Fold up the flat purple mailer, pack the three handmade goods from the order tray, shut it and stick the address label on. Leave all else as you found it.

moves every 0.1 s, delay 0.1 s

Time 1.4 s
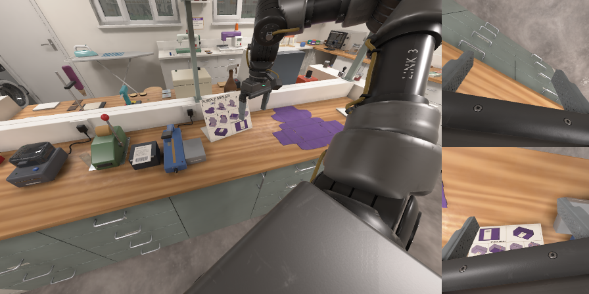C544 R528574373500600500421500439110e578492337 L364573251500600500421500439110e367494190 E462544

hold
R500498500 L500498500
R500492500e500492500 L500492500e500492500
R500484500e500484500 L500484500e500484500
R500477500e500478500 L500477500e500478500
R501472499e499475498 L501472499e502476500
R500474499e500476498 L501474500e501476500
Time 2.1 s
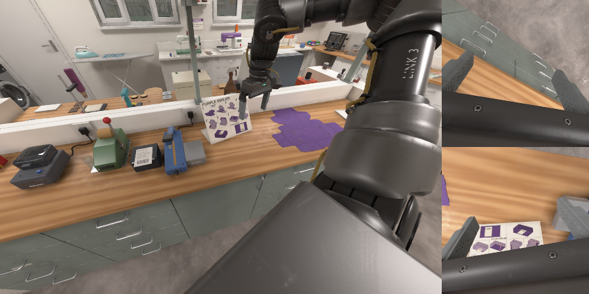C544 R528573373500600500421500439110e578490336 L364572251500600500421500439110e367493190 E462544

R500477500e500477499 L500477500e501477500
R500479500e500479501 L499479500e500478500
R500478500e500478500 L499478500e500478500
R500479500e500478500 L500479500e499479500
R500478500e500478500 L501478500e500479500
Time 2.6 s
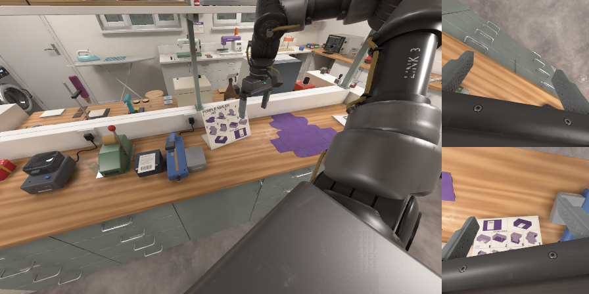C544 R528572373500600500421500439110e578490336 L364572251500600500421500439110e367492189 E462544

R500479500e500480501 L500480499e500479500
R500483500e501481502 L500483500e498481500
R500491500e501487503 L500491500e497487501
hold
hold
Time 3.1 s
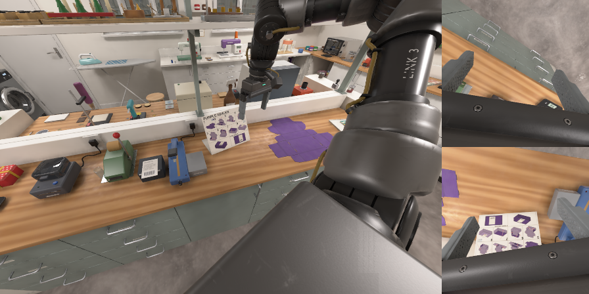C544 R528574373500600500421500439110e578492337 L364574251500600500421500439110e366495190 E462544

hold
hold
hold
E512503
E538509
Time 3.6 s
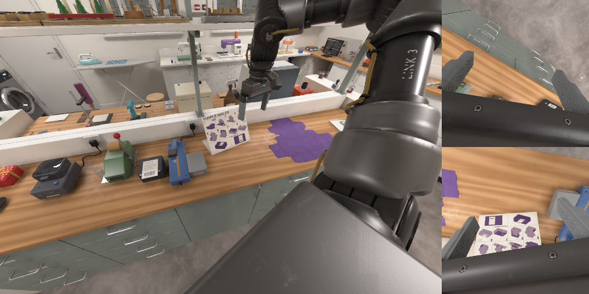C544 R528574373500600500421500439110e578492337 L364574251500600500421500439110e366495190 E462544

E570516
E595521
E601522
E584519
E553512
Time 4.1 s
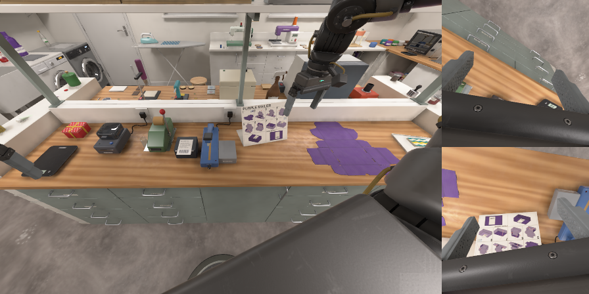C549 R581572352500600500404500473110e614490300 L383572300500600500404500473110e362493243 E484549

hold
hold
hold
hold
hold
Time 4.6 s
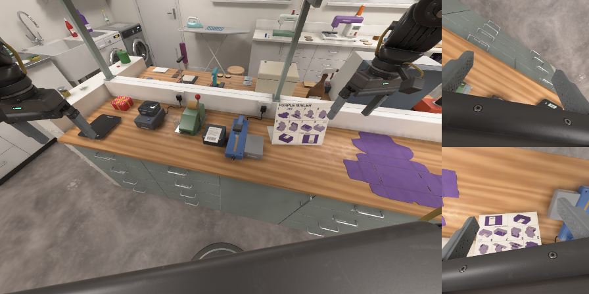C550 R597571340500600500401500486110e622489284 L394571315500600500401500486110e365492261 E492550

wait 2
B500500496
B500500490
B500500483
B500500477
B500500472
R501500499 B500500466
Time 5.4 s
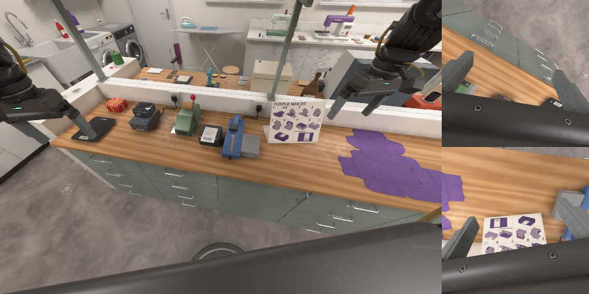C550 R597571340500600500401500486110e623489283 L394571315500600500401500486110e366492262 E492550

R501500499 L501500501 B500500460
B500500454
B500500449
B500500443
B500500439
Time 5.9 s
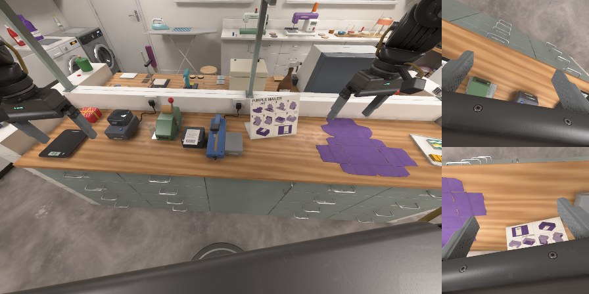C550 R597571340500600500401500486110e624489281 L394571316500600500401500486110e367492264 E492550

R501500499 B500500434
L501499500 B500500430
B500500427
B500500422
B500500420
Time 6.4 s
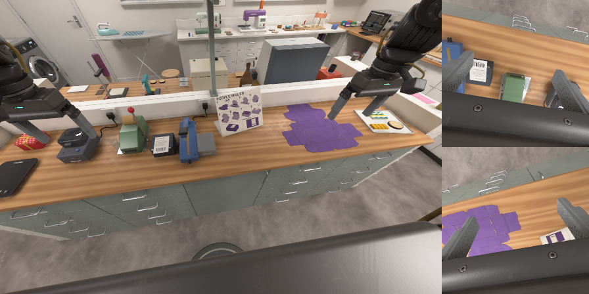C550 R597571340500600500401500486110e625490280 L395571316500600500401500486110e367492265 E492550

B500500417
B500500414
B500500412
R501500499 B500500411
B500500409
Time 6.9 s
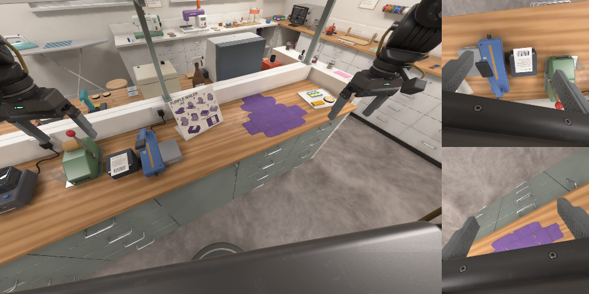C550 R597571340500600500401500486110e625490279 L395571316500600500401500486110e367492266 E492550

B500500410
B500500409
B500500411
B500500409
B500500413
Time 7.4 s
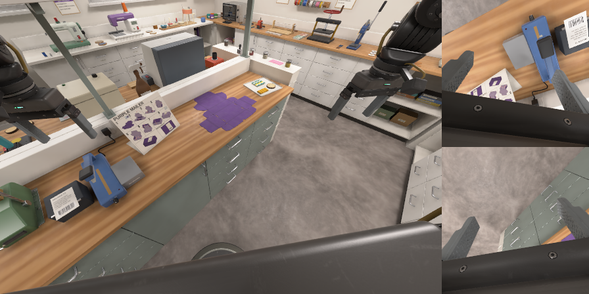C550 R597571340500600500401500486110e625490280 L395571316500600500401500486110e367492265 E492550

B500500412
B500500415
B500500419
B500500421
B500500424
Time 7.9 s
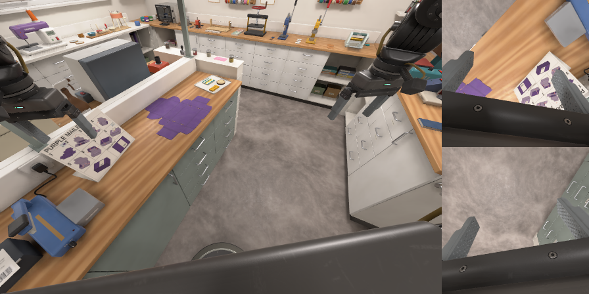C550 R597571340500600500401500486110e624490280 L395571316500600500401500486110e367492265 E492550

B500500427
R499499500 B500500431
B500500436
B500500441
L499500499 B500500445
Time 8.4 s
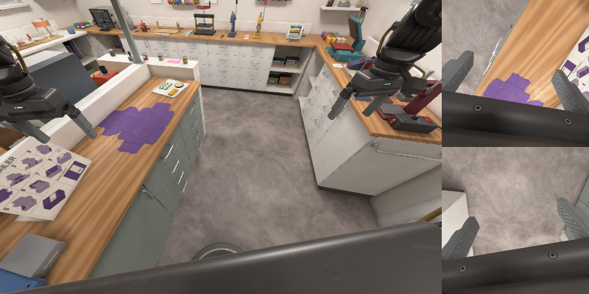C550 R597571340500600500401500486110e624490281 L395571316500600500401500486110e367492264 E492550

B500500452
B500500457
R499500500 B500500462
B500500467
B500500474
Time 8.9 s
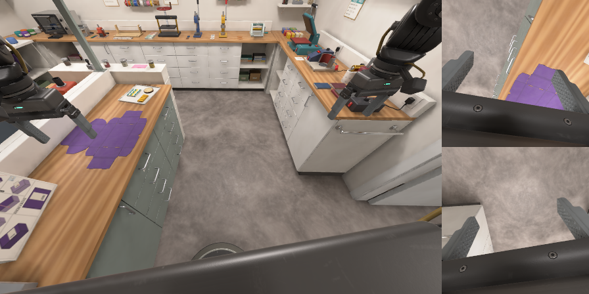C550 R597571340500600500401500486110e623490283 L394571316500600500401500486110e366492263 E492550

R499499500 L499500499 B500500480
B500500487
R498499500 L498500499 B500500493
B501500498
B505500500
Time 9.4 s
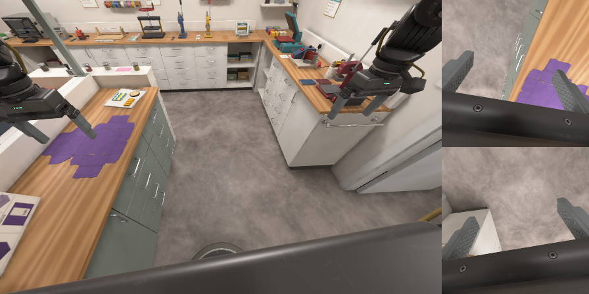C550 R597571340500600500401500486110e622489284 L394571316500600500401500486110e365492261 E492550

B511500501
R500501502 B517500500
B523500500
B529500500
B535500501
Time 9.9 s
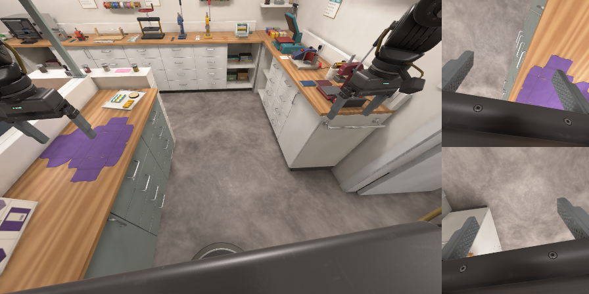C550 R596571340500600500401500486110e622489284 L394571316500600500401500486110e365492261 E492550

B540500501
B546500501
B549500500
B554500500
B559500500
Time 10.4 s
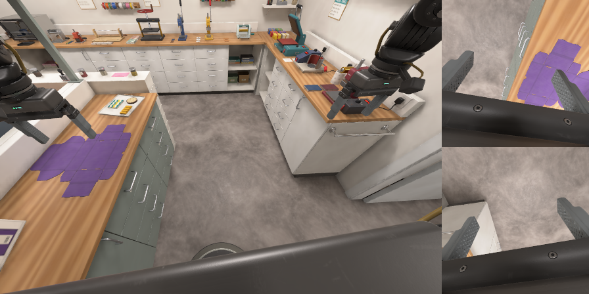C550 R597571340500600500401500486110e622489287 L394571316500600500401500486110e365492264 E492550

B564500501
B566500501
B568500501
B572500500
B574500500
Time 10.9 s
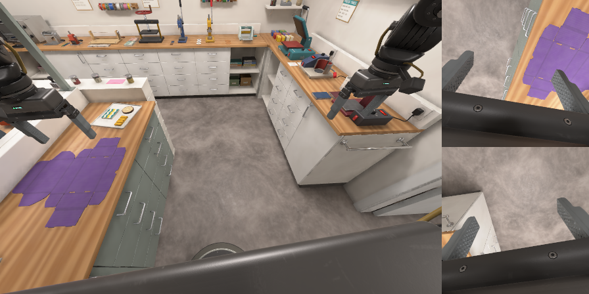C550 R597571340500600500401500486110e622489288 L394571316500600500401500486110e365492265 E492550

B575500501
B578500501
B579500501
B578500501
B577500501
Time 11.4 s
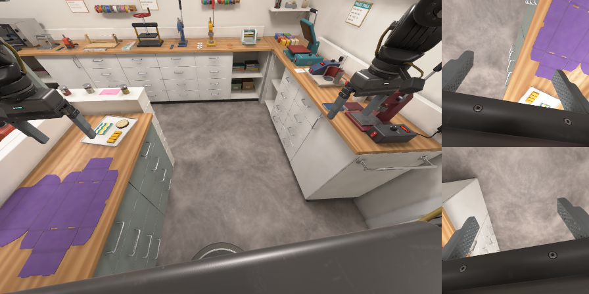C550 R597571340500600500401500486110e622489288 L394571316500600500401500486110e365492265 E492550

B578500500
B576500500
B575500501
B572500501
B571500501
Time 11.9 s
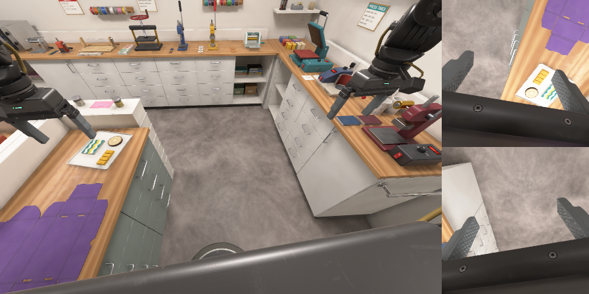C550 R597571340500600500401500486110e622489288 L394571316500600500401500486110e365492265 E492550

B567500500
B564500500
B561500500
B558500501
B553500501
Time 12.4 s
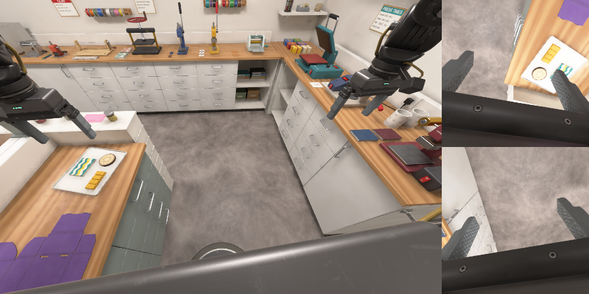C550 R597571340500600500401500486110e622489287 L394571316500600500401500486110e365492264 E492550

L500500499 B548500500
B542500500
B538500500
B532500501
B526500500
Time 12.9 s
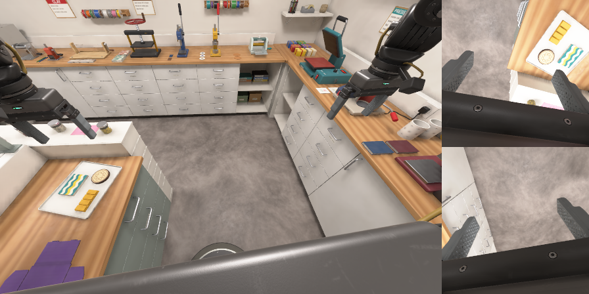C550 R597571340500600500401500486110e622489285 L394571315500600500401500486110e365492262 E492550

B520500500
B514500500
B508500500
B503500501
B500500505
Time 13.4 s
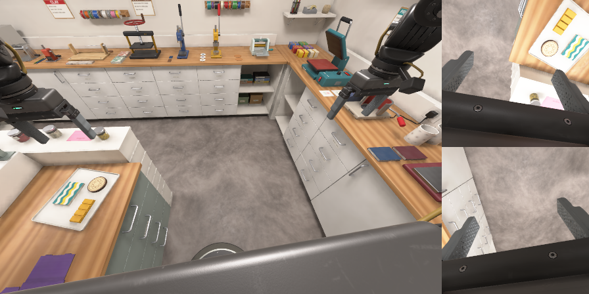C550 R597571340500600500401500486110e622489284 L394571315500600500401500486110e365492260 E492550

B499500511
B500500519
B500500526
B500500533
R498500501 L498501500 B500500539
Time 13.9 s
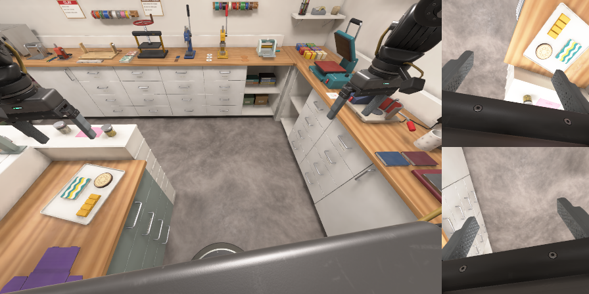C550 R596571340500600500401500486110e621489286 L394571315500600500401500486110e365492259 E492550

L499500498 B500500545
B500500551
B500500557
B500500562
R499500501 L499500500 B500500568
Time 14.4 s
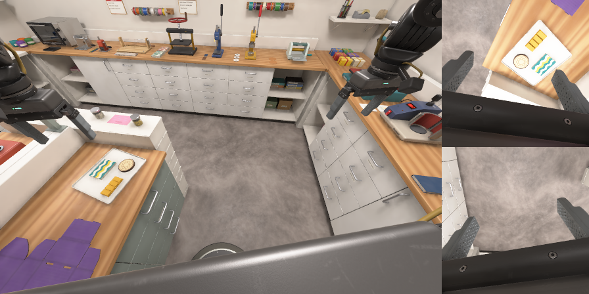C550 R596571341500600500401500486110e620489287 L394571315500600500401500486110e364492258 E492550

B500500572
B500500576
B500500580
B500500582
B500500585
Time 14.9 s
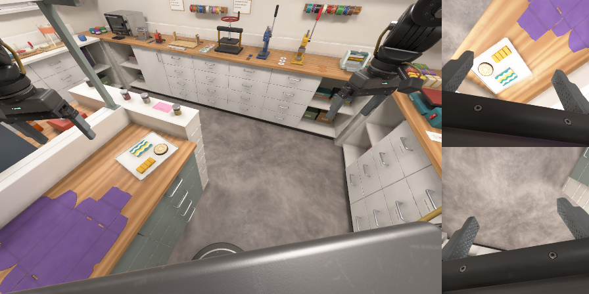C550 R596571341500600500401500486110e620489288 L394571315500600500401500486110e364492257 E492550

L500500499 B500500588
B500500589
B500500590
B500500588
B500500589
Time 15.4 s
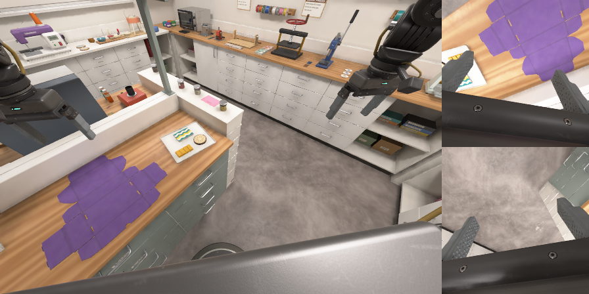C550 R596571341500600500401500486110e620489288 L394571315500600500401500486110e364492256 E492550

B500500590
B500500588
B500500585
B500500584
B500500579
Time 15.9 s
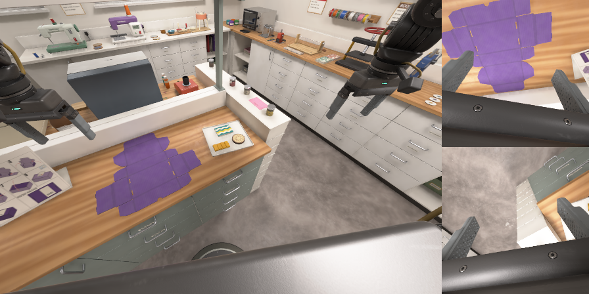C550 R596571341500600500401500486110e620489288 L394571315500600500401500486110e364492257 E492550

B500500577
B500500572
B500500567
B500500563
B500500557
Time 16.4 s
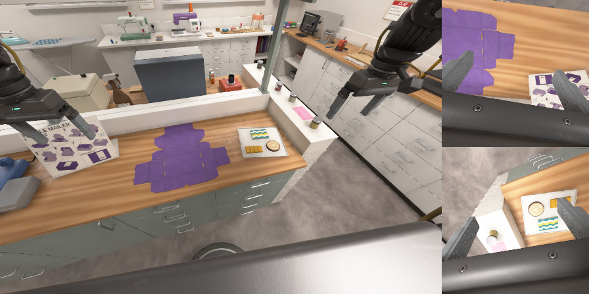C550 R596571341500600500401500486110e620489287 L394571315500600500401500486110e364492258 E492550

L501499500 B500500552
R501500499 B500500547
B500500540
L501500500 B500500533
B500500526
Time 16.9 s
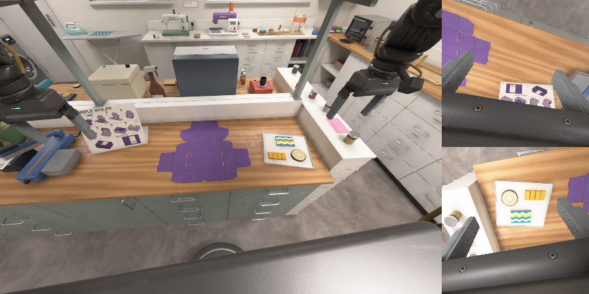C550 R596571341500600500401500486110e621489286 L394571315500600500401500486110e365492259 E492550

R501500500 L501500501 B500500519
B500500513
R502500499
hold
hold
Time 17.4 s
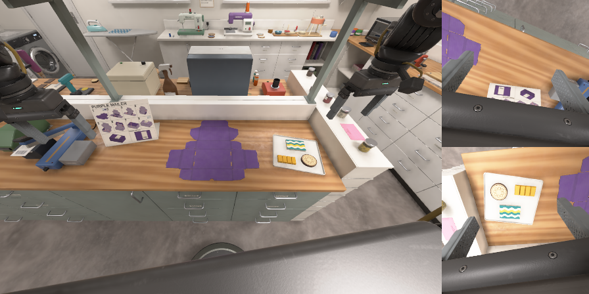C550 R597571340500600500401500486110e622489284 L394571315500600500401500486110e365492261 E492550

hold
hold
hold
hold
B507500500
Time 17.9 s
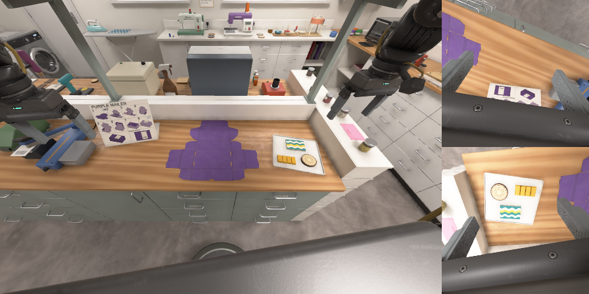C550 R597571340500600500401500486110e622489284 L394571315500600500401500486110e365492261 E492550

B518500500
B525500500
B519500500
hold
hold
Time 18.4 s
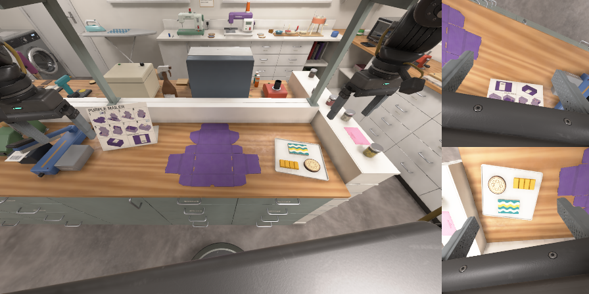C551 R597572340500600499401500486110e623489281 L394572315500600499401500486110e366492258 E492550

hold
hold
hold
hold
hold
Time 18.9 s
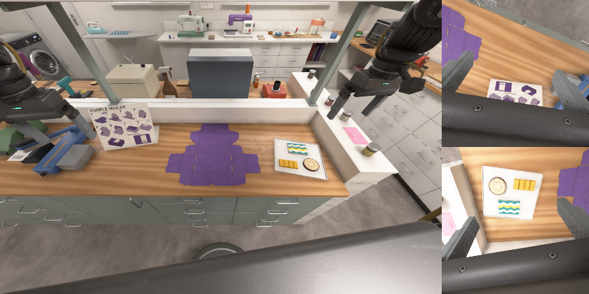C550 R597571340500600500401500486110e622489284 L394571315500600500401500486110e365492261 E492550

hold
hold
hold
hold
R501501501
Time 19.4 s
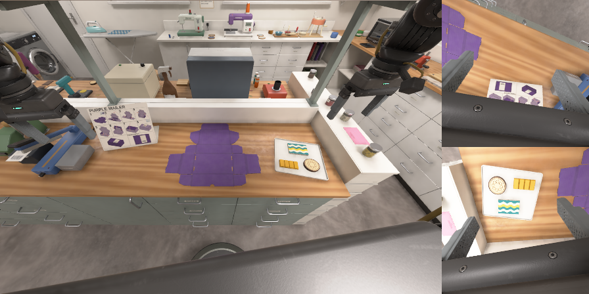C550 R597571341500600500401500486110e622489285 L394571316500600500401500486110e365492262 E492550

R503501501
R506500498500499501500
R509499495501499502500
R513499493502498503500e511502486
R516501491502498504500e512503483
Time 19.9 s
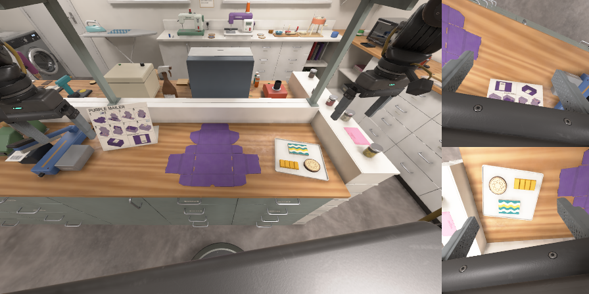C550 R600571339497600501401498484110e626491281 L394571315500600500401500486110e365492261 E492550

R517502491502497505500e515505480
R517504490502496505500e517509479
R518506488502496506500e519511477
R518508486503495507500e520514476
R517510485503493508500e522517474
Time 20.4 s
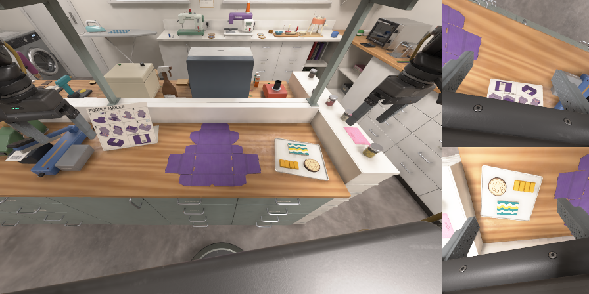C550 R609574333487599505403488477110e635495269 L394571315500600500401500486110e365492261 E492550

R514514484504492509500e522522475
R511518485504491510500e522526475
R506521487505490511500e521529477
R500523488506488512500e521534480
R493525489507486513500e520538483
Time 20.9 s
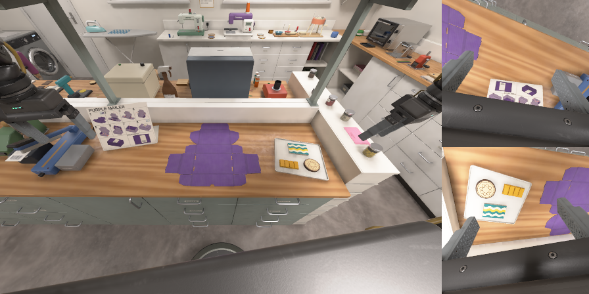C550 R614583326467594509412473460110e646509257 L394571315500600500401500486110e365492261 E492550

R487528491508484513500
R485532496508485512500e515543494
R483538501508488511500e513547499
R480543505507489509500e510551507
R474544508507489508500e506550513
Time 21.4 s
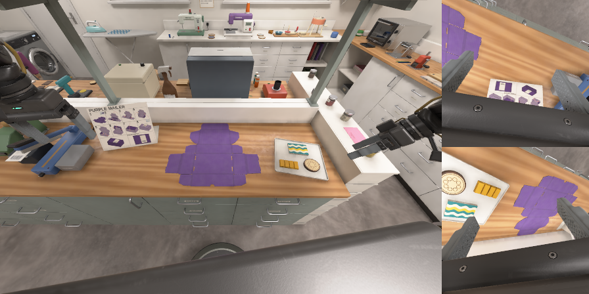C550 R606600325446584511432464436110e653532255 L394571315500600500401500486110e365492261 E492550

R466543510507487507500e502549521
R460539512508485505500
R455536513508483503500e494539532
R453533513508482502500e490533538
R452528514509481500500e486525542
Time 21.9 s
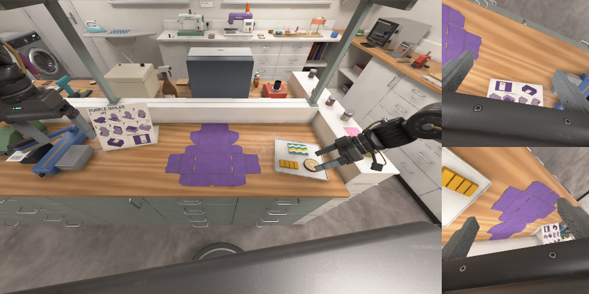C550 R585620331436577505456469416110e651554269 L394571315500600500401500486110e365492261 E492550

R453526513509481497500e482518544
R455523512509480495500e479510546
R460519512510480494500e478502544
R465515512510480493500e476497544
R471512511511480491500e475491542
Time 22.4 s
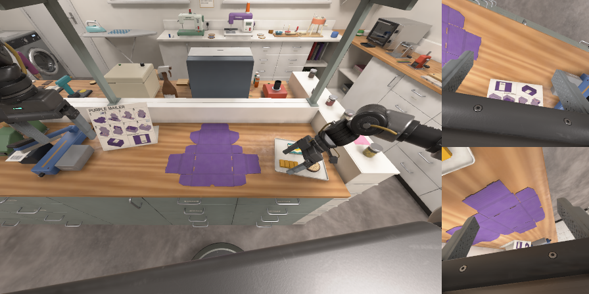C550 R563631337443582497488487402110e641559292 L394571315500600500401500486110e365492261 E492550

R477510512511480489500e473485540
R484507513511481488500e474481534
R490504514511482488500e475476533
R496502515511484488500e477474526
R501499516511485487500e477470523
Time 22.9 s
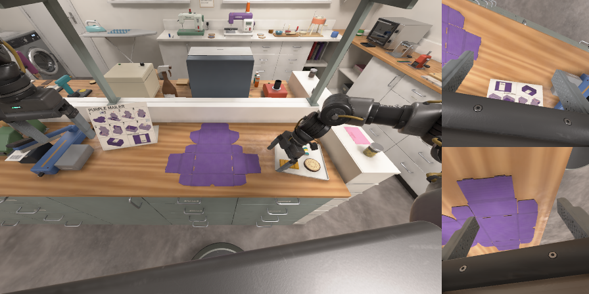C550 R556634344462592498520506402110e628548309 L394570315500600500401500486110e366492261 E492550

R505498516510486487500e477471520
R508495517509487487500e477473517
R510494517508489488500e480474513
R511493516508491489500e484477509
R511491514507492490500e486479507
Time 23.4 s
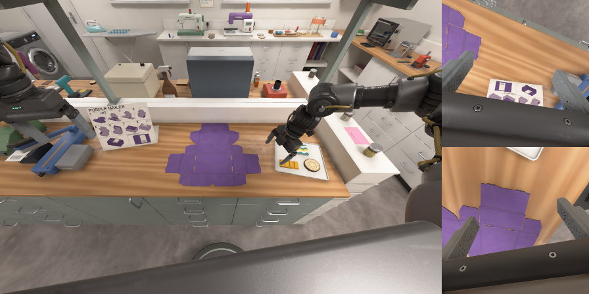C550 R560633353482598507543514411110e617535317 L394571315500600500401500486110e365492261 E492550

R511492511506493491500e488482505
R510493510505495493500e488483504
R508495508503497495500e492486502
R506496506502498496500
R503498503
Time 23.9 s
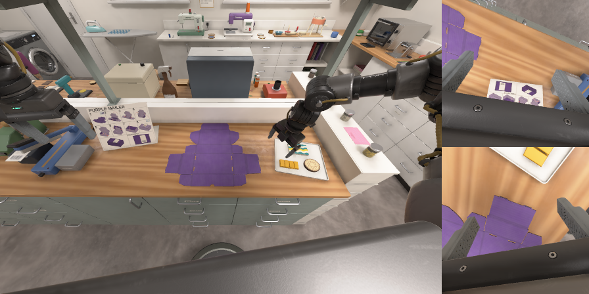C550 R564629358493599513552515416110e612527319 L394571315500600500401500486110e365492261 E492550

hold
hold
R492505506501494499460e496507505 L510518515501520500460
R485510512502488499460e488514511 L520537531503540499460
R481514517502485498460e486519513 L525548541503550499460e510525544
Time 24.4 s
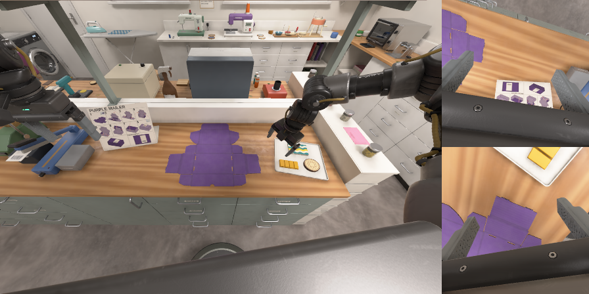C550 R562631361493599514559516421096e610530322 L398578322500600502401500512096e367494269 E492550

R480514519502484498460e485519513 L525548543504551500460e508534545
R480513517503484498460e483516512 L525547541505552501460e511535544
R481512515503485498460e483515511 L526547539506552501460e514536542
R481512514503485498460e483516510 L526546538506551501460e518535539
R482513515502485498461 L526546538506551502460
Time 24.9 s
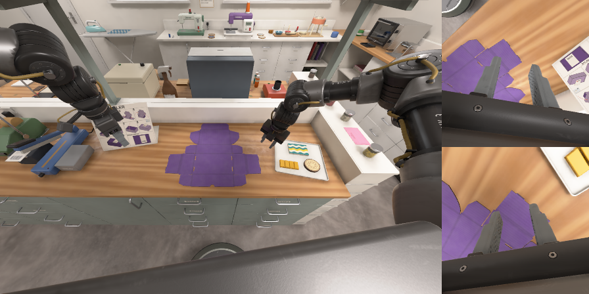C550 R552638369492598516579516441024e601539328 L411602342503600507449496586026e374511290 E492550

R481513516502485498500 L526546540506551503500e525531534
R481513516503485498500 L525547541507552504500e526535533
R482515515503485498500 L525547540507552504500e529536531
R484517514503485498500 L525547539507551504500e532538529
R486519512503485498500 L526547540508551505500e533541526
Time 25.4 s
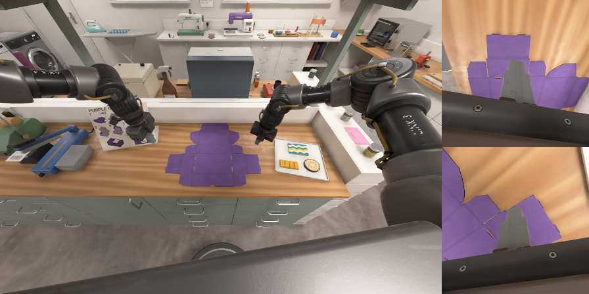C550 R543646376491598518593514465000e590544333 L424625362506599512536486592000e389529306 E492550

R488521510503485498500e486519505 L525547540508551506500e535543523
R491525508503484498500e490524503 L524550537508552507500e537547520
R494526506503485498500e491522503 L520553532509551507500e534548515
R496527504503485498500e492519501 L514559523509551508500e528553508
R497526501503486498500e495521500 L507559514509547508500e521552503
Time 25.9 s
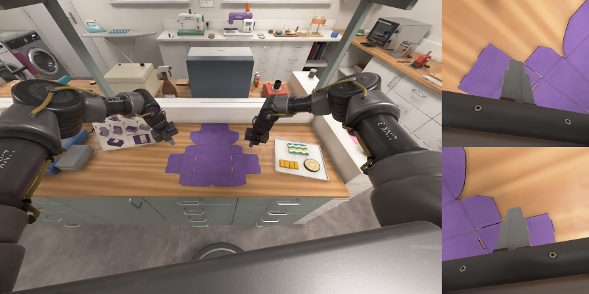C550 R538658380490597520599512492000e583554334 L434651378509598518595486528000e406552315 E492550

R499524499502491498500e498523498 L503547505506531505500e513542500
R500518499e498518499 L500527502503512502500
R500512499e498511499 L500514499
R500506494 L500507495
R500504478 L499503479
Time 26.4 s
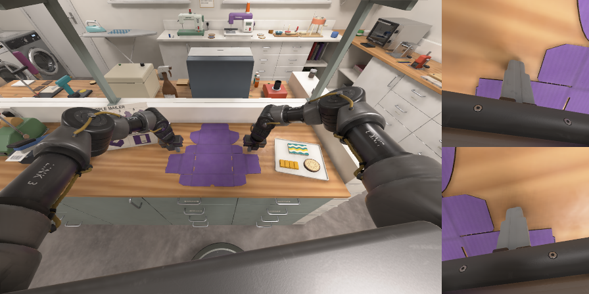C550 R538666381490597522599510500000e583561334 L436666380510597521599490500000e410564315 E492550

R500504460499500500500 L499503461
R500504451 L499503452
R500504453 L499503454499500500500
R500504458 L499503458
R501504463 L500503462
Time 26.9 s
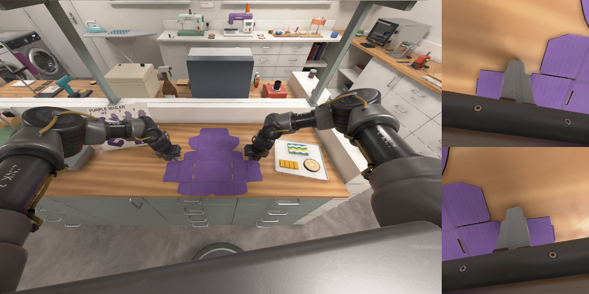C550 R538666362490597523599510500000e592561332 L436666361510597523600490500000e394561311 E492550

R501504473 L500503473
R501502484 L500501485
R501491494 L500490496
R501479503498500501540e503482501 L501477500499498498526
R500472505497499506540 L505466484503491491500e473481487
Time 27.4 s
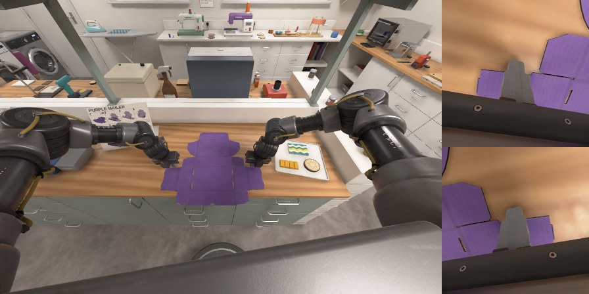C550 R538662355489597521599511500000e594558330 L436661354511597522599489501000e389557308 E492550

R500474500495498511540 L509467459506483483500e449489470
R500475497494498513540 L518477443510480473500e433514451
R500474497495498514526 L526487438513480465500e431542434
R499476498495498514500 L528494439513482462500e440559424
R500478499495498513500 L527496444512484462500e457567420
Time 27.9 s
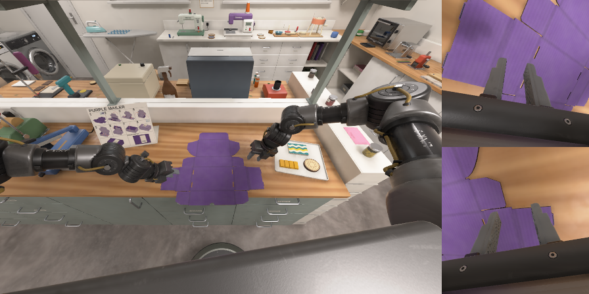C550 R538649355468594512595532502044e609552325 L446651329543579545579444523026e360568284 E492550

R501479499495498513500 L528500447510486461500e475570423
R502479499495498513500 L529502449509488461500
R501478498494498513500 L533508452508490460500
R500477498494498513500 L539516457507493457500
R501481498495498511500 L536518466506495463500
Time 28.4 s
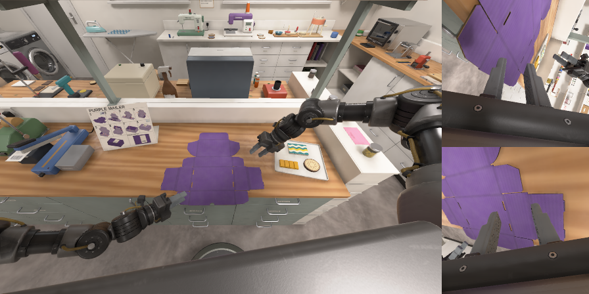C550 R538638355447585502585553501044e619551318 L463654304572530563519405524026e359602253 E492550

R501490500 L520511481504498479500
R500497500499500502500 L507503494502499493500
L500501500
hold
hold
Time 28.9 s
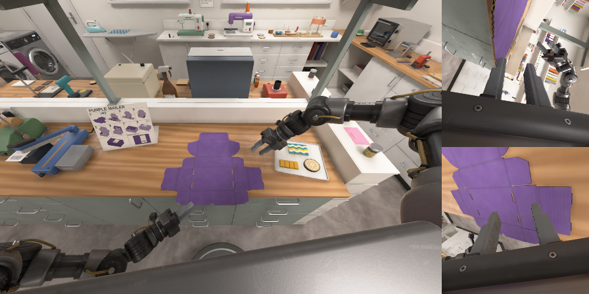C550 R538635354443582500582557500044e621551316 L468657299574514566500402521026e365612247 E492550

R499502502500499506500 L504512501506500500500
R497505504499499512500 L509523503512499500500e524523501
R498507505499499515500 L516524509514499500500e532528504
R497506505499499515500 L520516516514499500500
R497506504499499515500 L519508517
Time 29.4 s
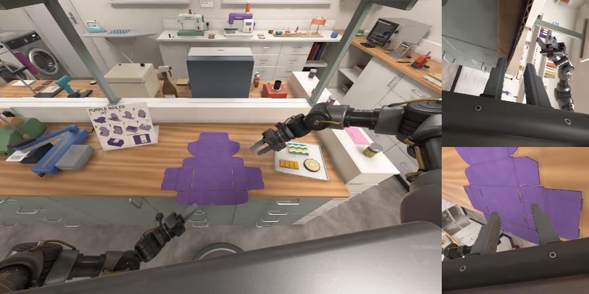C550 R537637356429570498570571501044e623557314 L473665302574502568500400503026e376621249 E492550

R496506503499498515500 L515503513503500500500
R496505503500498515500 L512500511
R496506502499499515500 L511500510500500501474
R496506502499499515500 L508500507
R497506502499499516500 L503499502500500500500
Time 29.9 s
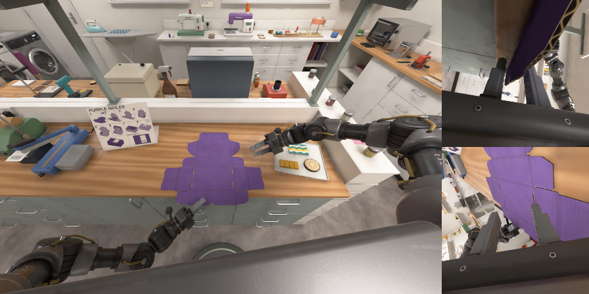C550 R535640357413549494549587501044e623568312 L480666308574500568501400500025e382624252 E492550

R496506501500499516500 L500490495502500498500
R496506500500499515500 L498481489503500496500
R496505500499499515500 L498475485504500495500
R496505500499499515500 L498472484505500495500
R496505500499499515500 L499472484505501495500
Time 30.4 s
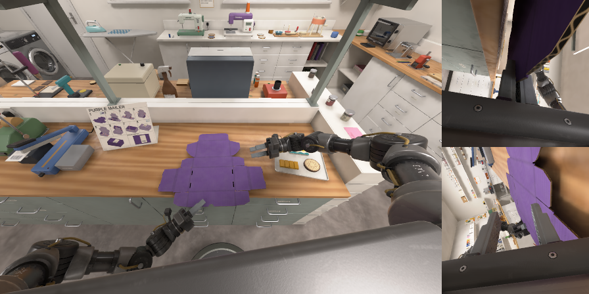C550 R533643358403524492524597500044e618583310 L479657303573493568495400495003e379623249 E492550

R497505500499500514500 L499475486504501495500e494497497
R498504500500500509500 L499485492503500496500
L500494497
hold
hold
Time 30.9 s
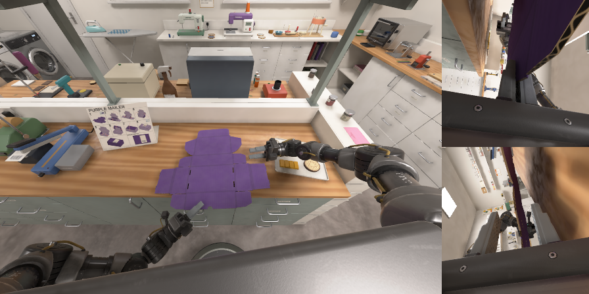C550 R532644358401510491510599500044e615591308 L479650299573487567490401491003e378622248 E492550

R488501499499497500500
R476502499499494500500
R468502499499492500500
R468502499499492500500
R468502498499492500500 L500499500501500500500
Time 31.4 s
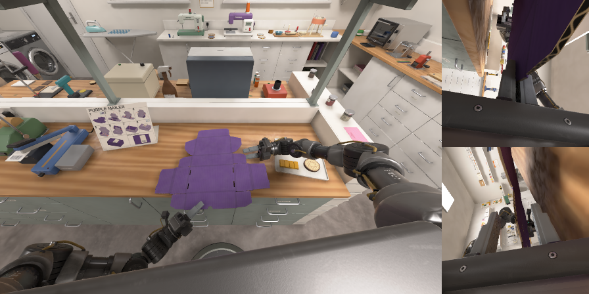C550 R522645357402510481510599500044e605592314 L479650299573487567490401492003e378622248 E492550

R469502497500492500500
R469503497500492499500
R471503497499493499460
R481502499499495500460
R493500499500498500460
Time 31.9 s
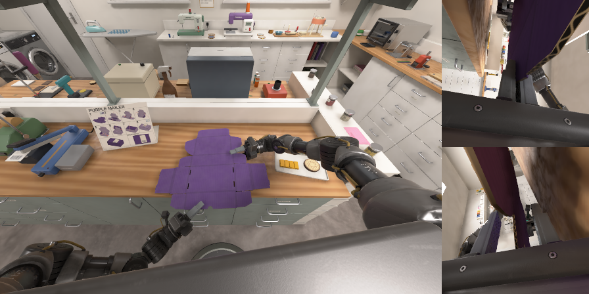C550 R507647356405510469510599500032e591593320 L479650299573486567490401491003e378623248 E492550

R500500500500500500468
hold
hold
R500500500502500500500 L499500500498500500500
R499501501509499500500 L499499503483502500500
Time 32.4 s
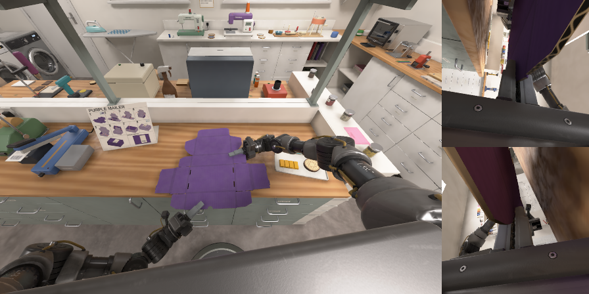C550 R507647356405510469510599500003e590593320 L479650299573487567490401492003e377622248 E492550

R500501502517499501500 L499497505467503501500
R500501502521498502500 L499496508459504502500e472465525
R499501502522498502500 L500496511458504502500e477460535
R499502502522498502500 L500497514458504502500e482454545
R499503501522498502500 L501497515457504501500e487446554
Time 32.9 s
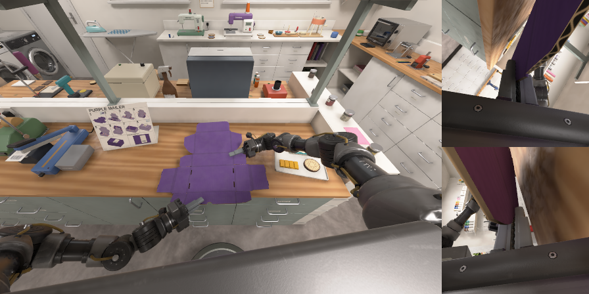C550 R507648358406518471507594533002e592590322 L479648303577531556493417555003e366606261 E492550

R499503501521498501500 L501498517458503501500
R498502501521498501500 L502499518458503502500e504445555
R499503501521499502500 L502503520457503502500e513453550
R499503500521499502500 L501505521455503502500e522459548
R499504500519499502500 L501507522454503502500e530470544
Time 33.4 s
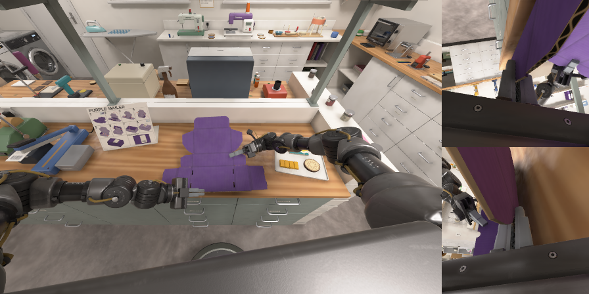C550 R508649358406525477504577564002e594586323 L478649312578561516499476597003e369580287 E492550

R499504500519499502500 L501508522453502502500e536482539
R499504500517499502500 L502510520455501502500e542494535
R499503500515499501500 L501511518456501502500
R499504500513499501500 L501511516460501502500
R500503500512500501500 L501511513465501502500
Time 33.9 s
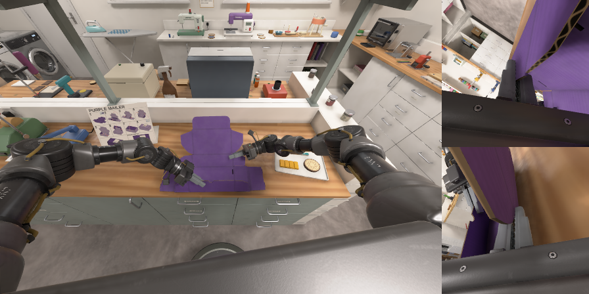C550 R507652358405527483501557582002e596585322 L478654323576556466502550587003e390577304 E492550

R500503500510500500500 L502509508475500501500
R501503500509500500500 L502506504486500501500
R500503499510500500500 L500504498505500501500
R500503498512500500500 L499500492526501501500
R499502497514500500500 L499497487541500501500
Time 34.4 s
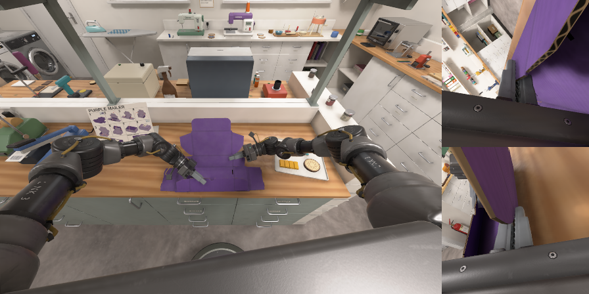C550 R507653357405529487500540592002e596585322 L479656324575558468500548588003e394579305 E492550

R500503496517501500500 L499498484549501501500e449492474
R500502496518501500500 L499501483552501500500e457502471
R500501496516500500500 L499505483552501500500
R499501497513500500500 L499507486543500500500
L498507492524500500500
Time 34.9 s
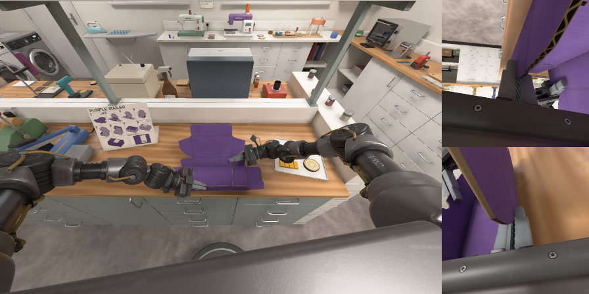C550 R508654356405530495500516599002e599582322 L479655317574565520500471596003e372582290 E492550

L499505498507500500500
hold
hold
L500504501499500500523
hold
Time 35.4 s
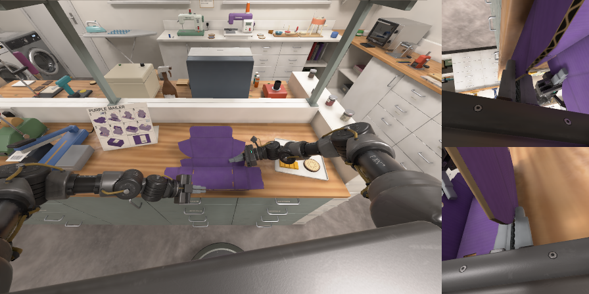C550 R508654355405530495500515599002e600582322 L479655316574563524500465594003e371584288 E492550

hold
L500501500
L499500499
L489487491
L474470480
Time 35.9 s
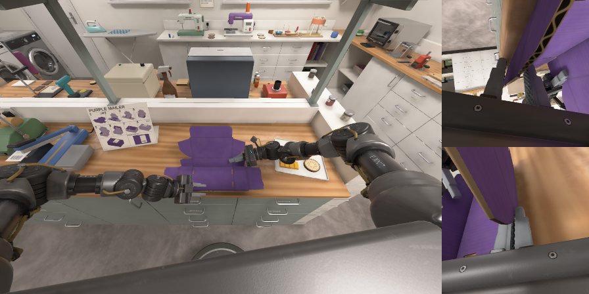C550 R507653355405530495500515599002e600582322 L478655314574564523500466594026e370584287 E492550

L459469470500497506500e463469475
L451483464500494514474e469469477
L451505471500494514500
L453525483500497508500
L465537506
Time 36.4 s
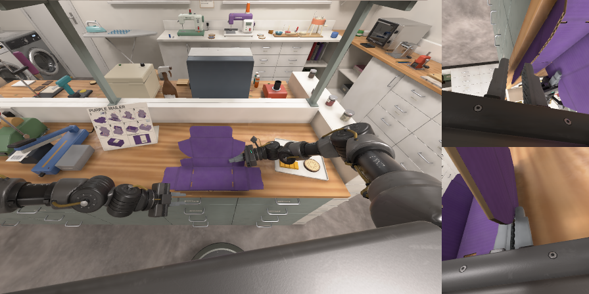C550 R507654355405530495500515599002e599582322 L455651301561574528498466594006e354574272 E492550

L482535529
L494521542
L499505541e512495521
L504494535
L510492528
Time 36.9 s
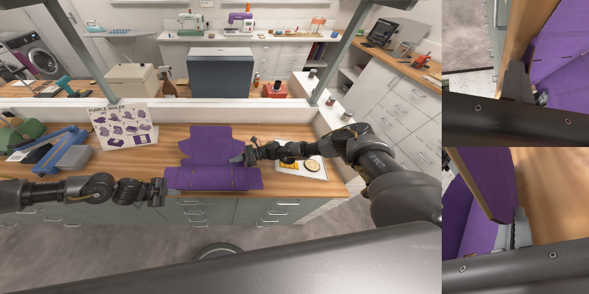C550 R507654355405530496500515599002e600582322 L450659318561574528499466594000e358575277 E492550

L518493523
L524493521
L528495516
R500501499501499499500 L528497510
L526502500e518506516
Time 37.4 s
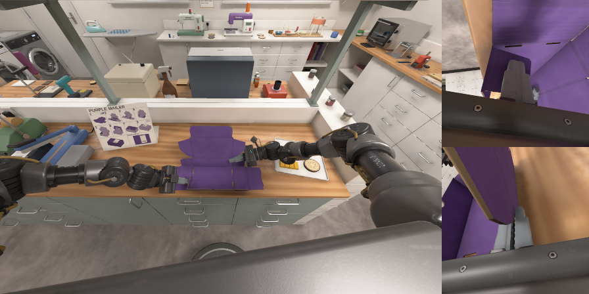C550 R508654355405530495500515599002e600582322 L462656327561574528499466594000e367576288 E492550

L522506493
L519508487
R500501500 L516507485
L510505488
L504502495
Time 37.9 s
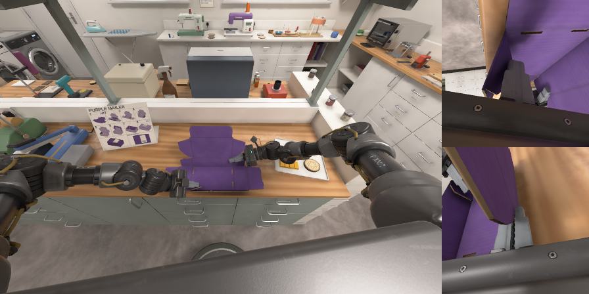C550 R508653355405530495500514599002e600582322 L471659322561574528499466594000e372580291 E492550

L489498502
L471494507
L453491510e471479480
L445489510e468475476
L448480519505503508500
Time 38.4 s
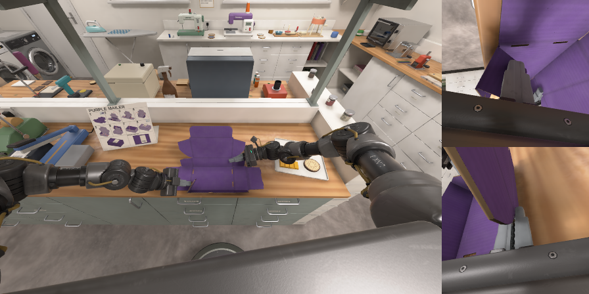C550 R508653355405530495500514599002e600582322 L455656325561574528499466594000e362573283 E492550

L458469532511506519500
L472469550514507519500
L483483562513507509500e511482517
L490497569512507500500e516502517
L493505570511506495500e519513517
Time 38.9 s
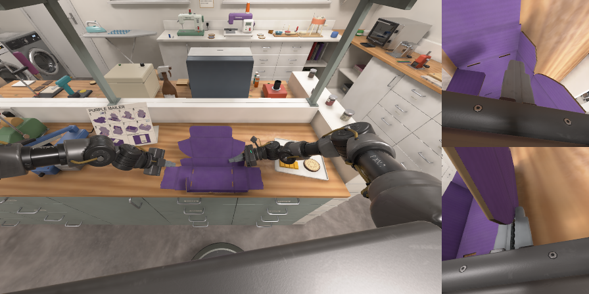C550 R507653355405530496500514599002e600582322 L440646350550578538516448584000e363561288 E492550

L509520545508504495500e522524516
L527536511505502497500e523532513
L532531482506507500500e511527502
L521513469512515502500e496514492
L512503465518524503500
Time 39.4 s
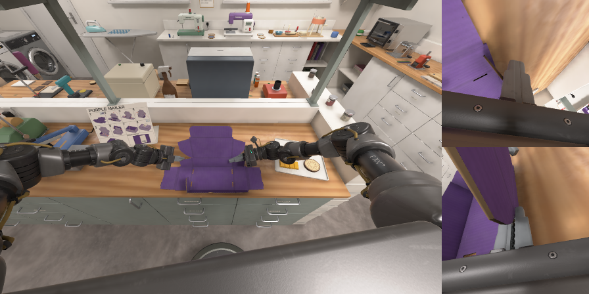C550 R507653355405530495500514599002e600582322 L449656355558570541525436573000e369572292 E492550

L511508465521531504500
L517508473523534505500
L523505482524535505500
L530502488522532504500
L532502489519527504500e520502517
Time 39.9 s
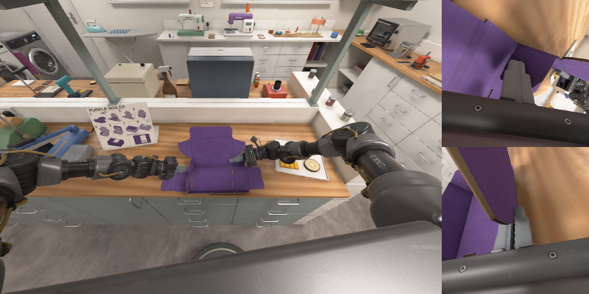C550 R508653355405531495499514599002e600582322 L459659343574561529558421519000e371575292 E492550

L530503494512518503500e521501517
L525502505506508501500e520502515
L520501514
L517499518
L511497514
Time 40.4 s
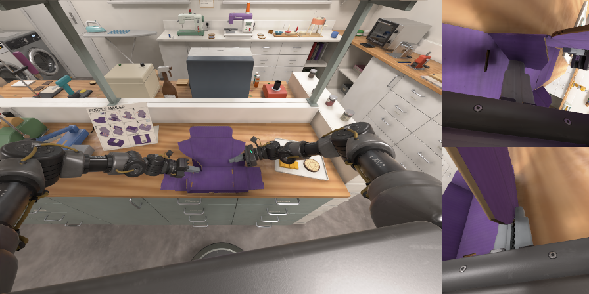C550 R508654355405530495500515599002e600582322 L471660346576560524562421500000e381576299 E492550

hold
L488499499
L469498494
L453496491
L445495489
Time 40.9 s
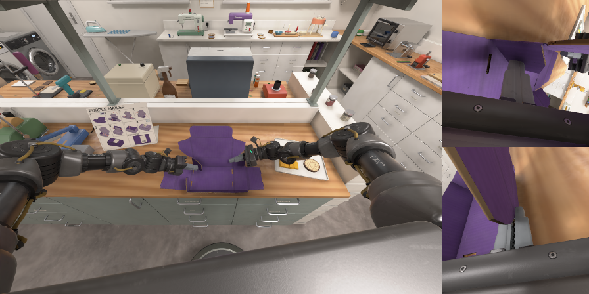C550 R508654355405530496500514599002e600582322 L461658345576560524562421501000e374574295 E492550

L459496492
L482498496
hold
hold
hold
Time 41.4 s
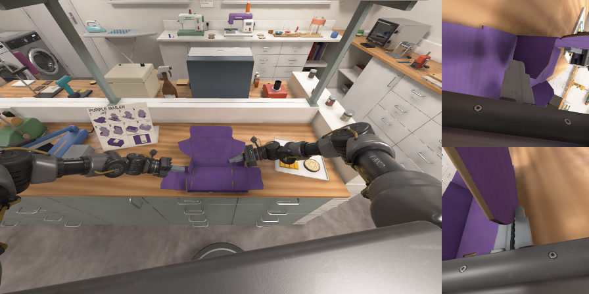C550 R507654355405530495500514599002e600582322 L451657343576560524562421501000e368572290 E492550

hold
L494486491506495514538e488481494
L488471482512491528500
L484460475516489536500
L487465474515489536500e503467510
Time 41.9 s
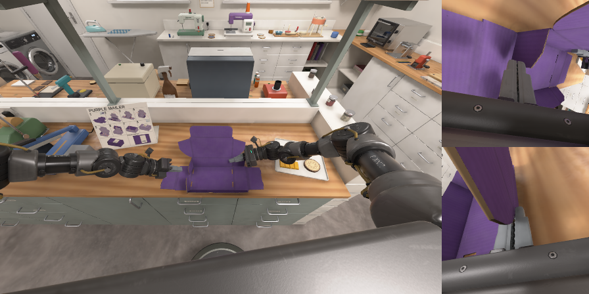C550 R508654355405530496500514599002e600582322 L447648337552576540583444499015e363560289 E492550

L500477482512492530500e525482527
L516490489509496525500e551493546
L526498493506498521500e578490558
L527504494507498520500e603488560
L523518496510498520500
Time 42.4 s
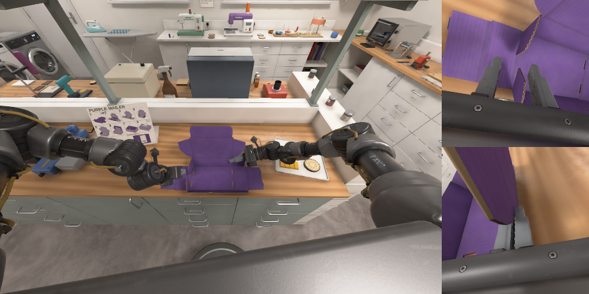C550 R508654355405530495500515599002e600582322 L454643330514582556599484500038e391553309 E492550

L519530498512498518500
L513542501511499511500e580545511
L506547505508500505500
L498538506504499501500
L497521507e489516495
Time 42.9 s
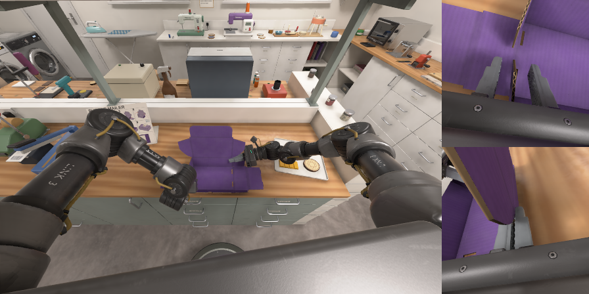C550 R508654355405530496500514599002e600582322 L459661331500573568600500500038e421569316 E492550

L499507504e490506497
L501502502e494502498
R501500498504500500500 L502499506e495499499
R500500497507500500500e506500497 L501496512e492496500
R499500496509499500500 L500495515e487497498
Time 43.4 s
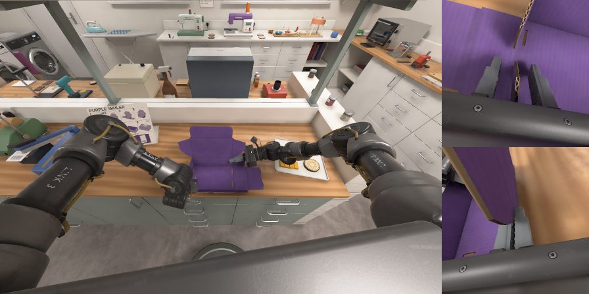C550 R508653355405531498501509600002e601582322 L459662334500573568600500500038e417570315 E492550

R499500496509499500500e506501496 L500496516500500500482e485499496
R499500496508499500500 L500497515e485499497
R499500496508499500500 L500497514501500500462e490499498
L500498509e496501498
hold
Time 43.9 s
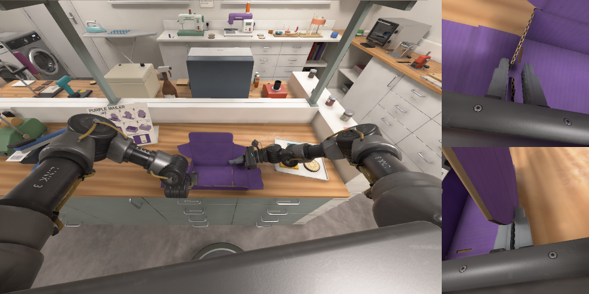C550 R508653353405531502501496600002e603582320 L459659341500573568600500500005e411569314 E492550

L501501501
hold
hold
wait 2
L498501501500499500510
R500500499501500500500
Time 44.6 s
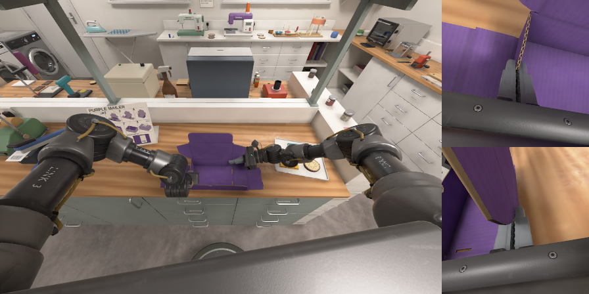C550 R507653353405531501500496600002e603582320 L460659340500573568600500499002e411569314 E492550

hold
L499501501
hold
hold
L501501503
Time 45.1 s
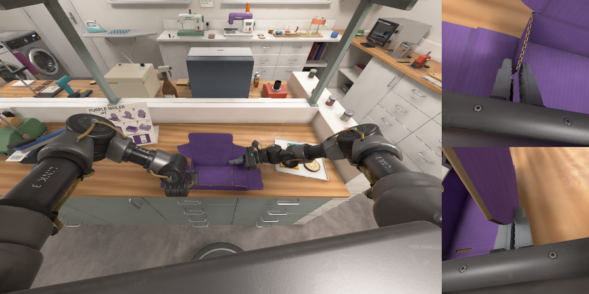C550 R508653353405531502501496600002e604582320 L459659341500573568600500500012e411569314 E492550

L501502507501500501500
L501503509
hold
L500502502501500500488
hold
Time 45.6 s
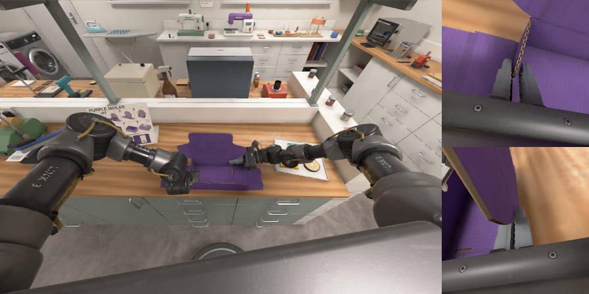C550 R508653353405531502501496600002e604582320 L460660343500573568600500500012e411568315 E492550

hold
hold
hold
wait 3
L499502502500498500510
hold
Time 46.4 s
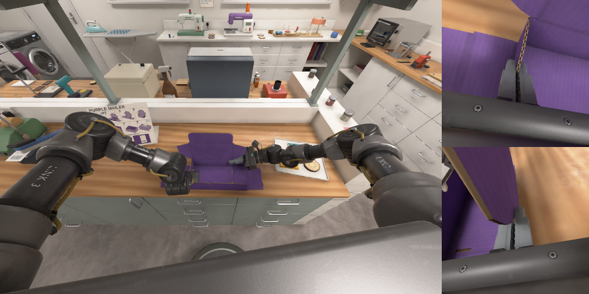C550 R508653353405531502501496600002e604582320 L460660343501573568600500499002e410567315 E492550

hold
hold
L500502500
L500501498501500501500
hold
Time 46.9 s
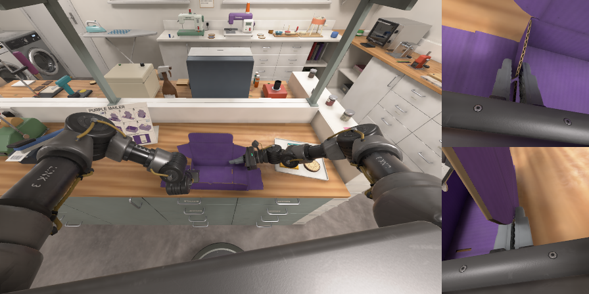C550 R508653353405531502501496600002e604582320 L460660342500573568600500500012e411568314 E492550

L500502499
L500501500500500500500
L500501500
L500501500501500500488
hold
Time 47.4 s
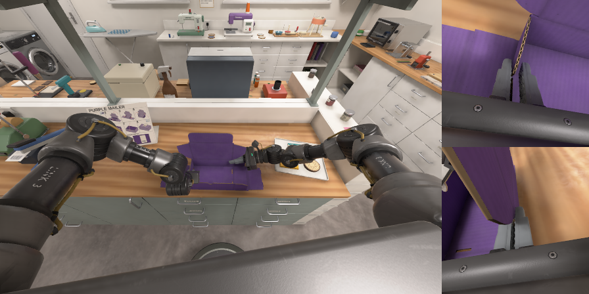C550 R508653353405531502501496600002e604582320 L460660342500573568600500500012e411568314 E492550

hold
hold
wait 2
L499500501500499500510
L499499500
hold
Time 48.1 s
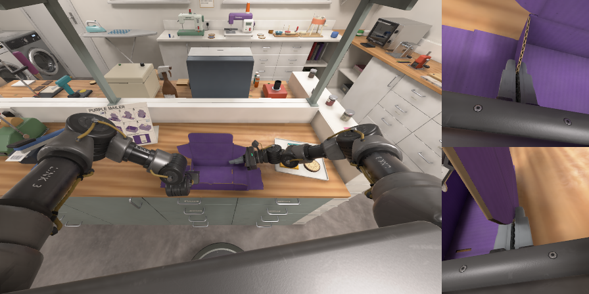C550 R508653353405531502501496600002e604582320 L460660342501573568600500499006e410568314 E492550

L500500500500500501487
hold
hold
hold
R500500500500499500528
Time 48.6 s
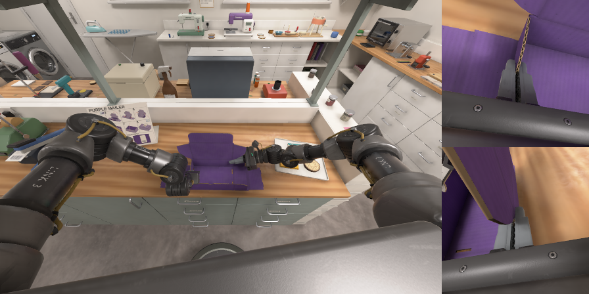C550 R508653353405530502501496600002e604582320 L460660342500573568600500499003e411568314 E492550

hold
hold
hold
R502501500500500499500
R514505500499501498500
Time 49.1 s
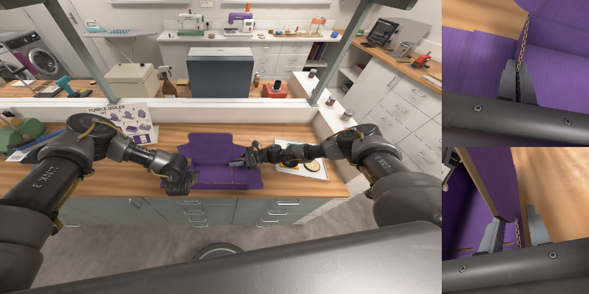C550 R508653353405531501500496600030e603582320 L460660342500573568600501499002e411568314 E492550

R529509499498501496500e518499490
R538512499497501495500e522498487
R536510496497501496500
R523509486498500497500
R507508475
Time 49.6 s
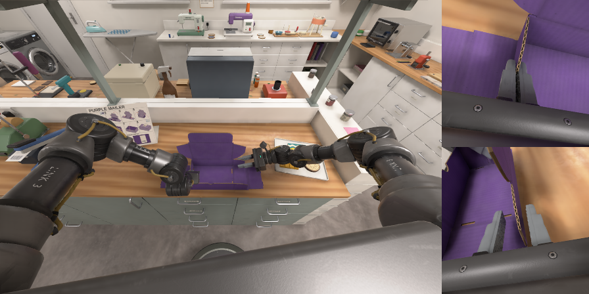C550 R522658352407537501502500600030e612581315 L460660342500573568600501499002e411568314 E492550

R494506472500497499500
R487505474500494500500e500505498
R480503478500493500500
R476502482500495500500
R473500490500497500500
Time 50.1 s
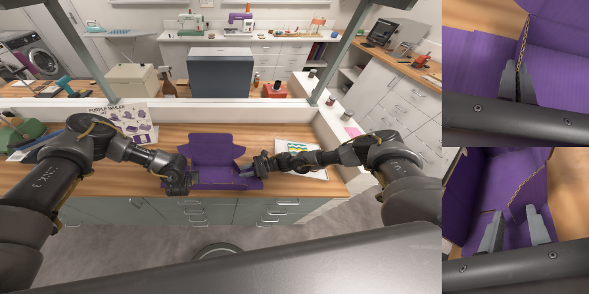C550 R517660339407537495494500600030e611582315 L460660342500573568600501499002e411568314 E492550

R473501498500500500500
R473500506500505500500
R476500512500511500500
R481499516500513500500
R486498517500512500500
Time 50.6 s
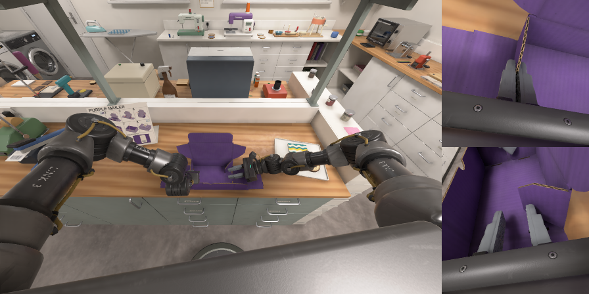C550 R504661341407538502503500600030e606587317 L460660342500573568600500499002e411568314 E492550

R492498512500508500500
R500499503500502500500
R517498495500495500500
R535497490500490500470
R550495489500491500500
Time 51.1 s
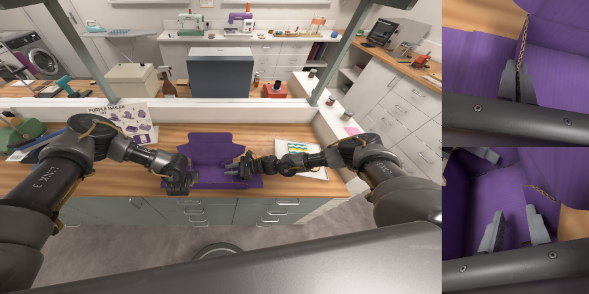C550 R506660343408538506507500600030e609585315 L460660342500573568600501500002e411569314 E492550

R555492488
R551475485
R543460479
R528465462
R515484445
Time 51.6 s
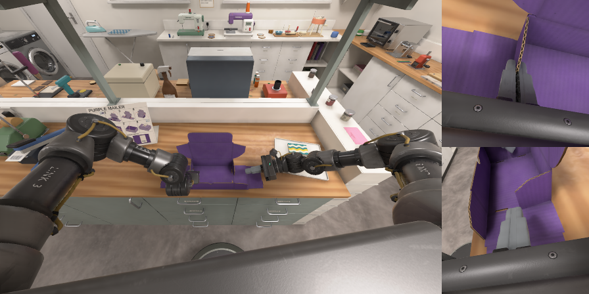C550 R530648335407538501502500600000e629571304 L460660342500573568600501499002e411568314 E492550

R505501437e524506467
R497512441e514517473
R481526470e491528498
R468536503e471534520
R472529526e469526525
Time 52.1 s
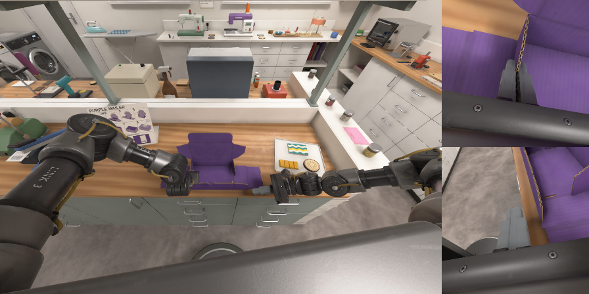C550 R527654312407538501501500600000e630581299 L459660342500573568600501499002e410569315 E492550

R486515534500500500500e479511518
R491505531
R488503525
R481502523
R475502524
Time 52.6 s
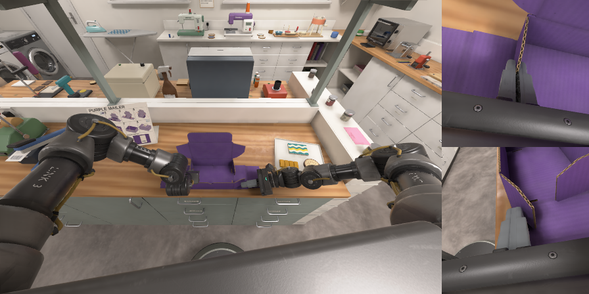C550 R519660326407537501501500600000e620585307 L459660342500573568600501500002e411569315 E492550

R472502519
R472501510
R475500498
R479499489
R483498483
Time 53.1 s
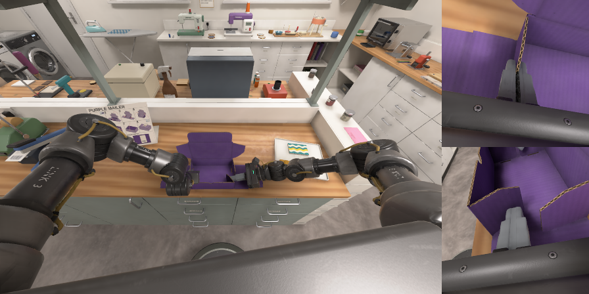C550 R506661331407537501501500600000e612589311 L460660342500573568600501500002e411569314 E492550

R487497483
R493497488
R500498496
R517499503 L500500500500499500500
R535498507
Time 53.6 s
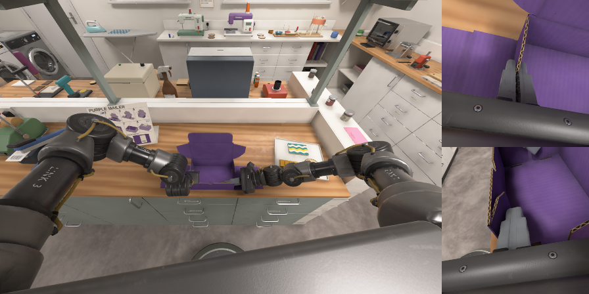C550 R503659325407537501501500600000e613589310 L460660342500573568600501499002e411569314 E492550

R550496509e528480488
R553494509
R536496506
hold
R500500500
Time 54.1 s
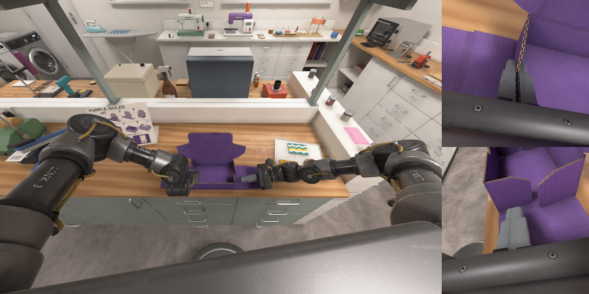C550 R523658329407537501501500600000e623582305 L460660342500573568600501500002e411569314 E492550

hold
hold
hold
R508499492491516503500
R516499485482532505500
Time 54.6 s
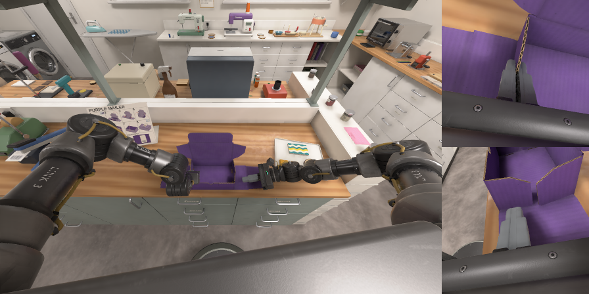C550 R523658329407537502502501600000e625583303 L460660342500573568600500500002e411569314 E492550

R522499479476541506500
R522497481477540507500e521513460
R521498482477540507500e514514465
R521499483477541507500e508518468
R520499482477541507500e502523471
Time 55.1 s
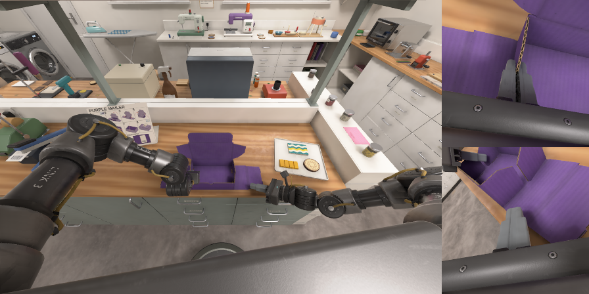C550 R533657320422538549562541567000e635591282 L460660342500573568600500500002e411569314 E492550

R520500481478540507500 L500499500
R519509481479536506500 L500493500500500499500
R517518483482530505500 L499486500500500497500
R510516493490518503500 L499481501500500496500
R502507505497507501500 L499482500500500497500
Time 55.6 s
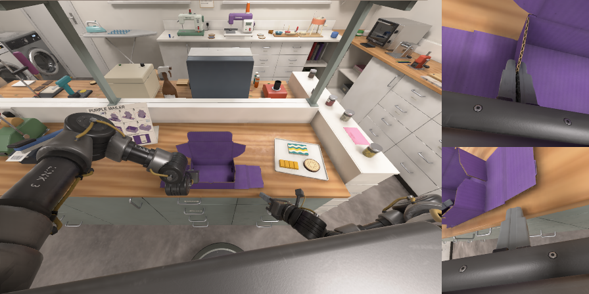C550 R543661311455554571579561503000e632604271 L459656342501573568600498500002e408566314 E492550

R497501521 L500488500
R496500531
R496500537e497488526
R497499538 L500501500
R497493536498498501500 L500506500
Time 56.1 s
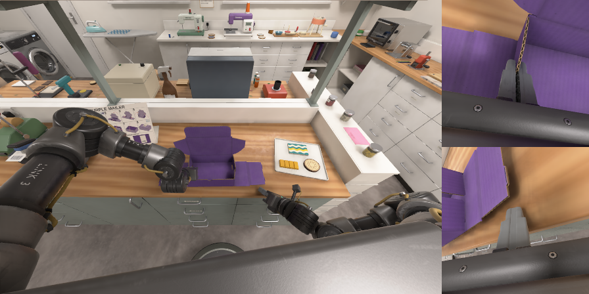C550 R542662324457554572579562500000e630600280 L459652342503573568600497500002e408564314 E492550

R498486531495496502500 L500511499500500501500
R492477527492493501500 L502512498500502502500
R485470525490492500516 L503511497500504503500
R481471523490492499500 L504511497
R481476522491493498538 L504510496500505502500
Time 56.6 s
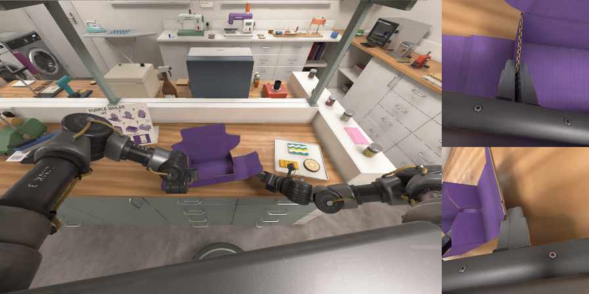C550 R538653338450561561578563500000e633582294 L458658343498573568600499504005e410570314 E492550

R480482519492494499500 L505505495
R479486517494496499538e484480530
R478491513 Le501493501
R475494510499499500516
R472497505
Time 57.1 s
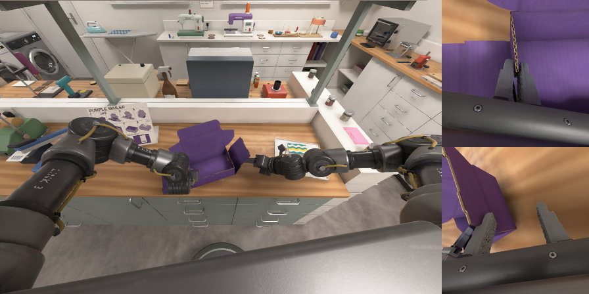C550 R529645346447568552579561500065e626574306 L458659343496573569600501505009e411570314 E492550

R469498503
R467501502
R465505500499500500493
R469509499499500497500
R473511498499500494488e464501525
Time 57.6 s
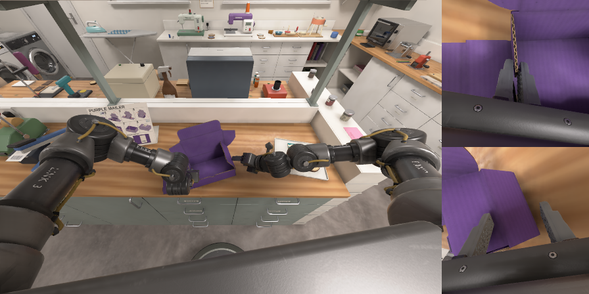C550 R515645347447567552579561501065e614578315 L459659343498573568600500503005e411569314 E492550

R480515498499500488500e457495529
R486516498499500483500
R491516499499499479500
R496516500500499477492
R500517500500500478500
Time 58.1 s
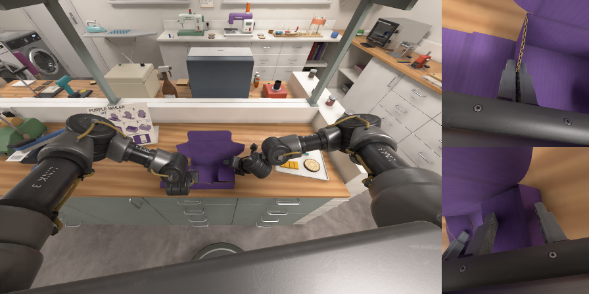C550 R508651347466579551592539501048e588573330 L459659342500573568600500500002e411569314 E492550

R502517500500500479492
R504517500499500481500
R503516500499500484497e450494506
R503514500499500486500e457493504
R504509500500500489481e465492502
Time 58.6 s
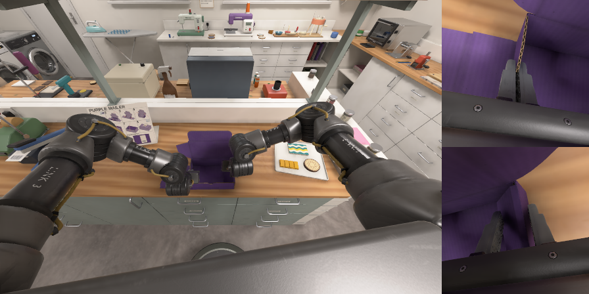C550 R509658347493585552600508500035e562570335 L460659342500573568600500500002e411569315 E492550

R508504499500500493500e482492502
R509500499500500497490e496492502
R509500499499500498490e502494502
R507501500499500498490
R504502500500500498491
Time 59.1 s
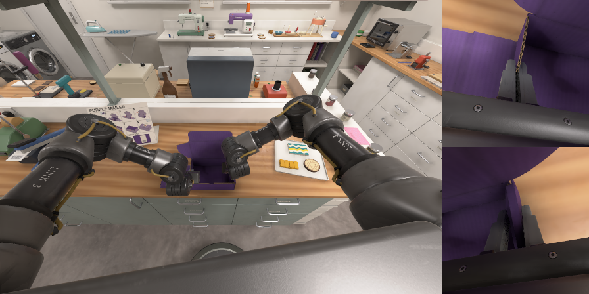C550 R512659347498586552600502500016e559567336 L460659342500573569600500500002e411569315 E492550

R502502501500500498493 L499502500
R500502500499500498495
R500502500499500499495
hold
R500503500
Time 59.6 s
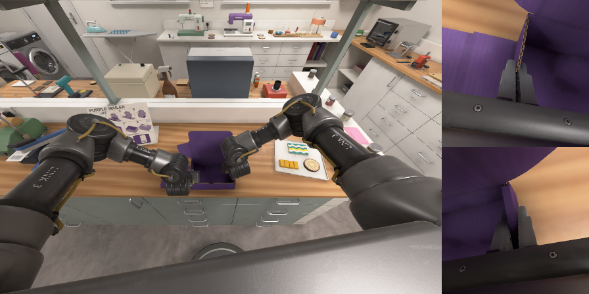C550 R512659347500585552600500500009e558567336 L460659342500573569600500500002e411569315 E492550

R500507500
R500512500
R500517500
R500522500
R501527500
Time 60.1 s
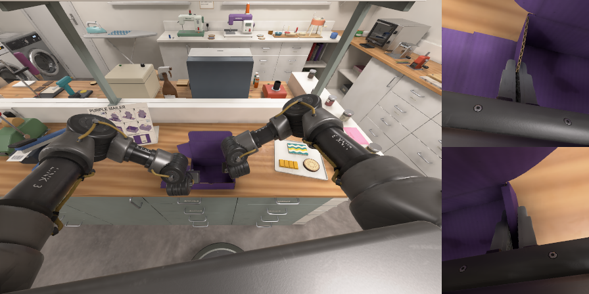C550 R512660348500585552600500500009e558568337 L460660343500573569600500500002e411569316 E492550

R501529500499500500509
R501527500
hold
hold
hold
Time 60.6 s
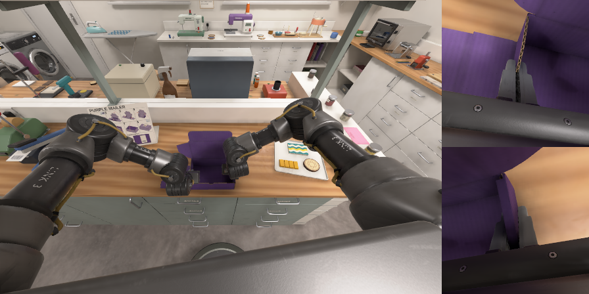C550 R512664347500588548600500501010e560570336 L460659343500573569600500500002e411569315 E492550

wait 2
R500506502503500500490 L500502501500501500524
R500501500501500500500 L499498500
R500500500501500500500 L498477497498500498500e493485502
L494455492496499494500e483468501
L489458486491500486500e443469486
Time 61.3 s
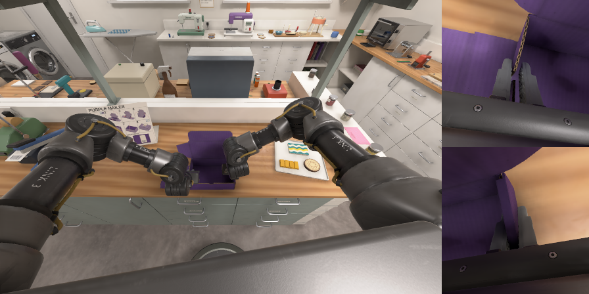C550 R512663345500588547600500501009e560569334 L459653340501574567600498500026e408563314 E492550

R500500498 L483476481486502479500
L478487480485503474474e394496446
L472498473491503472500e399518425
L465509464498501473500
L459518457505498475500
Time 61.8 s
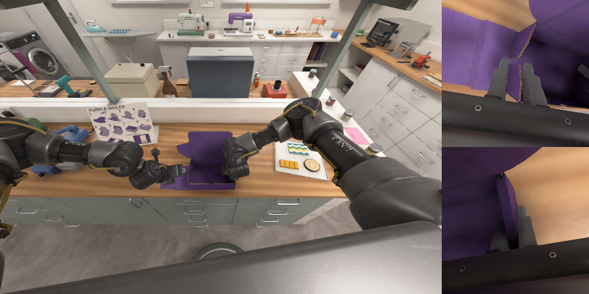C550 R512663345500588547600500501009e560570334 L449645329532579552592461502005e362566285 E492550

R501499500 L456520458509495478500
R501494500500500501500 L459530462514492485500
R501488500500500502500 L466539469517489493500
R501484501500500503500 L478533482513491499500e505536468
R501483501500500503500 L490517498507495501500e506518492
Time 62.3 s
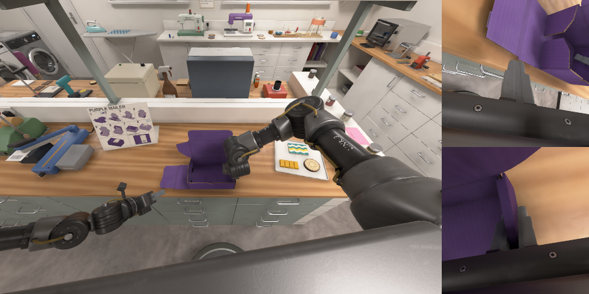C550 R513660345499588548600501501009e562567336 L431660311544557569579438502000e349587248 E492550

R500487501500500503500 L500504517e505505510
R500495500 L503502528e506501518
R500499500 L502500537e507498523
L502499539e507496524
R500505500500500499500 L501495535498501499500
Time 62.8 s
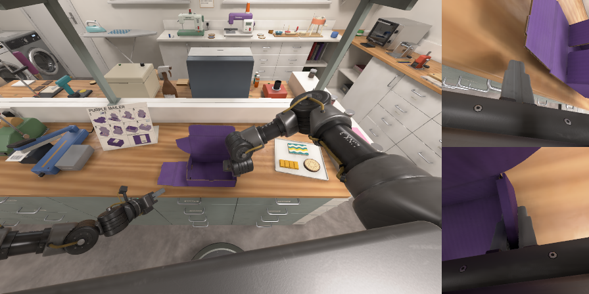C550 R512656345496588548600504501009e563565336 L430662323542555573579439501000e352588256 E492550

R500510500 L501488531496503498500
R498513497499497498500 L507479528493506498500
R498512496 L514471527490508499516
R498512496500494498500 L519469526490508501500
R498510498500494498500 L520475523491507502538
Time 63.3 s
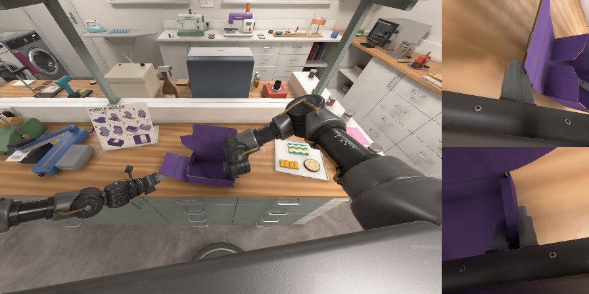C550 R513661346501588548600502496011e561569335 L433653337549561562578437501000e353576268 E492550

R497507497 L520481520493506501500
L520485517494504500540e515482530
R495501496 L522490514496502500533e516491526
L524494511498501500524e516498522
L527497507e516501520
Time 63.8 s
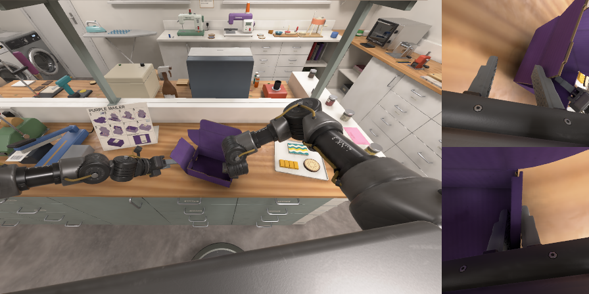C550 R514664346504589545600499494015e560570335 L442645346552568552579438501063e359569281 E492550

L530497504e517504519
L532500502e519505520
L535504500499500500493e522509521
L532509500499500503500e524508522
L526510500500500506489
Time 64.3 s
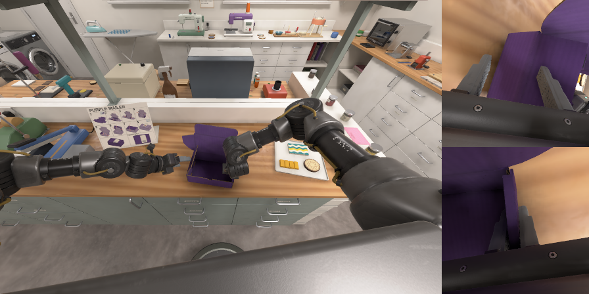C550 R513663346501589546600500498011e561570335 L457645347552568552579439501065e368572290 E492550

L521513499500500511500
L515516499499500516500
L509517499499499520500
L504517500500499522491
L501517500500500523500
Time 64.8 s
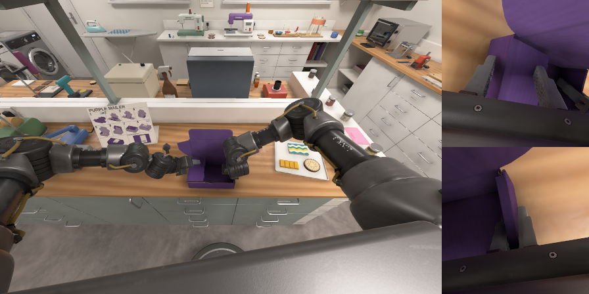C550 R513663345501589546600500500009e561570335 L464652347534578552591459502048e384570303 E492550

L500517500499501521492
L498517500499500518500
L498517499499500516497e540500516
L497515499499500514500
L497511499499501511490
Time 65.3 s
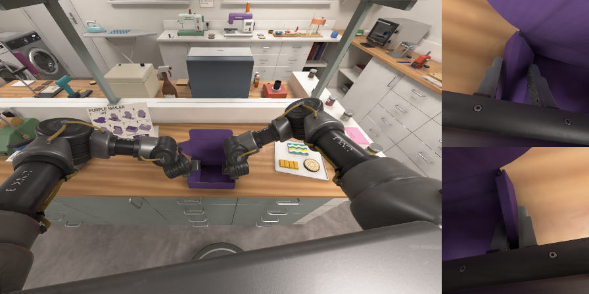C550 R512663345500589546600500500009e561570335 L463658347506585552600492501035e404568313 E492550

L494506499500500507481
L491502498500500503490
L490501499499500501490
L492502500499500502490
L495502500499500503490
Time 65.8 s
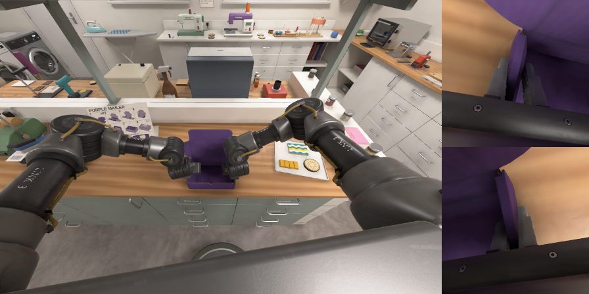C550 R512663345500589546600500500009e561570335 L461659347502586552600498501019e404568313 E492550

L497503500499499503491
L499503500499499502493
L500503500500499501495
L500503500500500501495
hold
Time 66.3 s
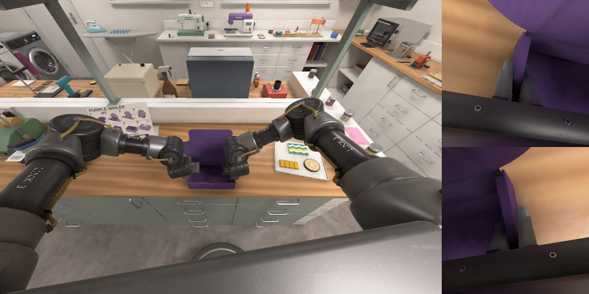C550 R512663345500589546600500500009e561570335 L460659347500585552600500501009e405567313 E492550

hold
L499508500
L499513500
L499517500
L499522500
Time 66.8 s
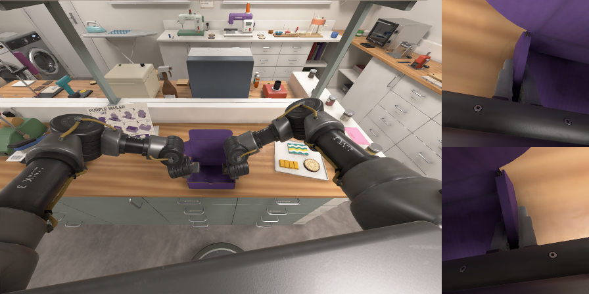C550 R512664346501590544600500500009e561570335 L460659347500586551600500500009e405568314 E492550

L498526499
L498529499500498500509
L498528499
R499501503500500500500 L499500503500500500500
R500501503 L500496504
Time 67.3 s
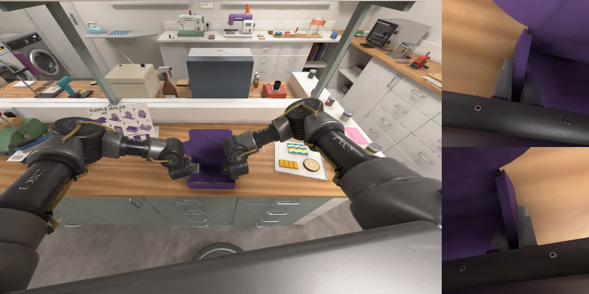C550 R512664346500589545600500500009e561570336 L460663347501587550600500499010e405569314 E492550

hold
hold
hold
R500501498499500499517 L500499500501500499516
hold
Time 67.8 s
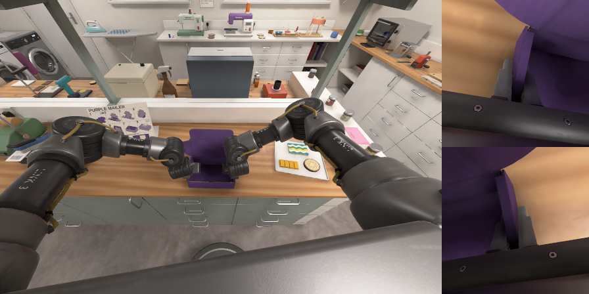C550 R512663346500589546600500499009e561570335 L460661348500586552600500499010e405569313 E492550

hold
L500500499
R500500501
R500495502502502500500e496494502 L500498499
R500487503504503500506e488485503 L499494499500501500506
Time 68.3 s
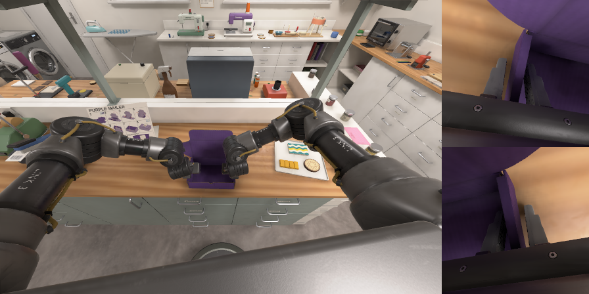C550 R512664346501590545600499499026e560569335 L460661348501585552600500499026e404569313 E492550

R499473497504502500500e478466505 L499480493
R498462489502501500500e471447506 L499465486
R499454484e467436503 L499455481
R505454482499503500540e476439498 L497455480500499498500
R531467485496513504540e515457500 L489470486496492487500
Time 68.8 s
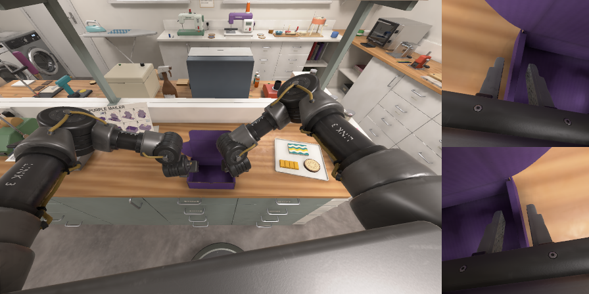C550 R512647342502587548600500496039e548545336 L460646342502585552600499498032e404557314 E492550

R557482490492524509540e558475502 L480487494492485475500
R571494497490530511530e587488499 L475498498489482469500
R571498505490532511500e596492490 L474498499488482468500
R569502517490533510500e596502481 L473496499486481468500
R564505530491533508500e587513475 L475495499484481469497
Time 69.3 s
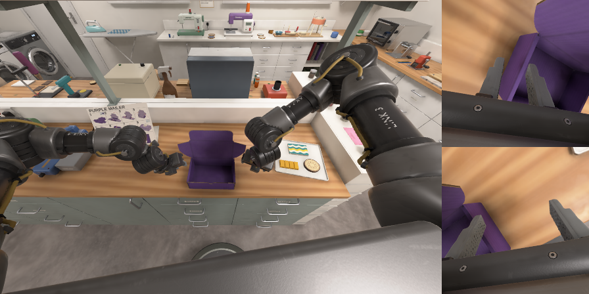C550 R541640339506594534587512452090e587538333 L449641338528586542587459527032e369562293 E492550

R561508539491534507500 L478496506481482470500
R559510542491534506500 L482498515479483471500
R558510543492534504500 L490499523477484472497
R557509542493534502500 L498499526475484474500
R558509541493534501500 L504499527473486476497
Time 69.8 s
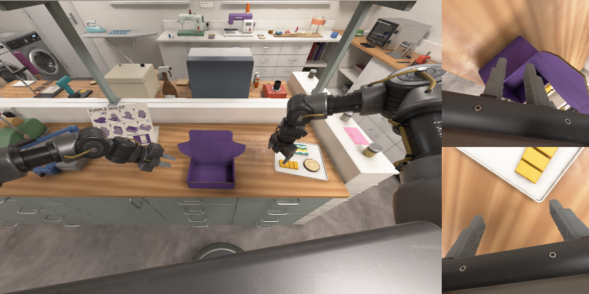C550 R572644360510599514543508410090e609544324 L441639345559576526545442568026e360567283 E492550

R558508541493534500500e490509507 L505499527472487477500
R551507537494530499500 L506498524474489480497
R542506533496525498500 L504499520477492484500
R535505527496521498500 L503499519478493486497
R522502517498514498500 L503499522474493485500
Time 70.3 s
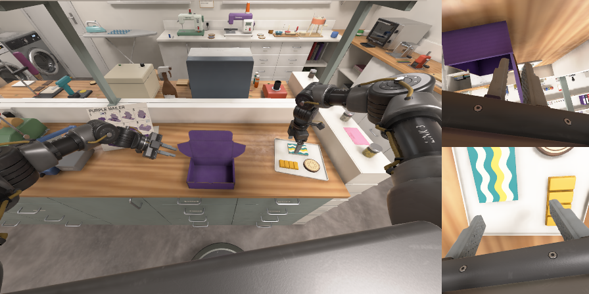C550 R597648378513599496492497400090e599551329 L443639357580560509512470594017e372573293 E492550

R509501507 L504499523471493485497e550503536
Re498497501 L503498516480496490500e537499525
L501498507492499496496
hold
hold
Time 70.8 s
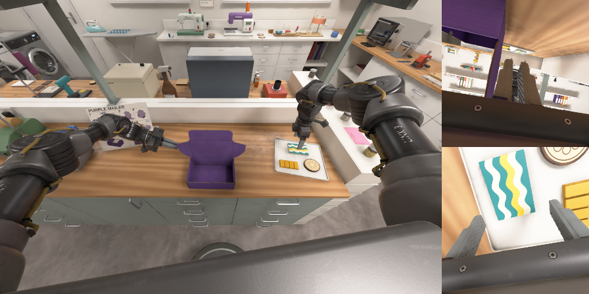C550 R601649381513599494484496401090e596552330 L444638365589546498502500600009e386573303 E492550

L499500499
R500500501
hold
R501500501
hold
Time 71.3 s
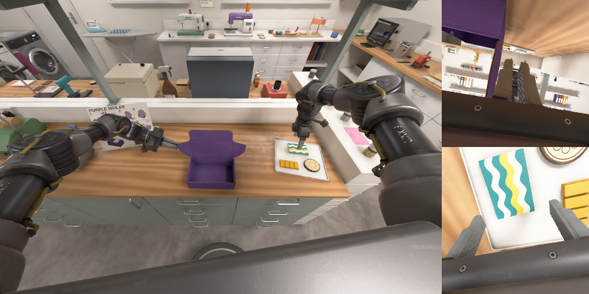C550 R601649381514599494484496401090e596552330 L444638365589546498503500600009e386573303 E492550

hold
R499500500
hold
R501507501501500500500
R502518501502499500500e502517499
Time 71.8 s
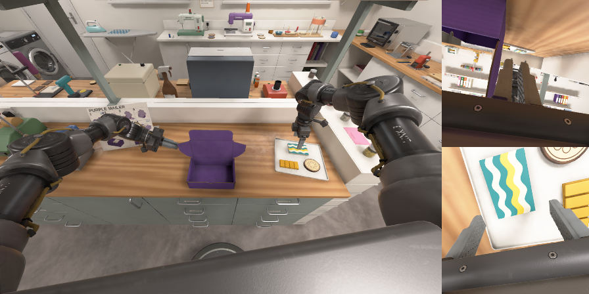C550 R601649381514599494484496401090e596553330 L444638365589546498503500600009e386573303 E492550

R502528501502499500500
R503531501502499500500
R502529502502499500500
R502522501
R501514500501500500500
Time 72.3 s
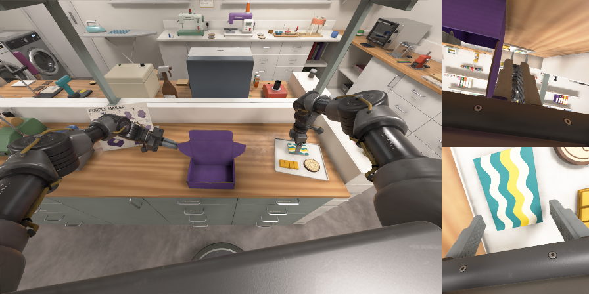C550 R602662382514599497485499401090e594564330 L444638365589546498502500600009e386573303 E492550

hold
R500501500
hold
R500500500500500500497
hold
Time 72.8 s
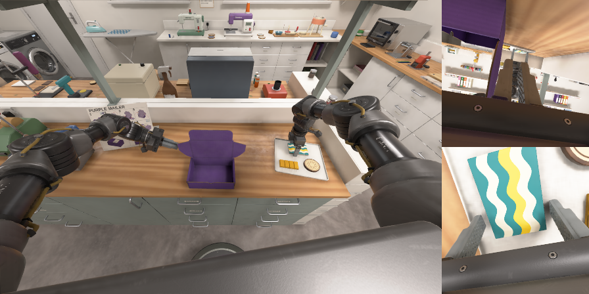C550 R603665382514599498485500401090e593565330 L444638365589546498502500600009e386573303 E492550

hold
R500500500500500500497
hold
R500500499500500500497
hold
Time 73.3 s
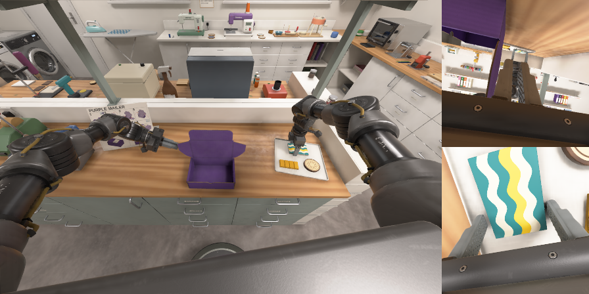C550 R603665382514599498485500401081e593565330 L444638365589546498503500600009e386574303 E492550

R500499500500500500497
hold
R500500500500500500497
hold
R500500500500500500497
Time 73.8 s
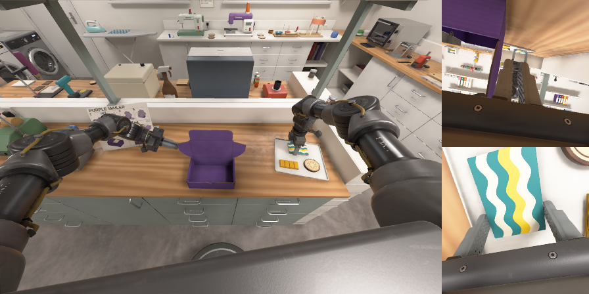C550 R603665382514599498485500401075e593565330 L444638365589546498503500600009e387574303 E492550

hold
R500500500500500500497
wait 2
R500489499
R500469499
R500463500
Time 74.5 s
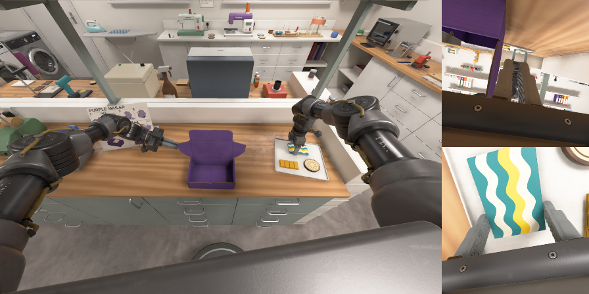C550 R603662382514599498485500401073e596561329 L444638365589546498503500600009e386573303 E492550

R500477500
hold
hold
hold
hold
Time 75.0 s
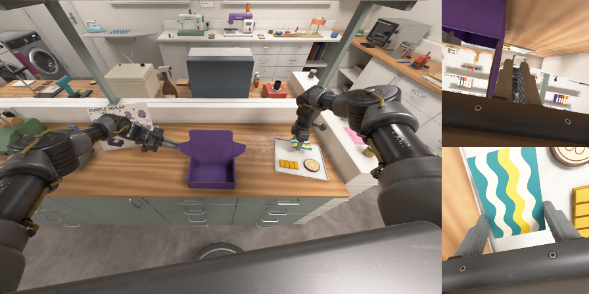C550 R603654382514599498485500401073e598557329 L444638365589546498503500600009e387573303 E492550

R500499498
R500499497
hold
hold
hold
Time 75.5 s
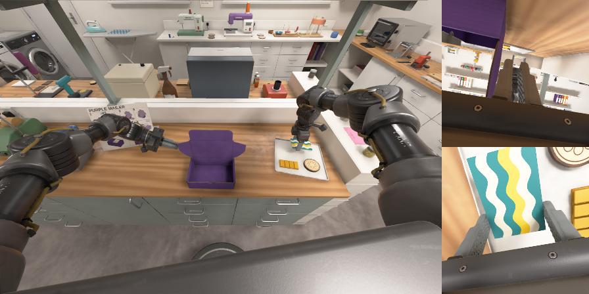C550 R603654382514599498485500401073e598557329 L444638365589546498503500600009e386573304 E492550

R488493483500487501500
R475485466499475502500
R467479455499467503500
R463478451499464503500
R458479449500461502500
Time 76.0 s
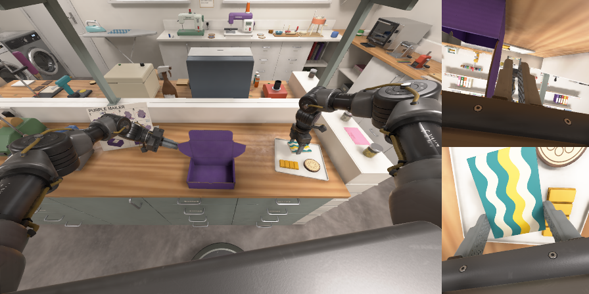C550 R593649369511599501520499402073e613548322 L444638365589546498503500600009e386574304 E492550

R454480450500459502500
R450484452500459502500e501485498
R446487455500459501500
R442492460500460500500
R439496465501460499500
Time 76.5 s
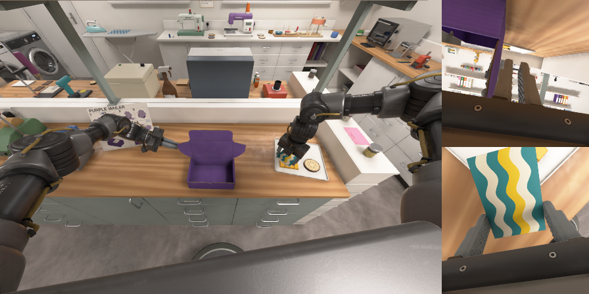C550 R568640344506599509579501439073e612541322 L444638365589546498503500600009e386574304 E492550

R436499468501460499500
R436499470502460499500e445499526
R437500476502469499500e437499525
R439500488501484500500e436500520
R440501498e439502515
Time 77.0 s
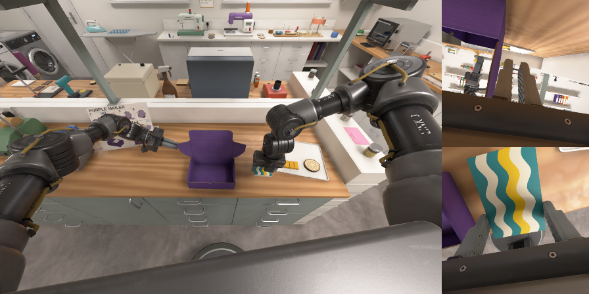C550 R536641330501599514600500497073e584542334 L444638365589546498503500600009e387574304 E492550

R442501502e439503509
R441500502500500500500
R441501502
R441500502
R442501501
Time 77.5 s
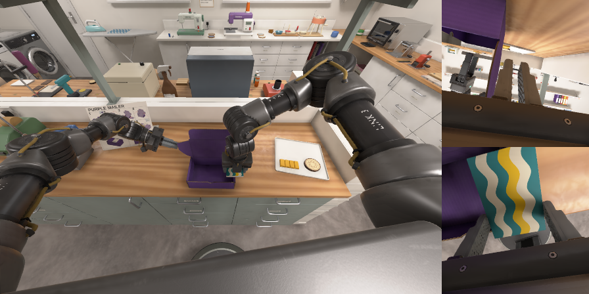C550 R506639331501599514600499498073e554542337 L444637365589546498503500600009e386573303 E492550

R448510501
R461527503e462520494
R477543504
R491553504
R500548503e499542496
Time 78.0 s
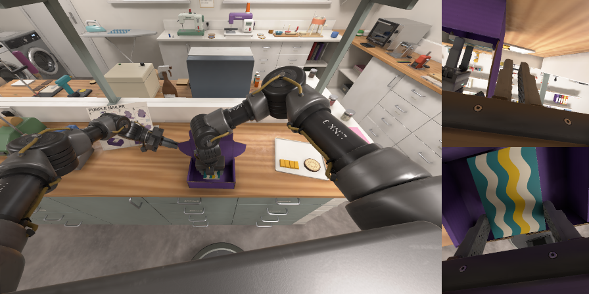C550 R485655332501599513600499498073e536555334 L444637365589546498502500600009e386573303 E492550

R503533502
R503517501501500501510
hold
hold
hold
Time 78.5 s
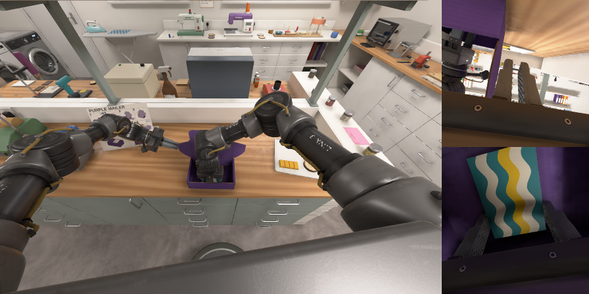C550 R486665333500599514600500498082e536564333 L444638365589546498502500600009e387574304 E492550

hold
hold
hold
hold
R500471498500506499513
R504444496500512499500e501458505
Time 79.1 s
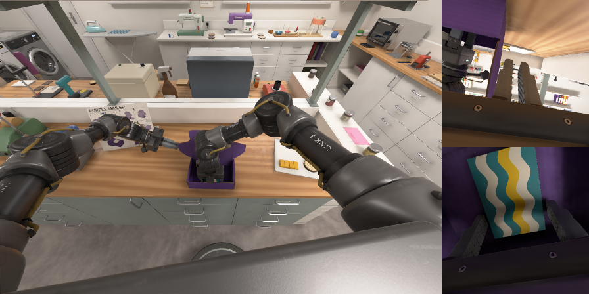C550 R486661332501599514600500495083e536561333 L444638365589546498503500600009e387574303 E492550

R521439496500515499500e513445507 Le500500501
R541452496500515499500e529453507
R560473497500515498500e546471508
R570489497500515498500e552478506
R576496498500515498500e556481503
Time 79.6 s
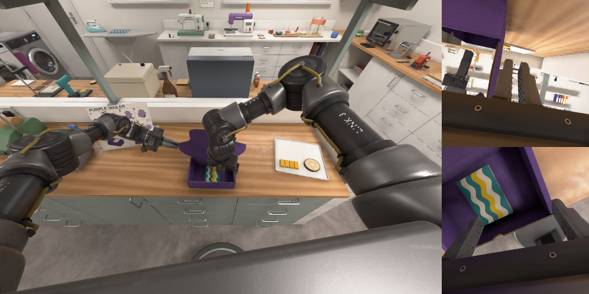C550 R507641331506599514595498470096e552542337 L444637365589546498503500600009e387573304 E492550

R576498498500515499500e560487499
R574498498501515499500
R574499501501515498500
R573502508501514498500
R572505514501514498500
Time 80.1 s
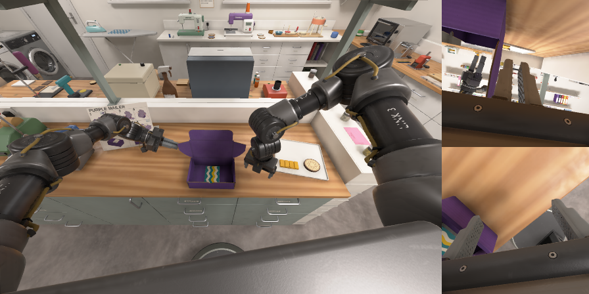C550 R546641332512598513584497446096e586538333 L444638365589546498503500600009e387573304 E492550

R570506518502515499500
R571506520502515498500
R570506520502514498500
R570506520502514498500
R571506521503515499500
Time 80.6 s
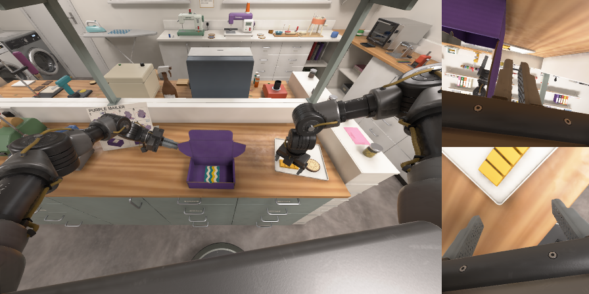C550 R585644343518598512565497424096e617542319 L444638365589546498502500600009e387573304 E492550

R570506520503515499500e541511466
R571506520503514498500
R565505518503513498500
R542503513503509498500
hold
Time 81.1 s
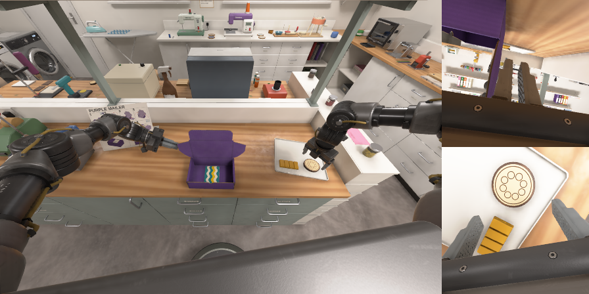C550 R614647351522597512549500413096e632546305 L444638365589546498502500600009e386574304 E492550

hold
R497499500
hold
hold
R503514502
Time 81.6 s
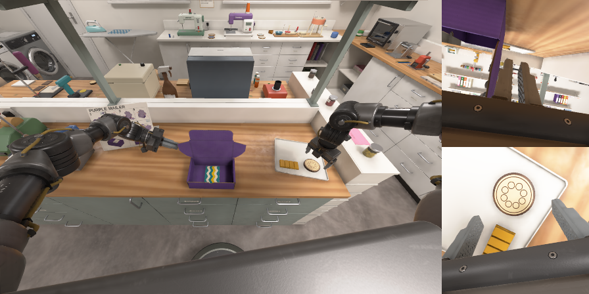C550 R614647351523596513548500412096e632546305 L444638365589546498503500600009e387574304 E492550

R505527505
R506534506
R506533506e495523504
R505526504e498523500
R504519502
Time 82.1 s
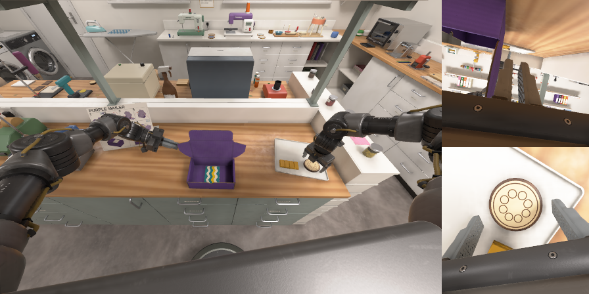C550 R617663353523597512548500412096e630556307 L444638365589546498502500600009e387574303 E492550

R503509501
R501503500
hold
R499500500500500500497
hold
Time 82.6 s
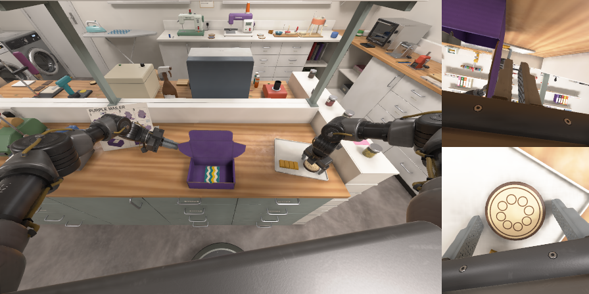C550 R618665354523596513548500412096e630558307 L444638365589546498503500600009e387574304 E492550

hold
R500499500500500500497
hold
R500500500500500500497
hold
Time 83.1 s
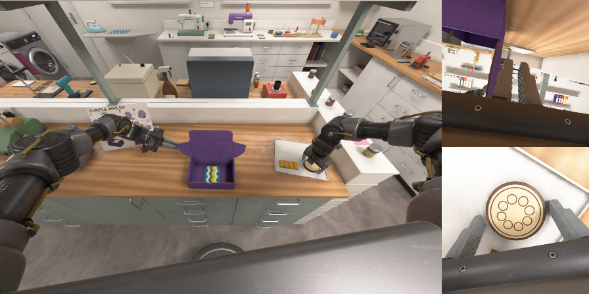C550 R618665354523596513548500412087e629558307 L444638365589546498503500600009e387574304 E492550

R500500499500500500497
hold
R500499500500500500497
hold
R500500500500500500497
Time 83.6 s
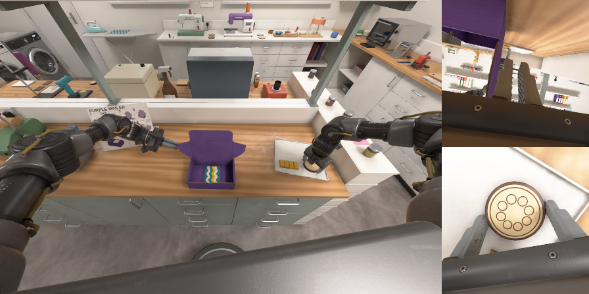C550 R618665354523597512548500412081e629558307 L444638365589546498503500600009e387574304 E492550

hold
R500500500500500500497
hold
R500500500500500500497
R500496500
R500479500
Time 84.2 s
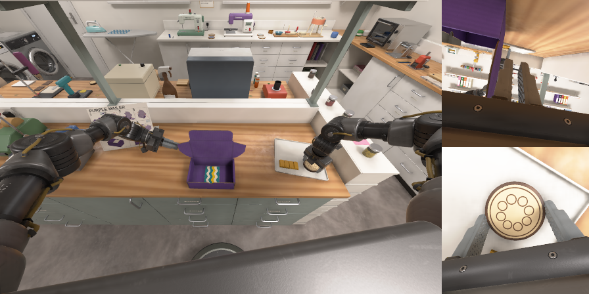C550 R618664354523597512548500412077e629558307 L444638365589546498503500600009e387574304 E492550

R500464500
R500470499
R500487499
hold
hold
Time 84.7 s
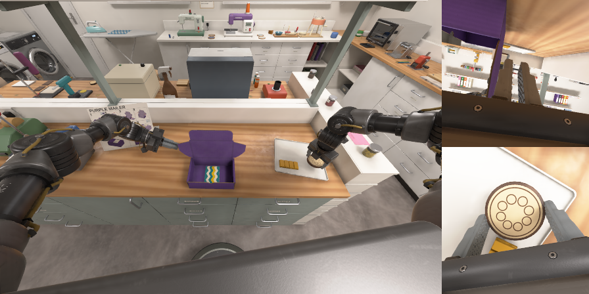C550 R618654354523597513548500412077e632553305 L444638365589546498503500600009e387574304 E492550

hold
hold
R477489489499490501500
R454479479499481502500e500487500
R441474475499476502500
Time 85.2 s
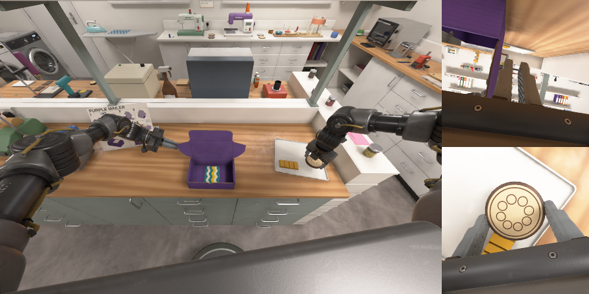C550 R609650350520597514559500419077e632551304 L444638365589546498503500600009e386574303 E492550

R440476475499475501500
R438479478499475501500
R437484480499475501500
R434488483499475501500e465491532
R432493485500475500500
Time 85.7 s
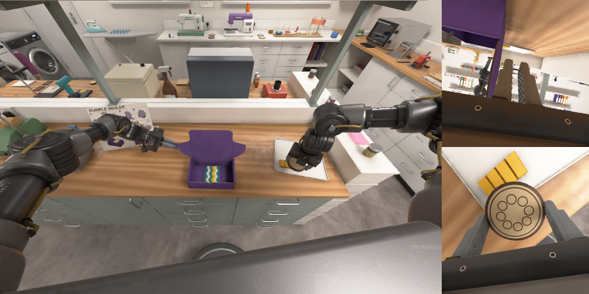C550 R577640339511597520588500452077e622546314 L444638365589546498503500600009e386574304 E492550

R433496488501476500500
R430498489501475500500e442496536
R431500490501475500500e434491534
R434500491502478499500e431492529
R437500494501486500500e434497522
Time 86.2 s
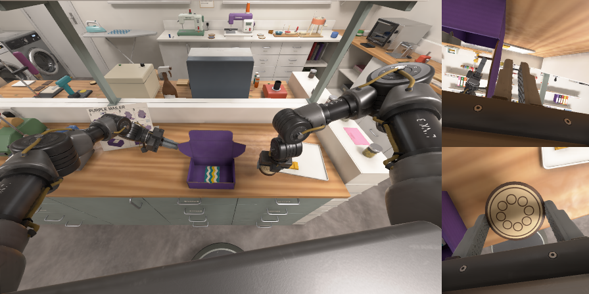C550 R543640334502597525600500493077e592543332 L444638365589546498503500600009e387574303 E492550

R440500499
R444501502500499500500
R444500502e436490506
R443501501e436490502
R443500502e441494498
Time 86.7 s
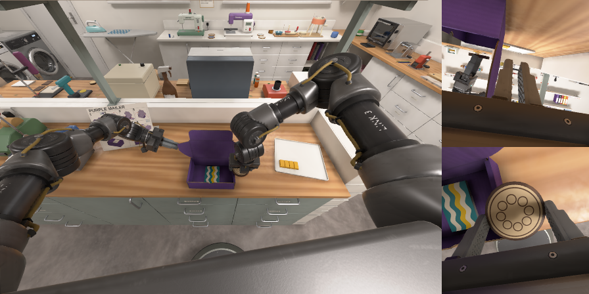C550 R513640334501597526600499498077e558540337 L444638365589546498503500600009e386574303 E492550

R443501501e450502496
R445503502e450505493
R453514502
R463527503
R479542504
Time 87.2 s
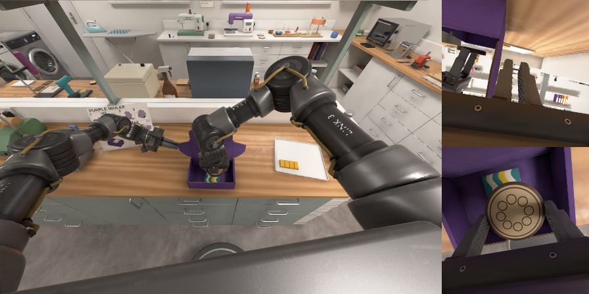C550 R488646335501597525600499498077e535546334 L444638365589546498502500600009e387574304 E492550

R493549504e494543497
R501540502e501536498
R503524501501500501512
R502510501
hold
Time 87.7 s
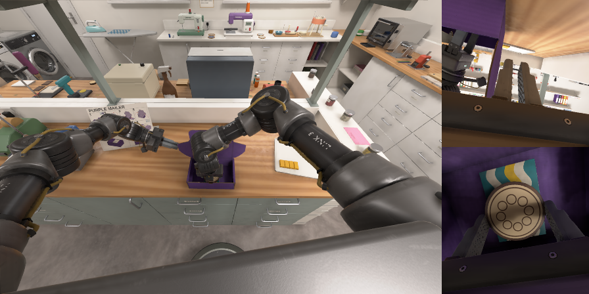C550 R486662336501597526600500498086e533560332 L444638365589546498502500600009e386574303 E492550

hold
hold
hold
hold
hold
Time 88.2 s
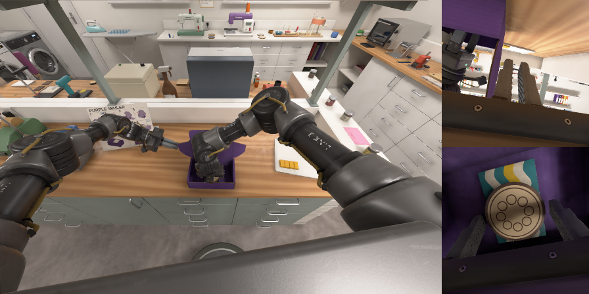C550 R486662336501596526600500498089e533560332 L444638365589546498503500600009e387574303 E492550

R501472497498512502497
R505446495496523504500e509459506
R526444495496530505497e523451508 Le500500500
R549462494496531504497e541465509
R566481495495531503500e553474508
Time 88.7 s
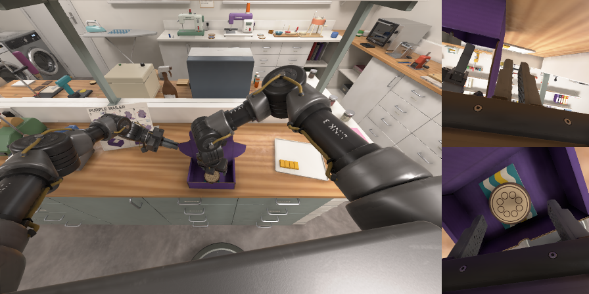C550 R496643334503598521592505462083e543545336 L444638365589546498503500600009e387574304 E492550

R572492496495531503497e562480506
R575497496496531502500e565489502
R574498497496531502497e569495497
R573499500496531501500
R571500506497531501497
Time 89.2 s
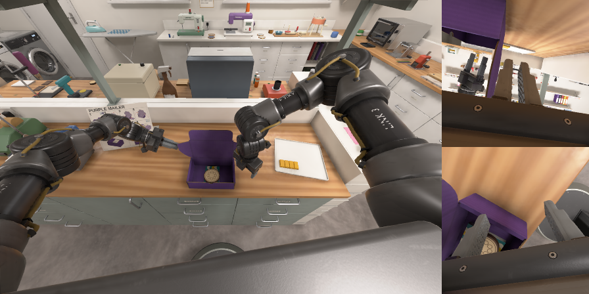C550 R532641333507599511559505419077e577539335 L444638365589546498503500600009e387574303 E492550

R568504517498530500500
R565508528498530499497
R562510535498530499500
R560510536498530499497
R560510535498530498500
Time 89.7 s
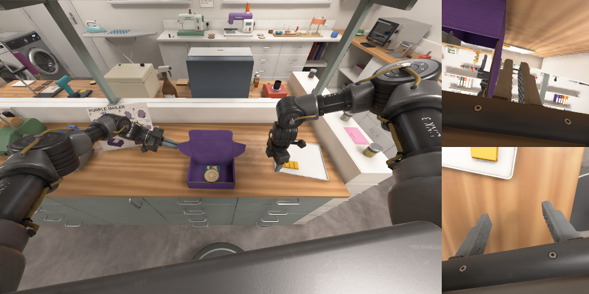C550 R565644347511599502509501400068e604543326 L444638365589546498502500600009e386573303 E492550

R557509533499529497497
R536505521500518498500
R514502509500507499497
hold
R498499499
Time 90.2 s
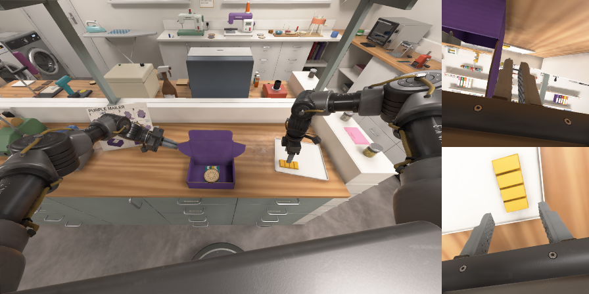C550 R580647356513599497481499402062e609545324 L444638365589546498502500600009e386574303 E492550

hold
hold
R502514500
R503528500
R504536500500499500500
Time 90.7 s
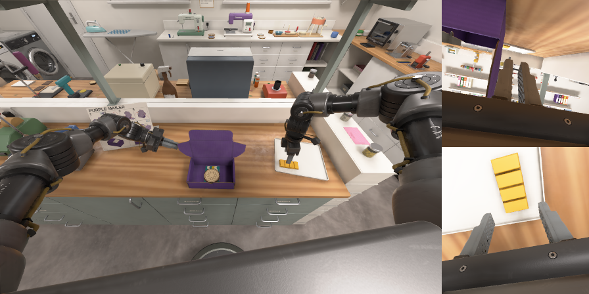C550 R581652356514599497482499402062e608549324 L444638365589546498503500600009e386574304 E492550

R504534501
R504527500
R503519499e499516499
R501510499e501511498
hold
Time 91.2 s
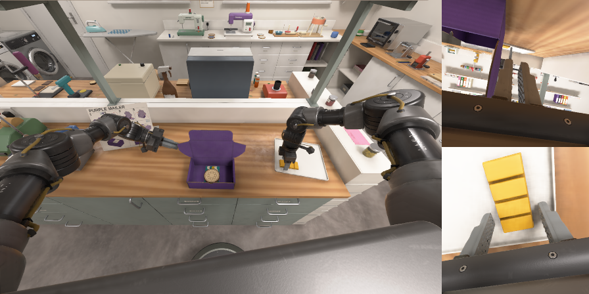C550 R583665356514599497483499402062e607559324 L444638365589546498503500600009e387574304 E492550

hold
R500499500501500500497
R500500500
R500500500500500500497
hold
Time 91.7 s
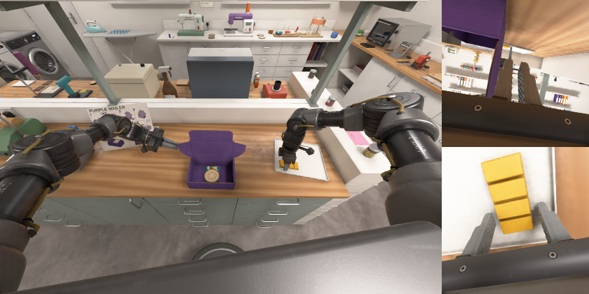C550 R583665356514599498483500402057e608559324 L444638365589546498503500600009e387574304 E492550

R500500500500500500497
hold
R500500500500500500497
hold
R500499500500500500497
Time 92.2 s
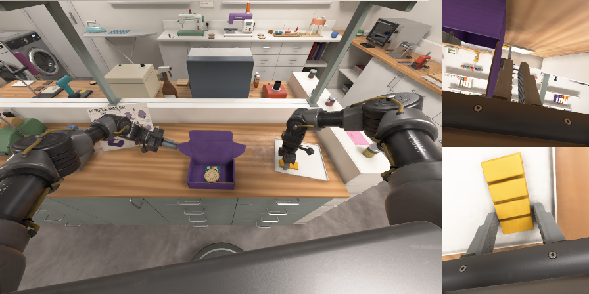C550 R583665356514599498483500402051e608559324 L444638365589546498503500600009e387574304 E492550

hold
R500500500500500500497
hold
R500500499500500500497
hold
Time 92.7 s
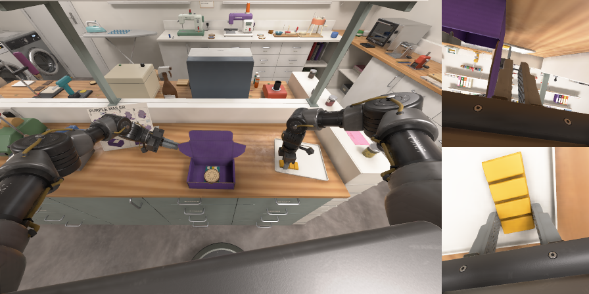C550 R583665356514599498483500402045e608559324 L444638365589546498503500600009e387574304 E492550

R500497500
R500480500500500500497
R500464500
R500469500
hold
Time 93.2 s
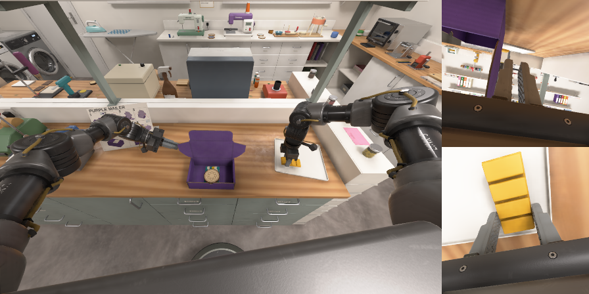C550 R583655356513599498483500402045e610553323 L444638365589546498503500600009e387574304 E492550

hold
hold
R500500500
hold
R494494494500491500500
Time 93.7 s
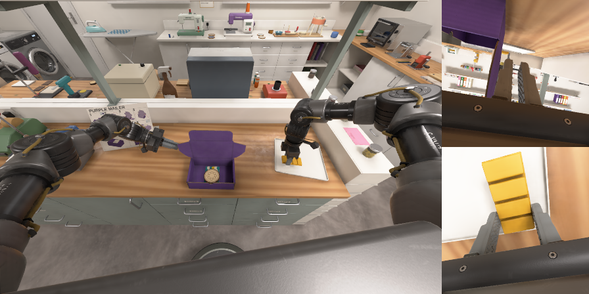C550 R583655356513599498483500402045e610553323 L444638365589546498503500600009e387574303 E492550

R484486484499476502500
R475481477499465503500
R472479474499460503500e502483498
R469481474500460502500e496483502
R468483476500460502500
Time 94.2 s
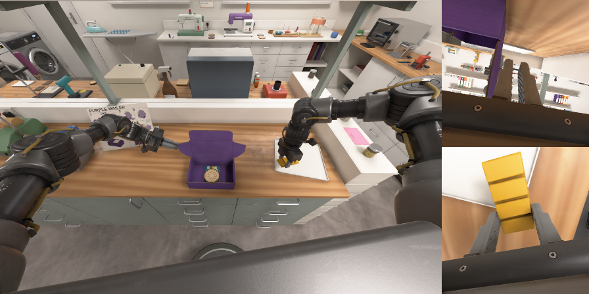C550 R571646345510599504539500408045e612545322 L444638365589546498503500600009e387574304 E492550

R465485478500459501500
R464488479500460500500
R462491480501460500500
R461494482502461500500e474495513
R459497484502460499500e469497515
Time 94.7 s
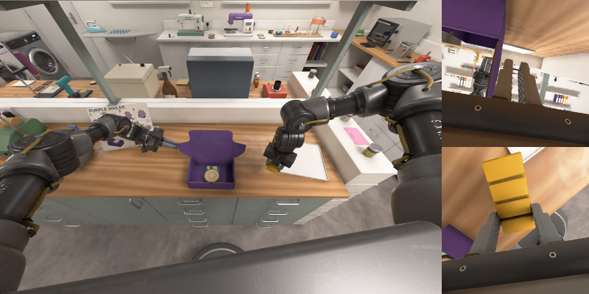C550 R552640335504599510590501457045e602541327 L444638365589546498503500600009e387574304 E492550

R458498485502460498500e463498516
R455499489502469499500e456500516
R451501494501484500500e451501515
R447501500e444502513
R445501502e442502510
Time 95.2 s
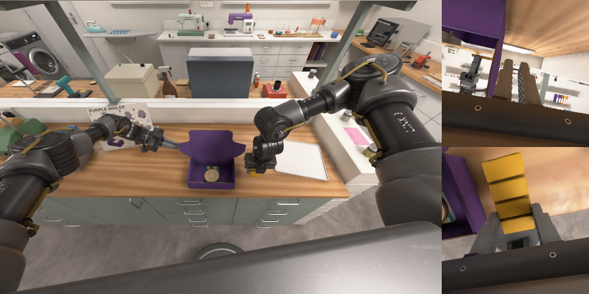C550 R528640330500599514600500498045e578541335 L444637365589546498503500600009e386573303 E492550

R445500502
R445501501
R447500502
R446500501
R448505502
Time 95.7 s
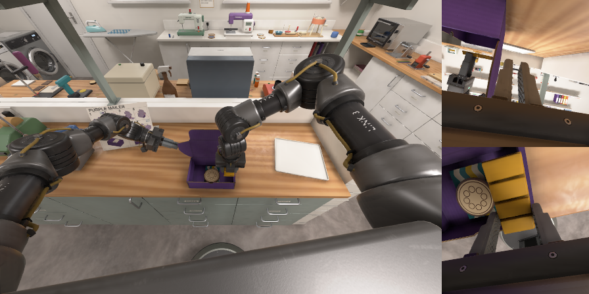C550 R500640331500599513600500498045e551543337 L444637365589546498502500600009e386573303 E492550

R452514502
R465527503
R483542504e480529495
R497543504
R502531502
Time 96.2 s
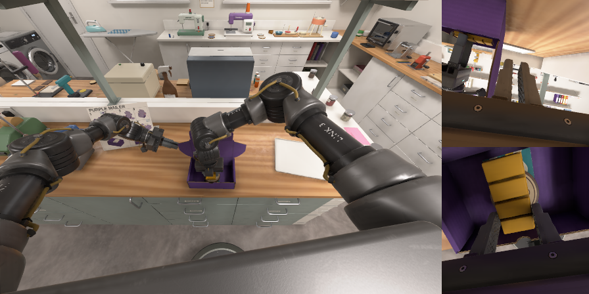C550 R486655333501599513600500498045e536555334 L444638365589546498502500600009e387574303 E492550

R502516501501499500510
hold
hold
hold
R501500500
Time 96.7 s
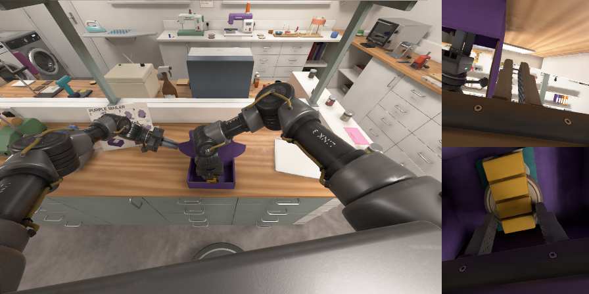C550 R486659333501599514600500499055e536558333 L444638365589546498503500600009e387574304 E492550

hold
hold
hold
R500483498
R500467496499503501500
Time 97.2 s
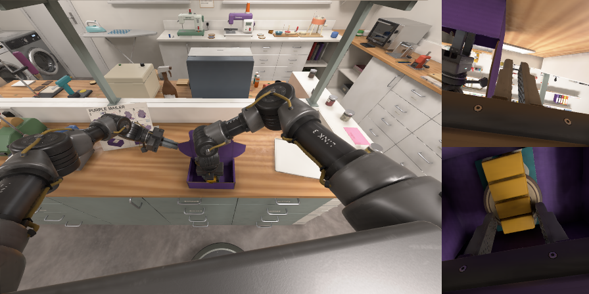C550 R486658333501599514600500499055e536557333 L444638365589546498503500600009e387574303 E492550

R499465495498517507500
R498476494496533514475
R495482494493542517500
R492485493491543517500e529508504
R488490491489543516500e523511502
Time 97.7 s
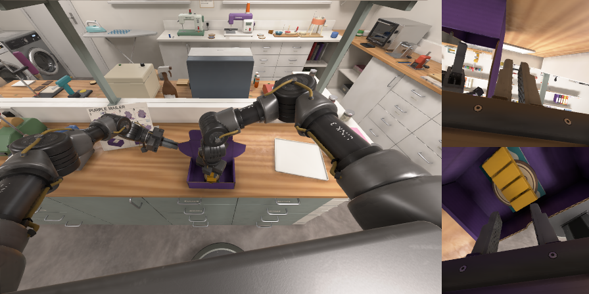C550 R483644330485598509583518447030e548554336 L444638365589546498503500600009e386574303 E492550

R484494488487543516500
R482498487485542515500
R482500487484541515500
R482501488482540514500
R483503489481538513500
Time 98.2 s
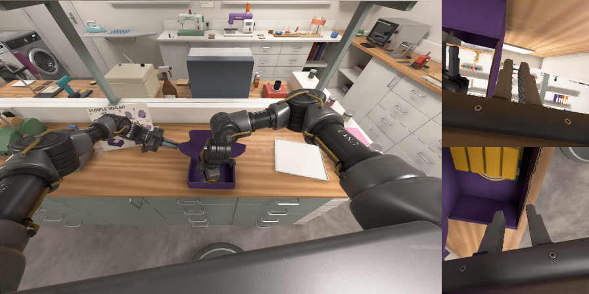C550 R475643324464593503520510402030e558566336 L444638365589546498503500600009e387574304 E492550

R489514493488524508500e509525495
R496526497495510503500
R500533499
R500532500500500500470 L502501500500500501540
R501521500 L517509498499499501540
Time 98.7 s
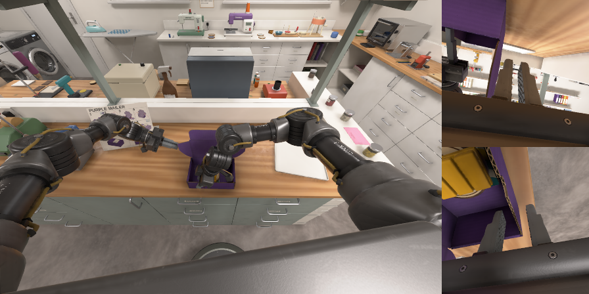C550 R472655322458591501497500400030e561578332 L444638365589546498502500600009e387574304 E492550

R500507500 L530516496498499501540
L526516492499500501540
L512508491500500500536
L502501493500500500500
L499497495
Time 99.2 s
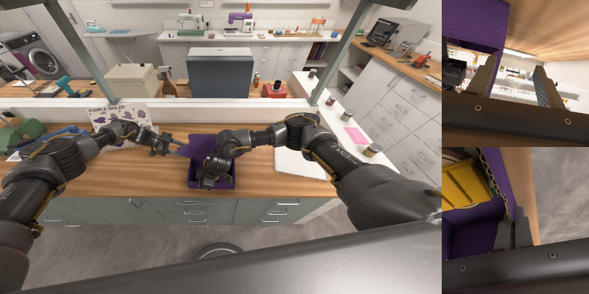C550 R472657322458591501498500400003e560580332 L453643362588547498502501600059e387578302 E492550

L501492495
R501500501500500500500 L504489493
L507484490
L510482487
L513481488
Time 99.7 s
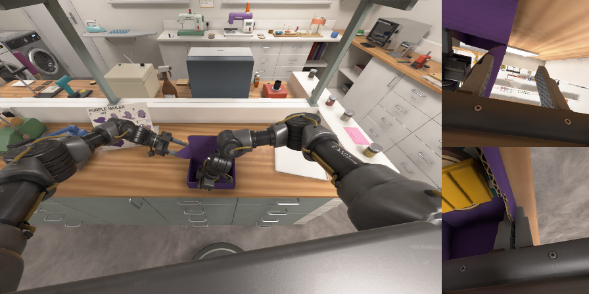C550 R472657322457590502498501400003e561580332 L455637358588548498502501600059e381577299 E492550

L516481490
L516482494
L517485496
L519489497500500498500
L522494497500500497485
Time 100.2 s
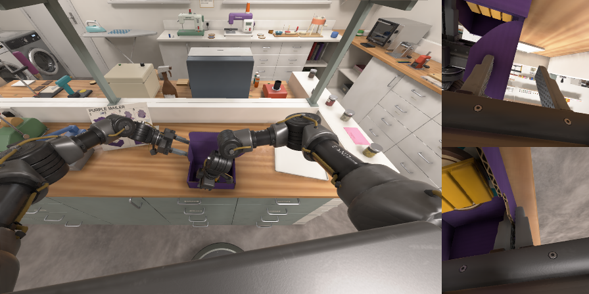C550 R472657322458591501497500400003e561580332 L463630355588547498502501600060e379576298 E492550

L524497497499500496500
L522498499499500496460
L515499500500499497460
L507500501500499499460
L502500503
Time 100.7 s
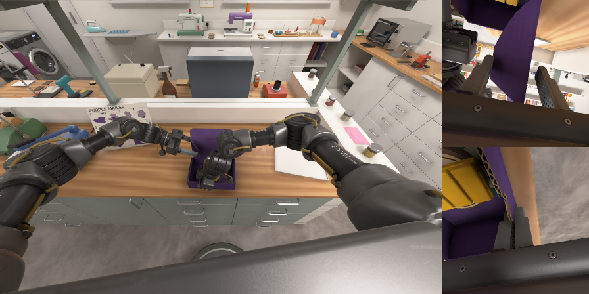C550 R472657322458591501497500400003e560580332 L471629354590543498502502600047e382580298 E492550

L500499505501500500460
L500500502503500500490
L500500499505500500490
L500500497504500500488
hold
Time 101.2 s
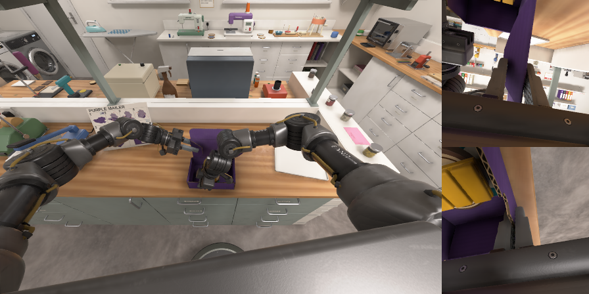C550 R472657322458591501498500400003e561580332 L472629355590543499502497600022e382580298 E492550

hold
hold
hold
hold
hold
R499500500500500500519
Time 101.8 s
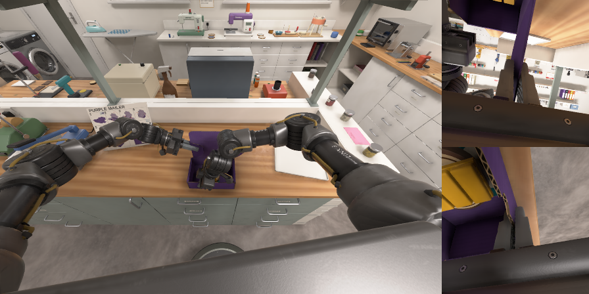C550 R472657322458591501498500400003e561580332 L472629354590543498503497600007e382580298 E492550

hold
hold
hold
hold
hold
R507485500500500503500
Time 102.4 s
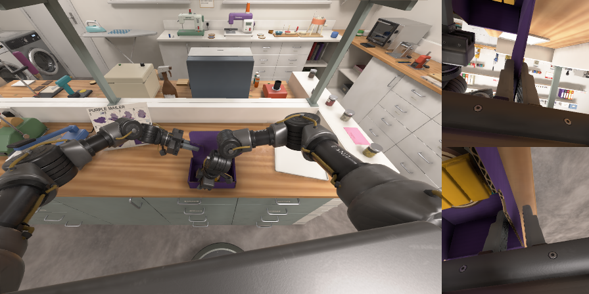C550 R472657322458591501498500400022e560580332 L472629355590543499502497600007e382580298 E492550

R517459500500501508500
R535448504500501512500e562477500 L500500500
R554461508500500513500e584483489
R566479511500499513485
R570488513500499513500
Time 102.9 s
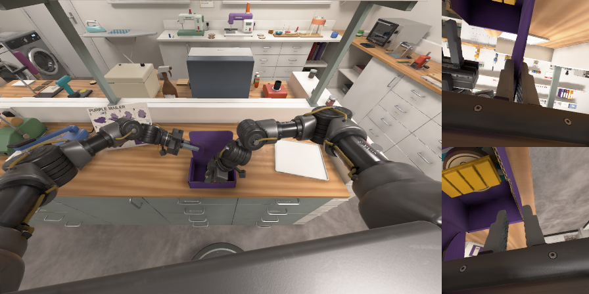C550 R488640324444583501498500400022e593573328 L472629355590543500502496600007e382580298 E492550

R572490514500500513500
R572490514500500513500
R567491521500500513500
R559491534500500514500
R542493549500500513500e518493483
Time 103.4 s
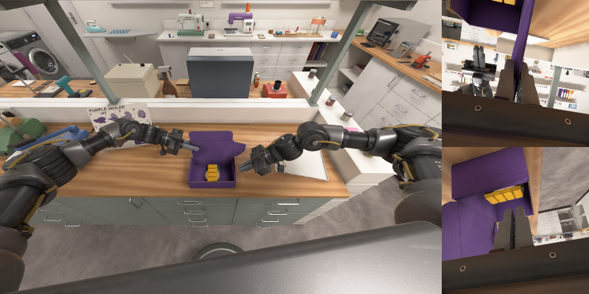C550 R523635333427568501498500400003e629570304 L471629355590543500502496600007e381581298 E492550

R527495564500500513500e497498504
R500498562500500513500e479508520
R468502547500500513500
R459504520500500510500
R476501494
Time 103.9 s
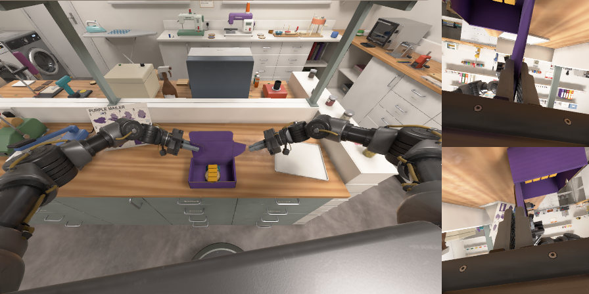C550 R525634360413549501499500400003e621575310 L471629355590543499502497600007e381580298 E492550

R492498479500501501500
R496496475
R491495477
R485494480
R480493484
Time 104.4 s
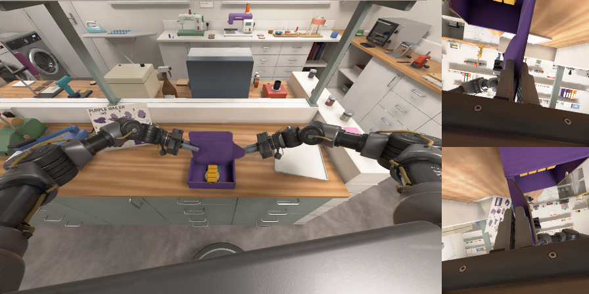C550 R520633351412548502497500400003e624577307 L471629354591542498504497600007e382580298 E492550

R478492489
R478493495 L500501501501498501500
R480495499
R484498498504500501500 L500501498504499501500
R491502492513500500500 L499501493509500500500
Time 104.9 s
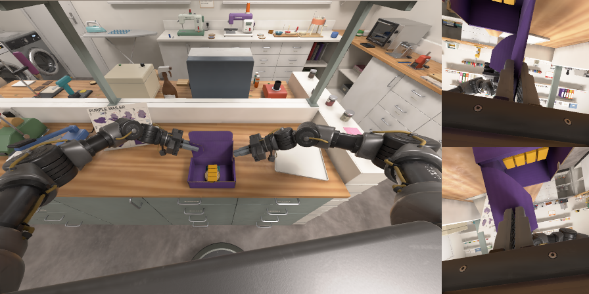C550 R510630347412547502498500400003e620578310 L471629355590543500502496600007e381581297 E492550

R496505487520500500500e509505490 L498502489515500499500
R499508484522500500500 L498503486520499499500
R499509485522500500500 L499505485522499499500
R499511487522500499500 L499506485522500499500e482510478
R499512489522500499500 L500507486522500499500
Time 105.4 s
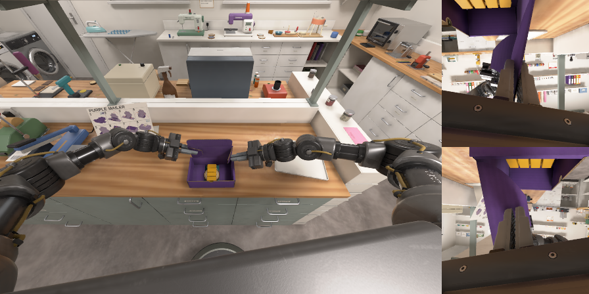C550 R509633341412544518498534406003e625583303 L470630349591540513502466594007e372585288 E492550

R500513490522500499500 L500509486522500500500
R500513490522499499500 L500510486522500500500
R499514490522500500500 L500511487522500499500
R510506493514501497495 L500509490517500499500
R532492497501503492500 L500506494509500500500
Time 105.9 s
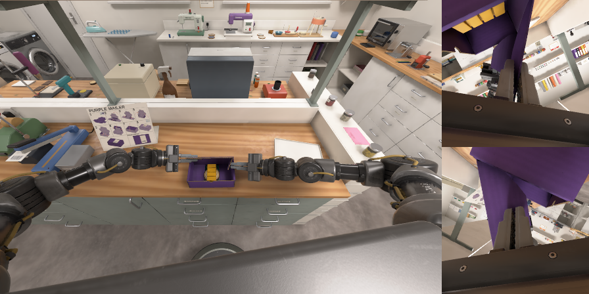C550 R509639336413535533498566425003e627591295 L470634342591532526502433574007e367592277 E492550

R538472504491505489500
R527457505486506488500
R504451505485507488500e499452527
R484453503485507487500
R467464500485507487500
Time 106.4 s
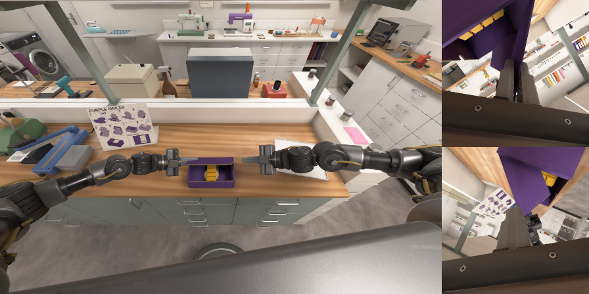C550 R519622337424556533502553415000e630569303 L470635342591532528503430571007e366592277 E492550

R454482497486507486500
R445494494486507486500
R441498492486506487500
R441498492486507487500e401461544
R443498491486507487500e404463530
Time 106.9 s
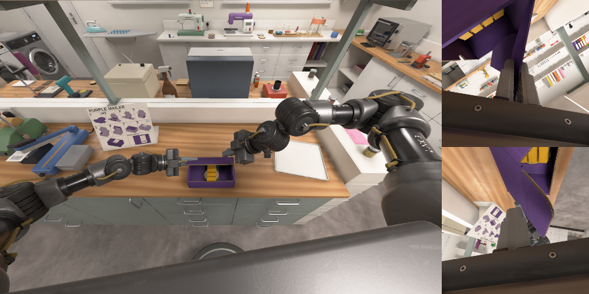C550 R494615334442578524501530404000e589552333 L471635341591531528502430571007e366592277 E492550

R451500487489505490500e419474517
R465507480495503495500
R480513480502501498500
R488516482506500500500
R491517487507500500500
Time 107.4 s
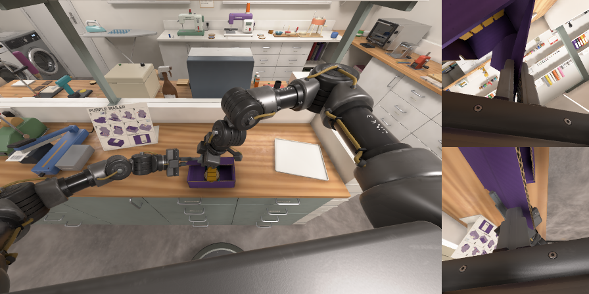C550 R475618327454587519498521402000e561548337 L470635341591531527502430571007e367592277 E492550

R494520489507500501500
R496523491507499501500
R498525492508499500500
R499524495508500500500
R500522499507500500500
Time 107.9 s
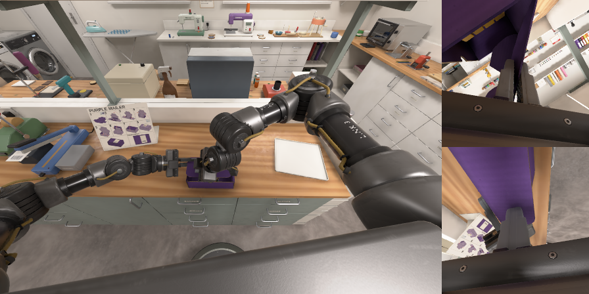C550 R473628322454583532498535406000e552556337 L470636341591531527504429570007e366592277 E492550

R501518506507500500500
R501513512506500500500
R502514511 L501499501502499498500
R502517507498500500500 L501503497508500498500
R502521503496500500500e515517498 L500506494513500498500
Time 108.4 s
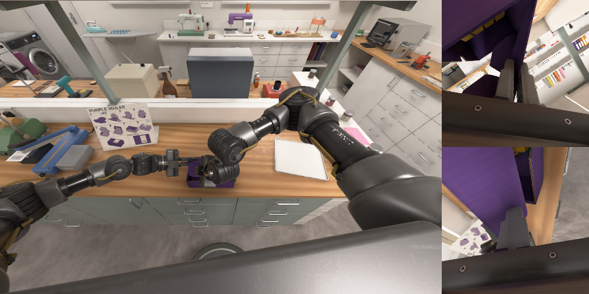C550 R473635326454579540498544410000e554564336 L470636341591531529502427569007e366594276 E492550

R503523501e512518497 L500507492515500498500
R503522499e509519497 L500508492515501498500
R504519497e506519495 L500509492516501498500
R503515495 L500510492516501498500
R502511493 L500511492516501499500
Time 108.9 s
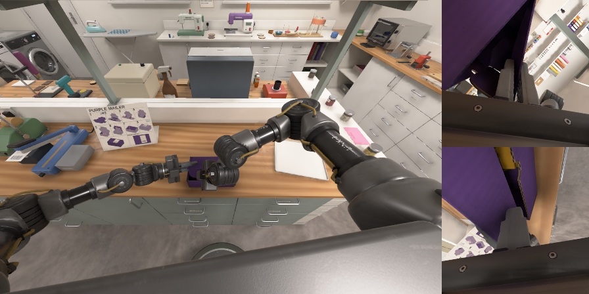C550 R474644324453580537498541409000e557572334 L470640338591520537501411545007e367600270 E492550

R501507494 L499510494513501499500
L499508496507501500500
hold
L500503498
L500502498500501500500
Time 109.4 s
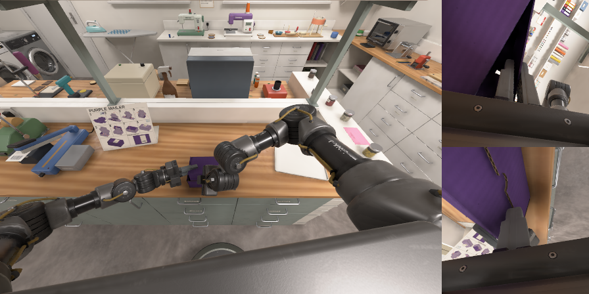C550 R474647322454581537498541409000e556574334 L470643337591514539501405532007e368603268 E492550

R504492494498500498500
R510479483495500496500
R515467485491500493500
R518461499486501488500e496441508
R519465518486501487500e512448506
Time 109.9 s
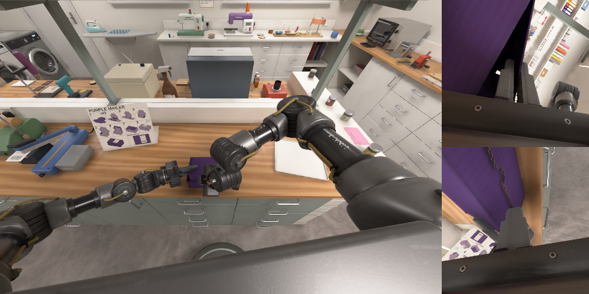C550 R478638318459587529500532405000e552558337 L470643337591514538501405532007e368603268 E492550

R517479535490501492500e528473503
R513500542e532499501 L500501500
R509522537
R505528523 L500501500500500499510
R501519510
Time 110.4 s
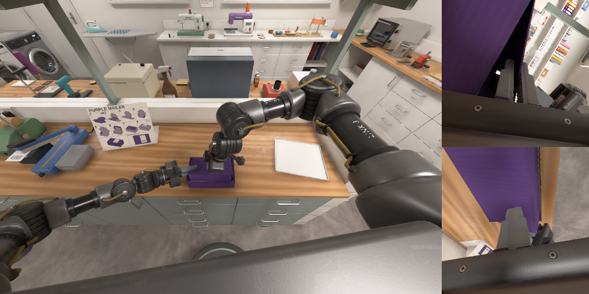C550 R485636334469593519502520402000e563557337 L470643337591515539502405532007e367603268 E492550

R499507502 L491499497
L478496491
L467494486
L464493484e477482481
R500504499 L471495487
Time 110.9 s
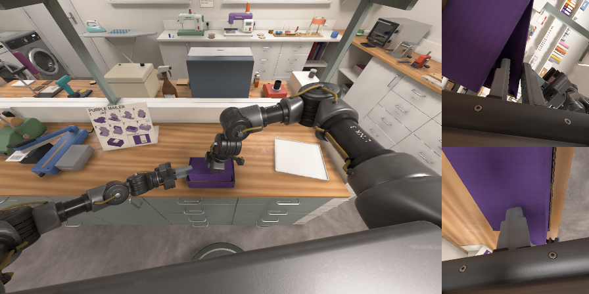C550 R485639335468593519502521402000e564558337 L461641333591514539501405532017e360598261 E492550

R500510498 L485497494
R500516498
R500518498
R500518499 L501501501
R501517498
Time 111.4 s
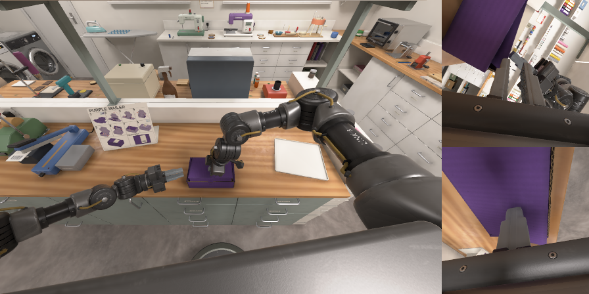C550 R485645334468593519502521402000e564564336 L455641330591514539501405532017e358596259 E492550

R501513498
hold
R500502499
hold
hold
R504481497496500502500 L500487503499499504513
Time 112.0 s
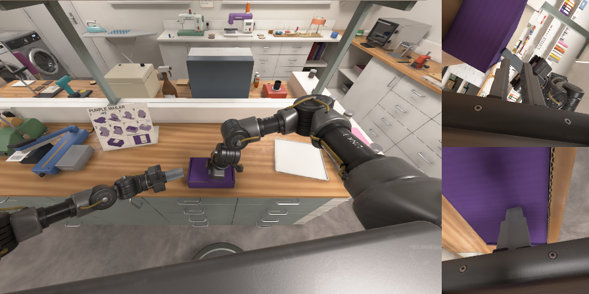C550 R485649334468593519502521402000e564567336 L455641330591513539501405531017e358596259 E492550

R510461494492500504500e524474503 L500477509499497507500
R522453491490500506500e539470500 L499481533499496509500
R534460486490500506500e551477495 L500496557499497508500
R542467485490500506500e559483489 L500503573499497508500
R545472485490500506500e563485484 L500506576499497508500
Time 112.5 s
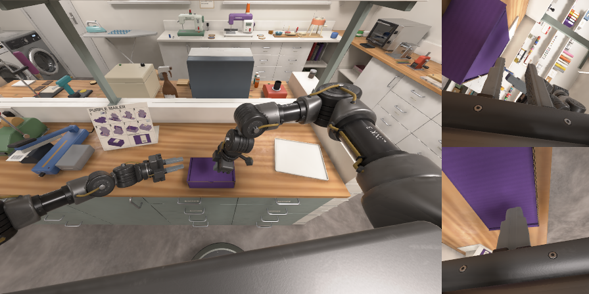C550 R495631329461592507500508400000e585555335 L455635347587525542510406533030e362591272 E492550

R546474483490500506500 L499505574499497509500
R546474480489500506500 L498504568499497508500
R546473481489500506500 L498500544499497505500
R543475482490499505500 L500501517
R528484488494499503500
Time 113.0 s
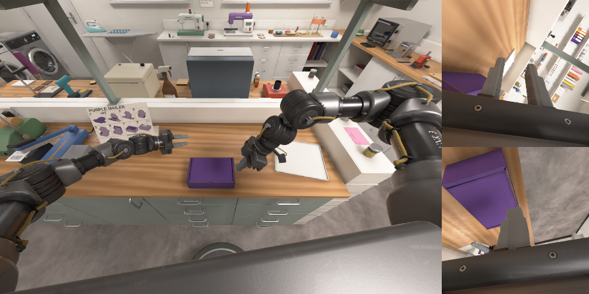C550 R518618320452587491500490401000e615550320 L454637377582535545519409536030e375588289 E492550

hold
R500499499499500500500
R498500501
hold
hold
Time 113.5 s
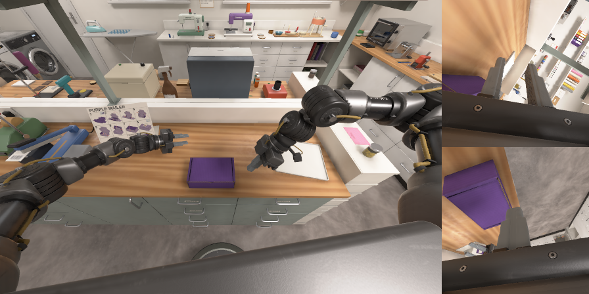C550 R523616318450586488501486401000e619550318 L455637377582535546519409536030e375588289 E492550

R502500499
R501500500 L501499499
hold
hold
hold
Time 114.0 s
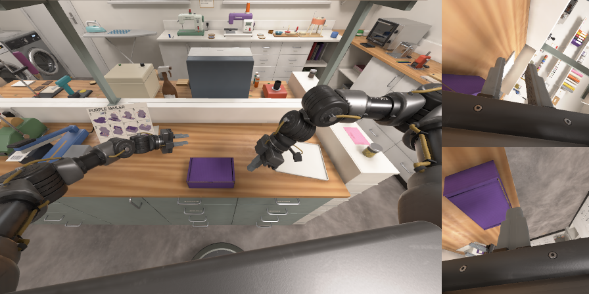C550 R523616318450586488501486401000e619550318 L455637377582535546519409536030e375588289 E492550

hold
B500500502
B500500507
B500500514
B500500523
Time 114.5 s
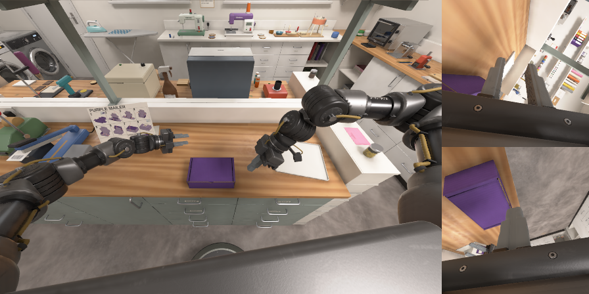C550 R523616318450586488501486401000e617550319 L455637377582535546519409536030e374588288 E492550

L498500500 B500500530
L498500499 B500500538
B500500545
R499500500 B500500551
L499500500 B500500558
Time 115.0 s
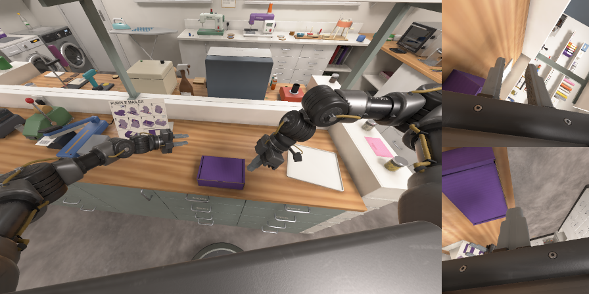C550 R523616318450586488501486401000e616550320 L454637376582535546519409536030e373588286 E492550

B500500563
R499499500 B500500569
B500500573
L499500499 B500500577
R499500499 B500500580
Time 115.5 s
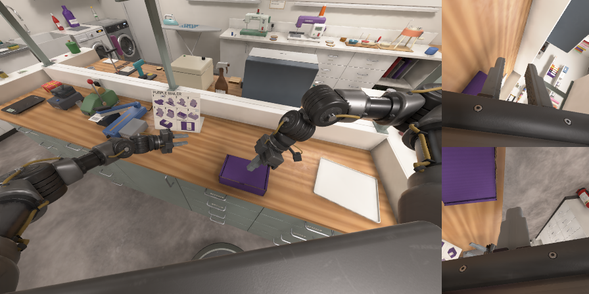C550 R523615319450586488501486401000e615550321 L454637376582535546519409536030e373588285 E492550

B500500584
B500500586
B500500587
B500500588
B500500590
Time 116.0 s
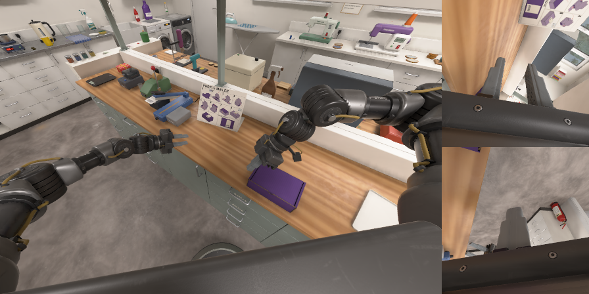C550 R523616319450586488501486401000e614550322 L454637376582535546519409536030e372588284 E492550

B500500588
B500500586
B500500584
B500500582
B500500578
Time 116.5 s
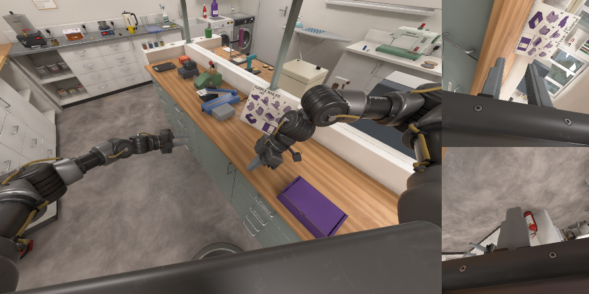C550 R523616319450586488501486401000e615550321 L454637376582535546519409536030e373588285 E492550

B500500575
B500500569
B500500566
B500500559
R501500500 L501499500 B500500552
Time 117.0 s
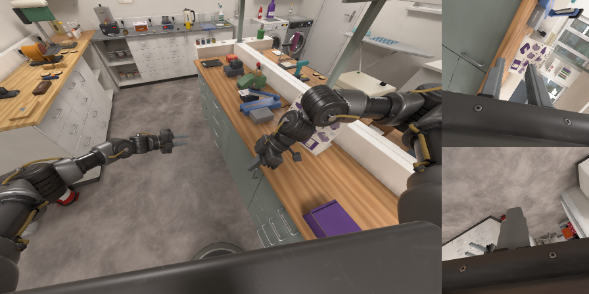C550 R523616319450586488501486401000e616550320 L454637376582535546519409536030e373588286 E492550

B500500546
B500500539
B500500532
L501500500 B500500523
R501500499 B500500516
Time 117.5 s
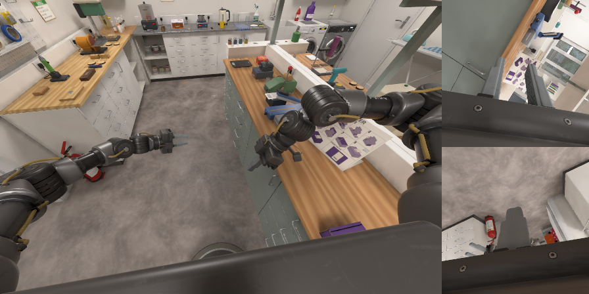C550 R523616319450586488501486401000e618550319 L454637376582535546519409536030e374588288 E492550

R502500499 L502500500 B500500509
B502500503
B507500500
B515500499
L500501502 B524500499
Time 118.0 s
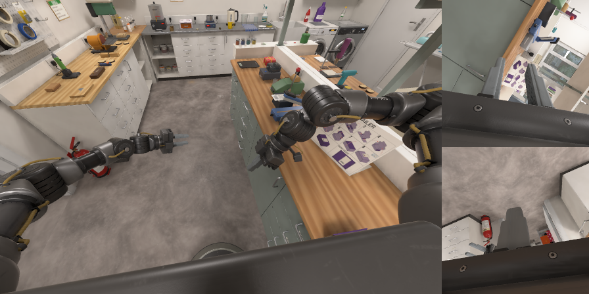C550 R523615319450586488501487401000e618550320 L454637377582535546519409536030e374588291 E492550

B531500499
B538500499
B545500499
B552500499
B557500499
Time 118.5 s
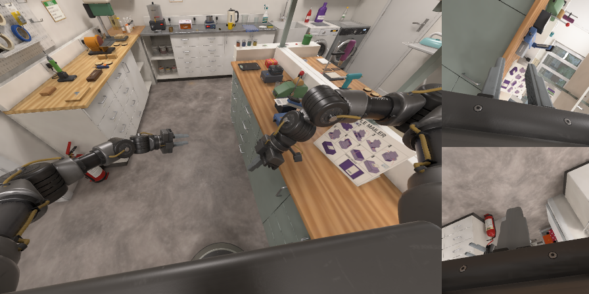C550 R523615319450586488501486401000e618550321 L455637377582535546519409536030e374588292 E492550

B563500500
B567500500
B570500499
B572500499
B576500499
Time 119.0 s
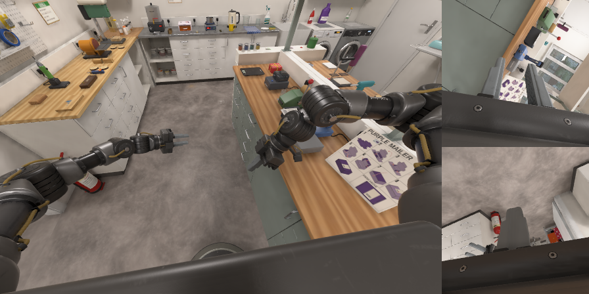C550 R523616318450586488501486401000e618550322 L455637377582535546519409536030e374588293 E492550

R500500501 B575500499
B575500499
B574500499
B573500499
B571500499
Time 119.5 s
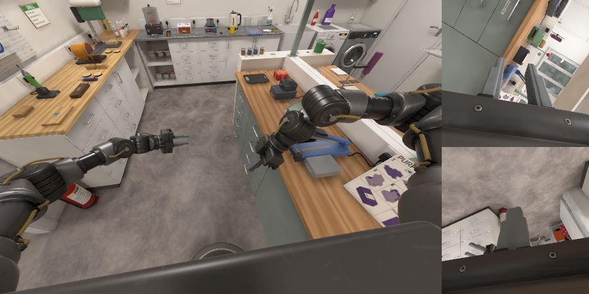C550 R523616318450586488501486401000e618550321 L455637377582535546519409536030e374588293 E492550

B568500499
B564500499
B559500500
B554500500
B549500500
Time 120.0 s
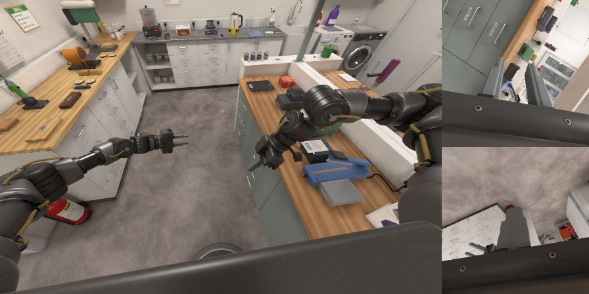C550 R523616318450586487501486401000e618550317 L455637376582535546519409536030e375588288 E492550

B542500499
B535500499
B527500500
B520500500
B512500500
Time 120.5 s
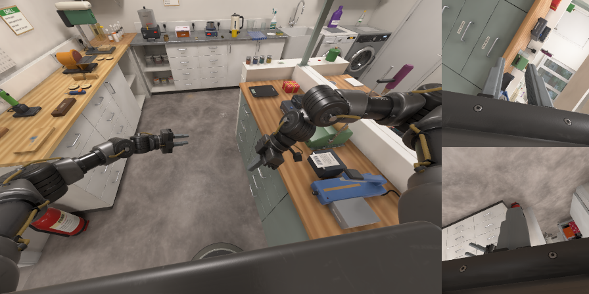C550 R523616318450586487501486401000e618550318 L455637376582535546519409536030e375588289 E492550

B504500499
B500500493
B499500484
B500500471
L502500501 B500500461
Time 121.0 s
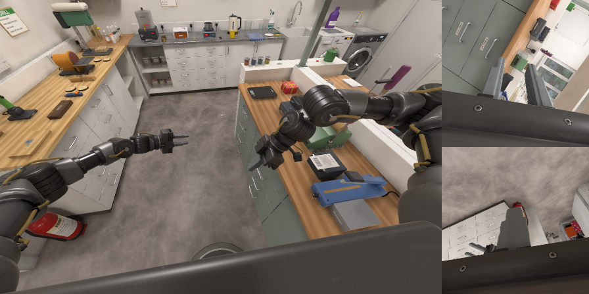C550 R523615319450586488501486401000e620550317 L455637377582535546519409536030e376588291 E492550

R502500501 B500500451
R502500500 L502500501 B500500443
L502499499 B500500435
B500500429
B500500423
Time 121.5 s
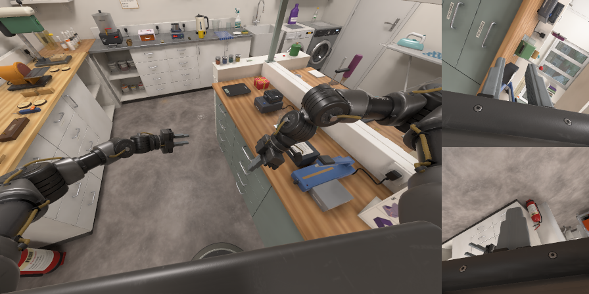C550 R524615318450586488501486401000e621550314 L455637377582535546519409536030e377588292 E492550

R501500500 L501500500 B500500418
L501500500500501501500 B500500415
L501500500 B500500416
L500499500500500500500 B500500417
B500500418
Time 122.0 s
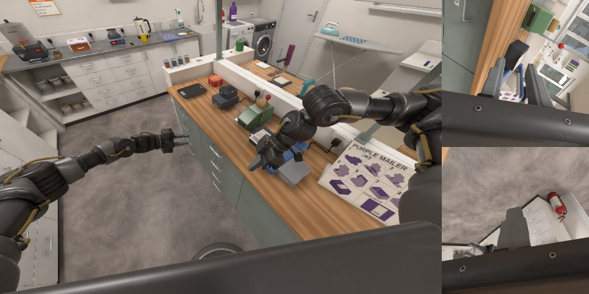C550 R524616318450586488501486401000e622550313 L455637377582536545520409536030e378587293 E492550

B500500422
B500500428
B500500433
B500500441
L499500499 B500500451
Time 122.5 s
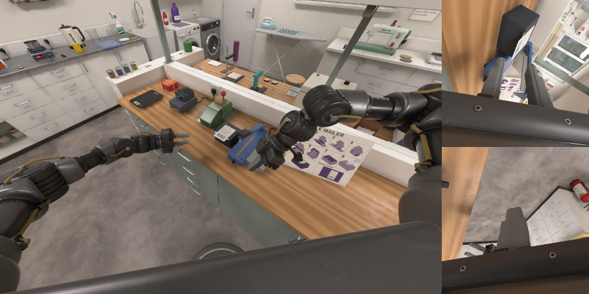C550 R524616318450586488501486401000e621550315 L455637377582536545520409536030e377588292 E492550

R498500500 B500500460
B500500470
B500500481
L498500500
R499500500 L498500499
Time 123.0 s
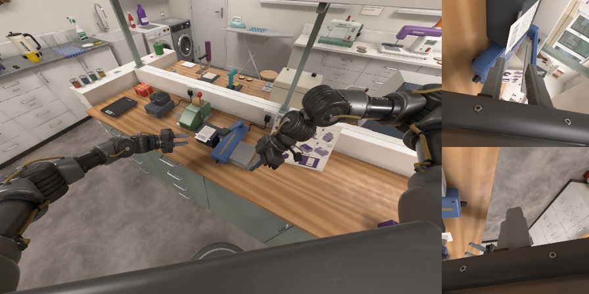C550 R523616319450586488501486401000e619550317 L455637377582536545520409536030e375588289 E492550

hold
hold
hold
hold
L508510502504500498500
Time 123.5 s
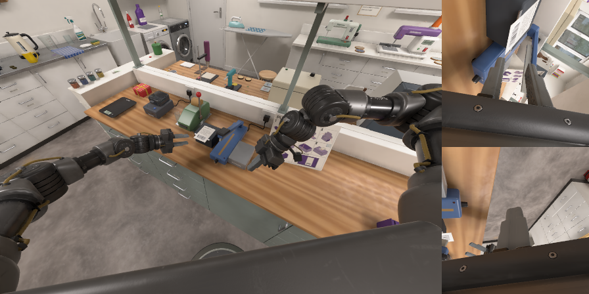C550 R523616319450586488501486401000e619550318 L455637376582536545520409536030e375588289 E492550

L515519504509500495500
L519525506511501494500
L520522509511500494500
L521515515511500494500
L521508519510500494500
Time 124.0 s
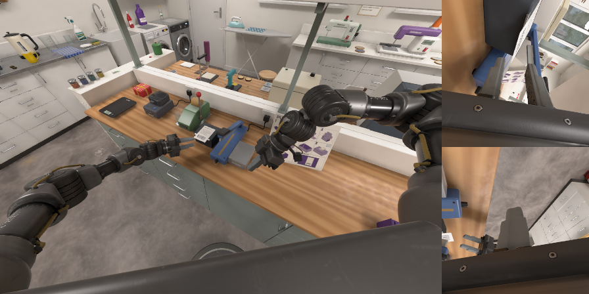C550 R523616319450586488501486401000e619550318 L463646380585521549512403521030e389601290 E492550

L518502521507500496500
L512500517
L505500510
L501500504
hold
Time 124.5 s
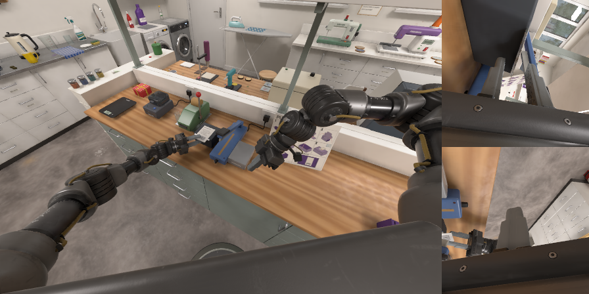C550 R523616319450586488501486401000e618550317 L469648388586513550507401513030e401603295 E492550

L499499500500500500497
hold
L500500500
L500500500500500500497
hold
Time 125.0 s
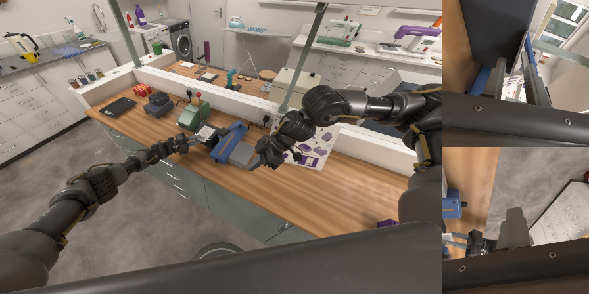C550 R523616319450586488501486401000e618550318 L469647388586513550507401513023e401603295 E492550

L500500499500500500497
hold
L500500500500500500497
hold
L500500500500500500497
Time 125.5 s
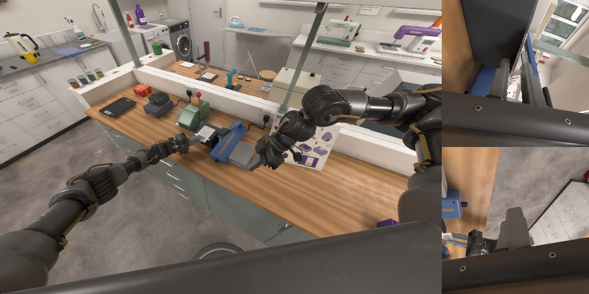C550 R523616319450586488501486401000e618550318 L469648388586513550507401513017e401603295 E492550

hold
L500500499500500500497
hold
L500499500500500500497
hold
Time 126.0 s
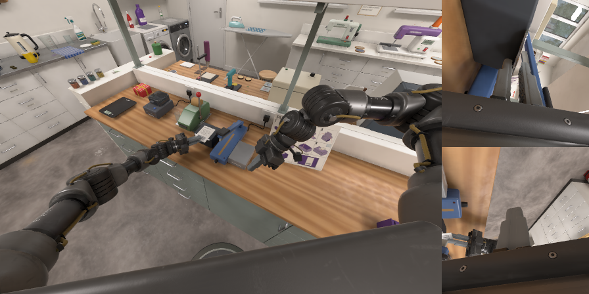C550 R523616319450586488501486401000e618550318 L469648388586513550507401513007e401603295 E492550

L500500500500500500497
hold
hold
L499502498
L494497489
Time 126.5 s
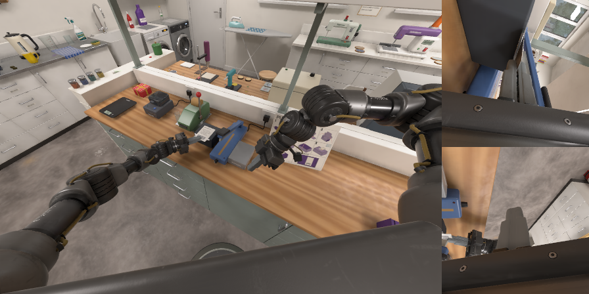C550 R523616319450586488501486401000e618550318 L469647388586512550507401513000e400603295 E492550

L488490479
L484481474
L486474477
L490473480
L492474483
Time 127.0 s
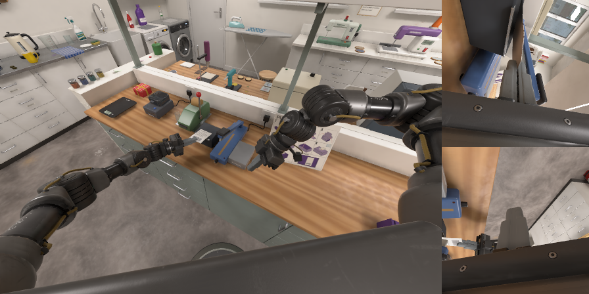C550 R524615319450586488501486401000e619550318 L464639379585513550507401513000e383599288 E492550

L495477490
L498482496
L500489499
hold
hold
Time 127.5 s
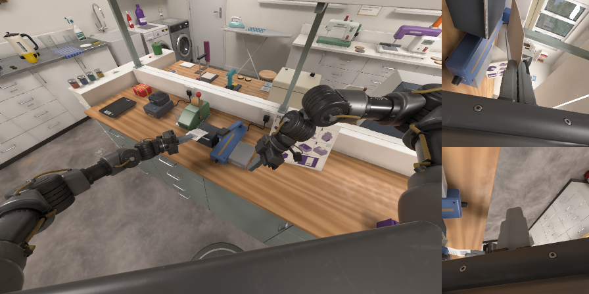C550 R523616319450586488501486401000e619550318 L462630375585513550507401513000e377596285 E492550

hold
L500500500
hold
L498500500
hold
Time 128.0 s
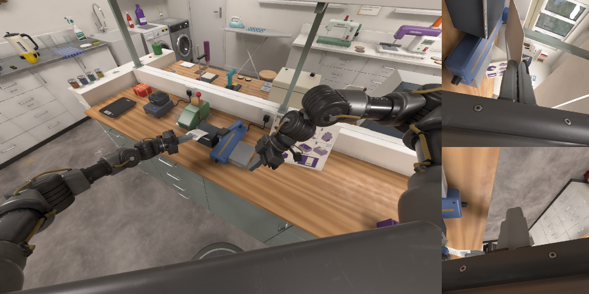C550 R523616319450586488501486401000e619550318 L462630375586513550507401513000e376596285 E492550

hold
hold
hold
B500500505
B500500515
B500500527
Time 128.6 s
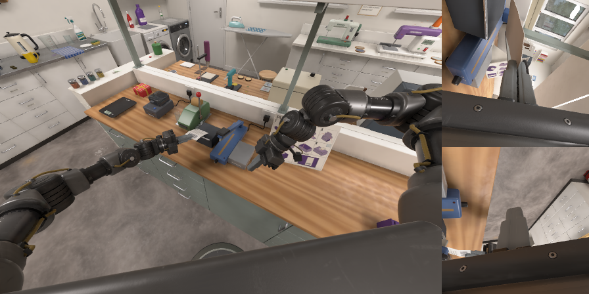C550 R523616319450586488501486401000e617550319 L461630375586513550507401513000e376596284 E492550

R498500500 L498500500 B500500538
B500500547
L497500499 B500500556
B500500564
B500500571
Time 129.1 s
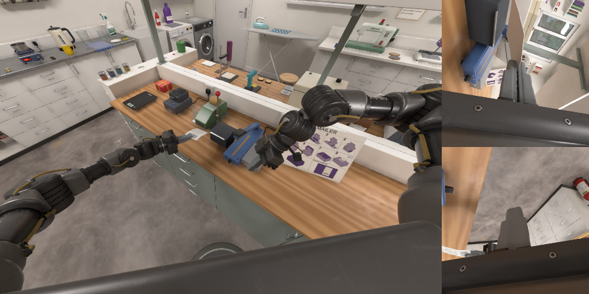C550 R523616319450586488501486401000e616550321 L461630375586513550507401513000e374596281 E492550

R499499500 B500500577
L499500500500499500500 B500500581
B500500584
R499500499 B500500583
B500500582
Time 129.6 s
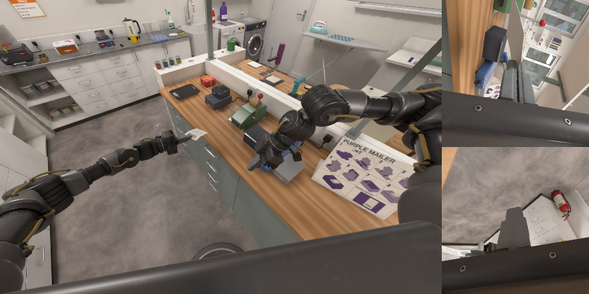C550 R523616319450586487501486401000e615550321 L461630375585513551507401514000e374596280 E492550

B500500581
B500500578
B500500571
B500500565
B500500558
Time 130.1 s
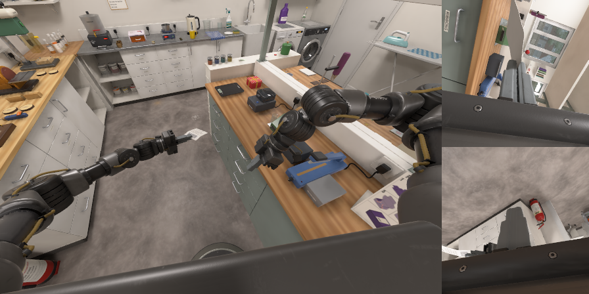C550 R523616319450586488501486401000e616550321 L461630375585513551507401514000e375596281 E492550

B500500548
L502500500 B500500538
R502500500 B500500528
L502500500 B500500517
R502500500 L502499500500501500500 B499500506
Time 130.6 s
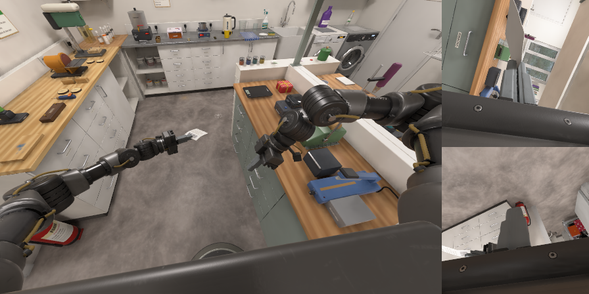C550 R523616319450586488501486401000e618550318 L461630375585513551507401514000e376596284 E492550

B495500500
B488500499
B480500499
B473500500
B466500500
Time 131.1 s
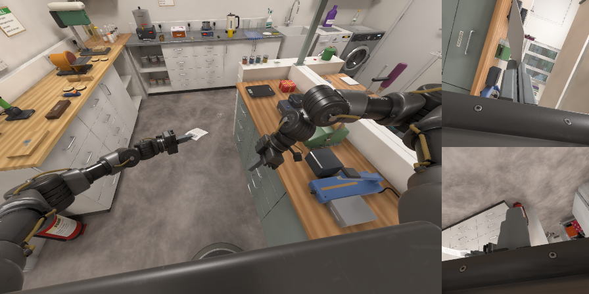C550 R523616318450586487501486401000e619550315 L461630374586513550507401514000e377596282 E492550

L500499498 B459500500
B453500499
B446500499
B440500499
B437500499
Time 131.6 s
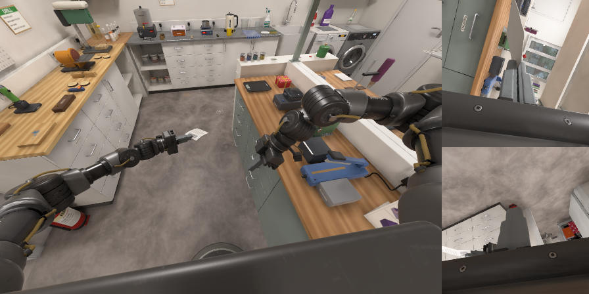C550 R523616318450586487501486401000e619550313 L461630374586513550507401514000e377596281 E492550

B434500499
B430500499
R500500500 B427500499
B426500499
B425500499
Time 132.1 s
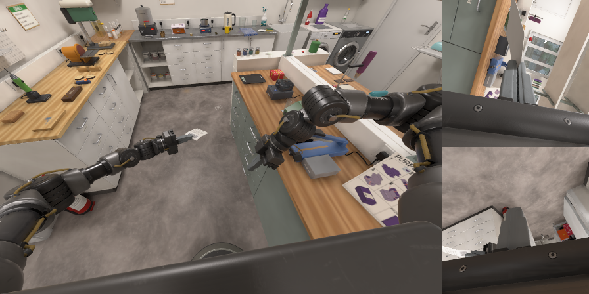C550 R523616319450586487501486401000e619550313 L461630375586513550507401514000e377596281 E492550

B424500499
B425500499
B426500499
B430500499
B431500499
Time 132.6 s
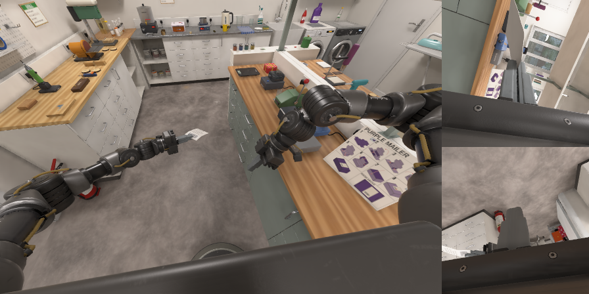C550 R523616319450586488501486401000e619550314 L461630375586513550507401513000e377596281 E492550

B436500499
B440500499
B446500499
B451500499
B457500500
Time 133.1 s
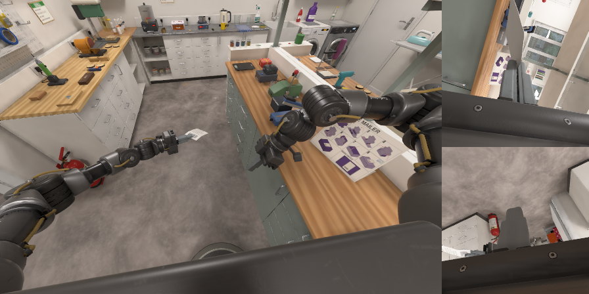C550 R523616319450586488501486401000e619550316 L461630375586513550507401513000e377596283 E492550

B465500500
B471500500
B479500500
B486500500
B494500500
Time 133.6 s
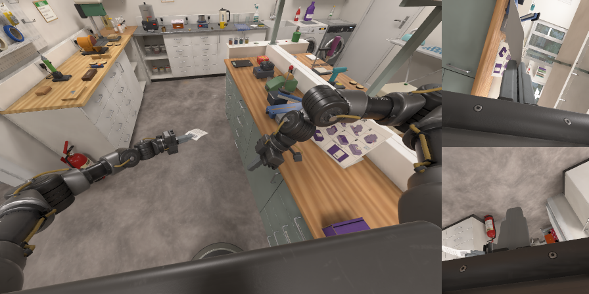C550 R523615319450586488501486401000e618550318 L461630375586513550507401513000e376596285 E492550

B499500497
B500500491
B500500482
B500500474
R502499498 B500500466
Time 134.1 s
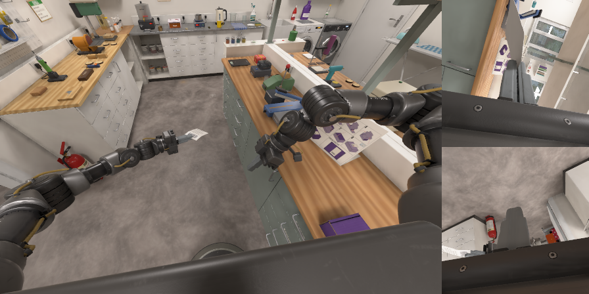C550 R524616319450586487501486401000e620550316 L461630375586513550507401514000e378596286 E492550

L503499500 B500500460
B500500453
B500500447
B500500440
R501500499 B500500435
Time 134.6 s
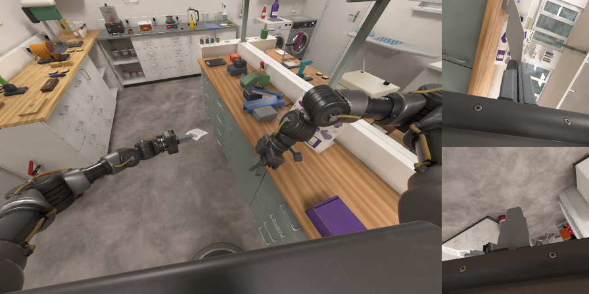C550 R524616319450586488501486401000e621550315 L462630375586513550507401514000e379596287 E492550

B500500430
L501500499 B500500425
R501500500 B500500421
L501500500 B500500419
B500500415
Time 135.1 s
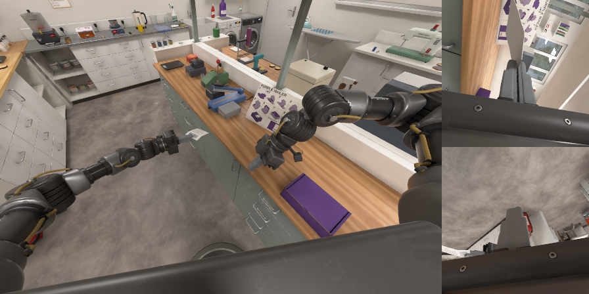C550 R524616319450586488501486401000e622550313 L462630375586513550507401514000e379596289 E492550

B500500414
B500500413
B500500410
B500500410
B500500413
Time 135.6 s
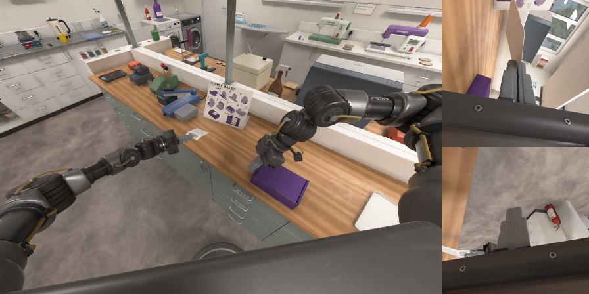C550 R524616319450586488501486401000e622550313 L462630375586513550507401514000e379596289 E492550

B500500415
B500500416
B500500420
B500500422
B500500426
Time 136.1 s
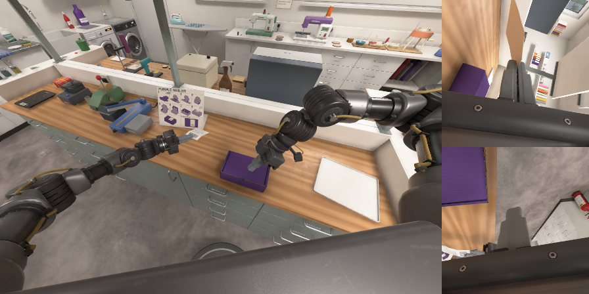C550 R524616319450586488501486401000e622550314 L462630375586513550507401514000e379596288 E492550

B500500432
B500500436
L499500499 B500500443
B500500449
B500500455
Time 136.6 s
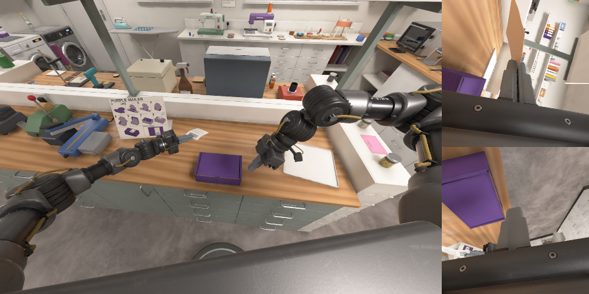C550 R524616319450586488501486401000e620550315 L462630375586513550507401514000e378596287 E492550

B500500462
R499500500 L499500500 B500500469
B500500477
L498500500 B500500485
R498500499 L498499499 B500500493
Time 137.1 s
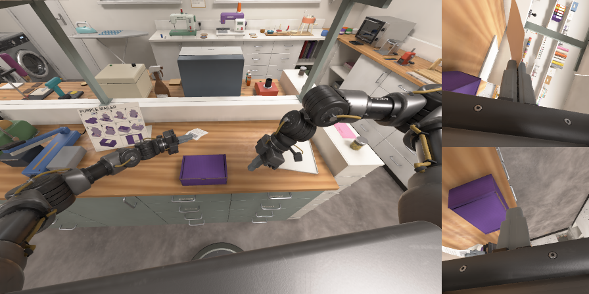C550 R524616319450586488501486401000e619550317 L462630375586513550507401513000e377596285 E492550

hold
hold
R500499500
L500500500
hold
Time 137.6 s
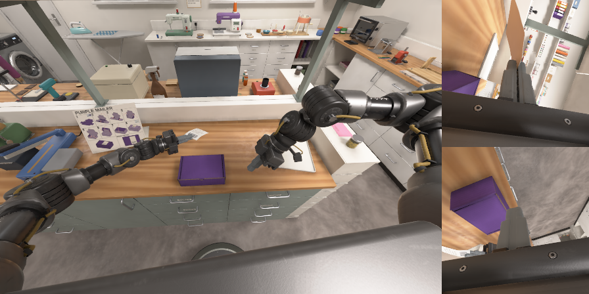C550 R523616319450586488501486401000e619550318 L462630375586513550507401513000e377596285 E492550

hold
hold
R490506516 L509503480499492501500
R480513533500499500500 L519505461498485501500
R474517541 L523506449497481501500
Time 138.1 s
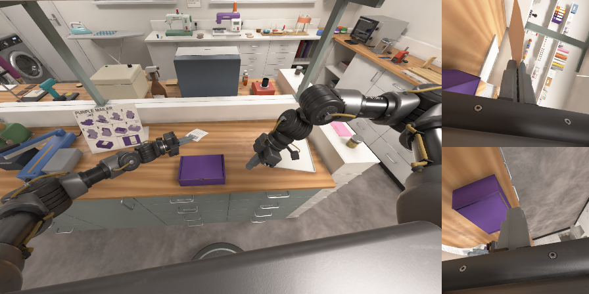C550 R520618325450586487502486401000e614551321 L465631367580515558507401516000e373600278 E492550

R473517542500499500500 L522504449498480500500
R474517542500499500500 L522505448498480500500
R475517543e464505518 L523505449498480500500e519541466
R475516543501499500500e461503518 L523505449498480500500
R476515540e464503513 L520506453498482500500
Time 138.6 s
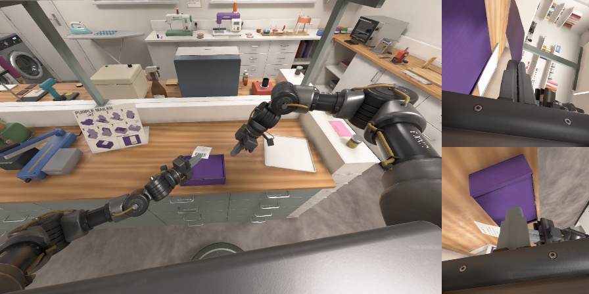C550 R507626346451586485504485401000e596555330 L476633342555518581501402521000e379618260 E492550

R484510525 L512505469498488500500
R494503510 L504502489
hold
L501500501
R497501500500500500500 L501501501
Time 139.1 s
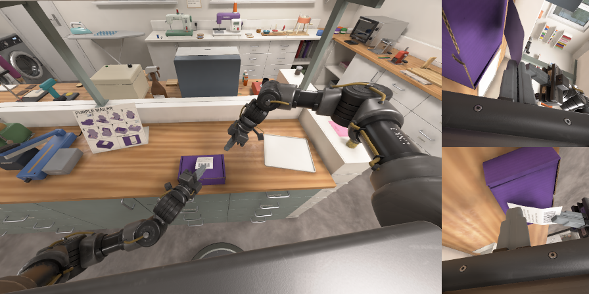C550 R502629353450586486504486401000e589556332 L479635334546520586499403523000e387627252 E492550

R483506499 L501506500
R466512499 L501511499
R457517499 L502515498
R458520499 L502516499
R469528499 L502518498
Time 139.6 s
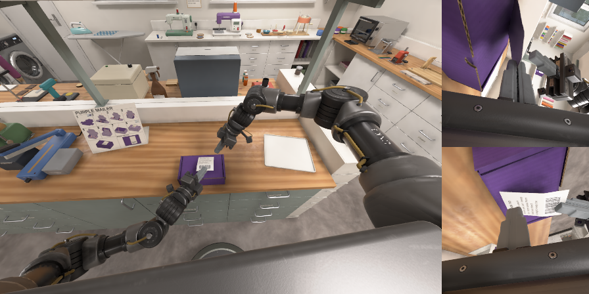C550 R487635352451586486504486401000e576561335 L481640333547519586499403522000e389629251 E492550

R481535500 L501518497
R492529500 L501512497
R498517500
R500510500
R500508500 L500500500500500500510
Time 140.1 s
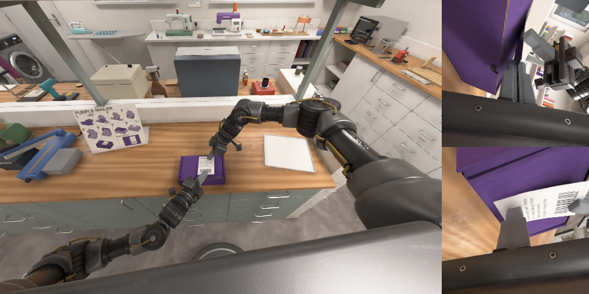C550 R482648352451586486504486401000e569569335 L481645332546519586499403522000e389630249 E492550

R500505500
hold
hold
L498500497
L490497483
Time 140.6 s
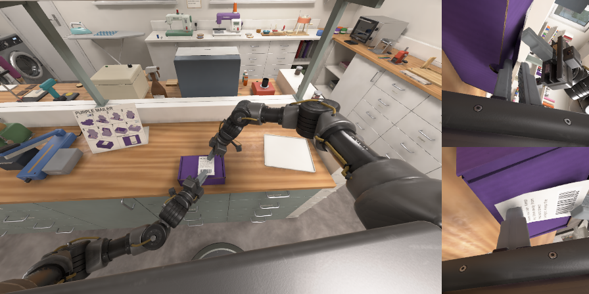C550 R482648353450586486504486401000e568569335 L480645332547519586499403522010e389630249 E492550

L482493468
R501498496 L478491459
R501493491e506494501 L479491461e478493470
R501493480e510496500 L486494475
R501497472e512501498
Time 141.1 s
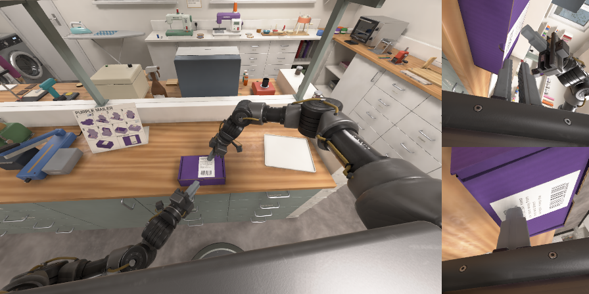C550 R482646349451586486504486401000e571568335 L471641315547520586499403523010e380627236 E492550

R502505478
R501511491
R500510499
R499503499
R500497496
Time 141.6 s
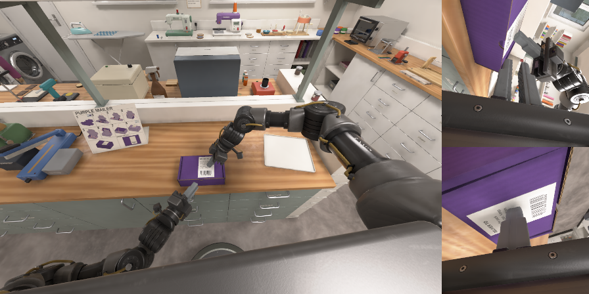C550 R482648343450586486504486401000e573570334 L471642315547519586499403522010e379627236 E492550

R500492491
R501492480
R501496472
R501505478
R500510491
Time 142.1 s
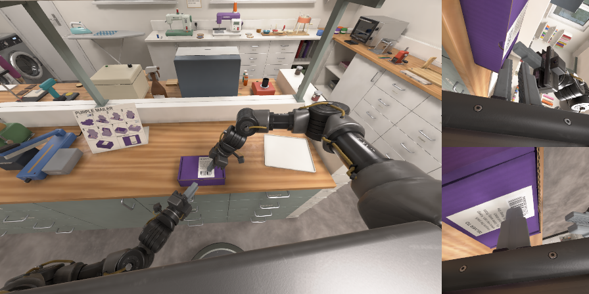C550 R483647334451586486504486401000e576571333 L471641315547519586499403522010e379627236 E492550

R500509499
R500504500
hold
hold
R511486496 L492495498500500500530
R523470493500500500540 L484490496
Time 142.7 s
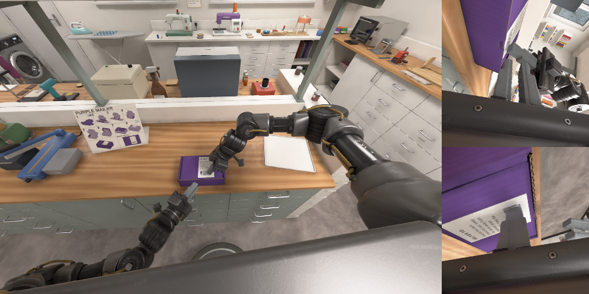C550 R483648333450586486504486401000e577572333 L471641315547519586499403522010e379626235 E492550

R529459492e532471499 L480488495
R530458490 L480487494
R529458490 L480487495
R526462492 L481489496
R517476495 L488493498
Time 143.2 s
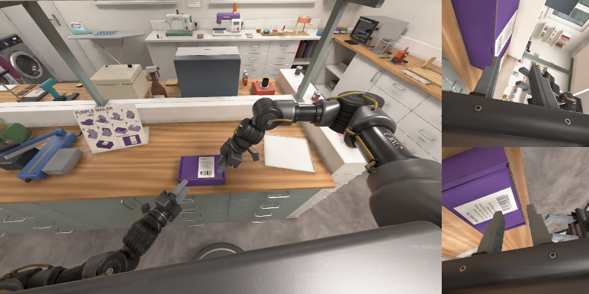C550 R497628329450586487504487401040e594558331 L461635313547519586499403522040e368619232 E492550

R507490498 L495497499
hold
hold
hold
hold
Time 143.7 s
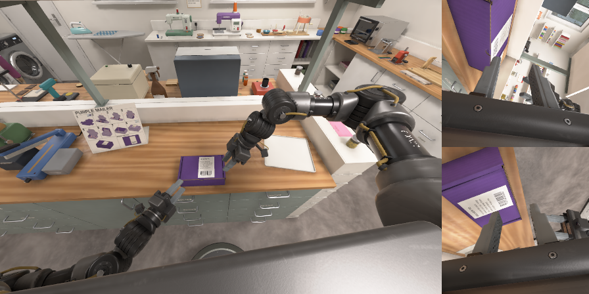C550 R501624328450586486504486401040e596556330 L459634312547519586499403522040e367618232 E492550

hold
R499501500
hold
hold
hold
hold
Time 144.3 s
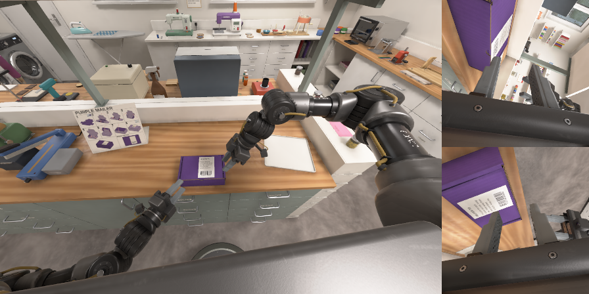C550 R500624328450586486504486401040e595556330 L459634312547519586499403522040e367618232 E492550

hold
hold
hold
hold
hold
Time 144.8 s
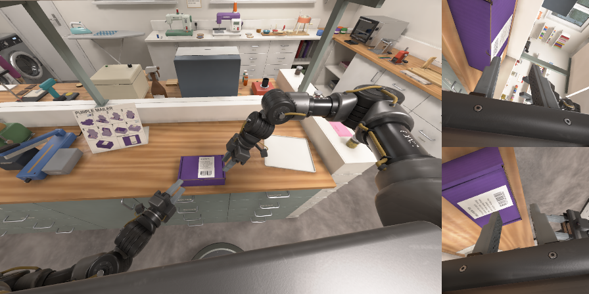C550 R500624328450586486504486401040e595556330 L459634312547519586499403522040e367618232 E492550

hold
hold
hold
hold
hold
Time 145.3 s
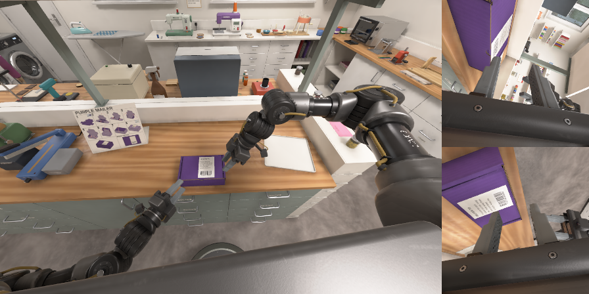C550 R500624328450586486504486401040e595556330 L459634312547519586499403522040e367618232 E492550

done
